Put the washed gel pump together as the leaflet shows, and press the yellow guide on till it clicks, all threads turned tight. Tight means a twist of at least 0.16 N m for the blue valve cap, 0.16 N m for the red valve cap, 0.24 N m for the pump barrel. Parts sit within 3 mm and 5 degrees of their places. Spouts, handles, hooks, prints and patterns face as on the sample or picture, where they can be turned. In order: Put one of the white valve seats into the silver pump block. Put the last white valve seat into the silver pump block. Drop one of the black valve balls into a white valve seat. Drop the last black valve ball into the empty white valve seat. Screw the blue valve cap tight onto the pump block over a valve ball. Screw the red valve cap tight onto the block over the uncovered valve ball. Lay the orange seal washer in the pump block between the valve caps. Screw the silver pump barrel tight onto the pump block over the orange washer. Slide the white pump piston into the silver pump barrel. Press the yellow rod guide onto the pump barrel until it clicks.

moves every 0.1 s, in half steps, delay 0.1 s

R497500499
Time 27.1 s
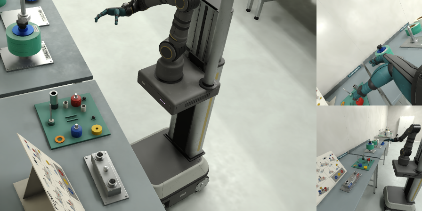C543 R474802701469516406406509533081t513490603i518589604m503590605e559757686

B501503499
B503511496
B507522491
B511533486
B514543482
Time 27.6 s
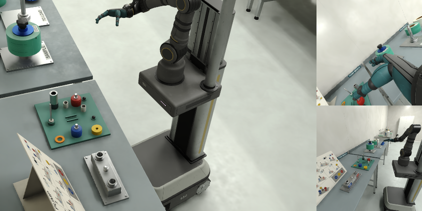C543 R476802696467516407407509535081t513490603i518589604m503590605e562757679

B517552479
B519558477
B521563475
B522566473
B523567472
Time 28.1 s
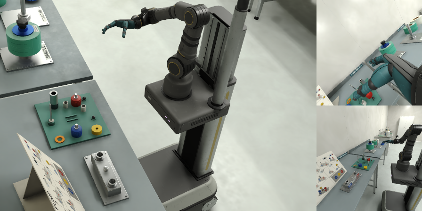C543 R486802673459516410410509543081t513490603i518589604m503590605e570757649

B522565473
B521562475
B519557477
B517551479
B513542483
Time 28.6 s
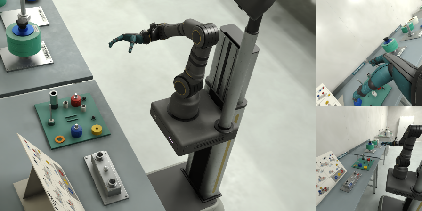C543 R494802649451516414414509551081t513490603i518589604m503590605e575757618

B510532487
B507520492
B503509496
hold
hold
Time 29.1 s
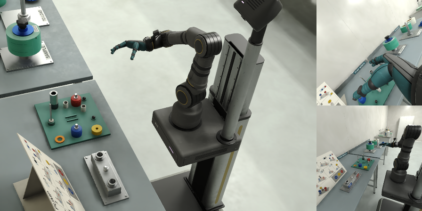C543 R496802642449516416416509553081t513490603i518589604m503590605e576757609

hold
hold
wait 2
R498504501
R497516499e500516500
R497534499e500534500
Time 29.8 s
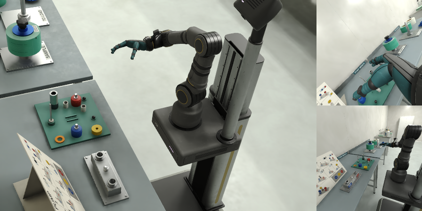C543 R496802642449516416416509553081t513490603i518589604m503590605e576757609

R497554499e498550501
R497564499e497558504
R498568501e497560504
R498562501e500562500
R498546501e505556496
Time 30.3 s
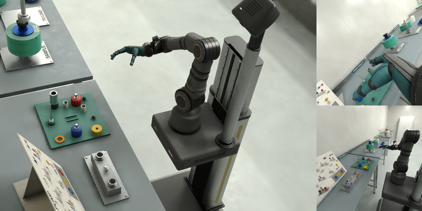C543 R496813642449516415416509553081t513490603i518589604m503590605e576767609

hold
hold
hold
hold
hold
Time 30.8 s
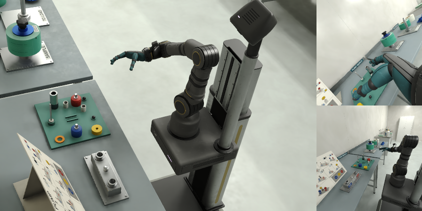C543 R496817642449516416416509553081t513490603i518589604m503590605e576772609

R480514492505486502500t500505501i500495501m500495500
R461528483513470505500t500510501i500490501m500489500
R439544474525450506500t500511501i500488501m500488500
R423554468536438509500t500513500i500488500m500488500
R417558467548432512500t500512500i500489500m500488500
R419558466556430515500t500511500i500489500m500488500
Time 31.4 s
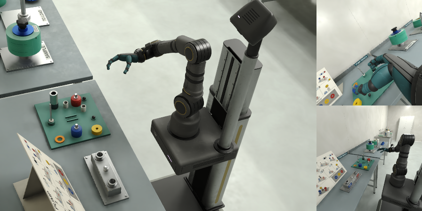C543 R488823638470526408405501531060t513503605i518575606m503576605e563773621

R424554468567436519500i500490500m500489500
R432552469576442524500t500510499i500495499m500498499
R436548469583452529500t500501500i500498500m500498500
R438548468589462533500t500503500i500498500m500497500
R440546462593472537500t501508499i500493499
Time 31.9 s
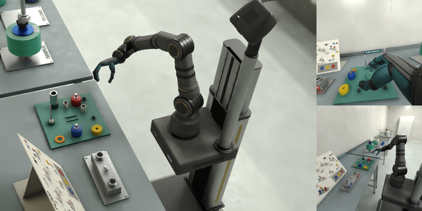C543 R475835633499564423402483488039t513514604i518565605m503566605e552776626

R441548460598480542500t502521495i500485497m500492498
R440550453599490545500t500501500i500499500m500499500
R439554452599496545500i500505501
R442550453589502542500
R451546459576506534500
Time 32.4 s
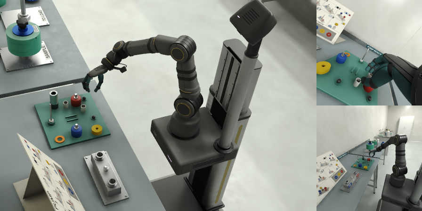C543 R463846626482595475411473463029t513520604i518560605m503562605e557773619

R466532472553506523500
R484520485530504512500
R493508495
hold
hold
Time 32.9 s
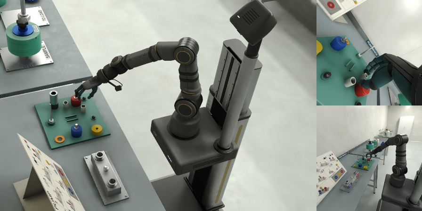C543 R458851623469595503413473458033t513517604i518563605m503562605e558773616

hold
hold
R496514500498500486500
R491528500496500469500
R487552500495500453500
R486568502495500444500
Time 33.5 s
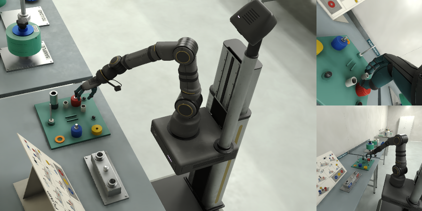C543 R457853622477597501412480458033t513517604i518563605m503562605e554774618

R490570503498500454500
R495560503t500503500i500497500m500497500
R499540503500502487500t500505500i500495500m500495500
Rt500505500
Rt500504500i500495500m500495500
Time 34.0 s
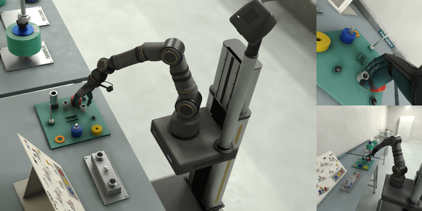C543 R457864623500600500409500458027t513519604i518559605m503559605e544777619

Rt500504500i500495500m500495500
Rt500504500i500495500m500495500
Rt500504500i500495500m500495500
Rt500499500i500499500m500495500
Rt500501500i500498500m500499500
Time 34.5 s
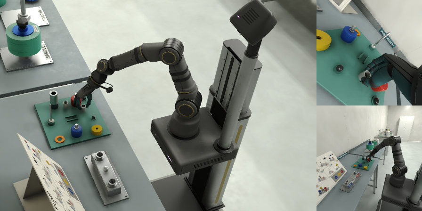C543 R457865623500600500409500458018t513523605i518554606m503553606e544777620

Rt500506499i500496499m500499499
Rt501511497i500494498
Rt500509498i500496499
Rt500509498i499494499m500497499
Ri499494498m500496499
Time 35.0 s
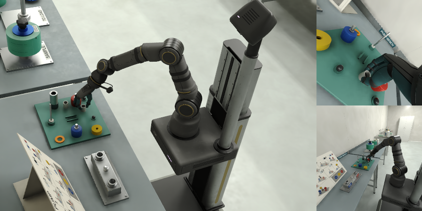C543 R457865623500600500409500458016t513525604i518553606m503553605e544777620

hold
hold
R497484499
R500466496500498500500
R507444477500492500500
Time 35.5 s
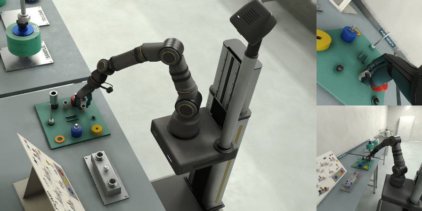C543 R456864623500600500409500458015t513524605i518553605m503552605e545777619

R517430452500486500500
R528430420500478500500
R536438394500472500500t501509498
R542452375500468500500
R545464367500466500500t501510498i500494499
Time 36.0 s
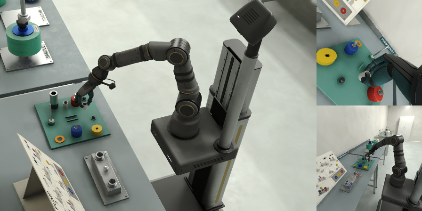C543 R461852611500600500414500448015t513524605i518553605m503552605e553774615

R548474364499464498500t501511497
R547482362499462498500t501512497i500492498m500496499
R547486362499460498500
R547488362500460500500m501496498
R547490362500462500500t500511497
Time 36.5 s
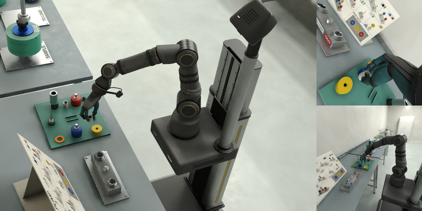C543 R469848585500600500429500429015t513525605i518553606m503552606e559773612

R547490362500464500500
R547490362500466500500
R546490365497468499500
R541492383497474499500
R532494405497482499500
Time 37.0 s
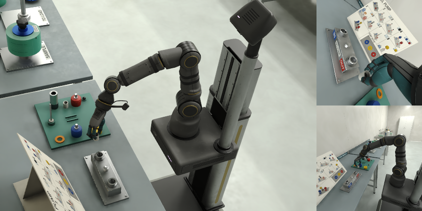C543 R478846559500600500447500415015t513525605i518553606m504552605e558773609

R522496439
R511498468500494500500
R503498488
hold
hold
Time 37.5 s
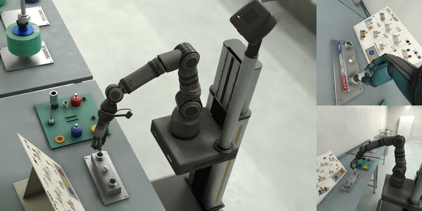C543 R482845549500600500453500412015t513525605i518553606m504552605e557773608

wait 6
R496510502499500498500
R496522502
R496530502498500496500
R498530501498502496500
R500526500499512498500
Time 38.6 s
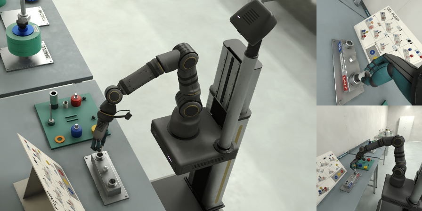C543 R481848549501600500453500412015t513525605i518553606m504552605e555774607

R500522500499524498500t501511497
R500518500500534500500
R498518501500540500500
R498518501500542500500
R498518501500542500500
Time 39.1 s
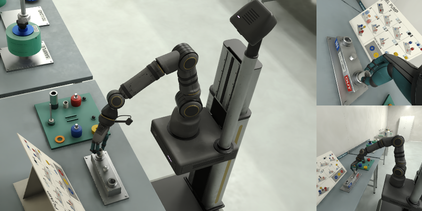C543 R482852549502600499439500421015t513525605i518553606m504552605e557773607

R498516501500536500500
R498510501500528500500
R500506500500518500500
hold
hold
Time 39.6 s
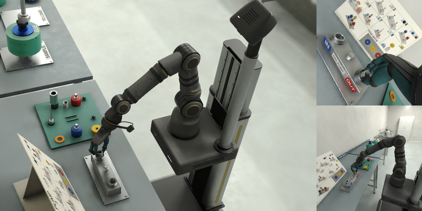C543 R481855549502600499424501435015t513525605i518553606m504552605e558773606

R498500501
hold
hold
Rt501508497i499494498m500497499
Rt500503500i500498500m500499500
Rt500499500i500501500m500501500
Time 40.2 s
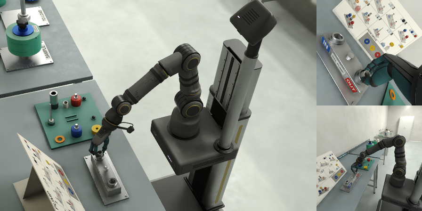C543 R481855549502600499423501436015t513525605i518553606m504552605e558773606

Rt500499500i500501500m500502500
Rt500499500i500502500m500502500
Rt500498500i500503500m500503500
Rt500495500i500506500m500505500
Rt500494500i500506500m500506500
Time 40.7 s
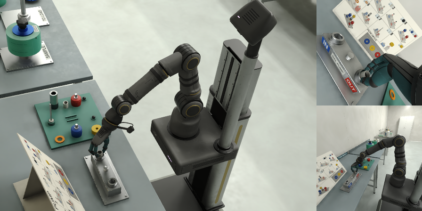C543 R481855549502600499423501436021t513522605i518556606m504555605e558773606

Rt500496500m500505500
hold
hold
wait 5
R499494503m500501500
R496476506500504500500t500498500i499501500m500502500
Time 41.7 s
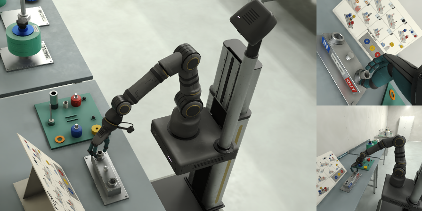C543 R481855549502600499423501436031t513518605i518561606m504561605e558773606

R490454516497510499500
R472446549494528501500
R452450585489546501500
R436462615487566500500
R426474633483580502500
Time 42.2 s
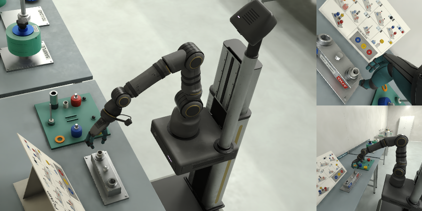C543 R476847558501600494412498452034t513516605i517562606m504563605e562772609

R423484639482592504500
R424492641481598507500
R424496641483604510500
R424498641484606512500
R423500639485608516500
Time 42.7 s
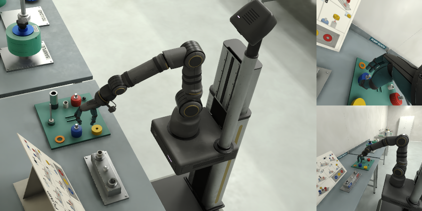C543 R462845584491598485401493513034t513516605i517562606m504563605e562772610

R423502639487608519500
R422504637491604522500
R422508637493602523500
R423516635497594521500
R425526629501586520500e403534498
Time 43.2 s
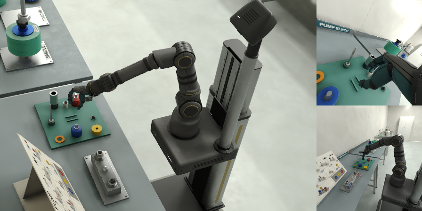C543 R447846610471595491432486572034t513516605i517562606m504563605e551775610

R437538608502570517500
R452546581502554513500
R471540550502534508500
hold
hold
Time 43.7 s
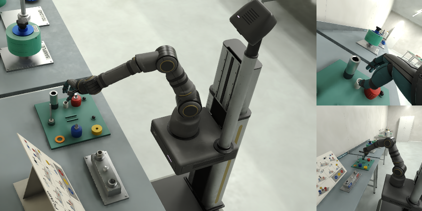C543 R438853626462593503462482591034t513516605i517562606m504563605e538780609

hold
hold
hold
hold
R496506500498500487500
R494512501497500475500
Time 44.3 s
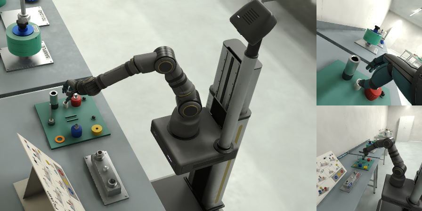C543 R437853626463593504463481591034t513516605i517562606m504563605e537781609

R489522501496500460500
R487532502495500449500
R487540500495500447500
R487546500494500450500
R493546499494500465500
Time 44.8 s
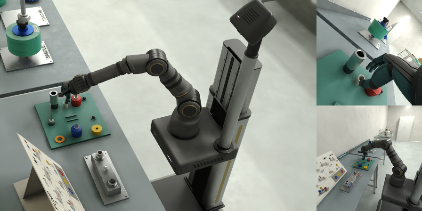C543 R436859626491600501460495592034t513516605i517562606m504563605e527788611

R496540500t500505500i500494500m500497500
R500528500t500507500i500492500m500495500
Rm500495500
Rt500506500i500492500m500495500
Rt500505500i500492500m500495500
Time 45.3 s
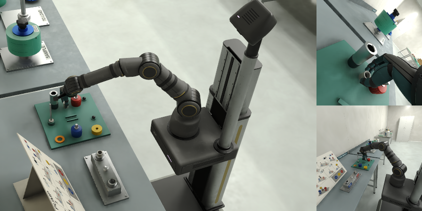C543 R436865626500600500460500592021t513523605i517554606m504558605e523792611

Rt499505500i500492500m500495500
Rt500501500i500498499m500495500
Rm500494500
Rt500501499m500497500
Rt500509498i500491498m500499499
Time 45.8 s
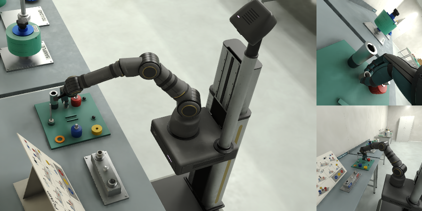C543 R436865626500600500460500592017t513522605i518552606m504552606e523792611

Rt501514497i500488498
Rm500499499
Ri499490497m500498499
Rm500497499
hold
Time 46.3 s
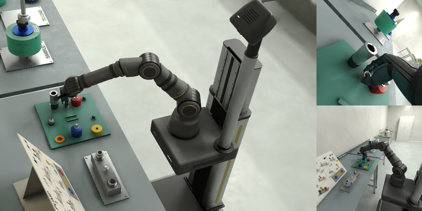C543 R436865626500600500460500592015t512524605i519550607m504553605e523792611

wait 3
Rt503513496i499490496
hold
Rt503514496
hold
R500500500i499489496m500497498
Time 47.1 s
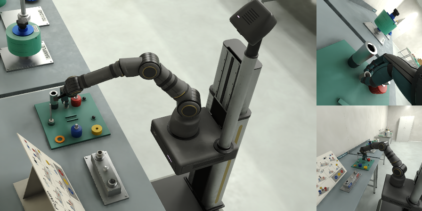C543 R436865626500600500460500592015t512524605i519550606m504553605e523792611

hold
hold
R502482499500498500500t503515496m500497499
R505464497500494500500i498488496
R523438482500484500500
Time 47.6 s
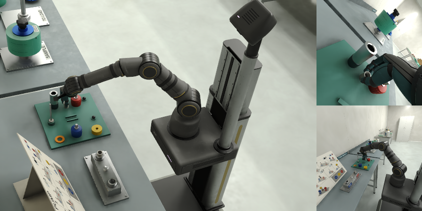C543 R436863626500600500459500591014t512524605i519550606m503552605e524791611

R547424464500472500500
R574424442500458500500
R597436425500450500500
R609452412499442498500
R614466405501436497500
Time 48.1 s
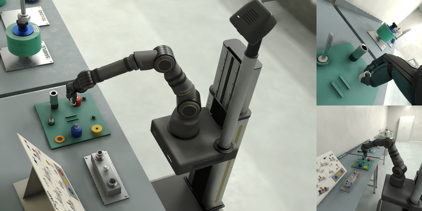C543 R449850616499600500438500578015t513524605i518550607m503552605e541778611

R615478398501430497500
R613486394502428499500
R608492388500424500500
R604494384499422498500
R597498378499420498500
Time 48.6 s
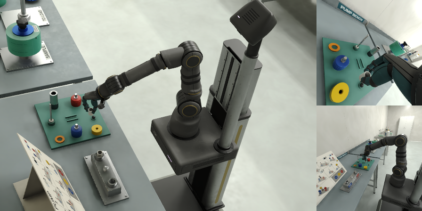C543 R470847596499600500409499541015t513524605i518550607m503552605e565772610

R590498373499420498500
R581500368499418498500
R572498363499418498500
R562500357499420498500
R554500354497420499500
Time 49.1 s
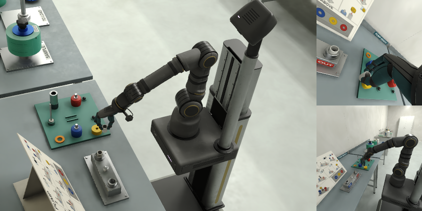C543 R486847571500600501400500490015t513524605i518550607m503552605e576772611

R545500350497422499500
R540498348497424499500
R532498345499428498500
R527498343500432500500
R522500343497436499500
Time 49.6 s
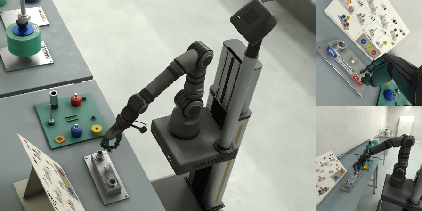C543 R493847543500600501417500445015t513524605i518550607m503552605e568772609

R518500347497442499500
R515500364497452499500
R511500388497464499500
R506500426497478499500
R502500459
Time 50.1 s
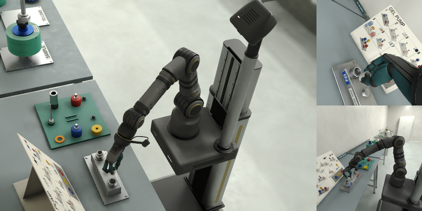C543 R497847519500600500437500423015t513524605i518550607m503552605e556774600

hold
R498500496500498500500
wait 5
R498498501
R496498502
hold
hold
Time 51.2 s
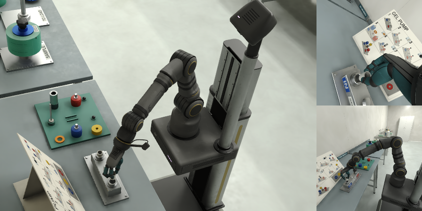C543 R496847517500600500439500421015t513524605i518550607m503552605e554775599

hold
R497504499496500497500
R497510499496500495500
R499516498495500494500
R499520498496502495500
R499518498496512497500t501515496
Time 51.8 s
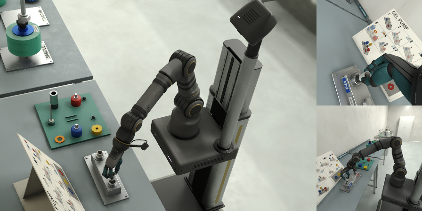C543 R496849517502600498439500421015t513524605i518550607m503552605e553775599

R497518499497524499500
R498516501499534498500
R498518501499540498500
R498518501500542500500
R498518501500542500500
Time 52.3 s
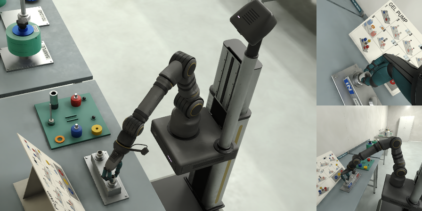C543 R496852516503600496426500433014t512524605i518550606m503552605e555776596

R496514502501536502500
R498510501499528503500
R498506501498518501500
hold
R496500502500504500500
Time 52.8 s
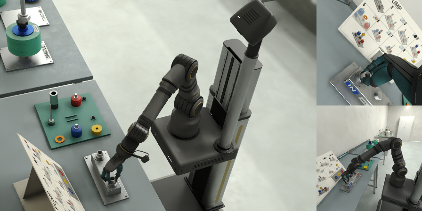C543 R496855516502600496414499449015t512524605i518550606m503552605e556776594

Rt504515496
hold
hold
Rt502512497i499491497m501498499
Rt500504499i500497499m500499500
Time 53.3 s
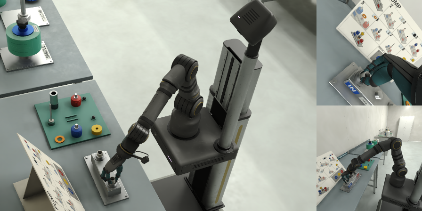C543 R496855516502600496414500450015t513524605i518550606m503552605e556776594

Rt499500500i500501500m500501500
Rt499499500i500501500m500502500
Rt500498500i500502500m500503500
Rt500498500i500502500m500503500
Rt500495499i500507499m500506500
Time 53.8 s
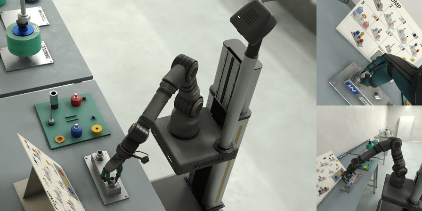C543 R496855516502600496414499450020t512521605i518552607m503554605e556776594

Rt500494499i500511499m500508500
Rt500497499i500509499m500505500
Ri500505499
Ri500501500
hold
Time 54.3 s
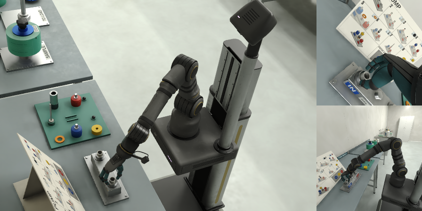C543 R496855516502600496414499450032t512517604i518562605m503561605e556776594

R501496502t501503500i500497500m500497500
R501476506499502498500t501504500i500498500m500499500
R499456516499504498500t501508499i499495499m500498500
R494446552498512501500t500499500i500499500
R490450594497518504500t500503500i500496500m500498500
R486464629495526504500t500498500i500501500m500499500
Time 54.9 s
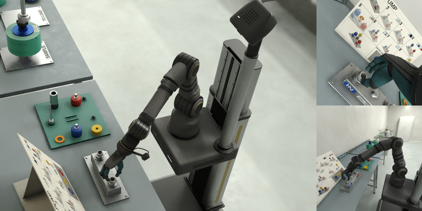C543 R496849520502600495412499452025t513521604i518558605m503559605e559774599

R483474646495532504500t500499500
R481484654495536504500i500501500
R479490654496538506500
R475494656496540506500
R474496654497542508500
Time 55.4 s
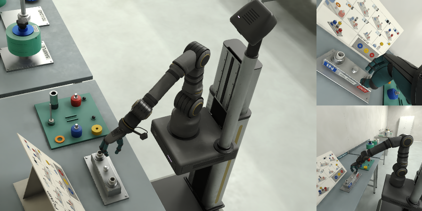C543 R492845547497600492404495472026t513520604i518558605m503558605e571772614

R469498652497544508500
R466500652498546510500
R462500651498546510500
R458500649498548510500
R454500649498548510500
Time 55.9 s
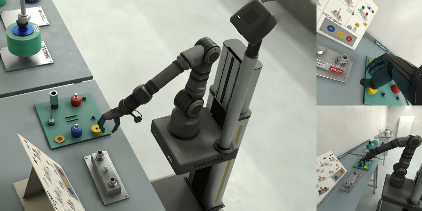C543 R486844576488599492401488500026t513520604i518558605m503558605e581773620

R450500646498548510500
R446502646501546511500
R441502644501546511500
R437506641501544511500
R433508639503544510500
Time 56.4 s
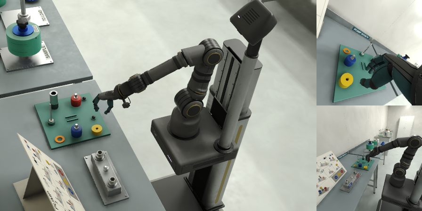C543 R476845603480598495406482530026t513520604i518558605m503558605e580772616

R431514638503542510500
R428520637502540508500
R428530632502536508500
R431542624503534507500
R444554600503528507500
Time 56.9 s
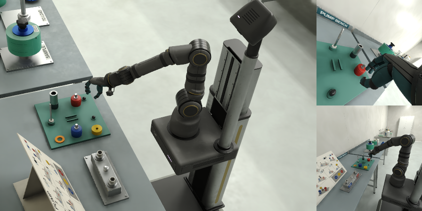C543 R463848629474597502419477553026t513520604i518558605m503558605e565772613

R459558571503520505500
R474546539502512504500
hold
hold
R496504502
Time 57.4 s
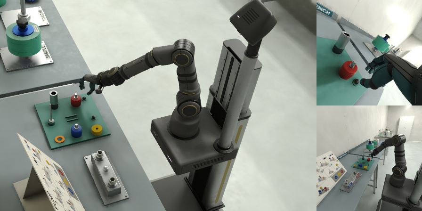C543 R457856640472596506426475562026t513520604i518558605m503558605e554774614

hold
hold
hold
R496510502498500486500
R491522504493502472500
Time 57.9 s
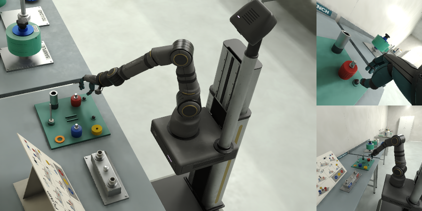C543 R456857641472596507426474562026t513520604i518558605m503558605e553774614

R487540504491500458500
R484556503487500451500
R488560499488498461500
R492554497491498476500t500502500i500497500m500498500
R498536496t500504500i500495500m500495500
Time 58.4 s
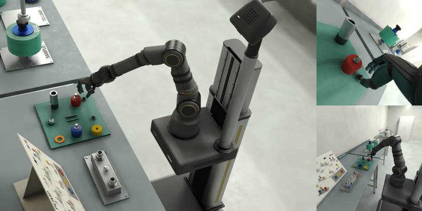C543 R455865641497600501423497563026t513520604i518558605m503558605e543777616

R499518498i500495500
R499508498499500498500t500503500i500495500m500495500
Rt500503500i500495500m500495500
Ri500495500m500495500
R500500500t500503500i500498500m500495500
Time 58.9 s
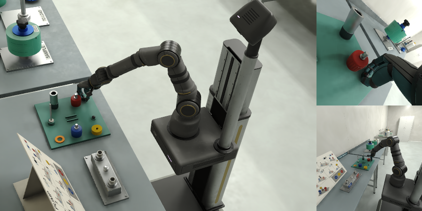C543 R455868641500600500423500563015t513524604i518552606m503551605e542778616

Rt499500500i500498499m500499500
Rt500504499i500496498m500499499
Rt500505498i500495498
Rt501506499i499495499m500497499
Ri499495499m500497499
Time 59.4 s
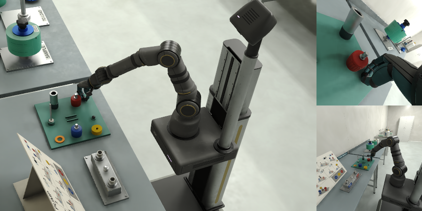C543 R455868641500600500423500563011t513526604i518550605m503550605e542778616

Ri499494499
Rt500505499m500496499
Rt500506498i500494498
Ri500494498
hold
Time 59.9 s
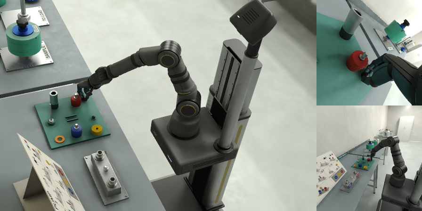C543 R455868641500600500423500563010t513527604i518549605m503550606e542778616

R500500500
R501484497500498500500
R504464494500494500500
R517440472500480500500t500505499
R534426446500466500500t500504500i500496499m501498499
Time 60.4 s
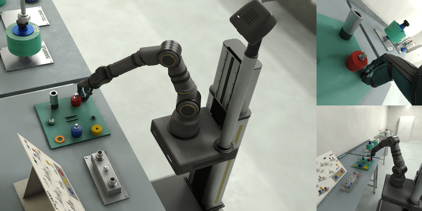C543 R455866640500600500421500562010t512527604i518548605m503549606e545777616

R552428415500448500500
R563438392500436500500t501505499
R571452375502426499500t501507498
R571464366502420499500i499496499
R568474361500414500500t501509498i499494498m500496499
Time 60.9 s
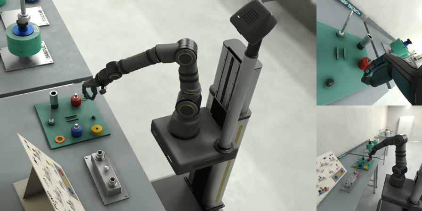C543 R466854623500600500405500531010t512526604i518548605m504549605e563772613

R562480357500410500500t501508498
R555484351497408499500
R549486348497406499500
R541488345497406499500
R533490342497408499500
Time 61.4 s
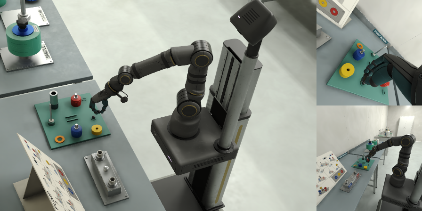C543 R477850596500600501404500474009t513526604i518548605m504548606e573772613

R524490342500410500500
R516490339498414501500
R511490339498420501500
R509492343497428499500
R504492361499440498500
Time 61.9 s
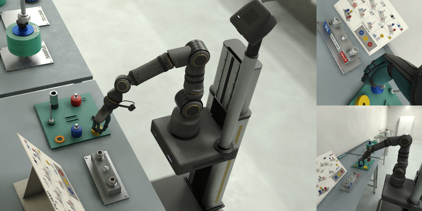C543 R481848567499600501432500426009t513526604i518548605m504548606e564772610

R503494386499456498500
R500496427498472501500
R501498460t501507498i500495498m500498498
R499498485498494501500t501506499i500496499m500498499
hold
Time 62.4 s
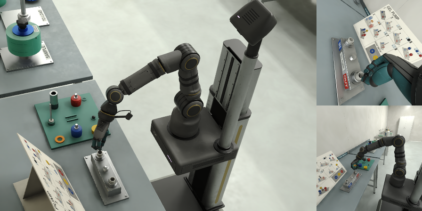C543 R482847549500600500452500412009t513526604i518548605m504548605e557773606

hold
R498500501
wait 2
R500514500
R502526499
R502530499
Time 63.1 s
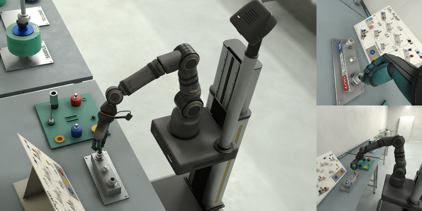C543 R482848549500600500453500412010t513526605i518548606m504549606e556773606

R500526500
R500516500
Rt501505499i499497499
Rt500502500i500499500m500499500
Rt500499500i500501500m500501500
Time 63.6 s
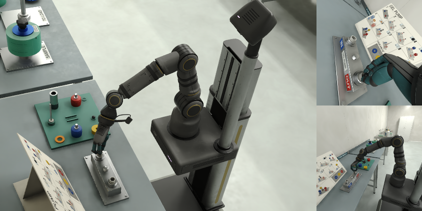C543 R482852549500600500453500412010t513526605i518548606m504549606e555774606

Rt500499500i500502500m500502500
Rt500498500i500503500m500503500
Rt500498500i500503500m500503500
Rt500495500i500508500m500508500
Rt500498500i500509500m500508500
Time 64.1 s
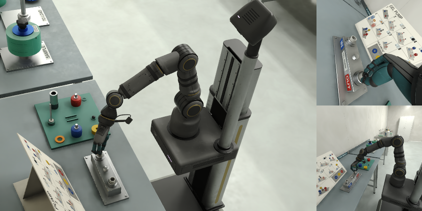C543 R482852549500600500453500412015t513523605i518550606m503551605e555774606

Rt500500499i500506499m500508500
Ri500501500m500503500
Rm500499500
hold
Rm500498500
hold
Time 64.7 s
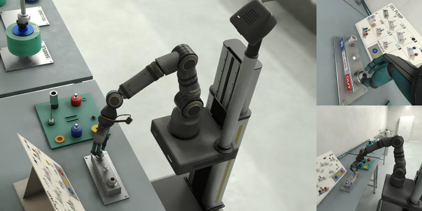C543 R482852549500600500453500412021t513522604i518556606m503556605e555774606

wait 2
R499496503t500498500i500502500m500502500
R498478505
R496460515t500498500
R491452546500502504500
R485452580499504507500
R479464612499506512500
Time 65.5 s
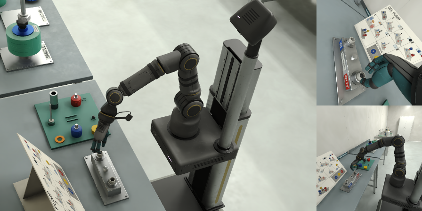C543 R481847552499600500452499412025t513520604i518558606m503558605e559773608

R477474628499506512500
R476486638498506514500
R476492640499506516500
R475498643499508516500
R475504643500508518500
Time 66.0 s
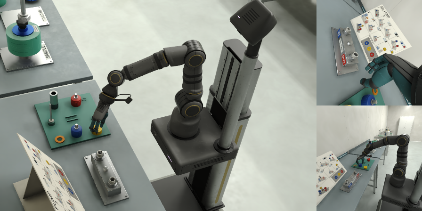C543 R477843576490599499449494414025t513520604i518558606m503558605e565772612

R476512640501508515500
R476522638501508515500
R478540630501506515500
R479558619500506513500
R485568589501506511500
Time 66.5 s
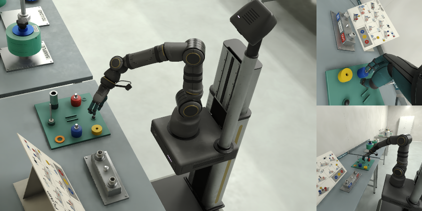C543 R472847602480598499446488417025t513520604i518558606m503558605e563772614

R488568559502504508500
R495552531
R498530514502502504500
hold
hold
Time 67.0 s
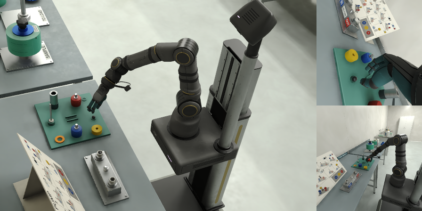C543 R471857612475597500445486418025t513520604i518558606m503558605e557773615

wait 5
R499500498
hold
hold
R495510498500500487500
R490524498500500473500
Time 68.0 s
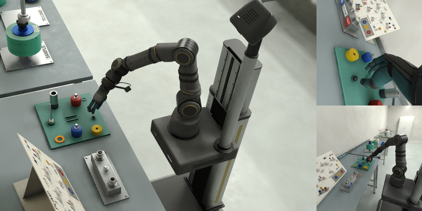C543 R471857611476597500445486418025t513520604i518558606m503558605e557773615

R486542498501500460500
R484556499499500456500
R488558499501500464500
R494550501
R498532501
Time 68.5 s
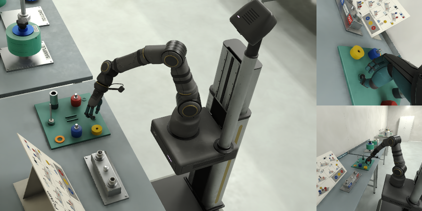C543 R469866611499600500443499418025t513520604i518558606m503558605e544777614

hold
hold
Rt500503500i500496500m500497500
Rt500505500i500494500m500495500
Ri500494500
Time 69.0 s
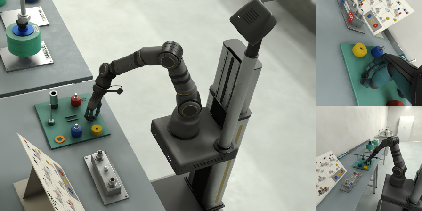C543 R469868611500600500443500418021t513522604i518556606m503556605e543778614

Rt500504500i500494500m500495500
Rt500503500i500494500m500495500
Rt500504500i500497499m500495500
Rt500504500i499499499m500495500
R500502500t500502499i499496498m500499499
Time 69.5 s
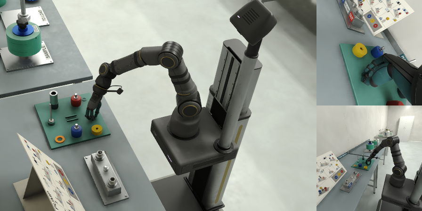C543 R469868611500600500443500418012t513526605i518550605m503551606e543777614

Rt501506498i499493498m500498498
hold
Rt501507498
Rt500506498
hold
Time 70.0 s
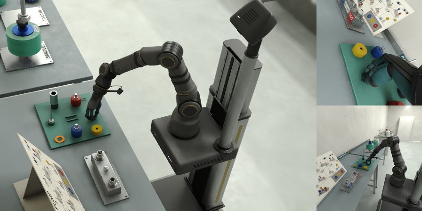C543 R469868611500600500443500418010t513527604i518549605m503551605e543777614

hold
R500484500
R502464495
R517438472
R534424441
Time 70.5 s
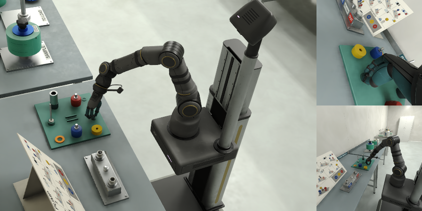C543 R470864610500600500443500418010t512527604i517548605m503550605e546776614

R554426410500502500500
R565438386
R572452372
R574464362499502498500
R569474358
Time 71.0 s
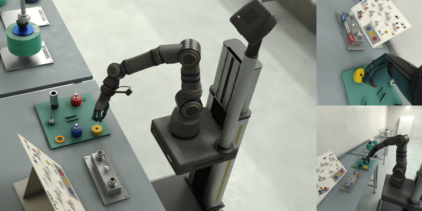C543 R481853590500600500442500418010t512527604i517548605m503550605e564772613

R565480353500502500500
R557484351498502501500
R551488347498504501500
R543490344
R535490343
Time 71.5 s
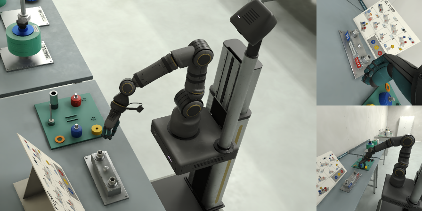C543 R492850562500600501441500420010t512527604i517548605m503550605e571772613

R527490340497502499500
R520490339497502499500
R515490337
R510490340
R508490359498502501500
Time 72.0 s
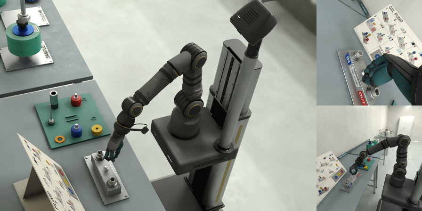C543 R496848532500600501440501420010t512527604i517548605m503550605e561773605

R504492385
R502496426498504501500
hold
R499498485
hold
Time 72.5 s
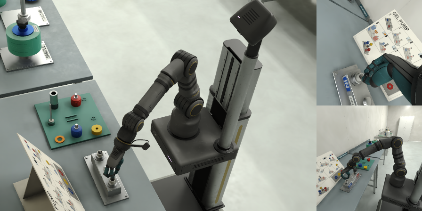C543 R497847517500600500439500421010t512527604i517548605m503550605e555775599

hold
hold
R498500501
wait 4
R499498503
hold
hold
hold
R497512504
R496524506
R496530506
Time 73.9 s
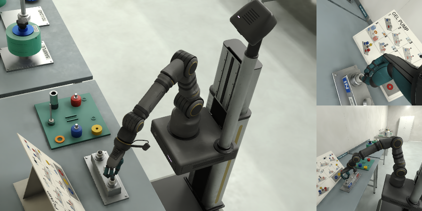C543 R497849517500600500439500421010t512527604i517548605m503550605e555775598

R497526504
hold
R500510500t501505499i500496499m500499500
Rt500502500i500499500
Rt500499500i500501500m500501500
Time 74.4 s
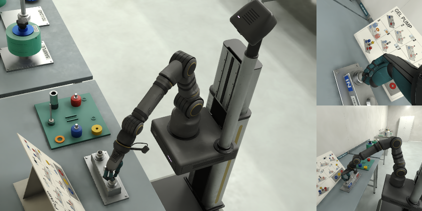C543 R497852517500600500439500421010t512527604i518549605m503551605e554775598

Rt500499500m500501500
Rt500498500i500502500m500503500
Rt500498500i500503500m500503500
Rt500498500i500504500m500503500
hold
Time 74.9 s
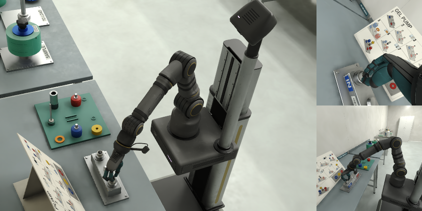C543 R497852517500600500439500421016t512524604i518551605m503554605e554775598

Rt500501500i500503500
Rt501500500i500504500m500501500
R499498503i500503500m500501500
Rt501499500m500501500
hold
hold
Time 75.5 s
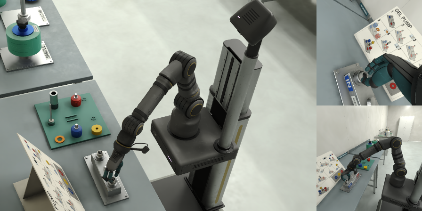C543 R497852517500600500439500421020t513523604i518556605m503556605e554775598

hold
R498496501t500496500i500503500m500504500
R495478504500498500500t500491500i500509500m500509500
R489460514t500486500i500514500m500514500
R472452544500496504500t500484500i500516500m500516500
R455454577500494509500
R441466604500490513500
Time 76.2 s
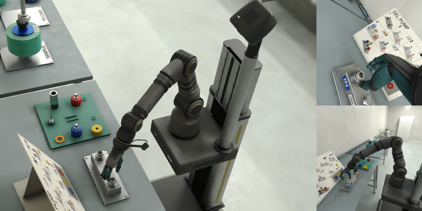C543 R495847520499600500440499420049t513509604i518571605m503571605e556774601

R432476617501488515500
R428484623500486518500
R427490626501486520500
R426494627499484521500
R426498629500484522500
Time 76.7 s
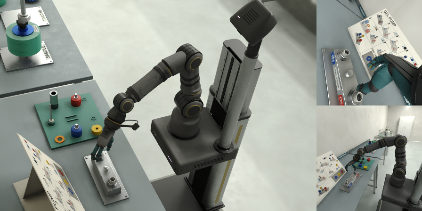C543 R482843542489599499446493416058t513504604i518575605m503575605e561772607

R426500627500484522500
R426502629500484522500
R426506627499484521500
R426512629499486521500
R427520626498486519500
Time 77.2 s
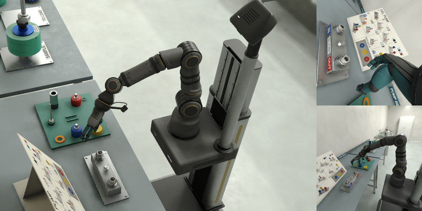C543 R468843566476597496457486411058t513504604i518575605m503575605e558773610

R429528621497488517500
R443540598498490514500
R457544572499492512500
R474536543499496507500
hold
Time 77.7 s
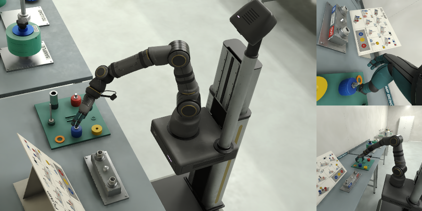C543 R456849585467594493465480408058t513504604i518575605m503575605e548775613

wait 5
R500500500
hold
R502500499
hold
hold
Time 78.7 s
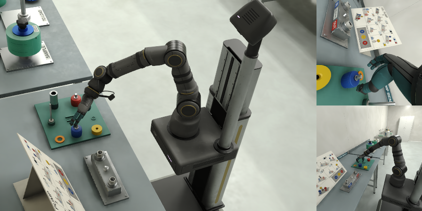C543 R456851587466594492465480408058t513504604i518575605m503575605e547776614

R499500498
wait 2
R496506500501500488500
R493514499504500476500
R488526497508500461500
R485536496512500452500
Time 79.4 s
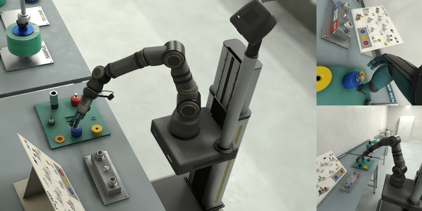C543 R455853586474596494464484408058t513504604i518575605m503575605e544777613

R487548495512500452500
R489556496511500459500
R493554499508500472500
R496546500t500504500i500497500m500497500
R498530501t500507500i500494500m500495500
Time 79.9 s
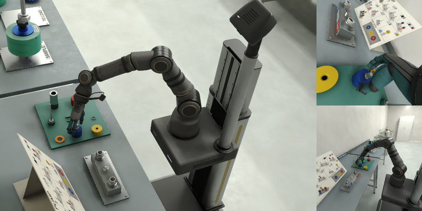C543 R454862586499600500462500407057t513505604i518574605m503574605e533783611

hold
Rt500505500i500495500m500495500
Rt500505500i500495500m500495500
Rt500499500i500495500m500495500
Ri500495500m500495500
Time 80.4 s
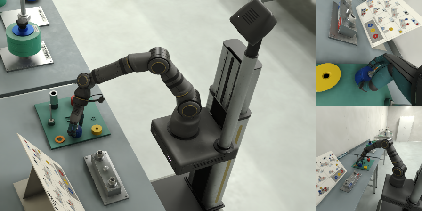C543 R454864586500600500462500407042t513512604i518566605m503567605e532784611

Ri500495500m500495500
Ri500495500m500495500
Ri500495500m500495500
Rt500506500i500499500m501500500
Rt501514499i500496499m500499499
Rt501520498i500493498m500498499
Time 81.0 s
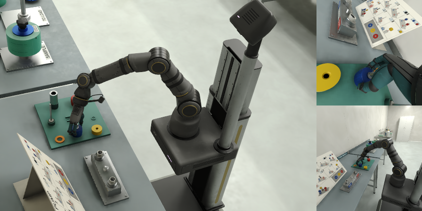C543 R454864586500600500462500407041t513509604i518561605m503562605e532784611

Ri500491498m500495499
Rt501517497i499488497m500493498
Rm501492498
hold
hold
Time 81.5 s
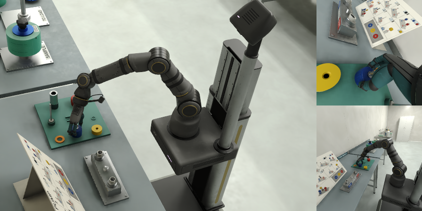C543 R454864586500600500462500407038t513512604i518562605m503563605e532784611

R500480500500498500500t501515498i500491499m500494499
R501460497500494500500t500512499i500492499m500495499
R508426485500480500500
R520404468500464500500
R538398440500446500500
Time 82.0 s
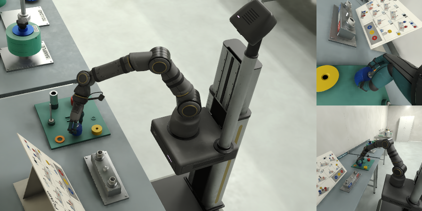C543 R455858585500600500467500406039t513511605i518562605m503563605e534783611

R554406414499434498500
R568426392499424498500t501515498
R575446379500416500500t501517497i499490498m500494498
R580464371500410500500t501518497i499489498
R583478367500408500500
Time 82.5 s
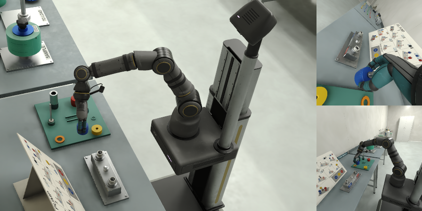C543 R465843567500600500511500401038t513511605i518562605m503563605e535782607

R584488366499406498500
R584494366499406498500t501512498i500492498m500495499
R584500366499408498500
R584502366499412498500
R584504366500418500500t501515498
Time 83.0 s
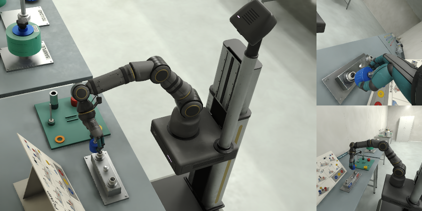C543 R481841542500600500566500425039t513511604i518561605m503563605e529789596

R584508371500426500500t501517498i500491498m501495499
R572514387500440500500t501519497i499490498m501494499
R559518410499456498500t501518497
R537514442499474498500
R519508471t501515498i500491498
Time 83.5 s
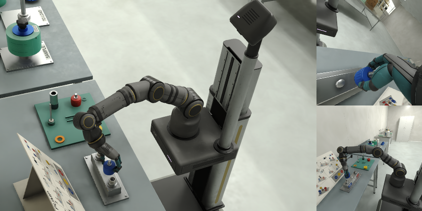C543 R495843520500600501591500460038t513512604i517562605m503563605e526801581

R508502489498494501500t501512499i500492499m500495499
R504500498498498501500
hold
hold
hold
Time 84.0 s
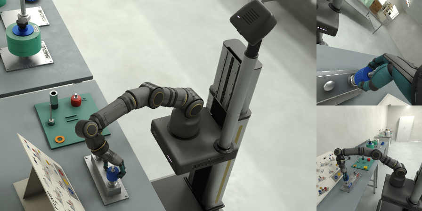C543 R497844517500600500593500463039t513511605i518561606m503563606e526801580

hold
hold
R497498504
hold
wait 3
R501510502498500501500
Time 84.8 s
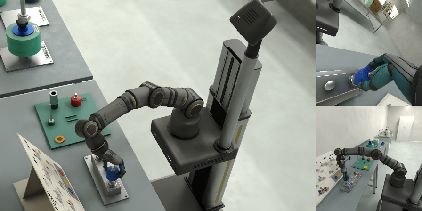C543 R497844517500600500593500463039t513511605i518561606m503563606e526801580

R502522504
R502530504496500502500
R501528502
R501526502
R499522503
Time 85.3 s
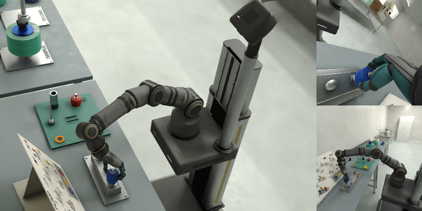C543 R497849518499600498593500463039t513511605i518561606m503563606e526800581

R499522503
R499522503
hold
hold
Rt500514498
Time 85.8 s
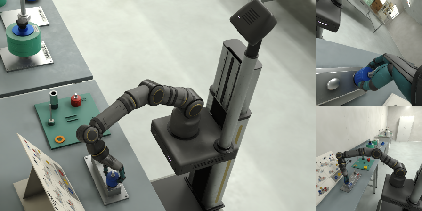C543 R497852518499600498593500463039t513511605i518562606m503563606e526800581

Rt500513498
Rt501515498i500491498
Rt501516498i500490498m500494498
Rt501518497i500489497m500493498
hold
R498500501500508500500t501517497
R500500500500544500500t501516497i499490498
R499500498500588500500
R501500497500624500500
R498500496500644500500
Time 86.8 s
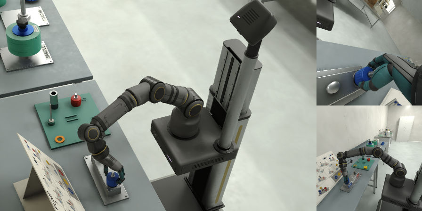C543 R497852517499600499581501442038t513511604i518562605m503563605e530792587

R496500497500652500500
R495500498500652500500t501516498i499491499m501495499
R496500500500648500500
R494502501498642501500
R494502501498634501500t501515498i499491498
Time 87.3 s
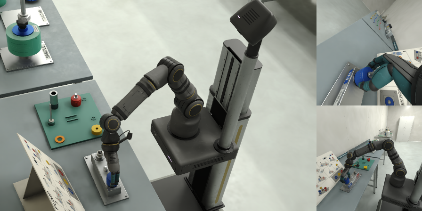C543 R497853516498600502499502400038t512512604i518562606m503563605e548778595

R494502501498624501500
R494502501498616501500
R494502501498614501500
R494502501499618503500
R492500502502626504500
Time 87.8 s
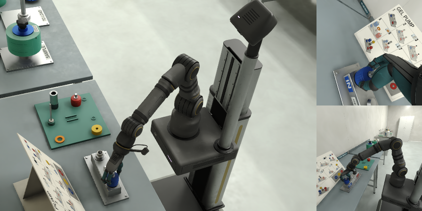C543 R496853516501600502427502431038t513512604i518563606m503564605e559776592

R493500503502636504500e540532417
R491500504503646505500
R492500506503652505500
R495500507504654505500
R495500507504656503500
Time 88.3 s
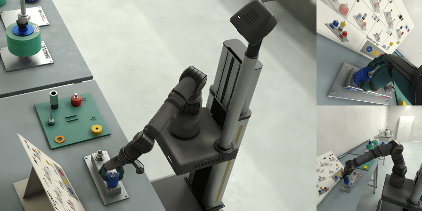C543 R495853517502600501401502514038t513511604i518561605m503562605e564784575

R497500508503656501500
R499500507503656501500
R502502508504634498500
R503502505504590498500
R503502505504548498500
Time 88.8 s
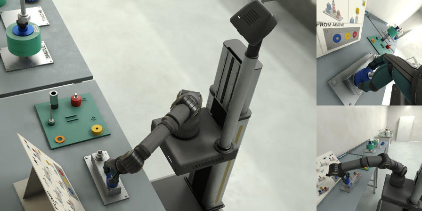C543 R495853517501600499456501590038t511510604i517560605m503562605e553804558

hold
Rt503514499i500494499m500496499
Rt503516498
Ri500493499
R501500502t501509499i500496499m500497499
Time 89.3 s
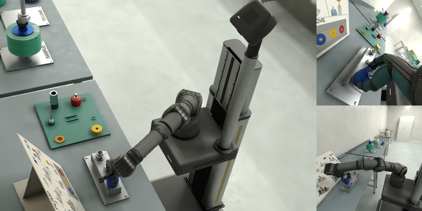C543 R495853518501600500468500595039t513510605i518561605m503562605e551807558

R503500501501500502500t499501500i500499500m500499500
R504500498499478503500t499499500i500501500m500501500
R504500498499436503500t499498500i499501500m500502500
R502498499498394501500t499498500i499502500m500503500
R502498499498366501500t499497500i500502500m500503500
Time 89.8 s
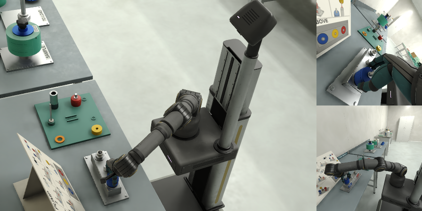C543 R495853517500600500454500589042t513508605i517563606m503564606e557800560

R502498499500352500500t500496500i500508500m500507500
R503498501500346500500t500499500
R504498500500346500500t501501500i500505500m500504500
R504498500500346500500
R506500499498350501500
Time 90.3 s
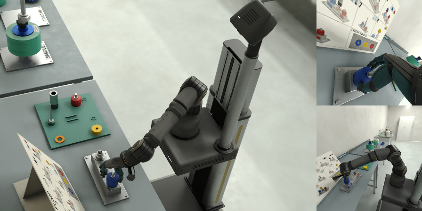C543 R495853517501600500401501515052t512506605i517571606m503571606e565781579

R504500500498360501500t500501500
R501498502498370501500t500501500
R498496501496380502500
R496494502496386502500
R494494501496388502500
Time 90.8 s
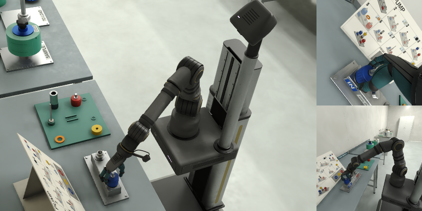C543 R497853517501600502426502433050t513508605i517571606m503571606e558776593

R496494500496380502500
R495494498496370500500
R496494497495358498500
R496494497494352496500
R497496499496348495500
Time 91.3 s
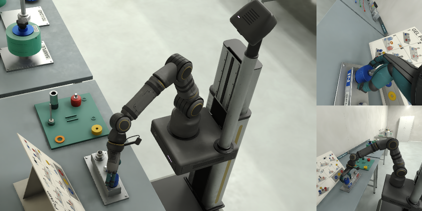C543 R496853517499600503498503400050t513508605i517571606m503571606e545780594

R498496501496346495500t500502500i500499500m500497500
R497498504498346496500t500505500i500496500m500495500
R496500506498352496500m500495500
R497500508499386498500t500505500i500496500m500495500
R498502505499428498500t500499500i500495500m500494500
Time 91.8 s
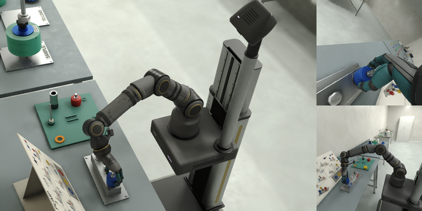C543 R496852517499600500583501444043t513511605i517567606m503566606e527798583

R500500504i500495500m500494500
R500500504502492499500t500503499i500497499m500498499
R499500503500536500500t500510499i500495499m501498499
R499500503500584500500t500515498i500492498m501496498e541420549
R499498503500624500500
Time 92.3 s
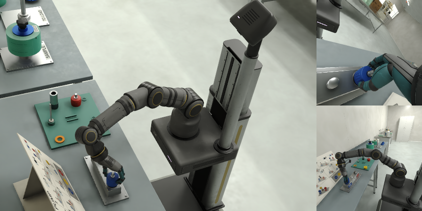C543 R496853517500600500590500456040t513512604i518565605m503564605e527798583

R499498503500644500500i500491499m500494499
R498498501500652500500t502511499i500493499m500495499
R497500504500654500500t502513498i499492499
R497500504500652500500t503515498m500495499
R497500504498648501500
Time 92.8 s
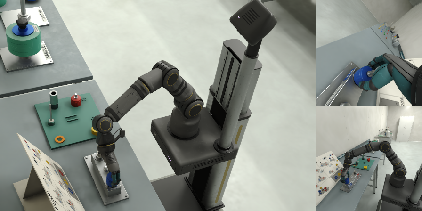C543 R496853517500600501519501402039t512512604i518564605m503563605e544780594

R497500504498638501500t503514498
R497500504498626501500i500491499m500494499
R498500501498616501500
R500500500498612501500
R500500500499612503500t500512498i499489498
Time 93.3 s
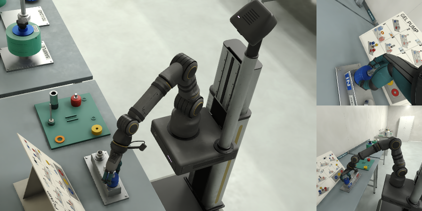C543 R496853517501600501438502422038t514514604i518566605m503564605e558776594

R497500499500616504500
R496498500502628504500
R496498500503640505500
R495498503503650505500
R496498502503654505500e511576379
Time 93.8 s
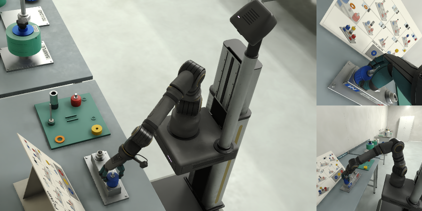C543 R496853517502600499401502490038t513513604i518564605m503563605e564780581

R497498504504656503500
R499498503504654503500t501515498i499492499m501496499
R499498503503654501500
R501500502503640501500
R502500504503600501500
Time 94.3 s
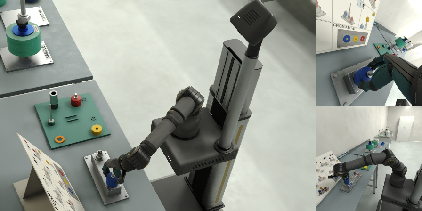C543 R495853517500600499439501579039t511511604i517563605m503562605e558799561

R502500504504556498500t505516498i500493499
hold
R501500502
hold
hold
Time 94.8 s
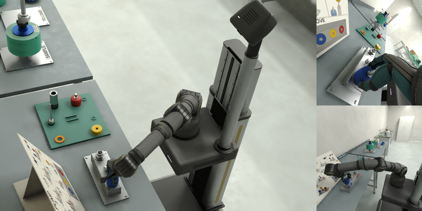C543 R496853517500600500468500595039t513512605i518563605m503563605e552806558

hold
Rt502510499i499495499m500497499
R498498501500490500500t500502500i500499500m500499500
R498498501500454500500t500499500i500501500m500501500
R498498501500412500500t500498500i500501500m500502500
R498500501500376500500t500498500i500502500m500502500
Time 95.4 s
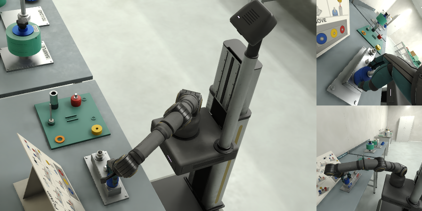C543 R496853517500600500459500591041t513510605i518564605m503564606e556802559

R500500500500356500500t500498500i500503500m500503500
R503500501500348500500t499496500i500506500m500506500
R504500500500346500500
R504500500500344500500
R506500499500346500500t500501500
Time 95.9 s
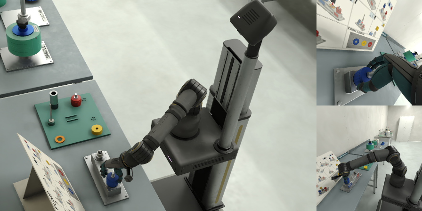C543 R495853517501600500403501523051t513506605i518570605m503570605e565782577

R504500500498356501500t500502500
R503498501498366501500
R501496502496376502500
R498494501496384502500
R496494500496388502500
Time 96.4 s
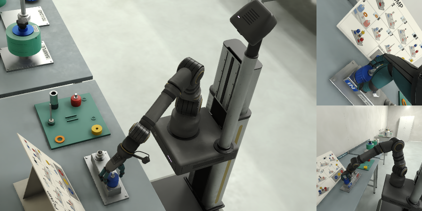C543 R497854517502600502422502437051t513507605i518571605m503570605e559776593

R494496501496384502500
R496496500496374500500
R496494497495362498500
R498492496494354496500
R498492496494348496500
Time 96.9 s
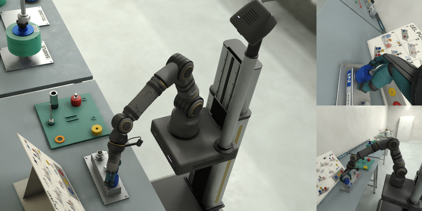C543 R496853518499600503490503401051t513507605i518571605m503570605e546779594

R498494501496346495500
R497498504496346497500t500504500i500495500m500495500
R496500506498346496500
R496500506499370498500t500504500m500495500
R498500505499412498500t500504500i500495500m500495500
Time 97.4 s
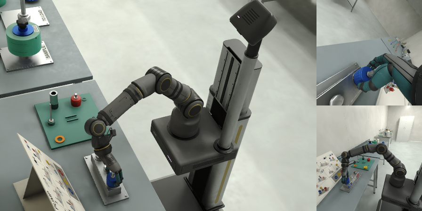C543 R496853517499600500579501438044t513510605i518567605m503567605e527797584

R498500505t500499500i500495500m500495500
Ri500499500m500497500
R499500503500518500500t500505499i500497499m501499499
R499500503500564500500t500511499i500494499m501497499e530438539
R499498503500608500500t501515498i500491499m501496499
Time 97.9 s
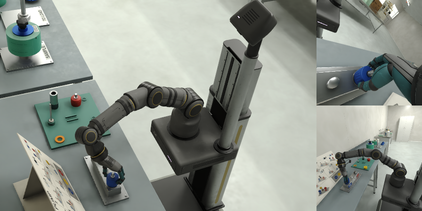C543 R496853517500600500591500459041t513511605i518565605m503564605e526800582

R499498503500636500500t501513498m500495499
R499498503500650500500t502514498i499490499m500494499
R499500503500654500500
R497500504500654500500t502515498i499491498
R497500504500650500500
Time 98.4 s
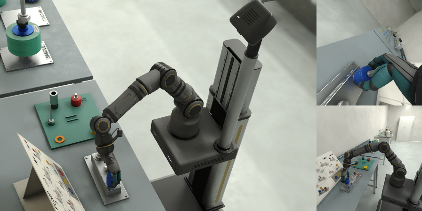C543 R496853517500600501527501404039t512512604i518564606m503563605e542781593

R497500504500642500500
R497500504498628501500
R499500503498618501500
R498500501496610502500
R498500501498610501500
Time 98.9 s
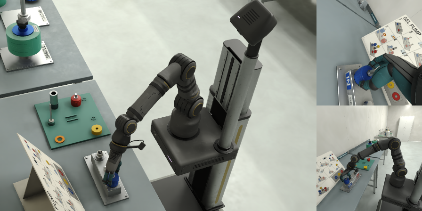C543 R496853517501600501443502418038t513514605i518565605m503564605e557776594

R498498501499612503500
R498498501502622504500
R496498502502634504500e539532415
R496498502503646505500
R496498502503652505500
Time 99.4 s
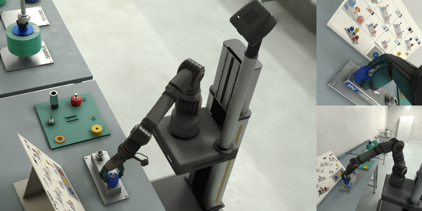C543 R496853517503600499402502480038t513514605i518565605m503564605e564779583

R496498502504656505500
R498498501504656503500
R499498503504654503500
R499498503503652501500
R502500504503622501500
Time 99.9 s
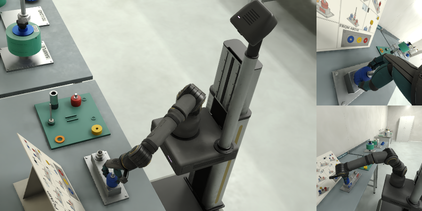C543 R495853517500600499431501572039t512511605i518563605m503562605e560797562

R502500504502578499500
Rt505516498
hold
hold
R498500501502502499500
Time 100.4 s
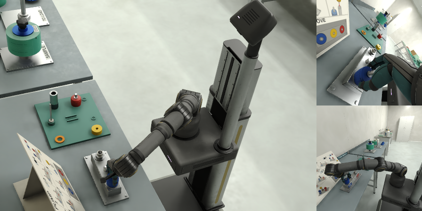C543 R496853517500600499468501595039t513512605i518563605m503562605e552806558

hold
hold
hold
R498498501500498500500t503514498i500493499m500496499
R498498501500490500500t501506500i500497500m500498500
R498498501500454500500t500499500i500501500m500501500
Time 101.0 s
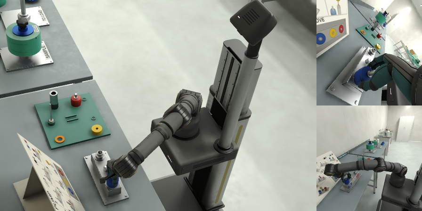C543 R496853517500600500468500595039t513512605i518563605m503562605e552807557

R498498501500412500500
R498498501500376500500t500498500i500502500m500502500
R500500500500356500500t500498500i500503500m500502500
R503500501500348500500t499497500i500504500m500504500
R504500500500344500500t499497500i500505500m500506500
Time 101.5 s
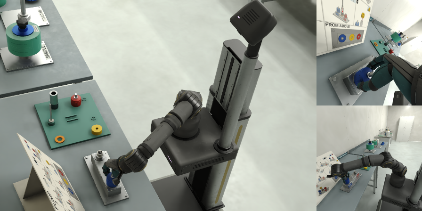C543 R495853517500600500420500560045t514508605i518566605m503565606e564789569

R506500499500344500500
R506500499500346500500t499500499
R506500499498356501500t500502500
R504498500498368501500
R501496502496380502500
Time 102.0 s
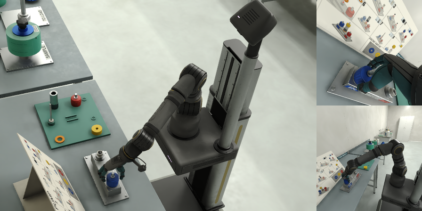C543 R496854517502600501406502466051t513507605i518570605m503570606e562777588

R498496501497386504500t500501500
R496496502496390502500
R496496500498386501500
R496494500497376499500
R496494497495364498500
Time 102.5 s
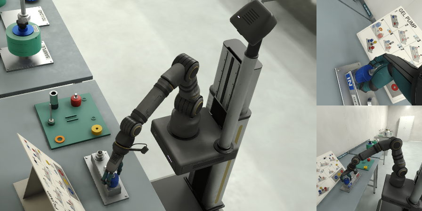C543 R497854518500600503455503411050t513508605i518570605m503570606e553777595

R496494497494352496500
R499494498494348496500
R498494501494346496500
R499496503496346497500t500504500i500495500m500495500
R497498504496346497500
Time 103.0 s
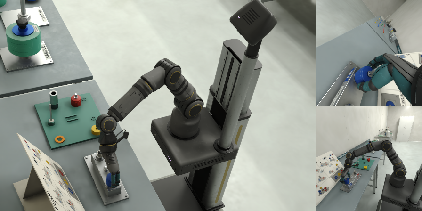C543 R497853517499600501546501411049t513508605i518570605m503570606e534787590

R496500506499366498500t500504500i500495500m500494500
R496502506499408498500t500499500i500495500m500494500
Ri500495500m500494500
Rt499501500i500499500m501499500
R500500504502512499500t500507499i500496499m501498499
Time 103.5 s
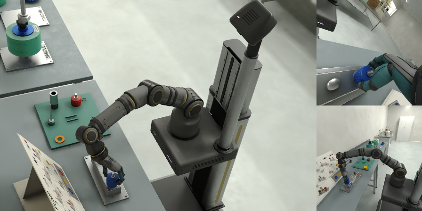C543 R496853517500600500592500461042t513510605i518565605m503563606e525802581

R499500503502560499500t500513498i500493499m501497498
R498498501500604500500t501514498i500491499m500495498e552408557
R498498501500636500500
R499498503500650500500t502514498i499491499m500493499
R499498503500654500500m500494499
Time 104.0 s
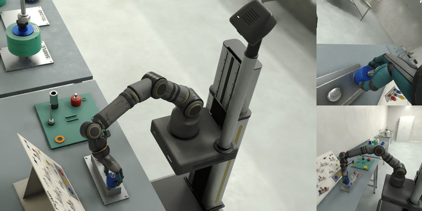C543 R496853517500600500564500423039t512512604i518564605m503563605e534788589

R497500504500652500500
R497500504500648500500
R497500504500642500500
R497500504499630503500
R497500504499620503500
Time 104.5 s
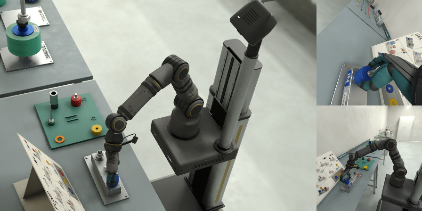C543 R496853517501600502473502404038t512513604i518564605m503564605e552777595

R499500503499612503500
R498500501498610501500
R498500501499612503500i500489498
R498500501499620503500
R496498502502634504500
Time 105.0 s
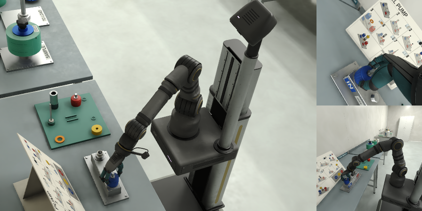C543 R496853517502600500415502447038t513513604i518565605m503564605e561777590

R496498502503644505500
R496498502504652505500e520564384
R496498502504654505500
R499498503504656503500
R499498503503654501500i499492499m500496499
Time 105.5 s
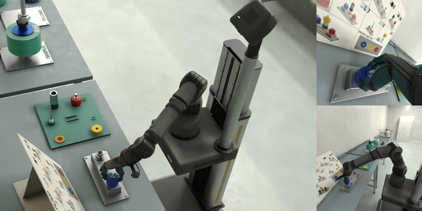C543 R496853517501600499407501537039t513511604i518563605m503562605e564788570

R501498502503654501500
R501500502503626501500
R502500504503582501500
Rt505516498
R501500502502516499500
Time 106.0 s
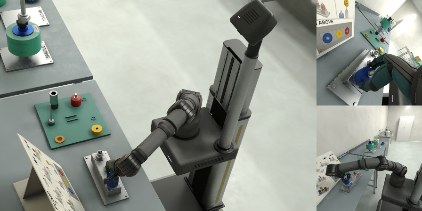C543 R496853517499600500465500594039t511511604i518563605m503563605e553805558

hold
hold
hold
Rt502515498
Rt501507499i500496499m500498499
R498498501500490500500t500499500i500501500m500501500
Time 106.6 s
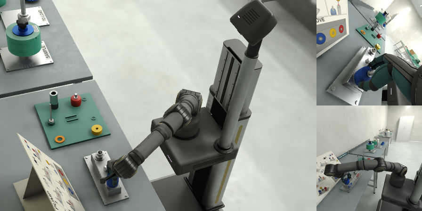C543 R496853517500600500469500595039t512512604i518563605m503563605e552807557

R498498501500454500500
R498498501500410500500t500498500i500502500m500502500
R498498501499376498500t500498500i500502500m500502500
R501498502500356500500t500497500i500503500m500503500
R503500501500348500500t500496500i500506500m500506500
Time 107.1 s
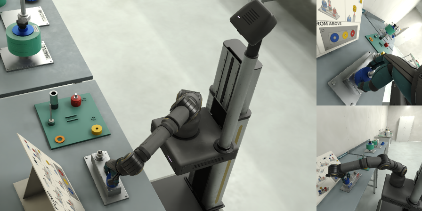C543 R495853517500600500432500573044t513508604i518566605m503565605e562793565

R504502500500346500500i500505500
R504502500500346500500i500503500
R506500499500348500500t500501500m501501500
R504500500500358500500t500502500
R503498501498368501500
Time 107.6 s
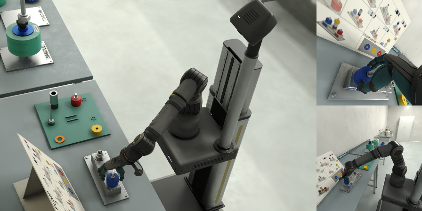C543 R496854517501600501401501483052t513506604i518571605m503571605e563778585

R500496500498380501500t500502500
R498496501496386502500
R496494502496390502500
R495496503496384502500
R496494500496374500500
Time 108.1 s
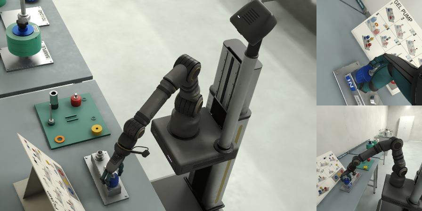C543 R497854517501600502442502419050t513508604i518571605m504571605e555776595

R496494497495362498500
R498494496494354496500
R498494496494348496500
R498496501496346495500
R497496504496346497500t500505500i500495500m500495500
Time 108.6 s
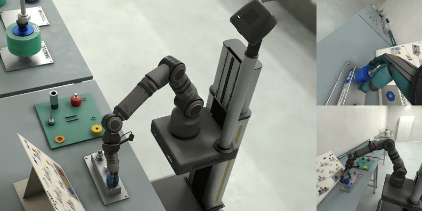C543 R497854517499600502528502404050t513508604i518571605m504571605e538784592

R496498506498346496500
R496500506499368498500t500505500m500495500
R498502505499408498500t500499500i500495500m500495500
Ri500495500m500495500
Rt500503500i500498500m500499500
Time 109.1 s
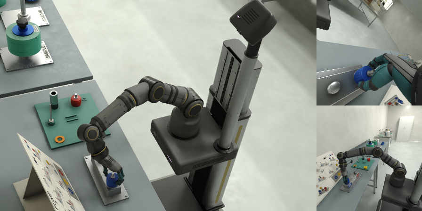C543 R496853517500600500591500458042t513511605i518566606m504565605e525801582

R497500504502514499500t500512499i500494499m500498499
R498500501500560500500t501520497i500489498m500496499e527444534
R498498501500604500500t501520496i500487497m500494498
R500498500500634500500t502520496i499485497m500491498
R498498501500650500500
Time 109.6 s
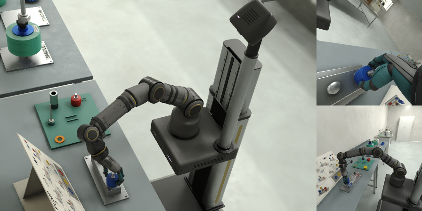C543 R496853517500600500577500436038t512513604i519564605m504564605e530792587

R499498503500654500500
R497500504500654500500t503522495i499487497m500493498
R497500504498650501500
R497500504498642501500
R497500504498630501500
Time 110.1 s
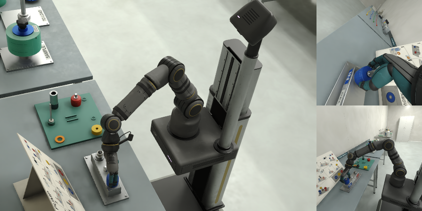C543 R496854517500600501489501401038t512513604i518564605m503563605e549778595

R499500503498618501500t502520496
R498500501498612501500
R498500501499610503500
R498498501501612502500
R496498502502622504500
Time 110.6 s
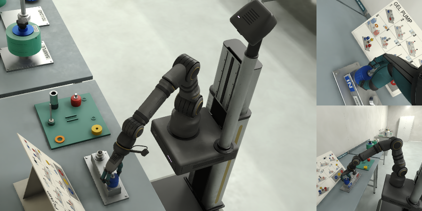C543 R496854517502600500423501436038t513514604i518565605m503564605e560776591

R496498502502634504500
R495498503503646505500e531550398
R495498503503652505500
R496498502504654505500
R497498504504656503500
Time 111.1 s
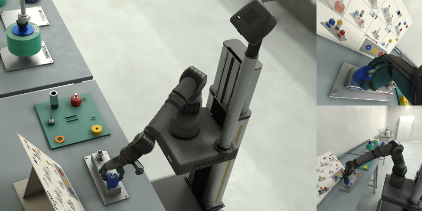C543 R496854517502600499402502519038t513512605i518563605m503563605e565784574

R499498503504642503500
R502500504503622501500
R503500505504586500500t508523496i499490498m500493499
R504500505504552498500
Rt513522496i498490498
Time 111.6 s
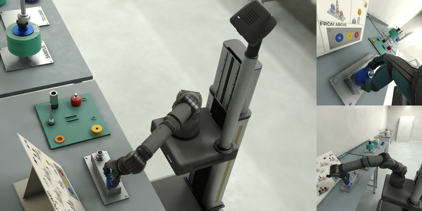C543 R495854517500600499446501584037t505513604i520561605m504563605e557800560

Rt515522496i497489498
hold
Rt517522496i497488497
Rt513521496i498488497
R499498503t507510499i499494499m500497499
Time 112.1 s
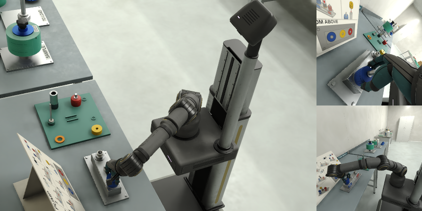C543 R496854517500600500451500587038t506513604i519563605m504563605e556801559

Rt499500500i500500501m500501500
Rt499499500i500501500
Rt500498500i500501500m500502500
Rt501498500i500502500m500502500
Rt501497500i500503500m500504500
Rt504492500i499509500m500508500
Rt505493501i499509500m500508500
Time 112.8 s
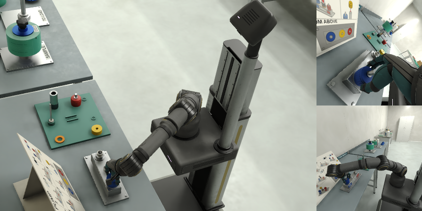C543 R496854517500600500452500588047t506508604i519568606m504568606e556802559

Rt505495501
Rt504499500
hold
hold
Rt501500500
R498498501
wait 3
R499498503
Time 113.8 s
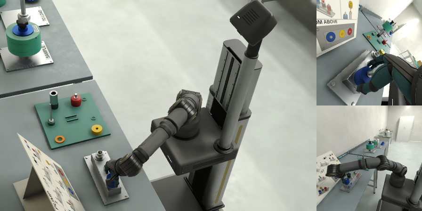C543 R496853517500600500452500588058t512504604i518574606m504574605e556802559

R499482503
R499456503
R494430514
R484410536499500503500
R471416569501500506500
R458434602502498508500
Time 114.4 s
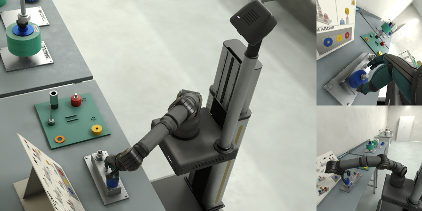C543 R495844520500600500452500588058t512504604i518574606m504574605e556797562

R449458624503498510500
R444476638504496509500
R443488645505496511500
R442492648503496512500
R442496648504496513500
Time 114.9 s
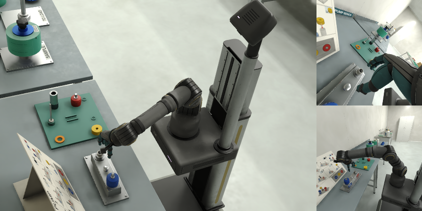C543 R485836543493600502451495587058t512504604i518574606m504574605e560784576

R441498646504494513500
R441500646504494513500
R441500646504494513500
R442500648504496513500
R441500646503496516500
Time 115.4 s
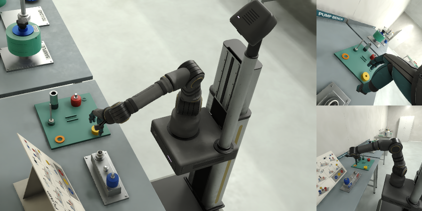C543 R473836570485599504448489585058t512504604i518574606m504574605e561776591

R441502646503496516500
R441502646503496516500
R441506646502494514500
R443508645504496513500
R443514645504496513500e490498511
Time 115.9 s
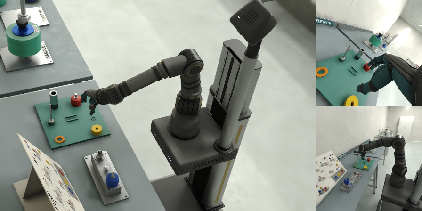C543 R462836598475597505447482583058t512504604i518574606m504574605e560773602

R442522643503496512500
R443534640502496513500
R445548635502496513500
R455562615
R467570584502496508500
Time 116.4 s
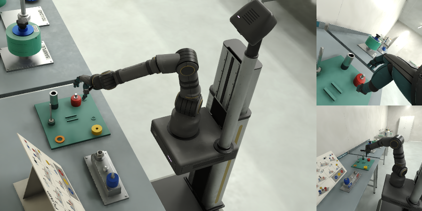C543 R451842624467594506447477581058t512504604i518574606m504574605e554775598

R479562552
R489542528
R494520512501500502500
hold
hold
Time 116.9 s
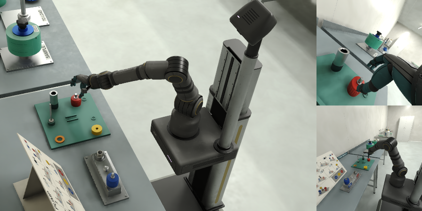C543 R448851633465593506446475581058t512504604i518574606m504574605e548779592

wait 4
R499500498
hold
hold
hold
R498502501
R496508502499500489500
R492516502496500478500
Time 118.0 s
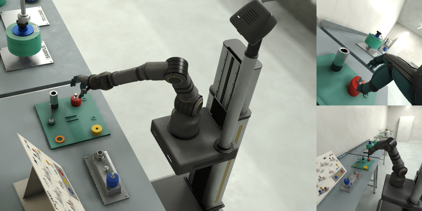C543 R448851633465593506447474581058t512504604i518574606m504574605e548779592

R488524503494500461500
R486534502491500449500
R487546500491500449500
R488556499489500454500
R493556499492498470500
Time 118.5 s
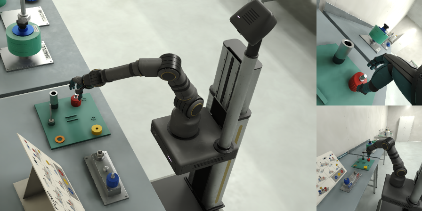C543 R447857633489599503443492582058t512504604i518574606m504574605e538782599

R496548500t500503500i499499500m500497500
Rt500505500i499497500m500495500
R500516500499500498500
Rt500505500m500495500
Rt500504500i500497500m500495500
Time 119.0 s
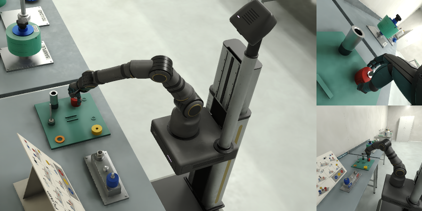C543 R446864633499600500442499581050t512508604i517572606m504570606e534784599

Rt500504500m500495500
Rt500504500i500497500m500495500
Rt500504500i500497500m500499500
Rt500499500i500496500
Ri500495500
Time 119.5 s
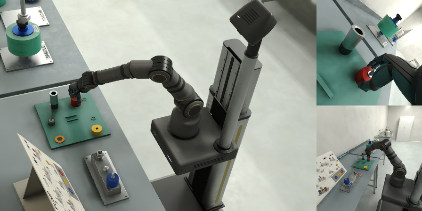C543 R446864633499600500442500582043t513512605i517568606m504566606e534784599

Ri500494500
Ri500494500
Rt500501500i500498500
Rt501508499i500496499m500497499
Rt501515498i500492498m500495499
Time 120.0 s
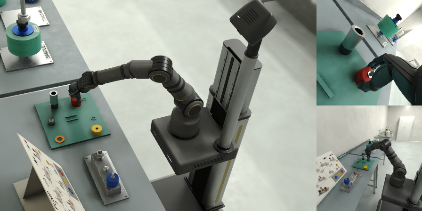C543 R446864633499600500442500582042t512510605i517563606m504566606e534784599

Rt501519497i500489497m500494498
Rt501517498
Rt501512498i500492498m500495499
hold
hold
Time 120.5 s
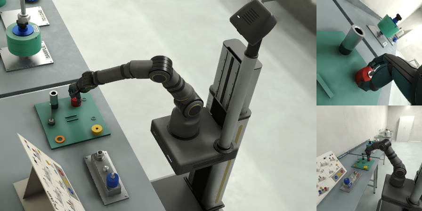C543 R446864633499600500442500582039t513512604i518562605m504564605e534784599

R500482500500496500500i499492499
R501462497500488500500
R506432486500464500500
R512412470500436500500
R520408450500414500500
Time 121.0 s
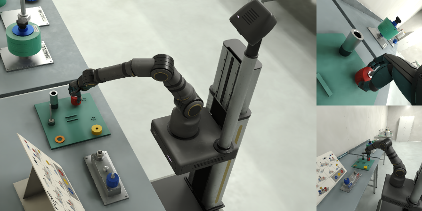C543 R447859632500600500435500576039t513512604i517562605m504564605e539780602

R530416432500400500500
R534432419500394500500
R536448414500390500500t500514498i500491498
R536460414501390502500t500516498i500490498m500495499
R536470414501388502500t501518498i500488498m500494499
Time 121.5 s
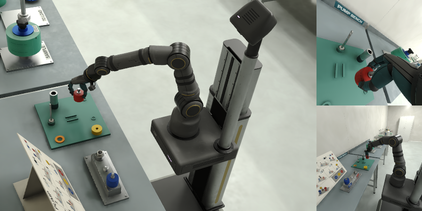C543 R453845619500600500402500521039t513512604i518562605m504564605e554774611

R534478415501388502500
R534484413500388500500
R532488414498388501500
R532492414497388499500
R532494414497388499500
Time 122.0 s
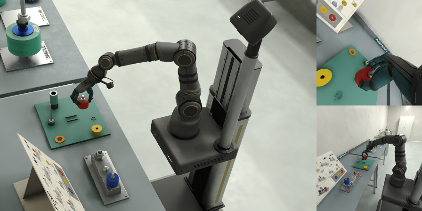C543 R459842603500600501413501452038t512512605i518562606m503564605e555773613

R533496416497388499500
R534498415497388499500
R535500416497388499500
R535500416497388499500
R534500415497390499500
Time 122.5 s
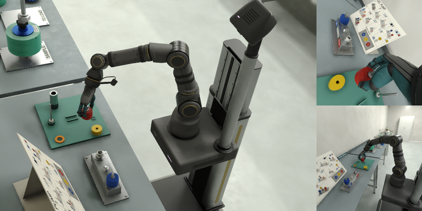C543 R466841587500600501467501406038t512512605i518562606m503564605e546776611

R536500414499390498500t501515498i499490498m501495499
R537502411500390500500t501513498i499491498
R540504408500390500500i499492498m500496499
R540504403500390500500m500495499
R544506397499390498500t501516497i499490498
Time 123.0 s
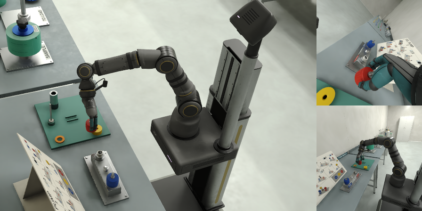C543 R473841570499600500538501407039t512512605i518562605m504564605e535782607

R545506394499394498500t502517497i499489498m500494498
R542512402499406498500t502518497
R537516416500424500500
R526514443500450500500t501518497
R514508469
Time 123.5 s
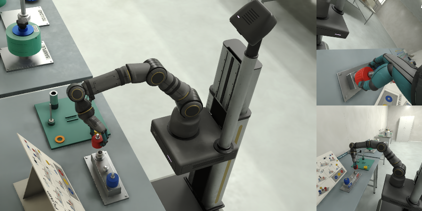C543 R481843552500600500585500448038t513512605i517562605m503564605e526791597

Rt500515498i500490498m501495499
R501500497t500512498i500492498m501496499
hold
hold
Rt500513498i500492499
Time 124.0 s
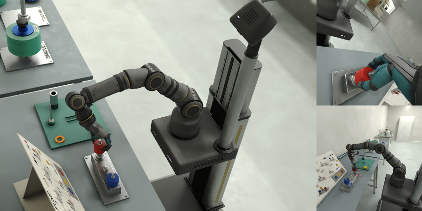C543 R482844549500600500589500454039t513512604i517562605m504564605e525792596

hold
hold
R501512502498500501500
R504524503497500504500
R504530503
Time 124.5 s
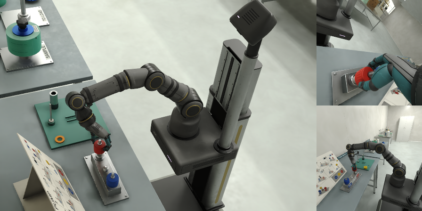C543 R482845549499600500589500454039t513512604i518562605m504564605e526792596

R501528502
R501526502
R499524503
R501524502
R498522501
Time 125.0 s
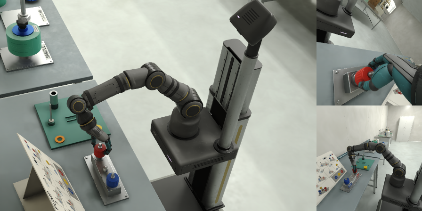C543 R482850549498600499589501454039t513512604i518562605m504564605e526792596

hold
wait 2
R500502500
hold
Rt500515498i499491498m500495499
Rt501516497i499490498
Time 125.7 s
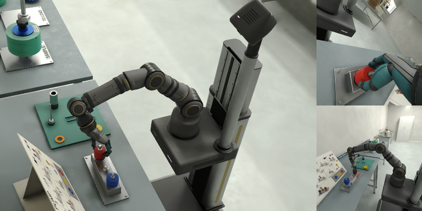C543 R482853549498600499589501454038t513512604i517562605m504564605e525792596

Rt501518497i499489498m500494499
R498500501500508500500
R499500498500546500500t501517497m500495499
R501500497500592500500t501516497i500490498
R500500496500630500500
R500500496500648500500t500513498i499492498m500496499
R498500496500656500500t500512499i499493499
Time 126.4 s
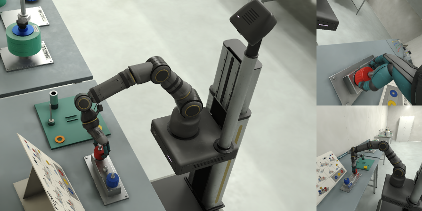C543 R482853549498600501553502415039t513511604i518562605m504563605e534783601

R498502496500658500500t500513499
R496502497498658501500t501516498i500492499
R496502500498654501500
R496502500498638501500
R496502500498620501500i499491498m500495499
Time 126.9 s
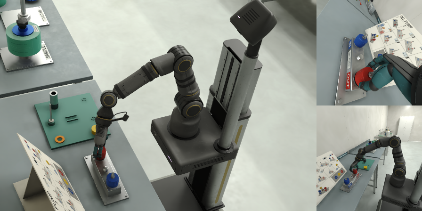C543 R482853548500600503456502410039t511512604i518562606m504564605e554774605

R496502500498604501500t503515498
R496502500498594501500
R496502500498592501500
R496502500501592502500
R496502500501596502500
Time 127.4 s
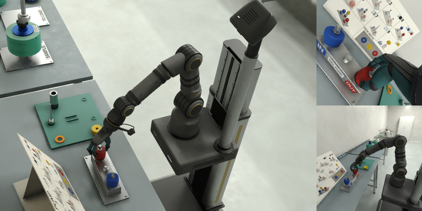C543 R482853548502600501411502455038t512513604i518563605m503565605e560773605

R494502501503614501500
R493500503504632503500
R491500504504648503500
R494500505504656503500e453540403
R495500507504660503500e445552395
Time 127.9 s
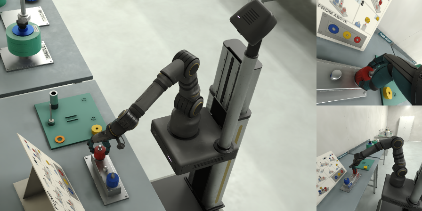C543 R481853548503600499406503535038t513513605i518563605m503565605e555776595

R496500506504662503500
R499502507504662500500
R501502506504654500500
R500502504504614498500
R501500502504568498500
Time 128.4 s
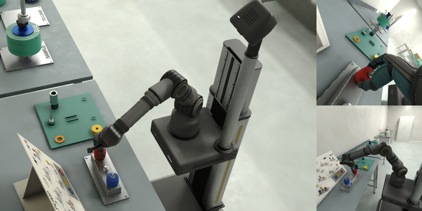C543 R480853549501600498479502598038t513512605i518563605m503564605e544788578

R501500502
hold
Rt501512498i499491499m501495499
Rt501511498i499492499m501496499
Rt501509499i499494499m500497500
R503500501501500502500t500503500i500498500m500499500
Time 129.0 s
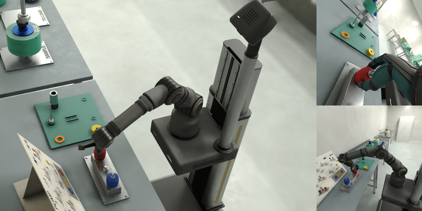C543 R481853549501600499492501600039t513512604i517563606m504564605e541791576

R504500500502490504500t500500501i500501500m499500500
R504500498502452504500t500499500i500501500m500501500
R502500499501408502500t500499500i500502500m500502500
R502500499500372500500t500498500i500502500m500503500
R500498500500352500500t500495500i500506500m500505500
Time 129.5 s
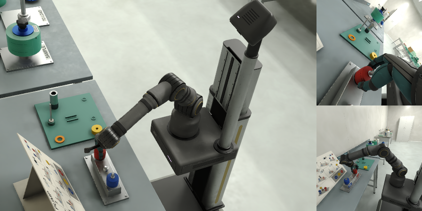C543 R481853549500600500458500591044t513510605i517566606m504566605e547785580

R502496499500344500500t500496500
R502496499501342502500t500499500
R504498498501342502500
R504500498500344500500
R504498498498362501500
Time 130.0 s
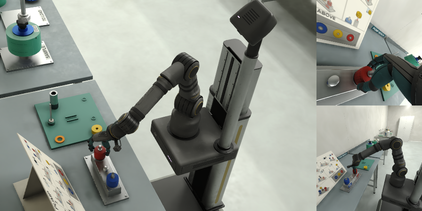C543 R481853549501600500401501512051t513507605i517571606m503570605e558774599

R500498500498382501500
R498496501497400504500
R496496502499410503500
R496496502499414503500
R495496503499414503500
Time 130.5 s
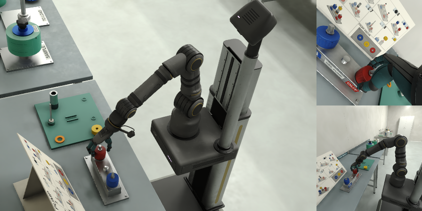C543 R482853549501600501416502446051t513507605i517571606m503570605e560773605

R496498500499414503500
R497498499496400502500
R498498496496378502500
R498496496496358500500
R498496496496346500500
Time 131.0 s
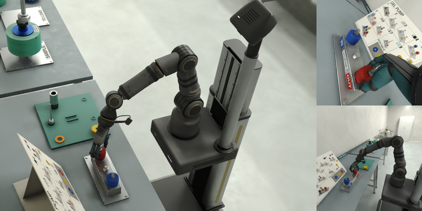C543 R482853549501600502468502405051t513507605i517571606m503570605e552775604

R498496501496342500500
R499498503496342500500t499499500i500501500m500499500
R500500504497342499500t499504500i500496500m500495500
R500500504499342498500
R501500506499370498500m500495500
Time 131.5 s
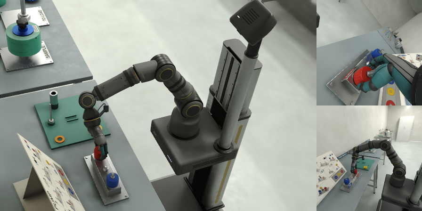C543 R482853548499600500565501424046t512509605i517568606m504567605e531786598

R500500504499412498500t500499500i500495500m500495500
Ri500495500m500495500
R499498503500482500500i500495500m500499500
R499498503500524500500i500499500m500499500
R498498501500572500500t501506499i500496499m500498499
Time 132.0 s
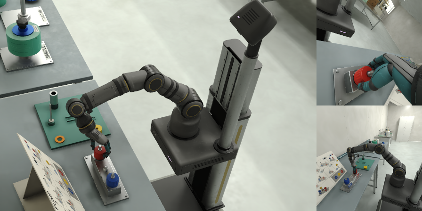C543 R482853549500600500588500452043t512508605i517564606m503564606e525793595

R498498501500616500500t501511499i500493499m500496499
R498500501500642500500t501514498i500491498m500495498
R498498501500656500500i500491498
R498498501500660500500t500510499i500492499m500494499
R498498501500660500500t500511499
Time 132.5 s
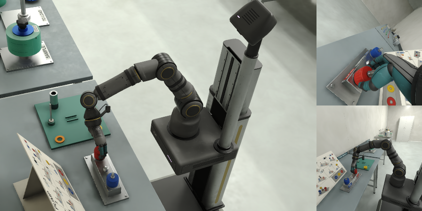C543 R482853548500600501522501403039t512511604i518562605m503563605e541780602

R499500503500660500500t501513498i499491498
R497500504498646501500t502515498m500494499
R498500505498626501500t503514498i499490498
R499498503498606501500m501493498
R499498503498594501500
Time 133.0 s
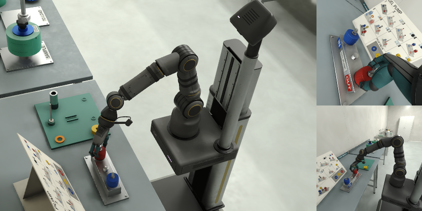C543 R481853548501600501436501423038t513513604i518564605m503563606e557773605

R500498500499588503500
R500500500499584503500
R500498500501584502500
R500498500501592502500
R498498501501612502500
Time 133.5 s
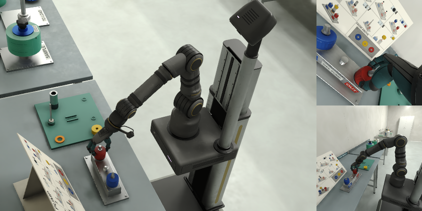C543 R481853548502600499405501470038t512513604i518564605m503564605e560773604

R498498501502634504500
R496498502504650503500
R498498501504656503500
R498498501504660503500e445554391
R501498502503660501500
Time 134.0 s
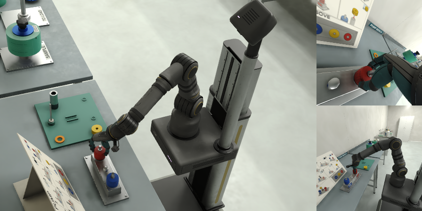C543 R481853549501600498418502557038t513512604i518563605m504563605e553778591

R501498502504660500500
R502498499504646498500
R502498499504604498500
hold
hold
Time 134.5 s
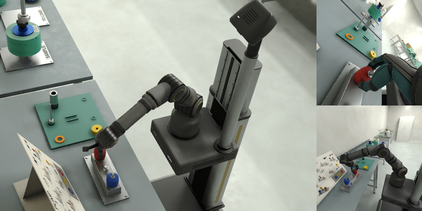C543 R481853549500600499488501599039t512511604i518562605m504563605e543790576

hold
hold
hold
Rt502509499i499493499m500496499
R499498498500490500500t500502500i500498500m500499500
R499498498500452500500t500499500i500501500m500501500
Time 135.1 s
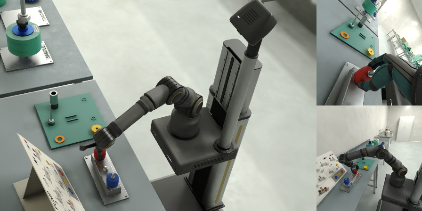C543 R481853549500600500492500600039t513511604i518563606m503563605e542790576

R499498498500408500500t500498500i500501500m500501500
R499498498502370499500t500498500i500502500m500502500
R499498498502352499500t500497500i500502500m500502500
R501498497501344502500t500496500i500507500m500506500
R502500499501342502500t500498500i500506500
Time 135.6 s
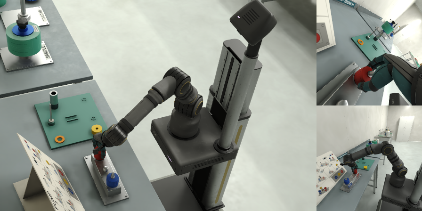C543 R481853549500600500434501575045t513508604i518566606m503566606e552779587

R504500498500340500500t500499500i500504500
R504500498500344500500t500501500
R504500498500362500500
R502498499499382503500
R498498501497400504500
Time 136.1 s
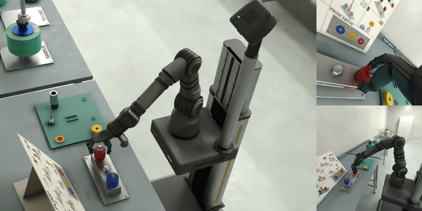C543 R482853548502600501401502485051t513507604i518571606m503571605e560773603

R496496502497410504500
R495498503499414503500
R496496502499414503500
R496496500499414503500
R497496499498400501500
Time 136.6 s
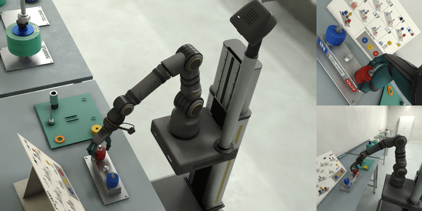C543 R482853549501600501426502433050t513508604i518571606m503571605e559773605

R499498498498378501500
R499496498496358500500
R499496498496346500500
R497496499494342501500
R498498501496342500500t500501500i500501500m500499500
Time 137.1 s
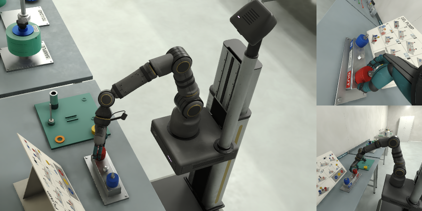C543 R482853549500600502498502400050t513508604i518571606m503571605e544778602

R500500504497342499500t500505500i500496500m500495500
R500500504499342498500
R499500507499370498500t500505500m500495500
R500500504499412498500t500499500i500495500m500495500
R499500503i500494500m500494500
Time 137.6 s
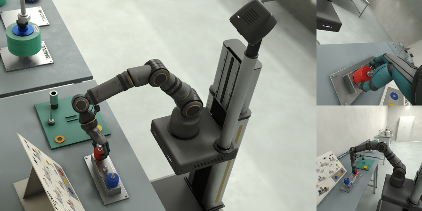C543 R482853549500600500582500443043t513511605i518567606m503565606e526792595

Rm500499500
R501500502500522500500t500502500i500498499m500499499
R498500501500572500500t500508500i500496499m500498499
R498498501500616500500t500513499i500492499m500496499
R498498501500644500500t501515498i499491498m500495499
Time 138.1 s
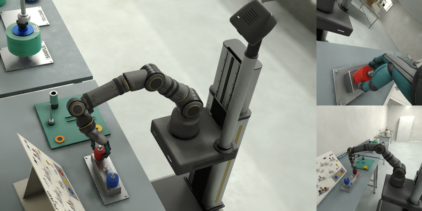C543 R482853549500600500579500439040t513511605i518564605m503564605e529789597

R500498500500656500500t501512499m500494499
R498498501500660500500t501510499i499493499m500495499
R498498501500660500500t501512498
R499500503500660500500t501514498i500492499
R497500504498646501500t502515498m501495499
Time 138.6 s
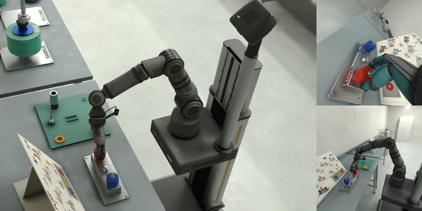C543 R482853548500600501491501400039t512511605i518563605m503563605e549776604

R499500503498626501500i499491498
R499500503498606501500
R500498500498592501500i499490498m500493498
R500498500498586501500
R500500500498584501500
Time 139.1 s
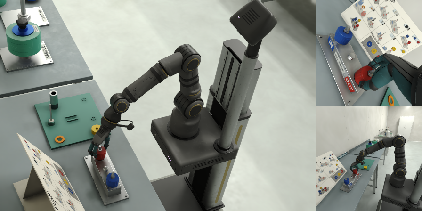C543 R481853549501600500423501436039t513513605i518564605m503564605e560773606

R500500500501584502500
R498500501501592502500
R498498501504612503500
R496498502504634503500
R496498502504650503500
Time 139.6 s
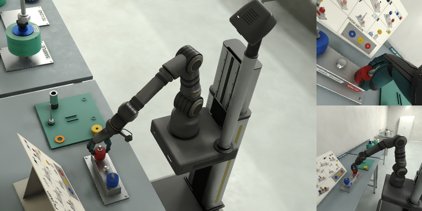C543 R482853549502600499400502491039t512514605i518565605m503565605e559774601

R496498502504658503500e453540398
R496498502504660503500
R498498501504660503500
R501498502503660501500
R501498502503646501500
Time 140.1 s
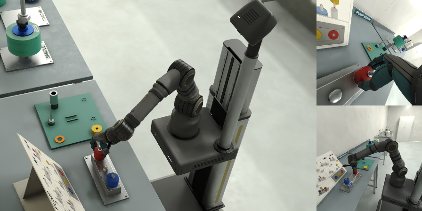C543 R481853549500600498440501580039t513512605i518563605m503563605e549783582

R502498499504604498500
hold
R500498500502524499500
hold
hold
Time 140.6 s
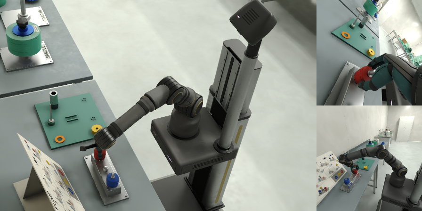C543 R481853549500600500491500600039t513512605i518563605m503563605e543791575

hold
Rt501509499i500494499m500496499
R500498500500490500500t500502500i500499500m500499500
R500498500500452500500t500499500i500501500m500501500
R499498498500408500500t500498500i500501500m500501500
R497498499500372500500t500498500i500502500m500502500
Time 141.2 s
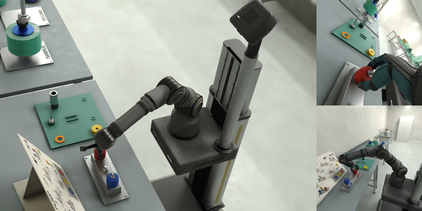C543 R481853549500600500481500598041t513511605i518565605m503565605e545788577

R499498498500352500500t500497500i500502500m500503500
R500500500500344500500t500497500i500505500m500506500
R504500498500342500500
R504500500501340502500t500499500m501503500
R504500498501344502500
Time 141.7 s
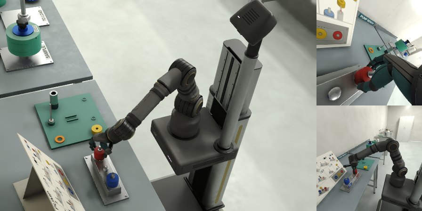C543 R481853549501600500409501542050t513508605i518570605m503570605e556776595

R504500500501362502500
R502498499499384503500
R498496501498400501500t500501500
R496496502499410503500
R495496503499412503500
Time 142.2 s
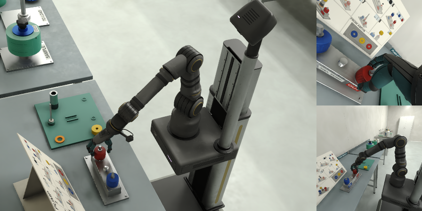C543 R482854548502600501408502461050t513508605i518571605m504571605e560773605

R495496503499414503500
R496496500498414501500
R496498497496400502500
R498498496496378502500
R498496496496358502500
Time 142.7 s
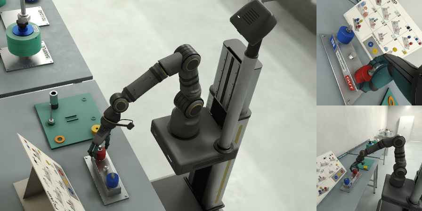C543 R482854549501600502444502417050t513508605i518571605m504571605e555774605

R499496498496346500500
R500496500496342500500
R499498503496342500500i500499500m500499500
R500500504497342499500t500504500i500495500m500495500
R500500504499342498500
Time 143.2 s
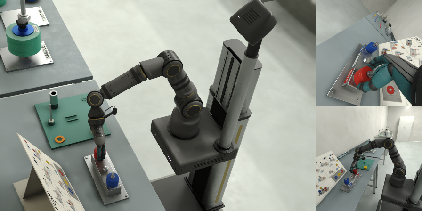C543 R482853548499600500539501408049t513508605i518570605m504570605e535783600

R498500505499370498500t500504500i500495500m500495500
R500500504499412498500t500499500i500495500m500495500
Ri500495500m500495500
Ri500499500m500497500
R499500503502522499500t500506499i500497499m500499499
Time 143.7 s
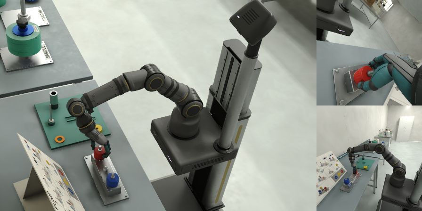C543 R482853549500600499588500453042t513509605i518564606m504563606e525793594

R498500501502572499500t500512499i500494499m500498499
R498498501500616500500t501515498i499491499m500496499
R500498500500644500500m500495499
R500498500500656500500t502514498i499490498m500494499
R498498501500660500500
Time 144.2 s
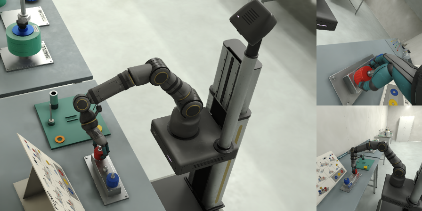C543 R482853548500600500551500414039t512512604i518563605m503563605e536782601

R498498501500660500500t502515498
R499500503500660500500
R499500503498646501500
R499498503498624501500
R499498503499604503500
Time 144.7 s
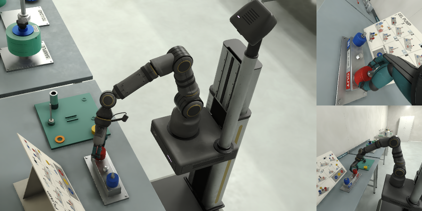C543 R481854548501600501453501412039t512512604i518564605m503563605e555774605

R500498500499592503500
R500498500499588503500
R500500500498586501500
R499498498498586501500
R499498498501592502500
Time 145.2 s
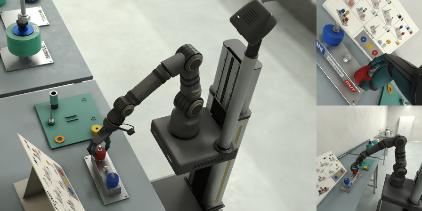C543 R481854549501600500411501454039t512513604i518565605m503564605e560773605

R497498499503612501500
R496498502504632503500
R496498502504648503500
R496498502504656505500
R498498501504660503500e447554390
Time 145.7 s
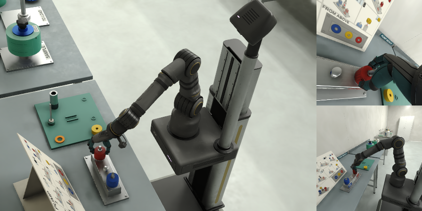C543 R481854549502600499404502530039t513513605i518564605m503564605e555776594

R498498501504660503500
R500498500503660501500
R500498500504646500500
R502498499504604498500
R500498500504560498500
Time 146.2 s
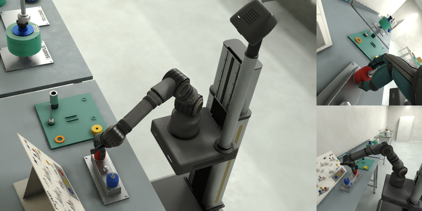C543 R481854549500600499475501597039t512512605i518563605m503563605e544789577

hold
R500498500
hold
hold
R500498500500498500500t502509499i500494499m500496499
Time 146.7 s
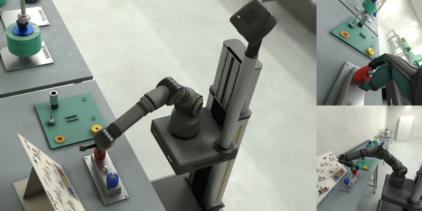C543 R481854549500600500492500600039t512512605i518563605m503563605e543791575

R500498500500490500500t500502500i500499500m500499500
R497498499500452500500t500499500i500501500m500501500
R497498499500408500500t500498500i500501500m500502500
R497498499500372500500t500498500i500501500m500502500
R500500500500352500500t500497500i500502500m500502500
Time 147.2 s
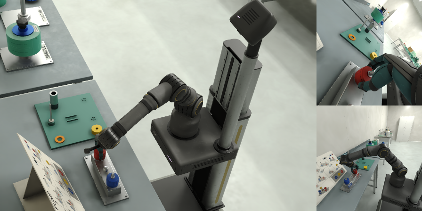C543 R481854549500600500458500591043t512510605i518565605m503565606e548785580

R502500499500344500500t500496500i500505500m500506500
R504500498500342500500t500497500m500505500
R504500498500340500500t500499500
R504500498500344500500t500501500
R504498500498362501500
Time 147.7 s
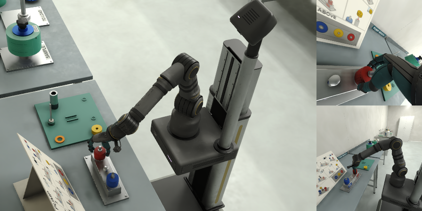C543 R481854548502600500401501512051t512507605i518570605m503571606e558774598

R502498499499384503500
R498496501497402504500
R496496502499410503500
R495496503499414503500
R495496503499414503500
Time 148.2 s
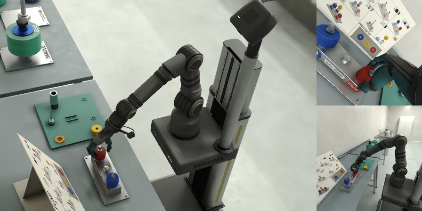C543 R482854549501600501416502446050t512508605i518570605m503571606e560773605

R496496500499414503500
R497498499496400502500
R499498498496378502500
R498496496496358500500
R498496496496346500500
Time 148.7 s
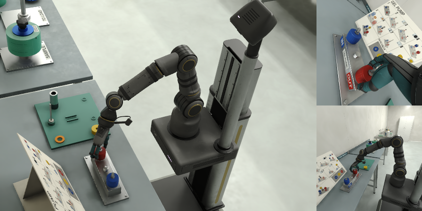C543 R482854549501600502468502405050t512508605i518570605m503571606e552775604

R497496499496342500500
R499498503496340500500i500499500m500499500
R500500504497340499500t500505500i500495500m500495500
R500500504499342498500
R500500504499370498500i500495500m500494500
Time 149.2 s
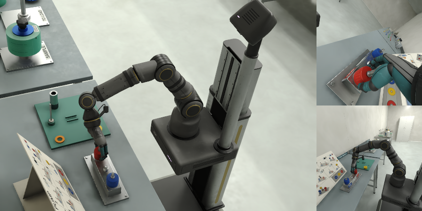C543 R482854548499600500565501424044t513510605i518567605m503567606e531787598

R500500504499414498500t500499500i500495500m500494500
Ri500495500m500494500
R499500503500482500500i500501500m500497500
R499498503500520500500t500508499i500496499m501498499
R499500503502566499500t501516498i500491499m501496498
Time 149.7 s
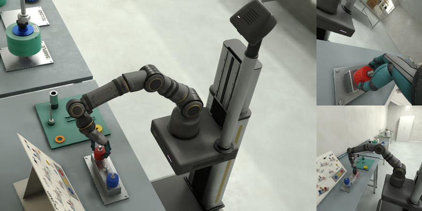C543 R482854549500600499588500452041t513510605i518565605m503563606e525793595

R499498503500608500500t501522496i500487497m501493497
R500498500500632500500t502516497i499490498m500494498
R500498500500644500500t503518497i499489498m500493498
R498498501500648500500t503519497i499489498
R498498501500648500500t503519497
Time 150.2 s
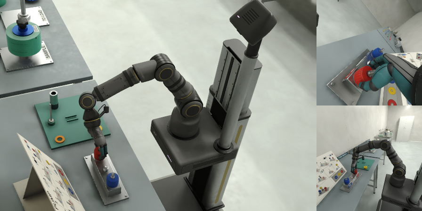C543 R482854548500600500529500404038t512512604i518563605m503562605e539781602

R499498503500648500500
R499498503498640501500
R499500503498628501500
R501500502498614501500
R501500502498602501500
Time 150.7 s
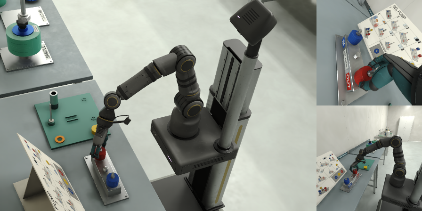C543 R481854549500600501444501417038t512513604i518564605m503563605e556774605

R500498500498594501500
R502498499498588501500
R501500497498588501500
R499500498501596502500
R497498499501606502500
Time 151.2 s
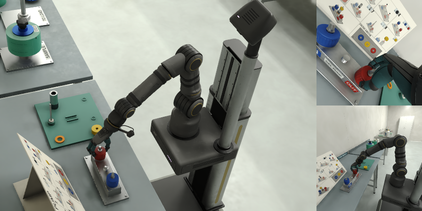C543 R481854549502600500407502463038t511514604i518565605m503564605e560773604

R497498499502620504500t505516497i500486497m500491498
R498498501502630504500
R498498501502628504500
R498498501504612503500
R500498500504582503500t508518497i498488498
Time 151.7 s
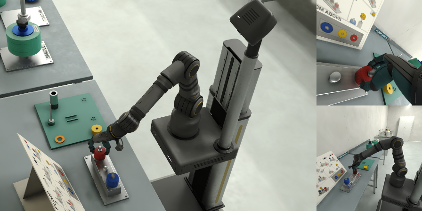C543 R481854549501600499408501539038t508513604i519563605m503564605e556776594

R500498500503550501500
Rt512518497
hold
hold
Rt513518497
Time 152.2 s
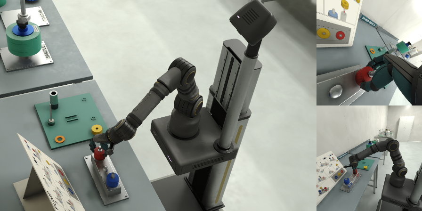C543 R481854548500600499418500557037t509513604i520562605m503564605e553778590

Rt511517497i498490498
Rt505507499i499496499m500496499
R502498504t499500500i500501500m500501500
Rt499499500
Rt500498500i500501500m500502500
Rt500498500i499501500m500502500
R499498503t500496500i500503500m500504500
Rt502492500i499510500m500508500
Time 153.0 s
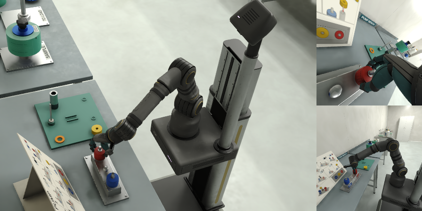C543 R481854548500600500418500558044t508510604i520566605m503568606e553778590

Rt503493500i498512500
Rt504495500i498507500
Rt503498500
Ri499499500
Rt501500500
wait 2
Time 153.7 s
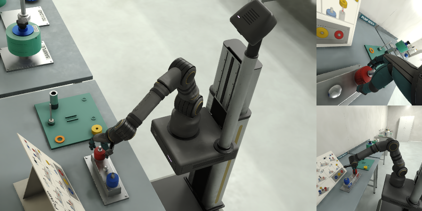C543 R481854549500600500418500558059t512504604i518575605m503575606e553778590

hold
R498498501
hold
R498496501
R501482502
R501462502
R501444502
R499434503
R498444501
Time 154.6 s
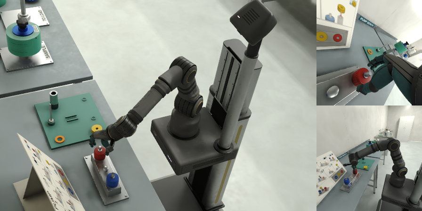C543 R481847549500600500418500558059t512504604i518575605m503575606e555777592

hold
R498482501
hold
hold
hold
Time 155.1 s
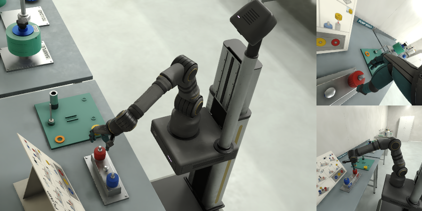C543 R481842549500600500418500558059t512504604i518575605m503575606e555777592

hold
Ri499501500m500498499
Rt500496501i498505501m500486495
Rt501491500i497510500m501471482
Rt500487499i496512498m502467467
Rm502476466
Rt500493499
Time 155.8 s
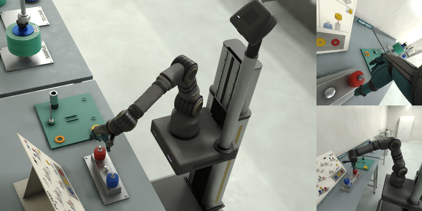C543 R481842549500600500418500558059t512492604i514587604m505540576e555777592

hold
Rm500498494
Rm500499496
hold
hold
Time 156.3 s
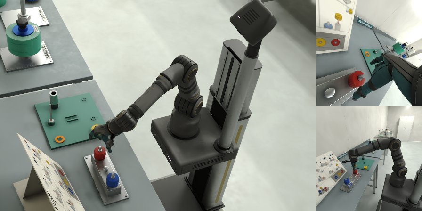C543 R481842549500600500418500558060t513489603i513589604m505536563e555777592

hold
R489484510499500503500t500507501i500494501
R474472519499498507500t500510499i499487495
R446464539497498512500t500514494i500483489
R419466557497496517500t500513488i500487487
R399474571497494521500t500510492i500498498
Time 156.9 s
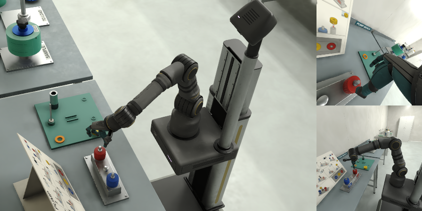C543 R475838553495600499418497557037t513504599i513571595m505536563e555776594

R387484579496494524500t500507498i500496500m500500498
R383496581495494527500t500501497i500499498m500500499
R384508582493494528500t500501498i500499499
R388528581494492529500t500504498i500496499m500500499
R394550575494492529500t500499498i500501498m500500501
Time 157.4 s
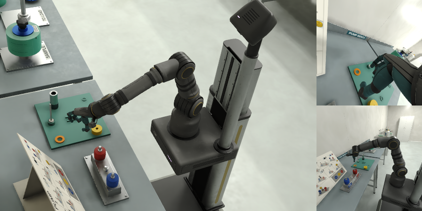C543 R453838567479598495417485554030t513510593i513569594m505536562e551776596

R411576565493494528500t500501500i501497498m500501500e466520474
R429598552494494525500t500505499i501495497m500500498
R454604533494494520500t500499499i500502500m500500501
R474594519494496516500t500498498i500503499m500500501
R489566510i499505500
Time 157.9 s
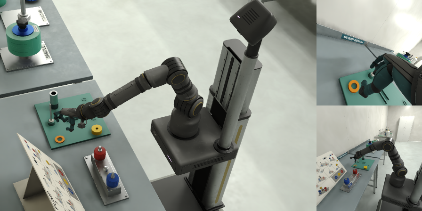C543 R439853577464593491418474552028t513511592i513568592m505536562e545781590

R497536504
hold
hold
hold
hold
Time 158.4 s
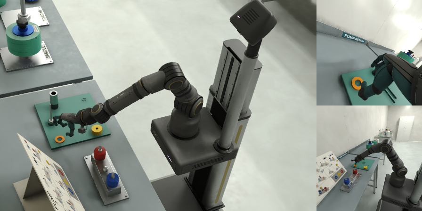C543 R439858577463592490419473552031t513509591i513570592m505537562e544782587

hold
R496510500504500489500
R493520499507500477500
R488534499511500463500
R486544498512500452500
R485554496513498449500
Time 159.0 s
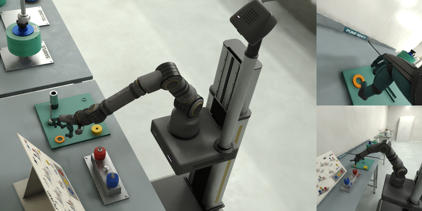C543 R438862577476597495416482551031t513509591i513570592m505537562e539785589

R487558495511498450500
R492554497509498463500
R496544497504498476500t500503500i500497500
R500528500501500488500t500505500i500495500
R500514500
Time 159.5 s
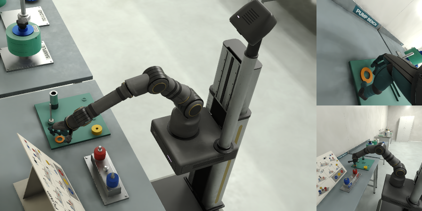C543 R437872576499600500413499550028t513511591i513568592m505537562e529792590

Rt501505500i501495500
Ri501495500
Ri501495500
Rt500498500i500499500
Rt499501499i500498499m500500498
Rt499502499i500497499m500500497
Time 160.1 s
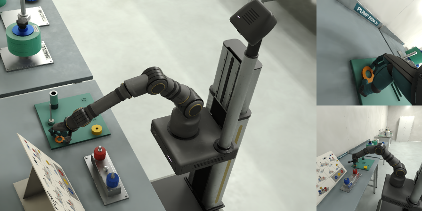C543 R437872576500600500413500550023t514514591i514563592m505537562e528792590

Rt500504499i500496499
Rm500500497
Rm500500497
Rt500502500i500498500
Rm500500498
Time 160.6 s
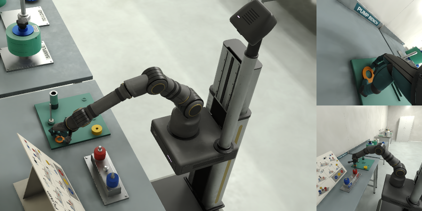C543 R437872576500600500413500550022t513515590i514563591m505537557e528792590

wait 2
R498492501i500497500
R500482500500498500500t501503499i501496499
R501458493500492500500m500500499
R503438479500484500500
R510424446500472500500i500497500m500500501
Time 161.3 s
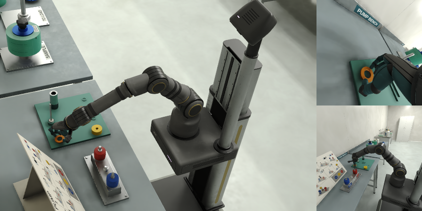C543 R437868575500600500412500548021t514516590i514562591m505537556e530790591

R518424414500458500500t500502500m500500501
R530436383500448500500
R540450367500438500500
R554466363500432500500
R569478367500428500500
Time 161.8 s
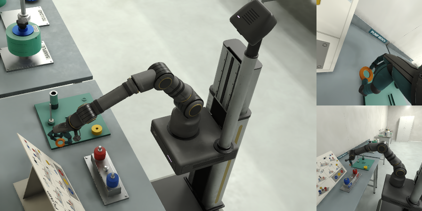C543 R443856555500600500401500517021t514516591i514562592m505537557e534786591

R590486379500426500500
R610492396500426500500
R628496421499428498500
R640498441499430498500
R648500462499434498500
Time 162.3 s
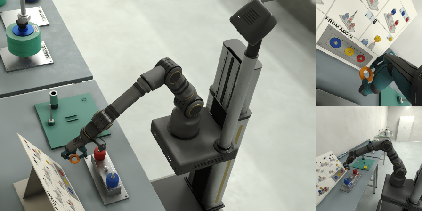C543 R463855536500600500405500470021t514516591i514562592m505537557e543780595

R649500477500440500500t500504499i501496498
R633500489500452500500m500500499
R609500496499464498500i501495498
R571500499499478498500t500505499m500500498
hold
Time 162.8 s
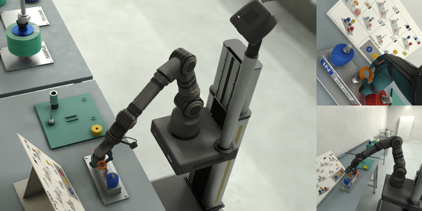C543 R487855533499600500419499442021t514516591i514562591m505537556e555774602

Rm500501499
hold
R501500502
hold
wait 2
R498504501506500504500
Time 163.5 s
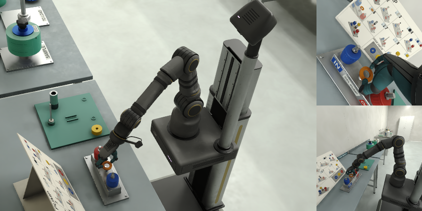C543 R489855533500600500420500440021t514516591i514562591m505538555e557774603

R496508502511500508500
R496514500514500511500
R497514499517500512500
R498514501513500509500
R498512501
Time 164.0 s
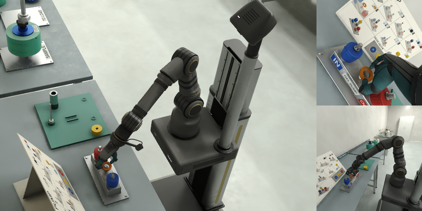C543 R489857533495600507420500440021t514516591i514562591m505538555e556774601

hold
R497506504
R497504504494500496500
R497504504487500491500
R495506504479500484500
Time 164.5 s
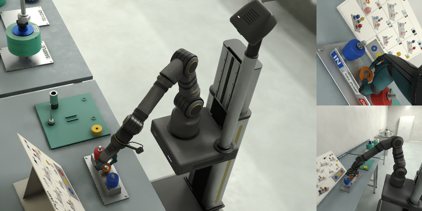C543 R488858533494599508420500440021t514516591i514562591m505538555e555774600

R496508506475500481500
R495510504477500484500
R496512502484500490500
R498514501
R498514501
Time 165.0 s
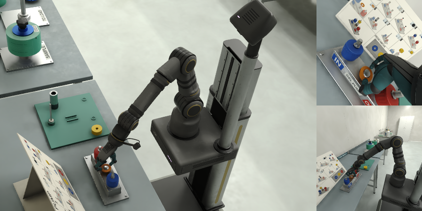C543 R488860533503600495420500440021t514516591i514562591m505538555e553775602

R498510501497500499500
hold
hold
hold
R500500500
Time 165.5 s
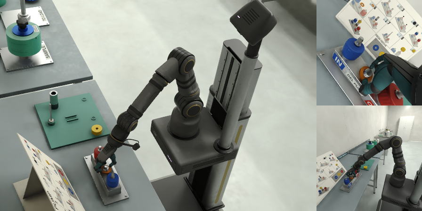C543 R488862533504600494420499440021t514516591i514562591m505538555e553775602

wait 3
Rt500502499i500497499
Rt501500500i500499500
Rt500499500i500501500
Rt500498500i500502500
Rt499497500i500503500
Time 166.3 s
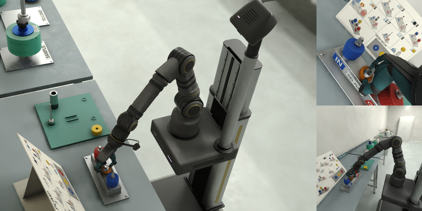C543 R488862533504600494420499440022t514515591i514562592m505538555e553775602

Rt498494500i499507500m500499503
R498498501m500499504
Rm500500505
Rt501499500m500500505
Rt501500500
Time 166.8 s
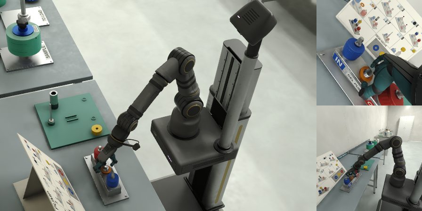C543 R488862533504600494420499440031t512509591i513569591m505537559e553775602

hold
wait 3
R498488501
R498470501
R498450501
R500440500
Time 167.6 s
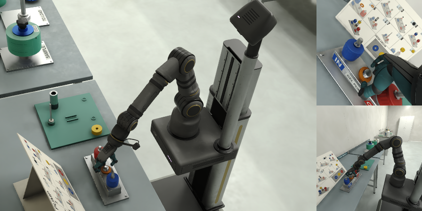C543 R488859533504600494420499440031t513509591i513569591m505537562e554774603

R500444500
hold
R500480500
hold
hold
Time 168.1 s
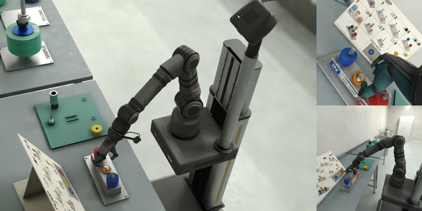C543 R488851533504600494420499440031t513509591i513569591m505537562e557773604

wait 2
Ri500501501m500500501
Rt501497506i501505508m500500510
Rt501490512i502513513m499512530
Rt500484512i504517511m499531540
Rt499484507i506513505m500549533
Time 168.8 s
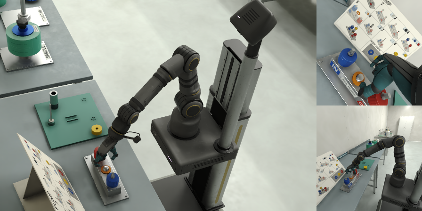C543 R488851533504600494420499440043t514504599i514579602m504539581e557773604

Rt501490502m501539516
Rt500496500i504501500m501525503
Rt500498499m501512499
hold
hold
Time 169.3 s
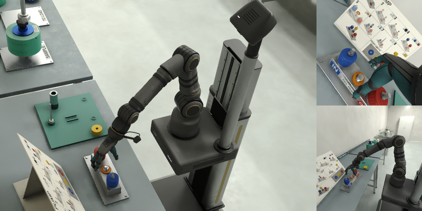C543 R488851533504600494420499440081t514491604i520588605m505587605e557773604

hold
hold
R494482514t499509502i500497501m500497501
R487464533502500504500t499514502i500492501m500491500
R474452566501500506500t500517501i500488501m500488500
R465452597503502510500t500513500i500489500m500489500
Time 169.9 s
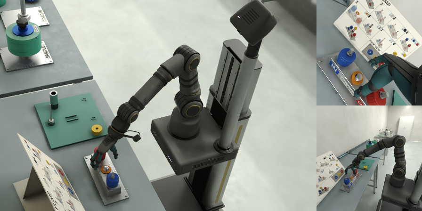C543 R487849535503600494420499440072t512499605i520583606m505584605e560773606

R453462620502502513500t500505500i500490500m500488500
R449472633503502516500t500504500i500491500m500495500
R442480639503502516500i500496500m500495500
R440486638504502518500i500497500m500496500
R435490638504502518500t500503500i500500499m500498500
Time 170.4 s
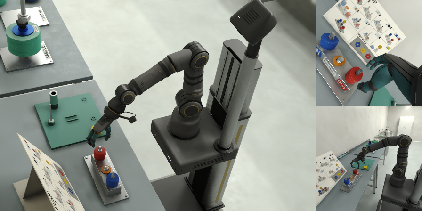C543 R478842558494600495420493441049t513509605i520570606m505572605e567772610

R430494636505502520500t500507500i500498500m500496500
R426496633506502522500t500501500i500500499m500499500
R421500631506502522500t500499500i500499500
R415500628506502522500
R411502625506502522500
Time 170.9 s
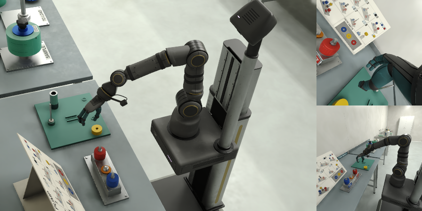C543 R465841583482598498420484442044t513512605i520569605m505569605e564772612

R407502620505502520500
R403502616505502520500
R397500614505500520500
R395500610505500520500
R392500607504502518500e411534532
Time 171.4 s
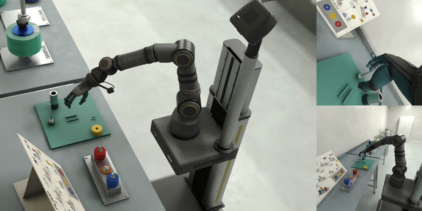C543 R446841605469595501422476442045t513511605i520568605m505569605e550775614

R394500602503502516500
R406500590502502514500
R423500570
R451500546
R474500524
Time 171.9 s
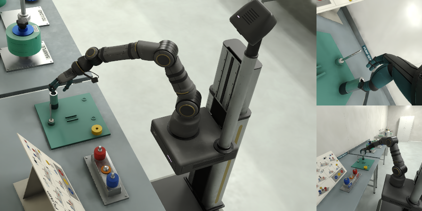C543 R428841622461592503425470442045t513511605i520568605m505569605e536782620

hold
hold
R498500501
hold
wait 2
R495504498498500487500
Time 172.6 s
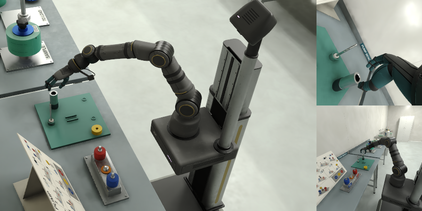C543 R426841625460592503425469442045t513511605i520568605m505569605e535783620

R490508498498500472500
R485518501495500453500
R481526502496500442500
R484542503497502444500
R487554502499502452500
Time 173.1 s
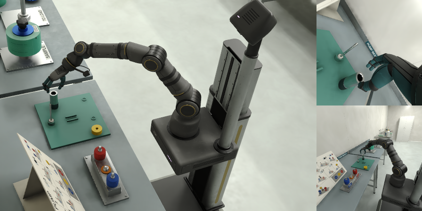C543 R424845625485599500419488442045t513511605i520568605m505569605e524791619

R494558501500502467500
R496550502t500503500i500497500m500497500
R498534501t500505500i500495500m500495500
Ri500495500m500495500
Rt500504500i500495500m500495500
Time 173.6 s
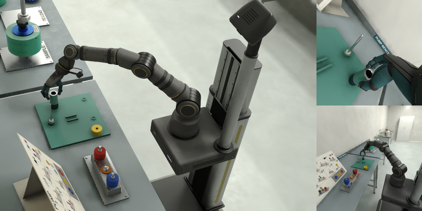C543 R424853625500600500418500443038t513514605i520564605m505565605e518798620

Rt500504500i500495500m500495500
Rt500504500i500495500m500495500
Rt500504500i500495500m500495500
Rt500499500i500498500m500495500
Rt500501500i500499500m500499500
Rt500508498i499497499m500497498
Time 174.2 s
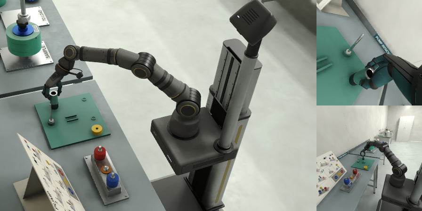C543 R424854625500600500418500443031t513516605i520559605m505558606e518798620

Rt501515497i499494499m500495498
Rt501518495i499492498m500493497
Rt501517496
Ri499491498m500492497
hold
hold
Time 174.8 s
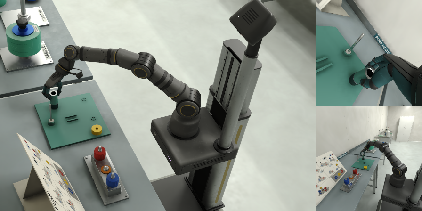C543 R424854625500600500418500443027t513518604i520558605m505558605e518798620

R500482500i499492498
R501460497500498500500
R505426491500496500500
R514396482500492500500
R527378463500486500500
R541376442500482500500
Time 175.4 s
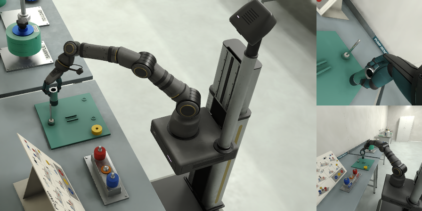C543 R425844623500600500420500441027t513518604i520558605m506558605e520796619

R558390421500476500500
R569408404500470500500
R579430391500462500500
R583446382499454498500
R586462379499446498500
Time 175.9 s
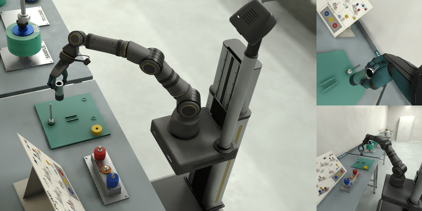C543 R436826608499600501431500427027t513518604i520558605m506558605e529786614

R588472378499440498500
R590482377500432500500
R590488374500424500500
R590494374500416500500
R589498375499408498500t502517496m499492498
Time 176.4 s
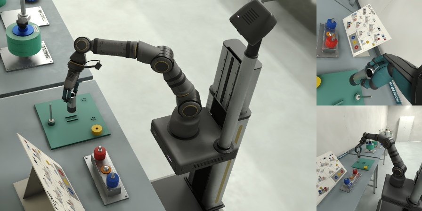C543 R452821584499600501467500406027t513518604i520558605m506558605e536781610

R589500375499402498500
R587500376499398498500
R588504378499396498500
R586508379499394498500
R587516381499394498500
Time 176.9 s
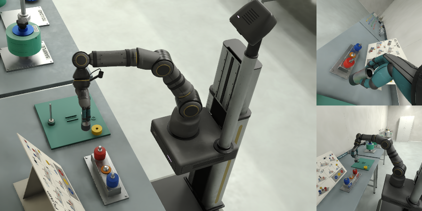C543 R469822560500600500530501405027t513519604i520558605m505558605e532784603

R585524381499394498500
R584536384500396500500
R577550392500402500500
R561562415500416500500
R543566442499434498500
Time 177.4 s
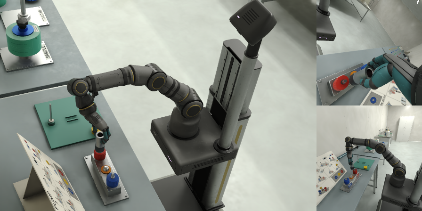C543 R484829538499600501584501445027t513519604i520559605m505558605e526795590

R526550470499458498500
R512528488
hold
hold
R501498502
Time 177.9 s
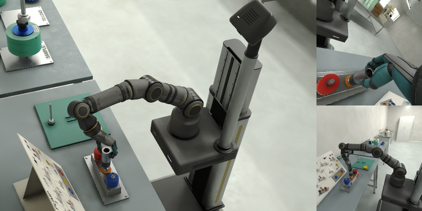C543 R488836533500600500594500466027t513519604i520559605m505558605e524799585

hold
hold
hold
hold
hold
R499496503
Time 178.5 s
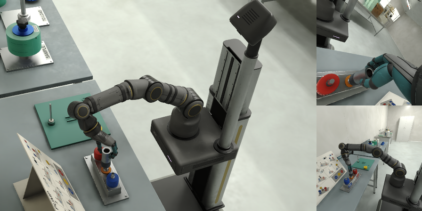C543 R489837533500600500594500466027t513519604i520559605m505558605e524799585

hold
Rt500516496i498491498m501492497
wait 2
R502510504e508492498
R504522503497500499500
R504528503
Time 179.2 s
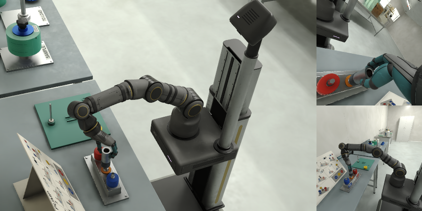C543 R489837533500600500594500466027t513519604i520559605m506558605e525798585

R501528502
hold
hold
hold
R499500503
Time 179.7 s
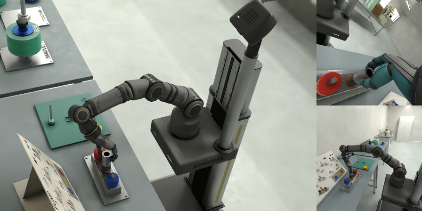C543 R489842533501600499594499466027t512519604i520559605m506558605e525797586

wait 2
R499500503500546500500
R499500503500592500500t501515497i499492498m499493498
R499500503500632500500
R499500503500650500500t502514497
R497500504500658500500
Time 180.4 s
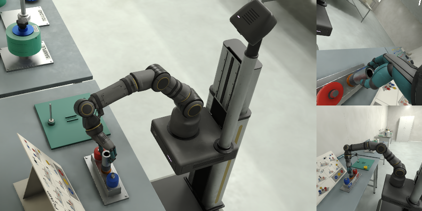C543 R489842533500600499564500423027t512518604i520558605m505558605e534785594

R497500504498660501500
R498500505498660501500
R498502505498658501500
R498502505498644501500
R498500505498628501500
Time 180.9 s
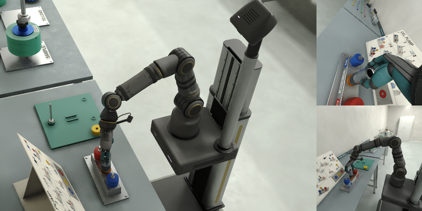C543 R489842533499600501467501406027t512519604i520559605m505559606e556774603

R500500504498616501500
R499500503498608501500t501512497i499491498m500492497
R499500503499606503500
R499500503499608503500
R499500503500622504500
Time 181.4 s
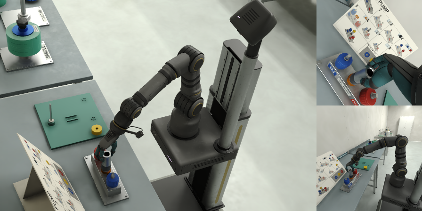C543 R489842533501600500413501451027t513520604i520560605m505560605e562773604

R496500502502638504500
R496500502502652504500
R497500504503658505500
R499500503504662505500
R499500503504662503500
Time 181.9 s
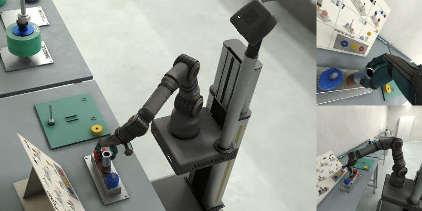C543 R489842533500600500409500542027t513518604i520559605m505558605e555778589

R501500502503662501500
R501500502503652501500
R504500503503612501500
R504500503504568500500
hold
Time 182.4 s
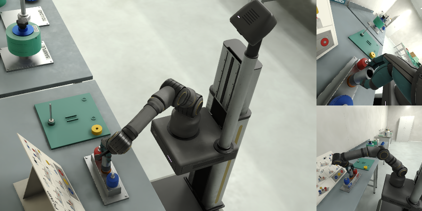C543 R489842533500600501474499597027t512518604i520558605m505557605e545792572

R501500502
Ri499493498m500495498
hold
hold
R501502502497498499500t500511498i499495499m500496499
R501502502496490500500t500504500i500498500m500499500
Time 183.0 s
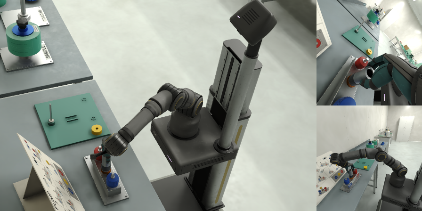C543 R489842533500600502479498598027t513518604i520558605m505557605e544794571

R499502503496452500500t500499500i500501500m500501500
R499502503498408501500t500499500i500501500m500501500
R499502503500370500500t500498500i500502500m500502500
R499502503500350500500t500498500i500502500m500503500
R501500502500344500500t500496500i500505500m500506500
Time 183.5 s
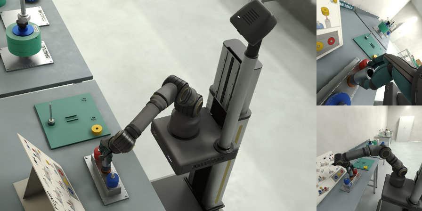C543 R489843533500600500439500579032t513515605i520560605m505559605e551783581

R501502502500342500500i500505500
R501502502501342502500t500498500
R503504501501342502500
R501502502500354500500t500501500
R499500503498370501500
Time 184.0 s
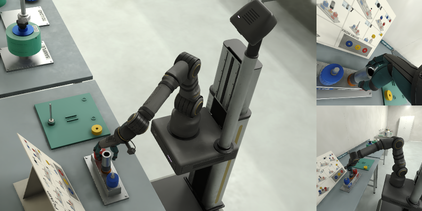C543 R489843533501600501401501488040t513512605i520565605m505565605e560773600

R496496502498382501500
R494496501497390504500
R493496499497392504500
R493496499497390504500
R495496498496376502500
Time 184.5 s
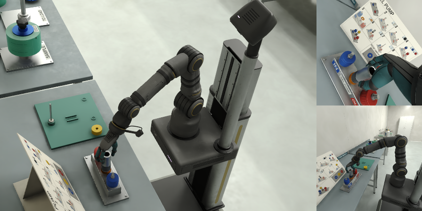C543 R489844534501600502436502423040t513513605i520565605m505565605e559773604

R496496497496360500500
R496496495496348500500
R497496495496342500500
R498498496496340500500
R500498500497340499500t500504500i500497500m500497500
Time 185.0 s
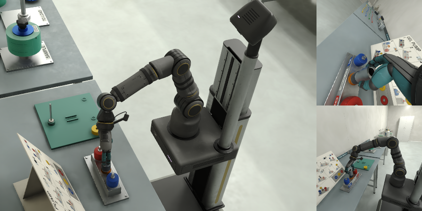C543 R489843533499600502522502402040t513513605i520565605m505565605e542780598

R499500503499340498500t500505500i500495500m500495500
R500500504501352497500t500505500i500495500
R498500505501392497500t500505500i500495500m500495500
R500500504501436497500t500499500i500495500m500495500
Ri499500500
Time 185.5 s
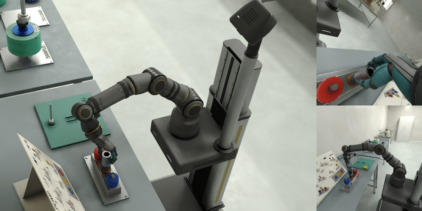C543 R489843533499600500591501459030t513518605i520560605m505560605e525796587

R499500503500500500500t499504499i499498499m500499499
R497498504500546500500t500511498i499496499m500497499e526460523
R497498504500594500500t501516497i499493499m500495498
R499498503500632500500t501512498i500495499
R499498503498652501500i499494499m500494498
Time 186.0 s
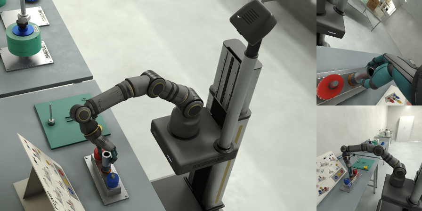C543 R489843533500600501582501443028t512519604i520559605m505559605e530789592

R499498503498658501500
R498498505498660501500t502512497
R498500505498660501500t502513497i499494498
R498500505498656501500t502514497m500494498
R498500505498642501500i499493498
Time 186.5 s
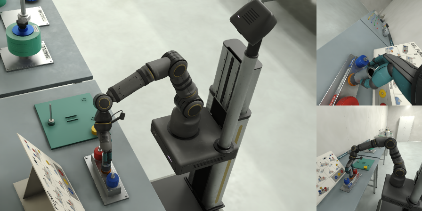C543 R489843533500600501494501400027t513519604i520559605m505559605e552775601

R500500504498628501500
R500498504498614501500
R501500502499608503500
R501500502499606503500
R498500501499610503500t501510497i499490498m500491497
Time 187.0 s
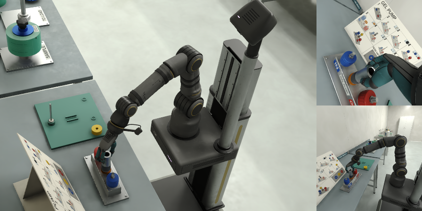C543 R489844533501600501423501436027t513521604i520561605m505560605e561773604

R498498501501624502500
R496498502502640504500
R496498502503652505500
R499498503503658505500
R499498503504660505500t501512497m500493498
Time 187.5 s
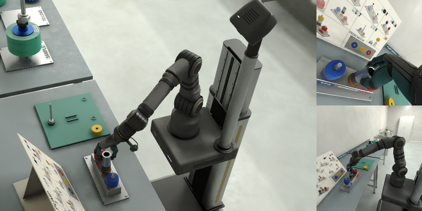C543 R489844533502600499401502514027t513519604i521559605m505559604e557776593

R501498502504660503500
R501498502503660501500
R501498502503650501500i499494499m500495499
R501498502503608501500
hold
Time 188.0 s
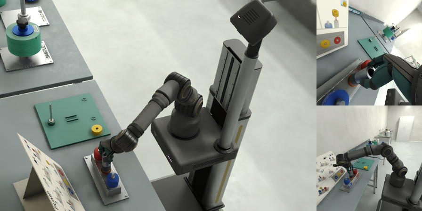C543 R489844533500600499461501592027t513518604i520558605m505558605e546791573

hold
R502498504500510500500
hold
hold
hold
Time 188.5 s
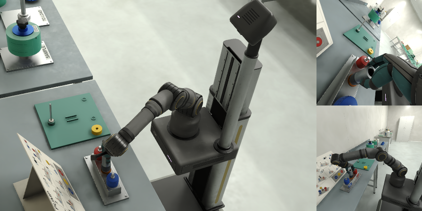C543 R489844533500600500479500598027t513518604i521559605m505558605e544793571

R499498503500498500500t502510498i499495499m500496499
R499498503500490500500t500503500i500499500m500499500
R499498503500452500500t500499500i500501500m500501500
R499498503500408500500t500499500i500502500m500502500
R499498503500370500500t500498500i500502500m500502500
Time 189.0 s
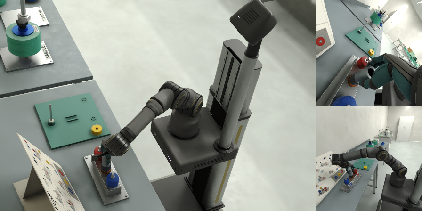C543 R489844533500600500462500593031t514516604i521560605m505559605e547790574

R499498503500352500500t499498500i500503500m500503500
R500498504500344500500t499496500i500505500m500505500
R501500502500342500500t499496500m500505500
R503500501500340500500t499498500
R503500501500342500500
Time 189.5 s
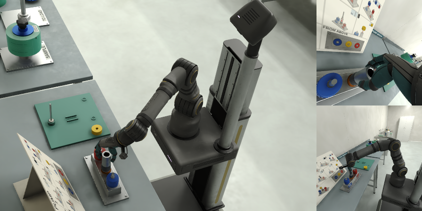C543 R489844533501600500402501519040t513512605i521565605m505565605e557776593

R501498502498356501500t500501500
R498498501498372501500t500501500i499500500
R496496502497386504500
R494496501497392504500
R494496501497394504500
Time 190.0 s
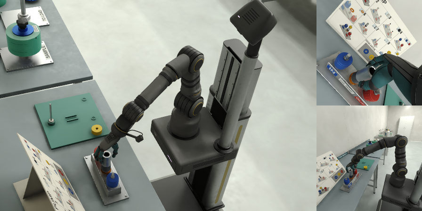C543 R489844534501600501421502439040t513513605i520565605m505565605e561773604

R494496501499392503500
R495496498498378501500
R496496495496362502500
R497496495496348500500
R498496496495342498500
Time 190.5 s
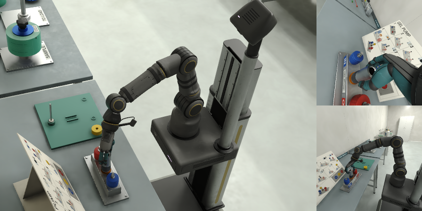C543 R489844533500600502488502401040t513513605i520565605m505565605e551775601

R499496498495340498500
R498498501496340497500t500503500i500497500m500497500
R499500503497340499500t500505500i500495500m500495500
R499500503499348498500t500505500
R499500503499386498500t500505500i500495500m500495500
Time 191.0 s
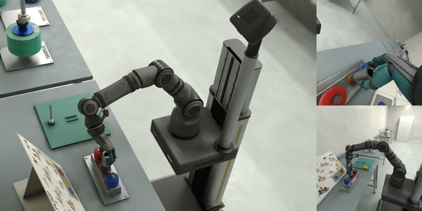C543 R489843533499600500580501440033t513516605i520561605m505562605e530790591

R499500503499432498500t500501500i500495500m500495500
R499500503500468500500t500499500i500499500m500495500
R500500504500496500500t500503499i500498499m500499499
R499500503502542499500t500510498i500496499m500498499
R497498504500590500500t500515497i500494499m500496498e553430546
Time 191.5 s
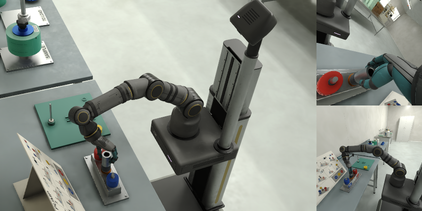C543 R489844533500600500593500462029t513517604i520560605m505559605e525796587

R499498503500630500500i499494499m500494498
R499498503500650500500t502514497i499493499
R499498503500658500500m500493498
R498498505500660500500
R498498505498660501500t503513498m500495499
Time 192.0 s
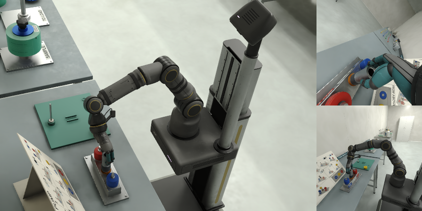C543 R489844533500600501527501404027t512519604i520559605m505558605e543780598

R498500505498658501500t503514497m500494498
R499500507498644501500
R500500504499628503500i498492498
R500498504499614503500m500492498
R501498502499608503500
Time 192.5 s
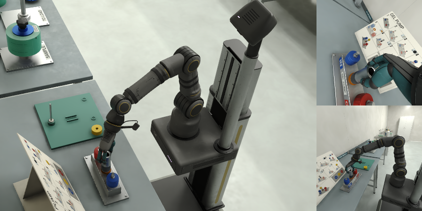C543 R489844533501600501439502421027t513520604i520561606m505560605e559773604

R501500502499606503500
R500500500499608503500
R498500501499622503500
R498498501502638504500
R496498502502652504500
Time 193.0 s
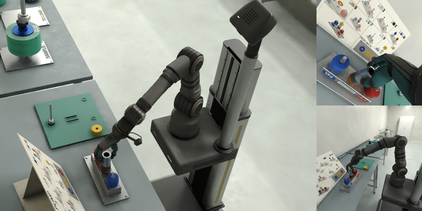C543 R489844533502600499402502482027t513521604i520561606m505560605e560774600

R496498502504658505500
R498498501504660505500
R499498503504660503500
R501498502502660504500
R501500502501652502500
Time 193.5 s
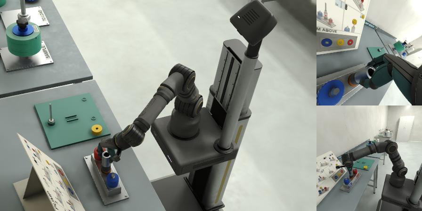C543 R489844533500600499434501575027t514518605i520559605m505558605e551784580

R501500502503614501500
hold
R501498502
hold
hold
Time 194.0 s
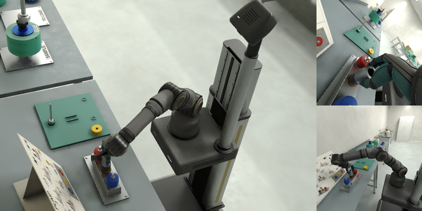C543 R489844533500600500478500598027t513518605i520559605m505558605e544794571

Rt501512497i499494498m500496498
Rt501508499i500497499m500498499
Rt500503500i500499500m500499500
R499498503500492500500t500499500i500500501m500500501
R499498503500454500500t500499500i500501500m500501500
R499500503500408500500t500498500i500502500m500502500
R499498503500370500500t500498500i500503500m500503500
R499498503500350500500t500495500i500505500m500506500
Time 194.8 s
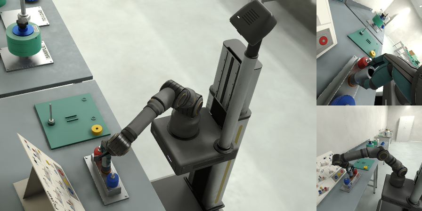C543 R489844533500600500455500589032t513516605i520561606m505560606e549786577

R499498503500344500500t500496500
R501498502500342500500t500498500
R501500502500342500500
R503500501500344500500
R501500502498356501500t499501500
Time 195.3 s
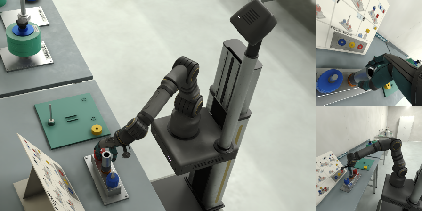C543 R489844533501600500400501509041t513512605i520565606m505565606e559775597

R499498503498372501500
R496496502496384502500
R494496501497392504500
R494496501497394504500
R493496499499392503500
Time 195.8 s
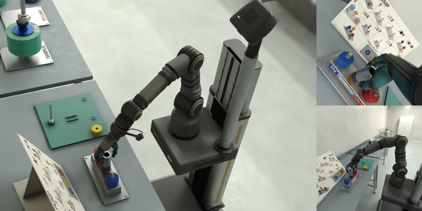C543 R489844534501600501425502433040t512513605i520565606m505566606e560773604

R495496498498378501500
R496496495496362502500
R497496495496348500500
R498496496496342500500
R499498498495340498500
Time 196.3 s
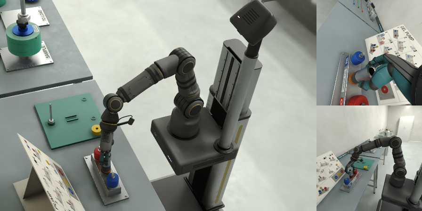C543 R489844533500600502499502400040t512513605i520565606m505566606e547777600

R498498501496340497500t500503500i500497500m500496500
R499500503496340497500t500506500i500494500m500494500
R499500503499348498500
R499500503499386498500t500506500i500494500m500494500
Rt500500499i500494500m500494500
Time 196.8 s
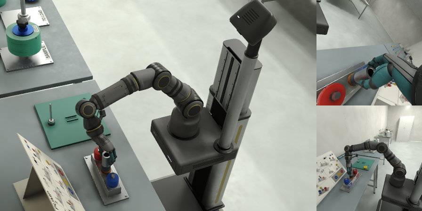C543 R489844533499600500585501448031t513517605i520560606m505560606e527794589

R500500504500468500500t500502499i500498499m500499499
R500500504500496500500t500507499i499496499m500497499
R497500504500542500500t501513497i499494498m500496497
R499498503500590500500t501515497i499493499m500494498
R499498503500630500500m500493498
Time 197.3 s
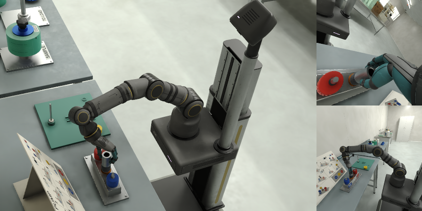C543 R489844533500600500591500458028t512519604i520559605m505559605e527794589

R499498503500650500500i499492498m500493498
R500498504500658500500
R500498504500660500500t503514497
R498498505500660500500
R499498507498658501500
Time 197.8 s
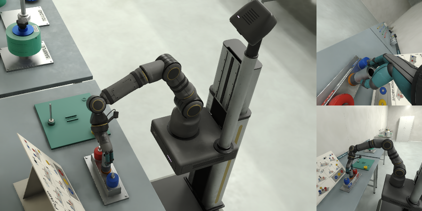C543 R489844533500600501517501401027t511519604i520559605m505558605e547777600

R499498507498644501500
R501498506496628502500
R502498504496614502500
R501498502499608503500
R501498502499606503500
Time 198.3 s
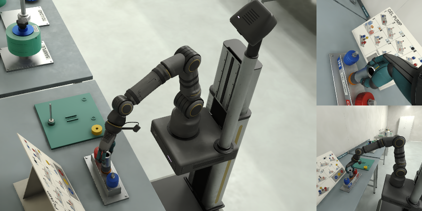C543 R489844534501600501434501425027t513521604i521561605m505560605e560773604

R500498500501608502500t502511498i498489498m500491498
R500498500500622504500
R498498501502638504500
R498498501503652505500
R498498501503658505500e460540395
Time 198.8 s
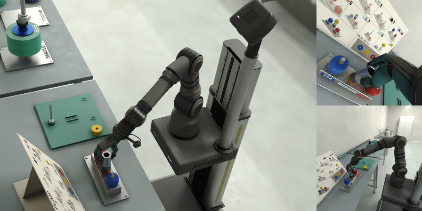C543 R489844533502600500400502492027t513520605i520560606m505559606e558775597

R498498501503660505500
R500498500504660503500t501514496i499492498m500494497
R500498500504662503500
R502498499503654501500
R503498501503614501500
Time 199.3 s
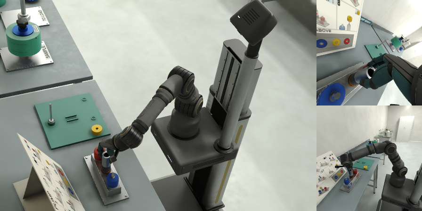C543 R489844533500600499442501582027t512518605i520558605m505558605e549787576

hold
hold
R501498502502510499500
hold
Rt504515497m500494499
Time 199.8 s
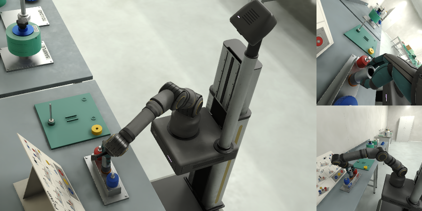C543 R489844533500600500478500598027t512518604i521559605m505558605e545793571

hold
Rt503511498i499494499m500496499
Rt500504499i500498499m500499499
R499498503500492500500t499500500i500501500m500500499
R497498504500454500500t499499500i500501500m500501500
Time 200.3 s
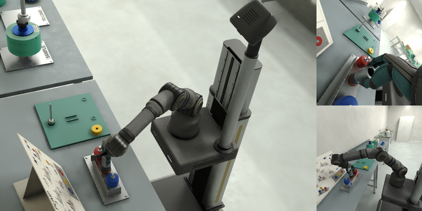C543 R489844533500600500478500598029t513518605i521559605m505559605e545793571

R497498504500410500500t499498500i500502500m500502500
R499498503500374500500t500498500i500502500m500503500
R499498503500356500500t500495500i500505500m500505500
R501498502500350500500m500505500
R501498502500348500500t500498500i499503500
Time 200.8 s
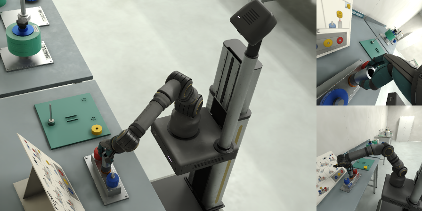C543 R489844533500600500425500566037t512514605i521563605m505563605e554780584

R501500502500346500500
R501500502500348500500
R501500502500358500500
R500498500498370501500
R498498501497382504500
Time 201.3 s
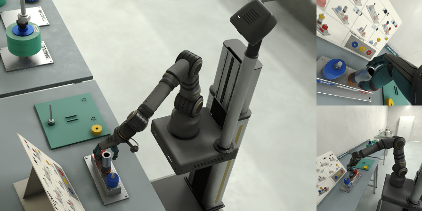C543 R489845533502600501403502475040t512512605i520565605m505565605e561773601

R495496503497390504500
R492496502497392504500
R492496502499388503500
R495496498498376501500
R496496495496360500500
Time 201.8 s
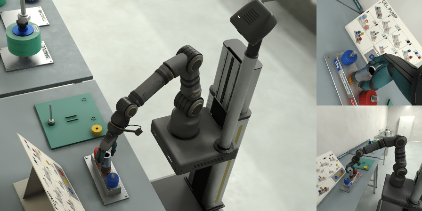C543 R489845534501600502444502417040t512512605i520565605m505565605e558773603

R497496495496350500500
R497496495493346499500
R498496496495344498500
R500498500496344497500t500506500i500496500m500496500
R499500503497344499500i500495500m500495500
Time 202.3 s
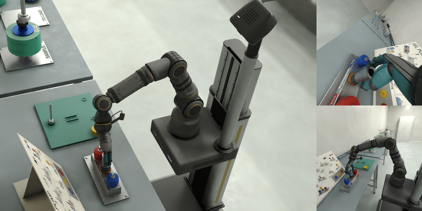C543 R489844533500600501536501407040t512512605i520565605m505565605e538782596

R500500504499362498500t500506500i500495500
R498500505499404498500t500505500i500495500m500495500
R499500503499446498500t500500499i500495500m500495500
Rt500503499i500498499m500499499
R499500503500492500500t501517496i499492498m500493498
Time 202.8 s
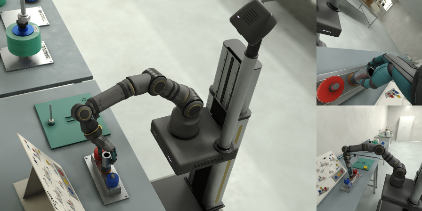C543 R489844533500600500588500453030t513517605i520560606m505559606e527794589

R499498503t503531490i498486496m500488495
R499498503500516500500t504535486i498483495m499484494
R501498502500556500500i498483495
R501498502500598500500t504534485i498481494m499483493
R501498502500630500500
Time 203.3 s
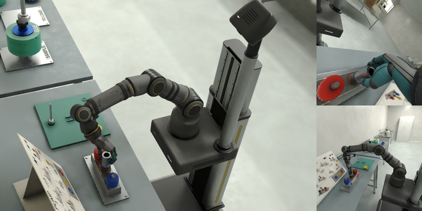C543 R489844533500600500583500444026t513521604i520559605m504559605e530790592

R499498503500646500500
R499498503500652500500
R499498503500652500500
R500500504498652501500
R500500504498646501500
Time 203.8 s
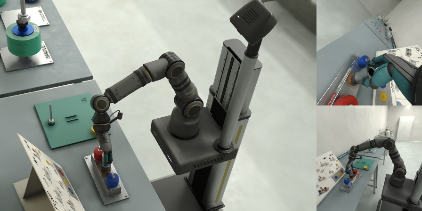C543 R489844533500600501504501400025t513520604i521558605m504558605e549776601

R500500504499634503500
R500498504499620503500
R499498503499612503500
R499498503498608501500
R499500503499608503500
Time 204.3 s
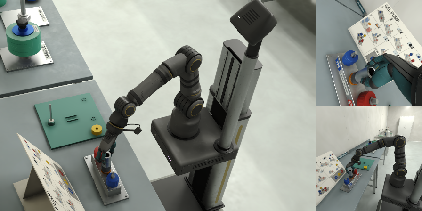C543 R489844533501600501428501431025t513522604i521559605m504560605e561773604

R499498503499616503500
R497498504502628504500
R499498503502618504500
R499498503503590505500
R501498502503560505500
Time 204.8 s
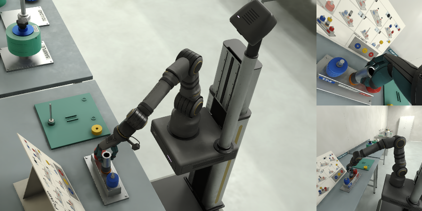C543 R489844533501600499400501498025t513522604i522560605m504559605e559775597

R504498503502538504500i496480493
R504498503501528502500
R505498502502524499500
R505498502502520499500
hold
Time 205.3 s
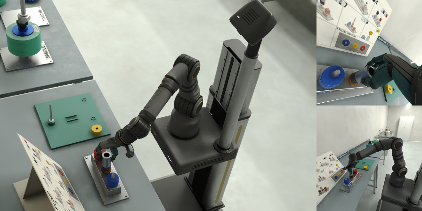C543 R489844533499600499403500523025t512522604i522560605m504560605e557776593

hold
Rt505531486i496478492m501481492
hold
hold
hold
R504498500502506499500
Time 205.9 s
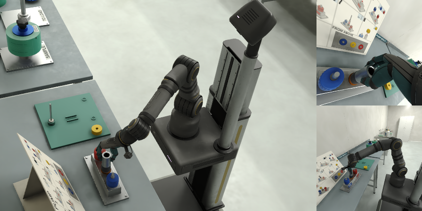C543 R489845533499600500404500528025t513522604i523560605m506560605e557776592

R504498498502512499500
R504498498502518499500
R504498498500520500500
R504498500500516500500
hold
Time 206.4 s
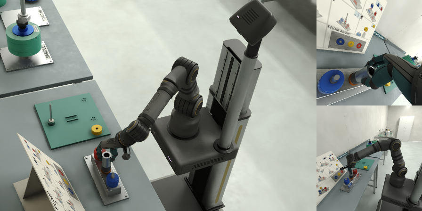C543 R489845533499600500407499537025t511522604i523560605m506560605e556777590

Rt508531486i494478492
hold
hold
R504498500502506499500
R504498498502514499500
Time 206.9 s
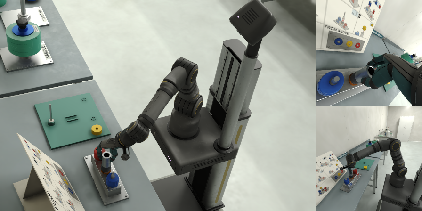C543 R489845533499600500408499539026t512522604i521560605m507560605e556777590

R504498498502520499500
R504498498502522499500
R504498498502524499500
R504498498500524500500t509532486m498481492
R504498498499524498500
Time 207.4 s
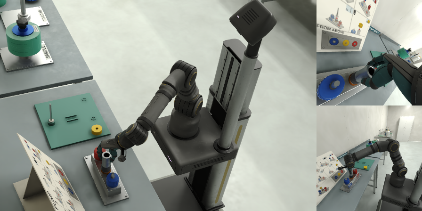C543 R489845533499600500414499551025t511522604i521560605m507560605e555779587

R504498498499522498500
R504498498502516499500
R504498498502510499500
R504498500502506499500
hold
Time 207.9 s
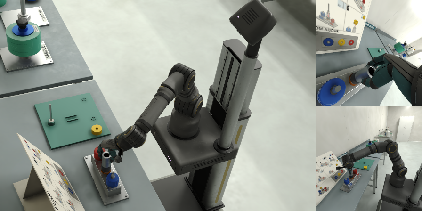C543 R489845533499600500419499559025t510522604i521560605m506560605e554780585

Rt512532486
hold
hold
R504498498502508499500
R504498498502514499500
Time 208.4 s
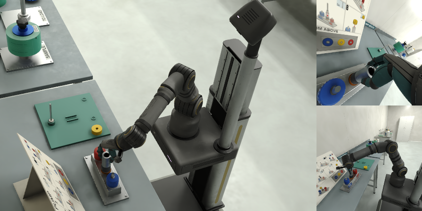C543 R489844533499600500420499560026t511522604i521560605m506560605e554780584

R504498498500520500500
R504498498499520498500
R504498498499516498500
Rt513532485
hold
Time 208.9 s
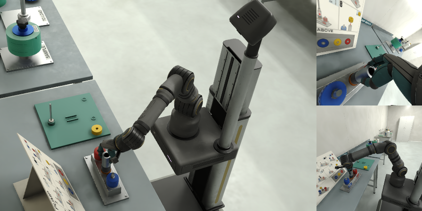C543 R489844533499600500426500567026t513522604i521560605m506560605e552782582

hold
R504498498502502499500
hold
Rt508532486
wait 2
R504498500500508500500
R504498498500514500500
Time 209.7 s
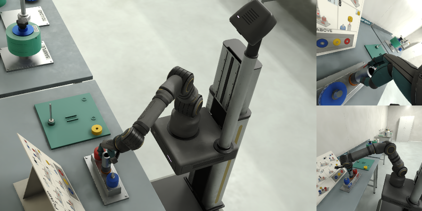C543 R489844533499600500427500568026t515522604i521560605m506560605e552782582

R504498498500520500500
R504498498502522499500
hold
hold
hold
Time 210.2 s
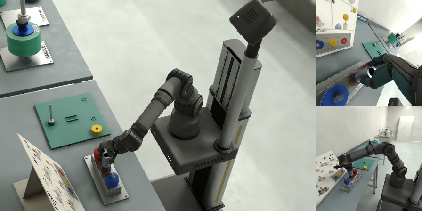C543 R489844532499600500434499575026t513522604i521560605m506560605e551784580

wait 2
R504498503t505517495i498489497m499489497
Rt501500500i500499500m500499500
R502498504t500499500i500501500m500501500
R500496504t500499500i499502500m500501500
R498496505t501498500i499502500m500501500
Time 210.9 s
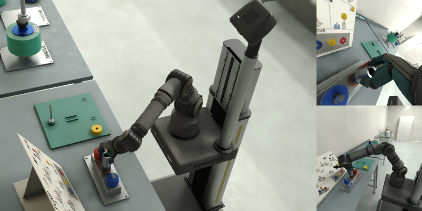C543 R489844533499600500435499576030t513520604i521562605m506563606e551784580

R496496506t501498500i499502500m500502500
Rt501490500i499508500m500508500
R497494504t500488500m499507500
R497476504t500491500i500504500m499504500
R495452504t499505500i500496500m499495500
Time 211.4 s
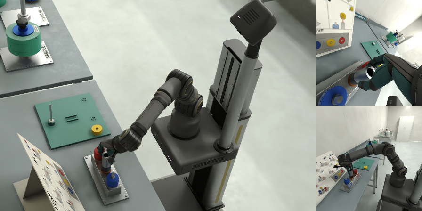C543 R489843533499600501435499576048t513509604i520570605m506569606e551784580

R481430520499498503500t500513500i500489500m500488500
R463420542500496504500t500514500i500488500m500487499
R438432570503492510500t500503500i500498500m500498499
R417450591503488512500t500509498i499496499m500496498
R405470603503486516500t500509498i499496499m500496499
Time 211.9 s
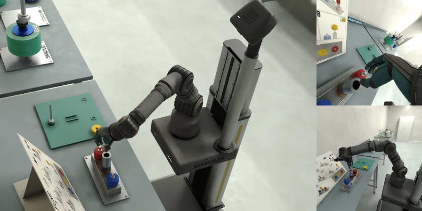C543 R482831541496600501433496574027t513520604i520560605m506559605e552781585

R400482610504484518500t500503500i500495500m500496500
R401490612503484521500t501509498i500494499m499496499
R399494613504482522500t500497501i501500500m500500501
R401496612502482523500t500504499i500498499m500498499
R399498613502480523500t499495501i500502501m500501501
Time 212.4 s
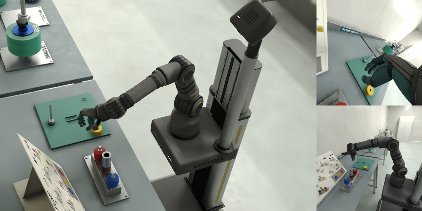C543 R462829562483599502426486566015t513527603i520555605m505555605e552777594

R401500612502482523500
R399502613501482521500i500501501
R399506613501482521500
R399508613499482521500
R401516612499484521500
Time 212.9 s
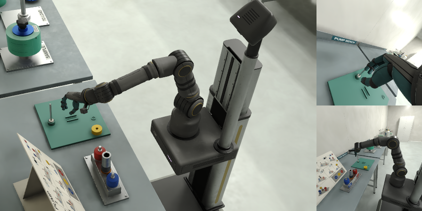C543 R443829583469595500422475557019t512524604i520556606m505555605e550776599

R405522608498486519500
R419532590499488516500
R438538570499490512500
R463530542
hold
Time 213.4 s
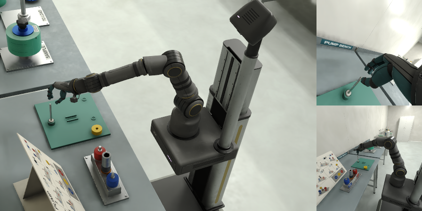C543 R428835599461592497420468551019t512524604i520556606m505555605e543778600

hold
R497502504
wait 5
R497500499
hold
hold
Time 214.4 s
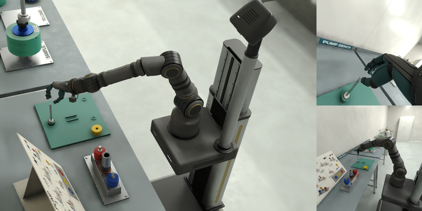C543 R427836599460592496420467550019t512523604i520556606m505555605e543779600

hold
hold
R496504500507502492500
R490510498515502481500
R485522496523504469500
R483538493527504463500
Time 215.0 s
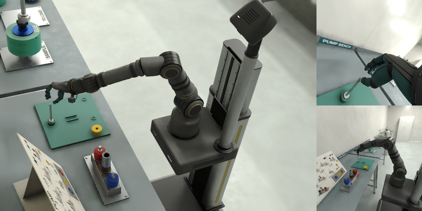C543 R427836599464593500419469550019t512523604i520556606m505555605e540781599

R487562495521504470500
R492582497513502481500
R497590499
R500588500503500496500
R500572500
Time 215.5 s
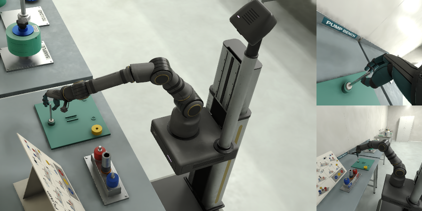C543 R425849599479597511416476548019t512523604i520556606m505555605e532787596

R500554500t500502501i500496500m500498501
R500534500t500504501i500494500m500496501
Rt500504500m500495500
Rt500506500i500494500m500494500
Rt500506500i500494500m500494500
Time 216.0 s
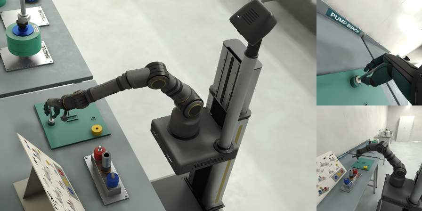C543 R425858599480597512416477548012t512527605i520550606m505551606e530789594

Ri500494500m500494500
Rt500505500i500494500m500494500
Rt500502499i500497499m500498499
Rt501505498i499498499m500498498
hold
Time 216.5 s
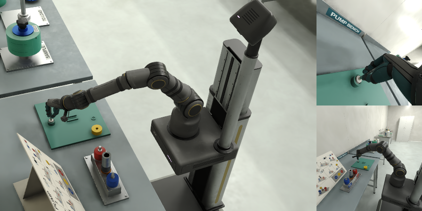C543 R425858599480597512416477548001t513531605i520544606m505546606e530789594

Rt500507498i499498499m500496498
Rt500506499m500496499
hold
hold
hold
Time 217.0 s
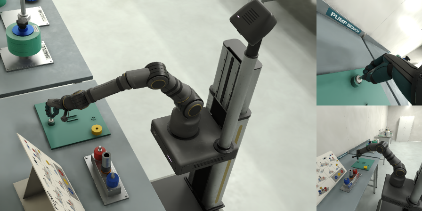C543 R425858599480597512416477548000t513532605i520544605m506545606e530789594

R498486501
R500470500
R500450500
R502432499500496500500
R507408492500492500500
R518388482500488500500
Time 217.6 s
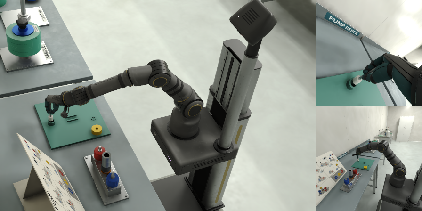C543 R425849599480597512415477547000t513532605i520544605m506546606e532786596

R533376467500484500500
R548378452500480500500t500506498
R564392436500478500500t500507498i500497499m500496498
R578408422500476500500
R588428411500474500500
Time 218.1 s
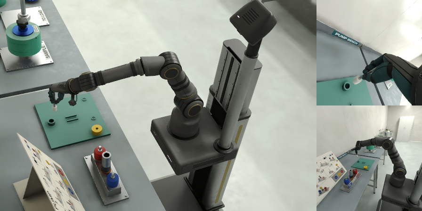C543 R434828589478597509410476536000t513533605i521544605m506546606e544778600

R595446403500474500500
R600462399499472498500
R601474396499472498500
R603484395499472498500
R604492394500474500500
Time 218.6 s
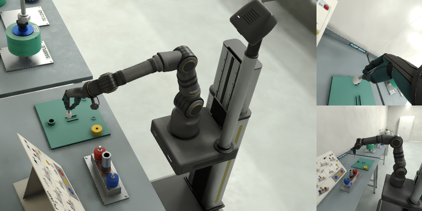C543 R453820570477597505405476520000t513533605i521544605m506546606e557773604

R604498394500474500500
R604500394500474500500
R603502395501474497500
R603504395499476498500
R603506395499478498500
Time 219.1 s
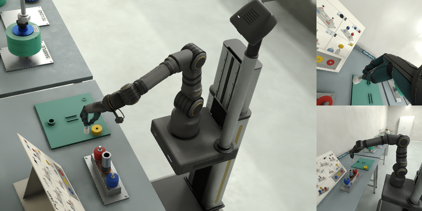C543 R473820550476597501403476503000t513533605i521544605m506546606e564772607

R600508399500480500500
R586512412500484500500
R566516430500488500500
R543514455
R522508476499496498500
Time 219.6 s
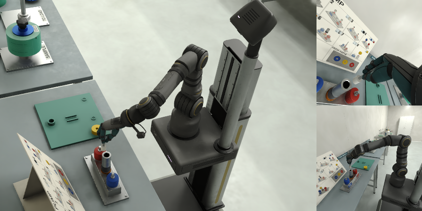C543 R488822534476597499403476494000t513533605i521544605m506546606e565772605

hold
hold
hold
hold
Ri499498500m499495498
hold
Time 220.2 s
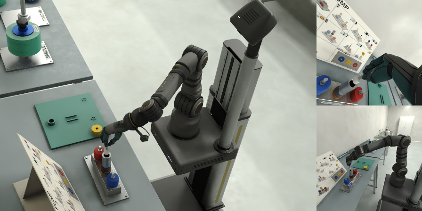C543 R489823533477597498403477493000t513533605i521544605m506546606e565772605

hold
R499510503504500498500i499496498m500496498
R499522503505500496500
R499528503
R498530501
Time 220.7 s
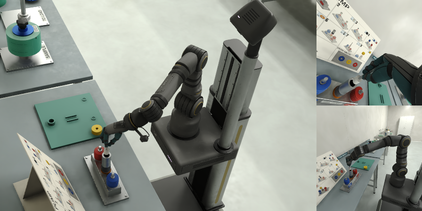C543 R490824533478597500403478493000t513533605i521543605m506545606e565772604

R498528501
R498528501
R498528501
R498530501
R498526501
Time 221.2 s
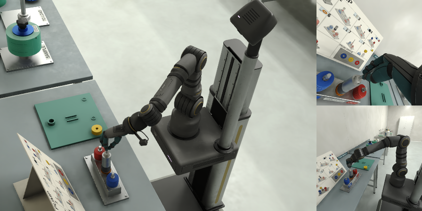C543 R490829533478598500403478492000t513533605i521543605m506545606e564772603

R498520501
hold
hold
hold
hold
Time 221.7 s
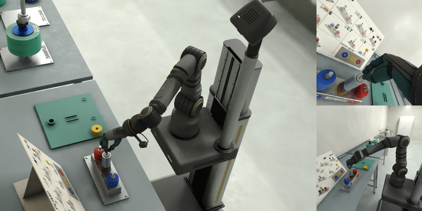C543 R490831533478598500403478492000t513533605i521543605m506546606e564773603

R498502501t500503499i499500500m499499499
R498500501t500492500i501510501m500509500
R499498503500500500500t500479500i500523501m500518500
R499498503498500501500t500475500i500522501m500522500
R499498503497500504500i499517499m500518499
R501500502t500490499i499510499
R501506502
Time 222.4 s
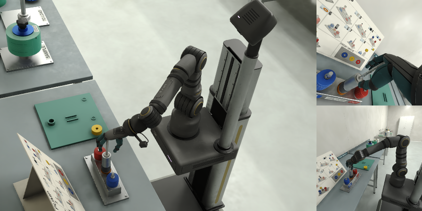C543 R490831533477597499403477493046t513509605i520567606m506569605e565772604

R501510502498500501500m500502500
R498514501
R498516501
R496520502
R496522502
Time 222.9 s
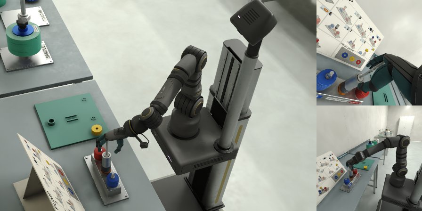C543 R490832533476597498403476493050t513508604i520570605m506571605e565772604

R496524502
R498524501
R498524501i500501500
R498526501
R498532501
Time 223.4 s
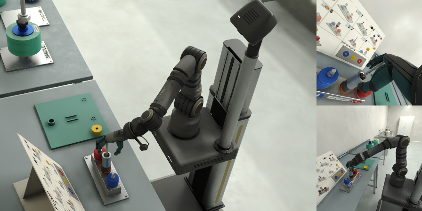C543 R490835533476597498403476493050t513508604i520571605m506571605e564773603

R496540502
R496548502
R496552502
R498548501
R498544501
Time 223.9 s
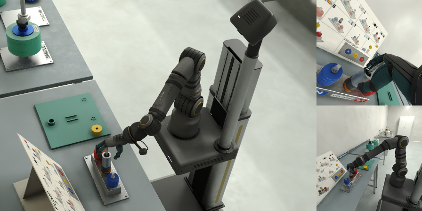C543 R490842533476597498403476493050t513508604i520571605m506571605e563773601

R499538503
R498532501
R498524501
hold
hold
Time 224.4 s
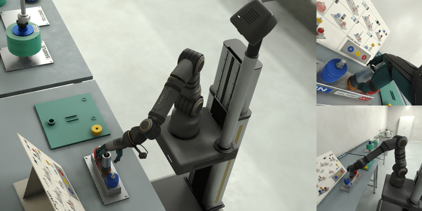C543 R490846533476597498403476493050t513508604i520571605m506571605e562773600

hold
R496488502i500499499
R496456502
R496416502i500499500
R496380506t500498500i500503500m500502500
R493372528499502498500t500496500i500504500m500503500
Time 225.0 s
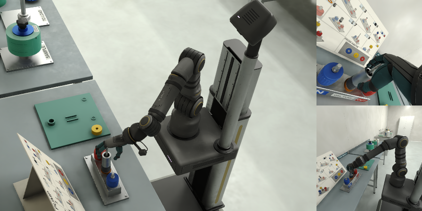C543 R490837533477597499403477493050t513508604i520570605m506571605e564773603

R486382553500504496500i500504500
R474412590501508493500
R466442618500512491500
R462470638501514488500
R460486648501516488500
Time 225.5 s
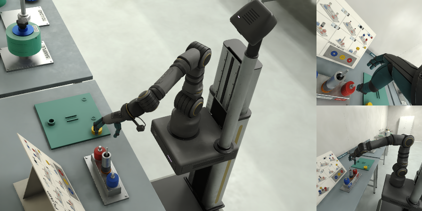C543 R486821549481598500402481498057t513505604i520574605m506574605e570772612

R458498649500518487500
R458510649500518487500
R458530644499518485500
R461552636499518485500
R467580620498518486500
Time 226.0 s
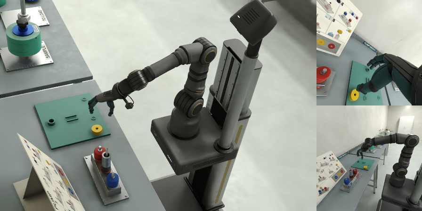C543 R478823576490599501401490509057t513505604i520574605m506574605e575772618

R472602602498518487500
R477624577498518487500
R483634557499516489500
R489630537499514489500
R494612520498510492500
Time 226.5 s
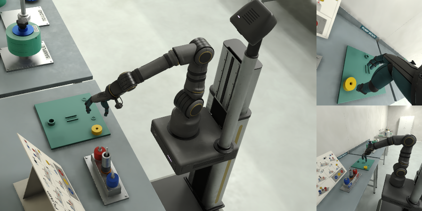C543 R474845591498600501402498520057t513504604i520574605m506574605e570772615

R496578511
hold
hold
hold
hold
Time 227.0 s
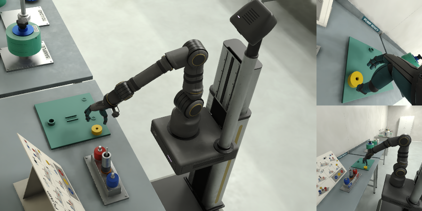C543 R474855592500600500403500522057t513504604i520574605m506574605e566772612

R500500500
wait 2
R500516500
R500534500
R499554498
R499562498
R499558498
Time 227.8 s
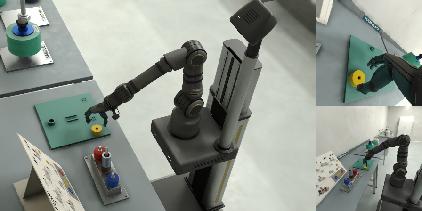C543 R474860592500600500403500522057t513504604i520574605m506574605e563772610

R500546500
R500530500
hold
hold
Rt500504500i500496500m500497500
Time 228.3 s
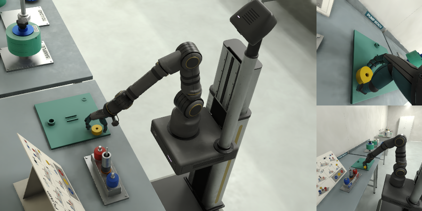C543 R474867592500600500403500522057t513504604i520574605m506574605e560773608

Rt500506500i500494500m500495500
Rt500506500i500494500
Rt500505500i500494500m500495500
Rt500505500i500495500m500495500
Ri500495500m500495500
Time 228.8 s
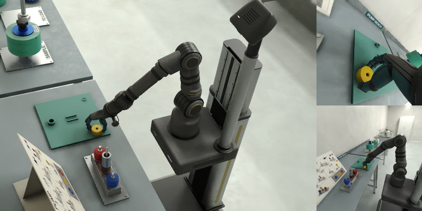C543 R474867592500600500403500522044t513511604i520567605m506568605e560773608

Rt500504500i500495500m500495500
Rt500501500i500500501m499500500
Rt500509499i500497500m500497499
Rt501517497i499494499m500494498
Rt501521496i499490498m500491498
hold
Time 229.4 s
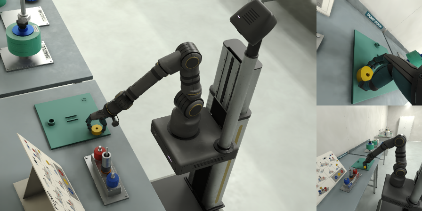C543 R474867592500600500403500522038t513514604i520564605m506565605e560773608

Rt502521496i499489498m500489498
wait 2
R498500501
hold
R498496501
R498482501
R498460501500496500500
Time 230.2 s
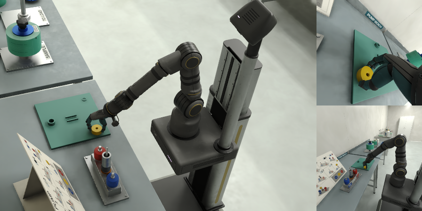C543 R474867592500600500403500522037t513514604i520564605m506565605e560773609

R500424496500486500500
R502394490500474500500
R504370480500462500500
R509360467500452500500e557500550
R511358450500446500500e543504548
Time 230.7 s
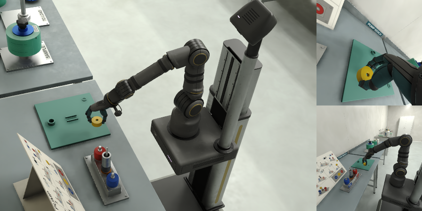C543 R475848590500600500400500507037t513514604i520564605m506565605e570772615

R515364430500440500500
R521378410499436498500
R526394392499434498500
R530414377499432498500
R533432366500434500500
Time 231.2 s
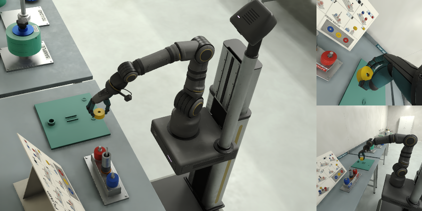C543 R479825573500600500406500467037t513514604i520564605m506565605e572772620

R534446359500436500500
R534454355500438500500
R535458352500442500500
R534462355500446500500
R530468373498456501500
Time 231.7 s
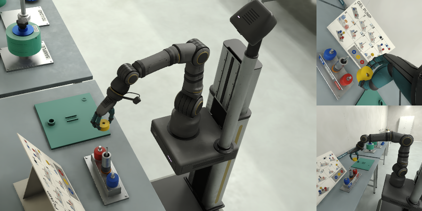C543 R485816546500600501426501433037t513514604i520564605m506565605e566772612

R524474397497468499500
R517484434497480499500
hold
hold
hold
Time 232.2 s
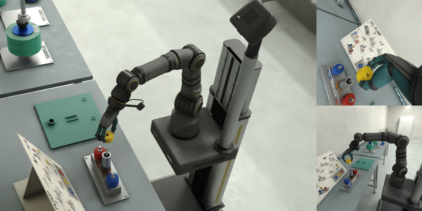C543 R489813533500600500437500423037t513514604i520564605m506565605e563773605

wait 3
R498498501
R498502501
R498518501501500502500
R500538500
R501560502504500503500
R501572502
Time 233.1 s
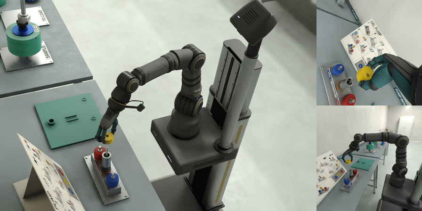C543 R489816533499600500437500423037t513514604i520564605m506565605e563772606

R501568502
R501554502
R500540500
R498530501
R498520501
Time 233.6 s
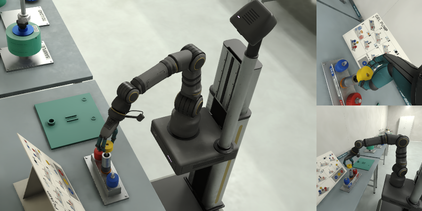C543 R489827533499600502437500423037t513514604i520564605m506565605e563773605

hold
hold
hold
hold
R498514501t503525494i498487498m499487496
R496530502t504534488i498482495m499482493
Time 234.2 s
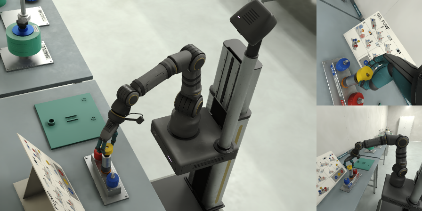C543 R489829533499600502437500423037t513514604i520564605m506565605e563773605

R496540502t504535487
R498540501t504537486i498480494m499481493
R498534501
R498530501
R498528501
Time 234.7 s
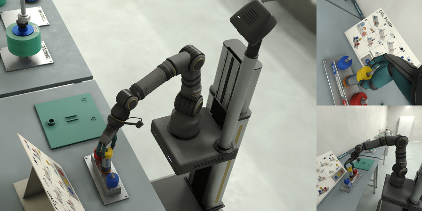C543 R489836533499600501437500423036t514515605i521563605m504564605e562773604

R498526501
R498522501
R498526501
R498528501
R498528501
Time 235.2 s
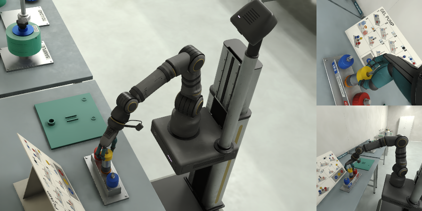C543 R489838533498600501437499423036t514514605i521562605m504563604e562773604

R498530501
R498532501
hold
R499530503
hold
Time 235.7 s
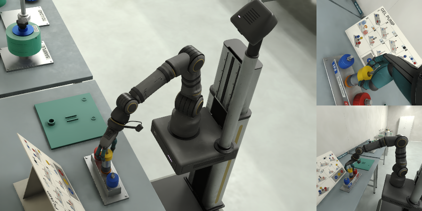C543 R489839533498600500437499423036t514513604i521562605m504562604e561773603

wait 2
R499516503
R498506501
R498496501
R498490501
R498490501
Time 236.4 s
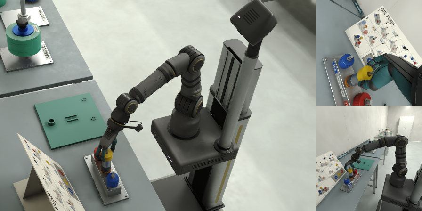C543 R489839533498600501437500423036t514513604i521562605m504562604e561773604

hold
R498492501
hold
hold
hold
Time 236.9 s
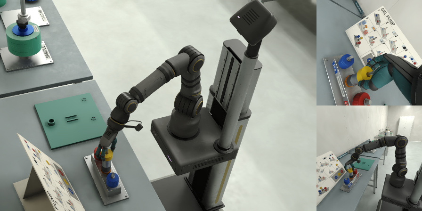C543 R489838533499600502437500423036t514513605i521562605m504562604e562773604

Rt501520496i498491499m501491498
Rt499500500i500500501m500499500
R498496501t500499500i500501500m500501500
Rt500499500i500501500m499501500
Rt500499499i500502499m500502499
Rt500498500i500503500m500503500
Rt499492499i500508500m501509500
Rt499489500i499513501m501514501
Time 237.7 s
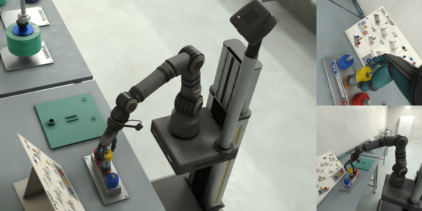C543 R489837532498600501437500423044t514509604i521565605m504566604e562773604

Rt499491500i499511500m501511501
Rt499496500m501506500
hold
hold
hold
hold
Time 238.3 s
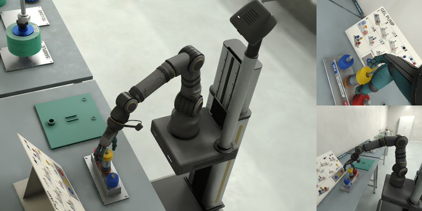C543 R489838532499600502437500423065t513501604i520578605m505578605e562773604

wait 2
R498488501
R498466501
R500436504
R503404507
R509394514499500498500
R516400519
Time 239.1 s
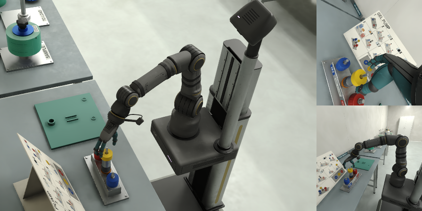C543 R489826533499600501437500423065t513501604i520578605m505578605e563772606

R514426520498500496500
R511454514
hold
hold
hold
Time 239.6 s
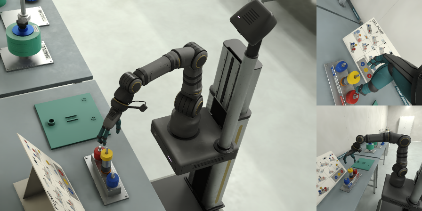C543 R491816535500600501437501423065t513501604i520578605m505578605e565772609

hold
hold
hold
hold
hold
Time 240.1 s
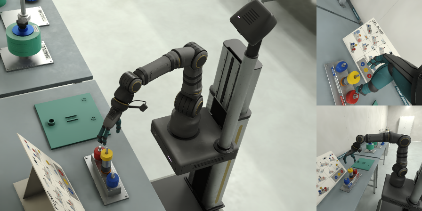C543 R491816535500600501437501423065t513501604i520578605m505578605e565772609

hold
hold
hold
hold
hold
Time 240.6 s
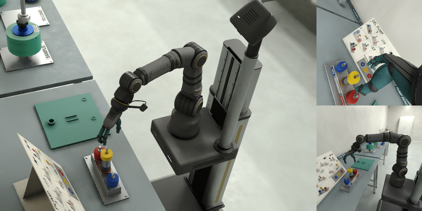C543 R491816535500600501437501423065t513501604i520578605m505578605e565772609

done
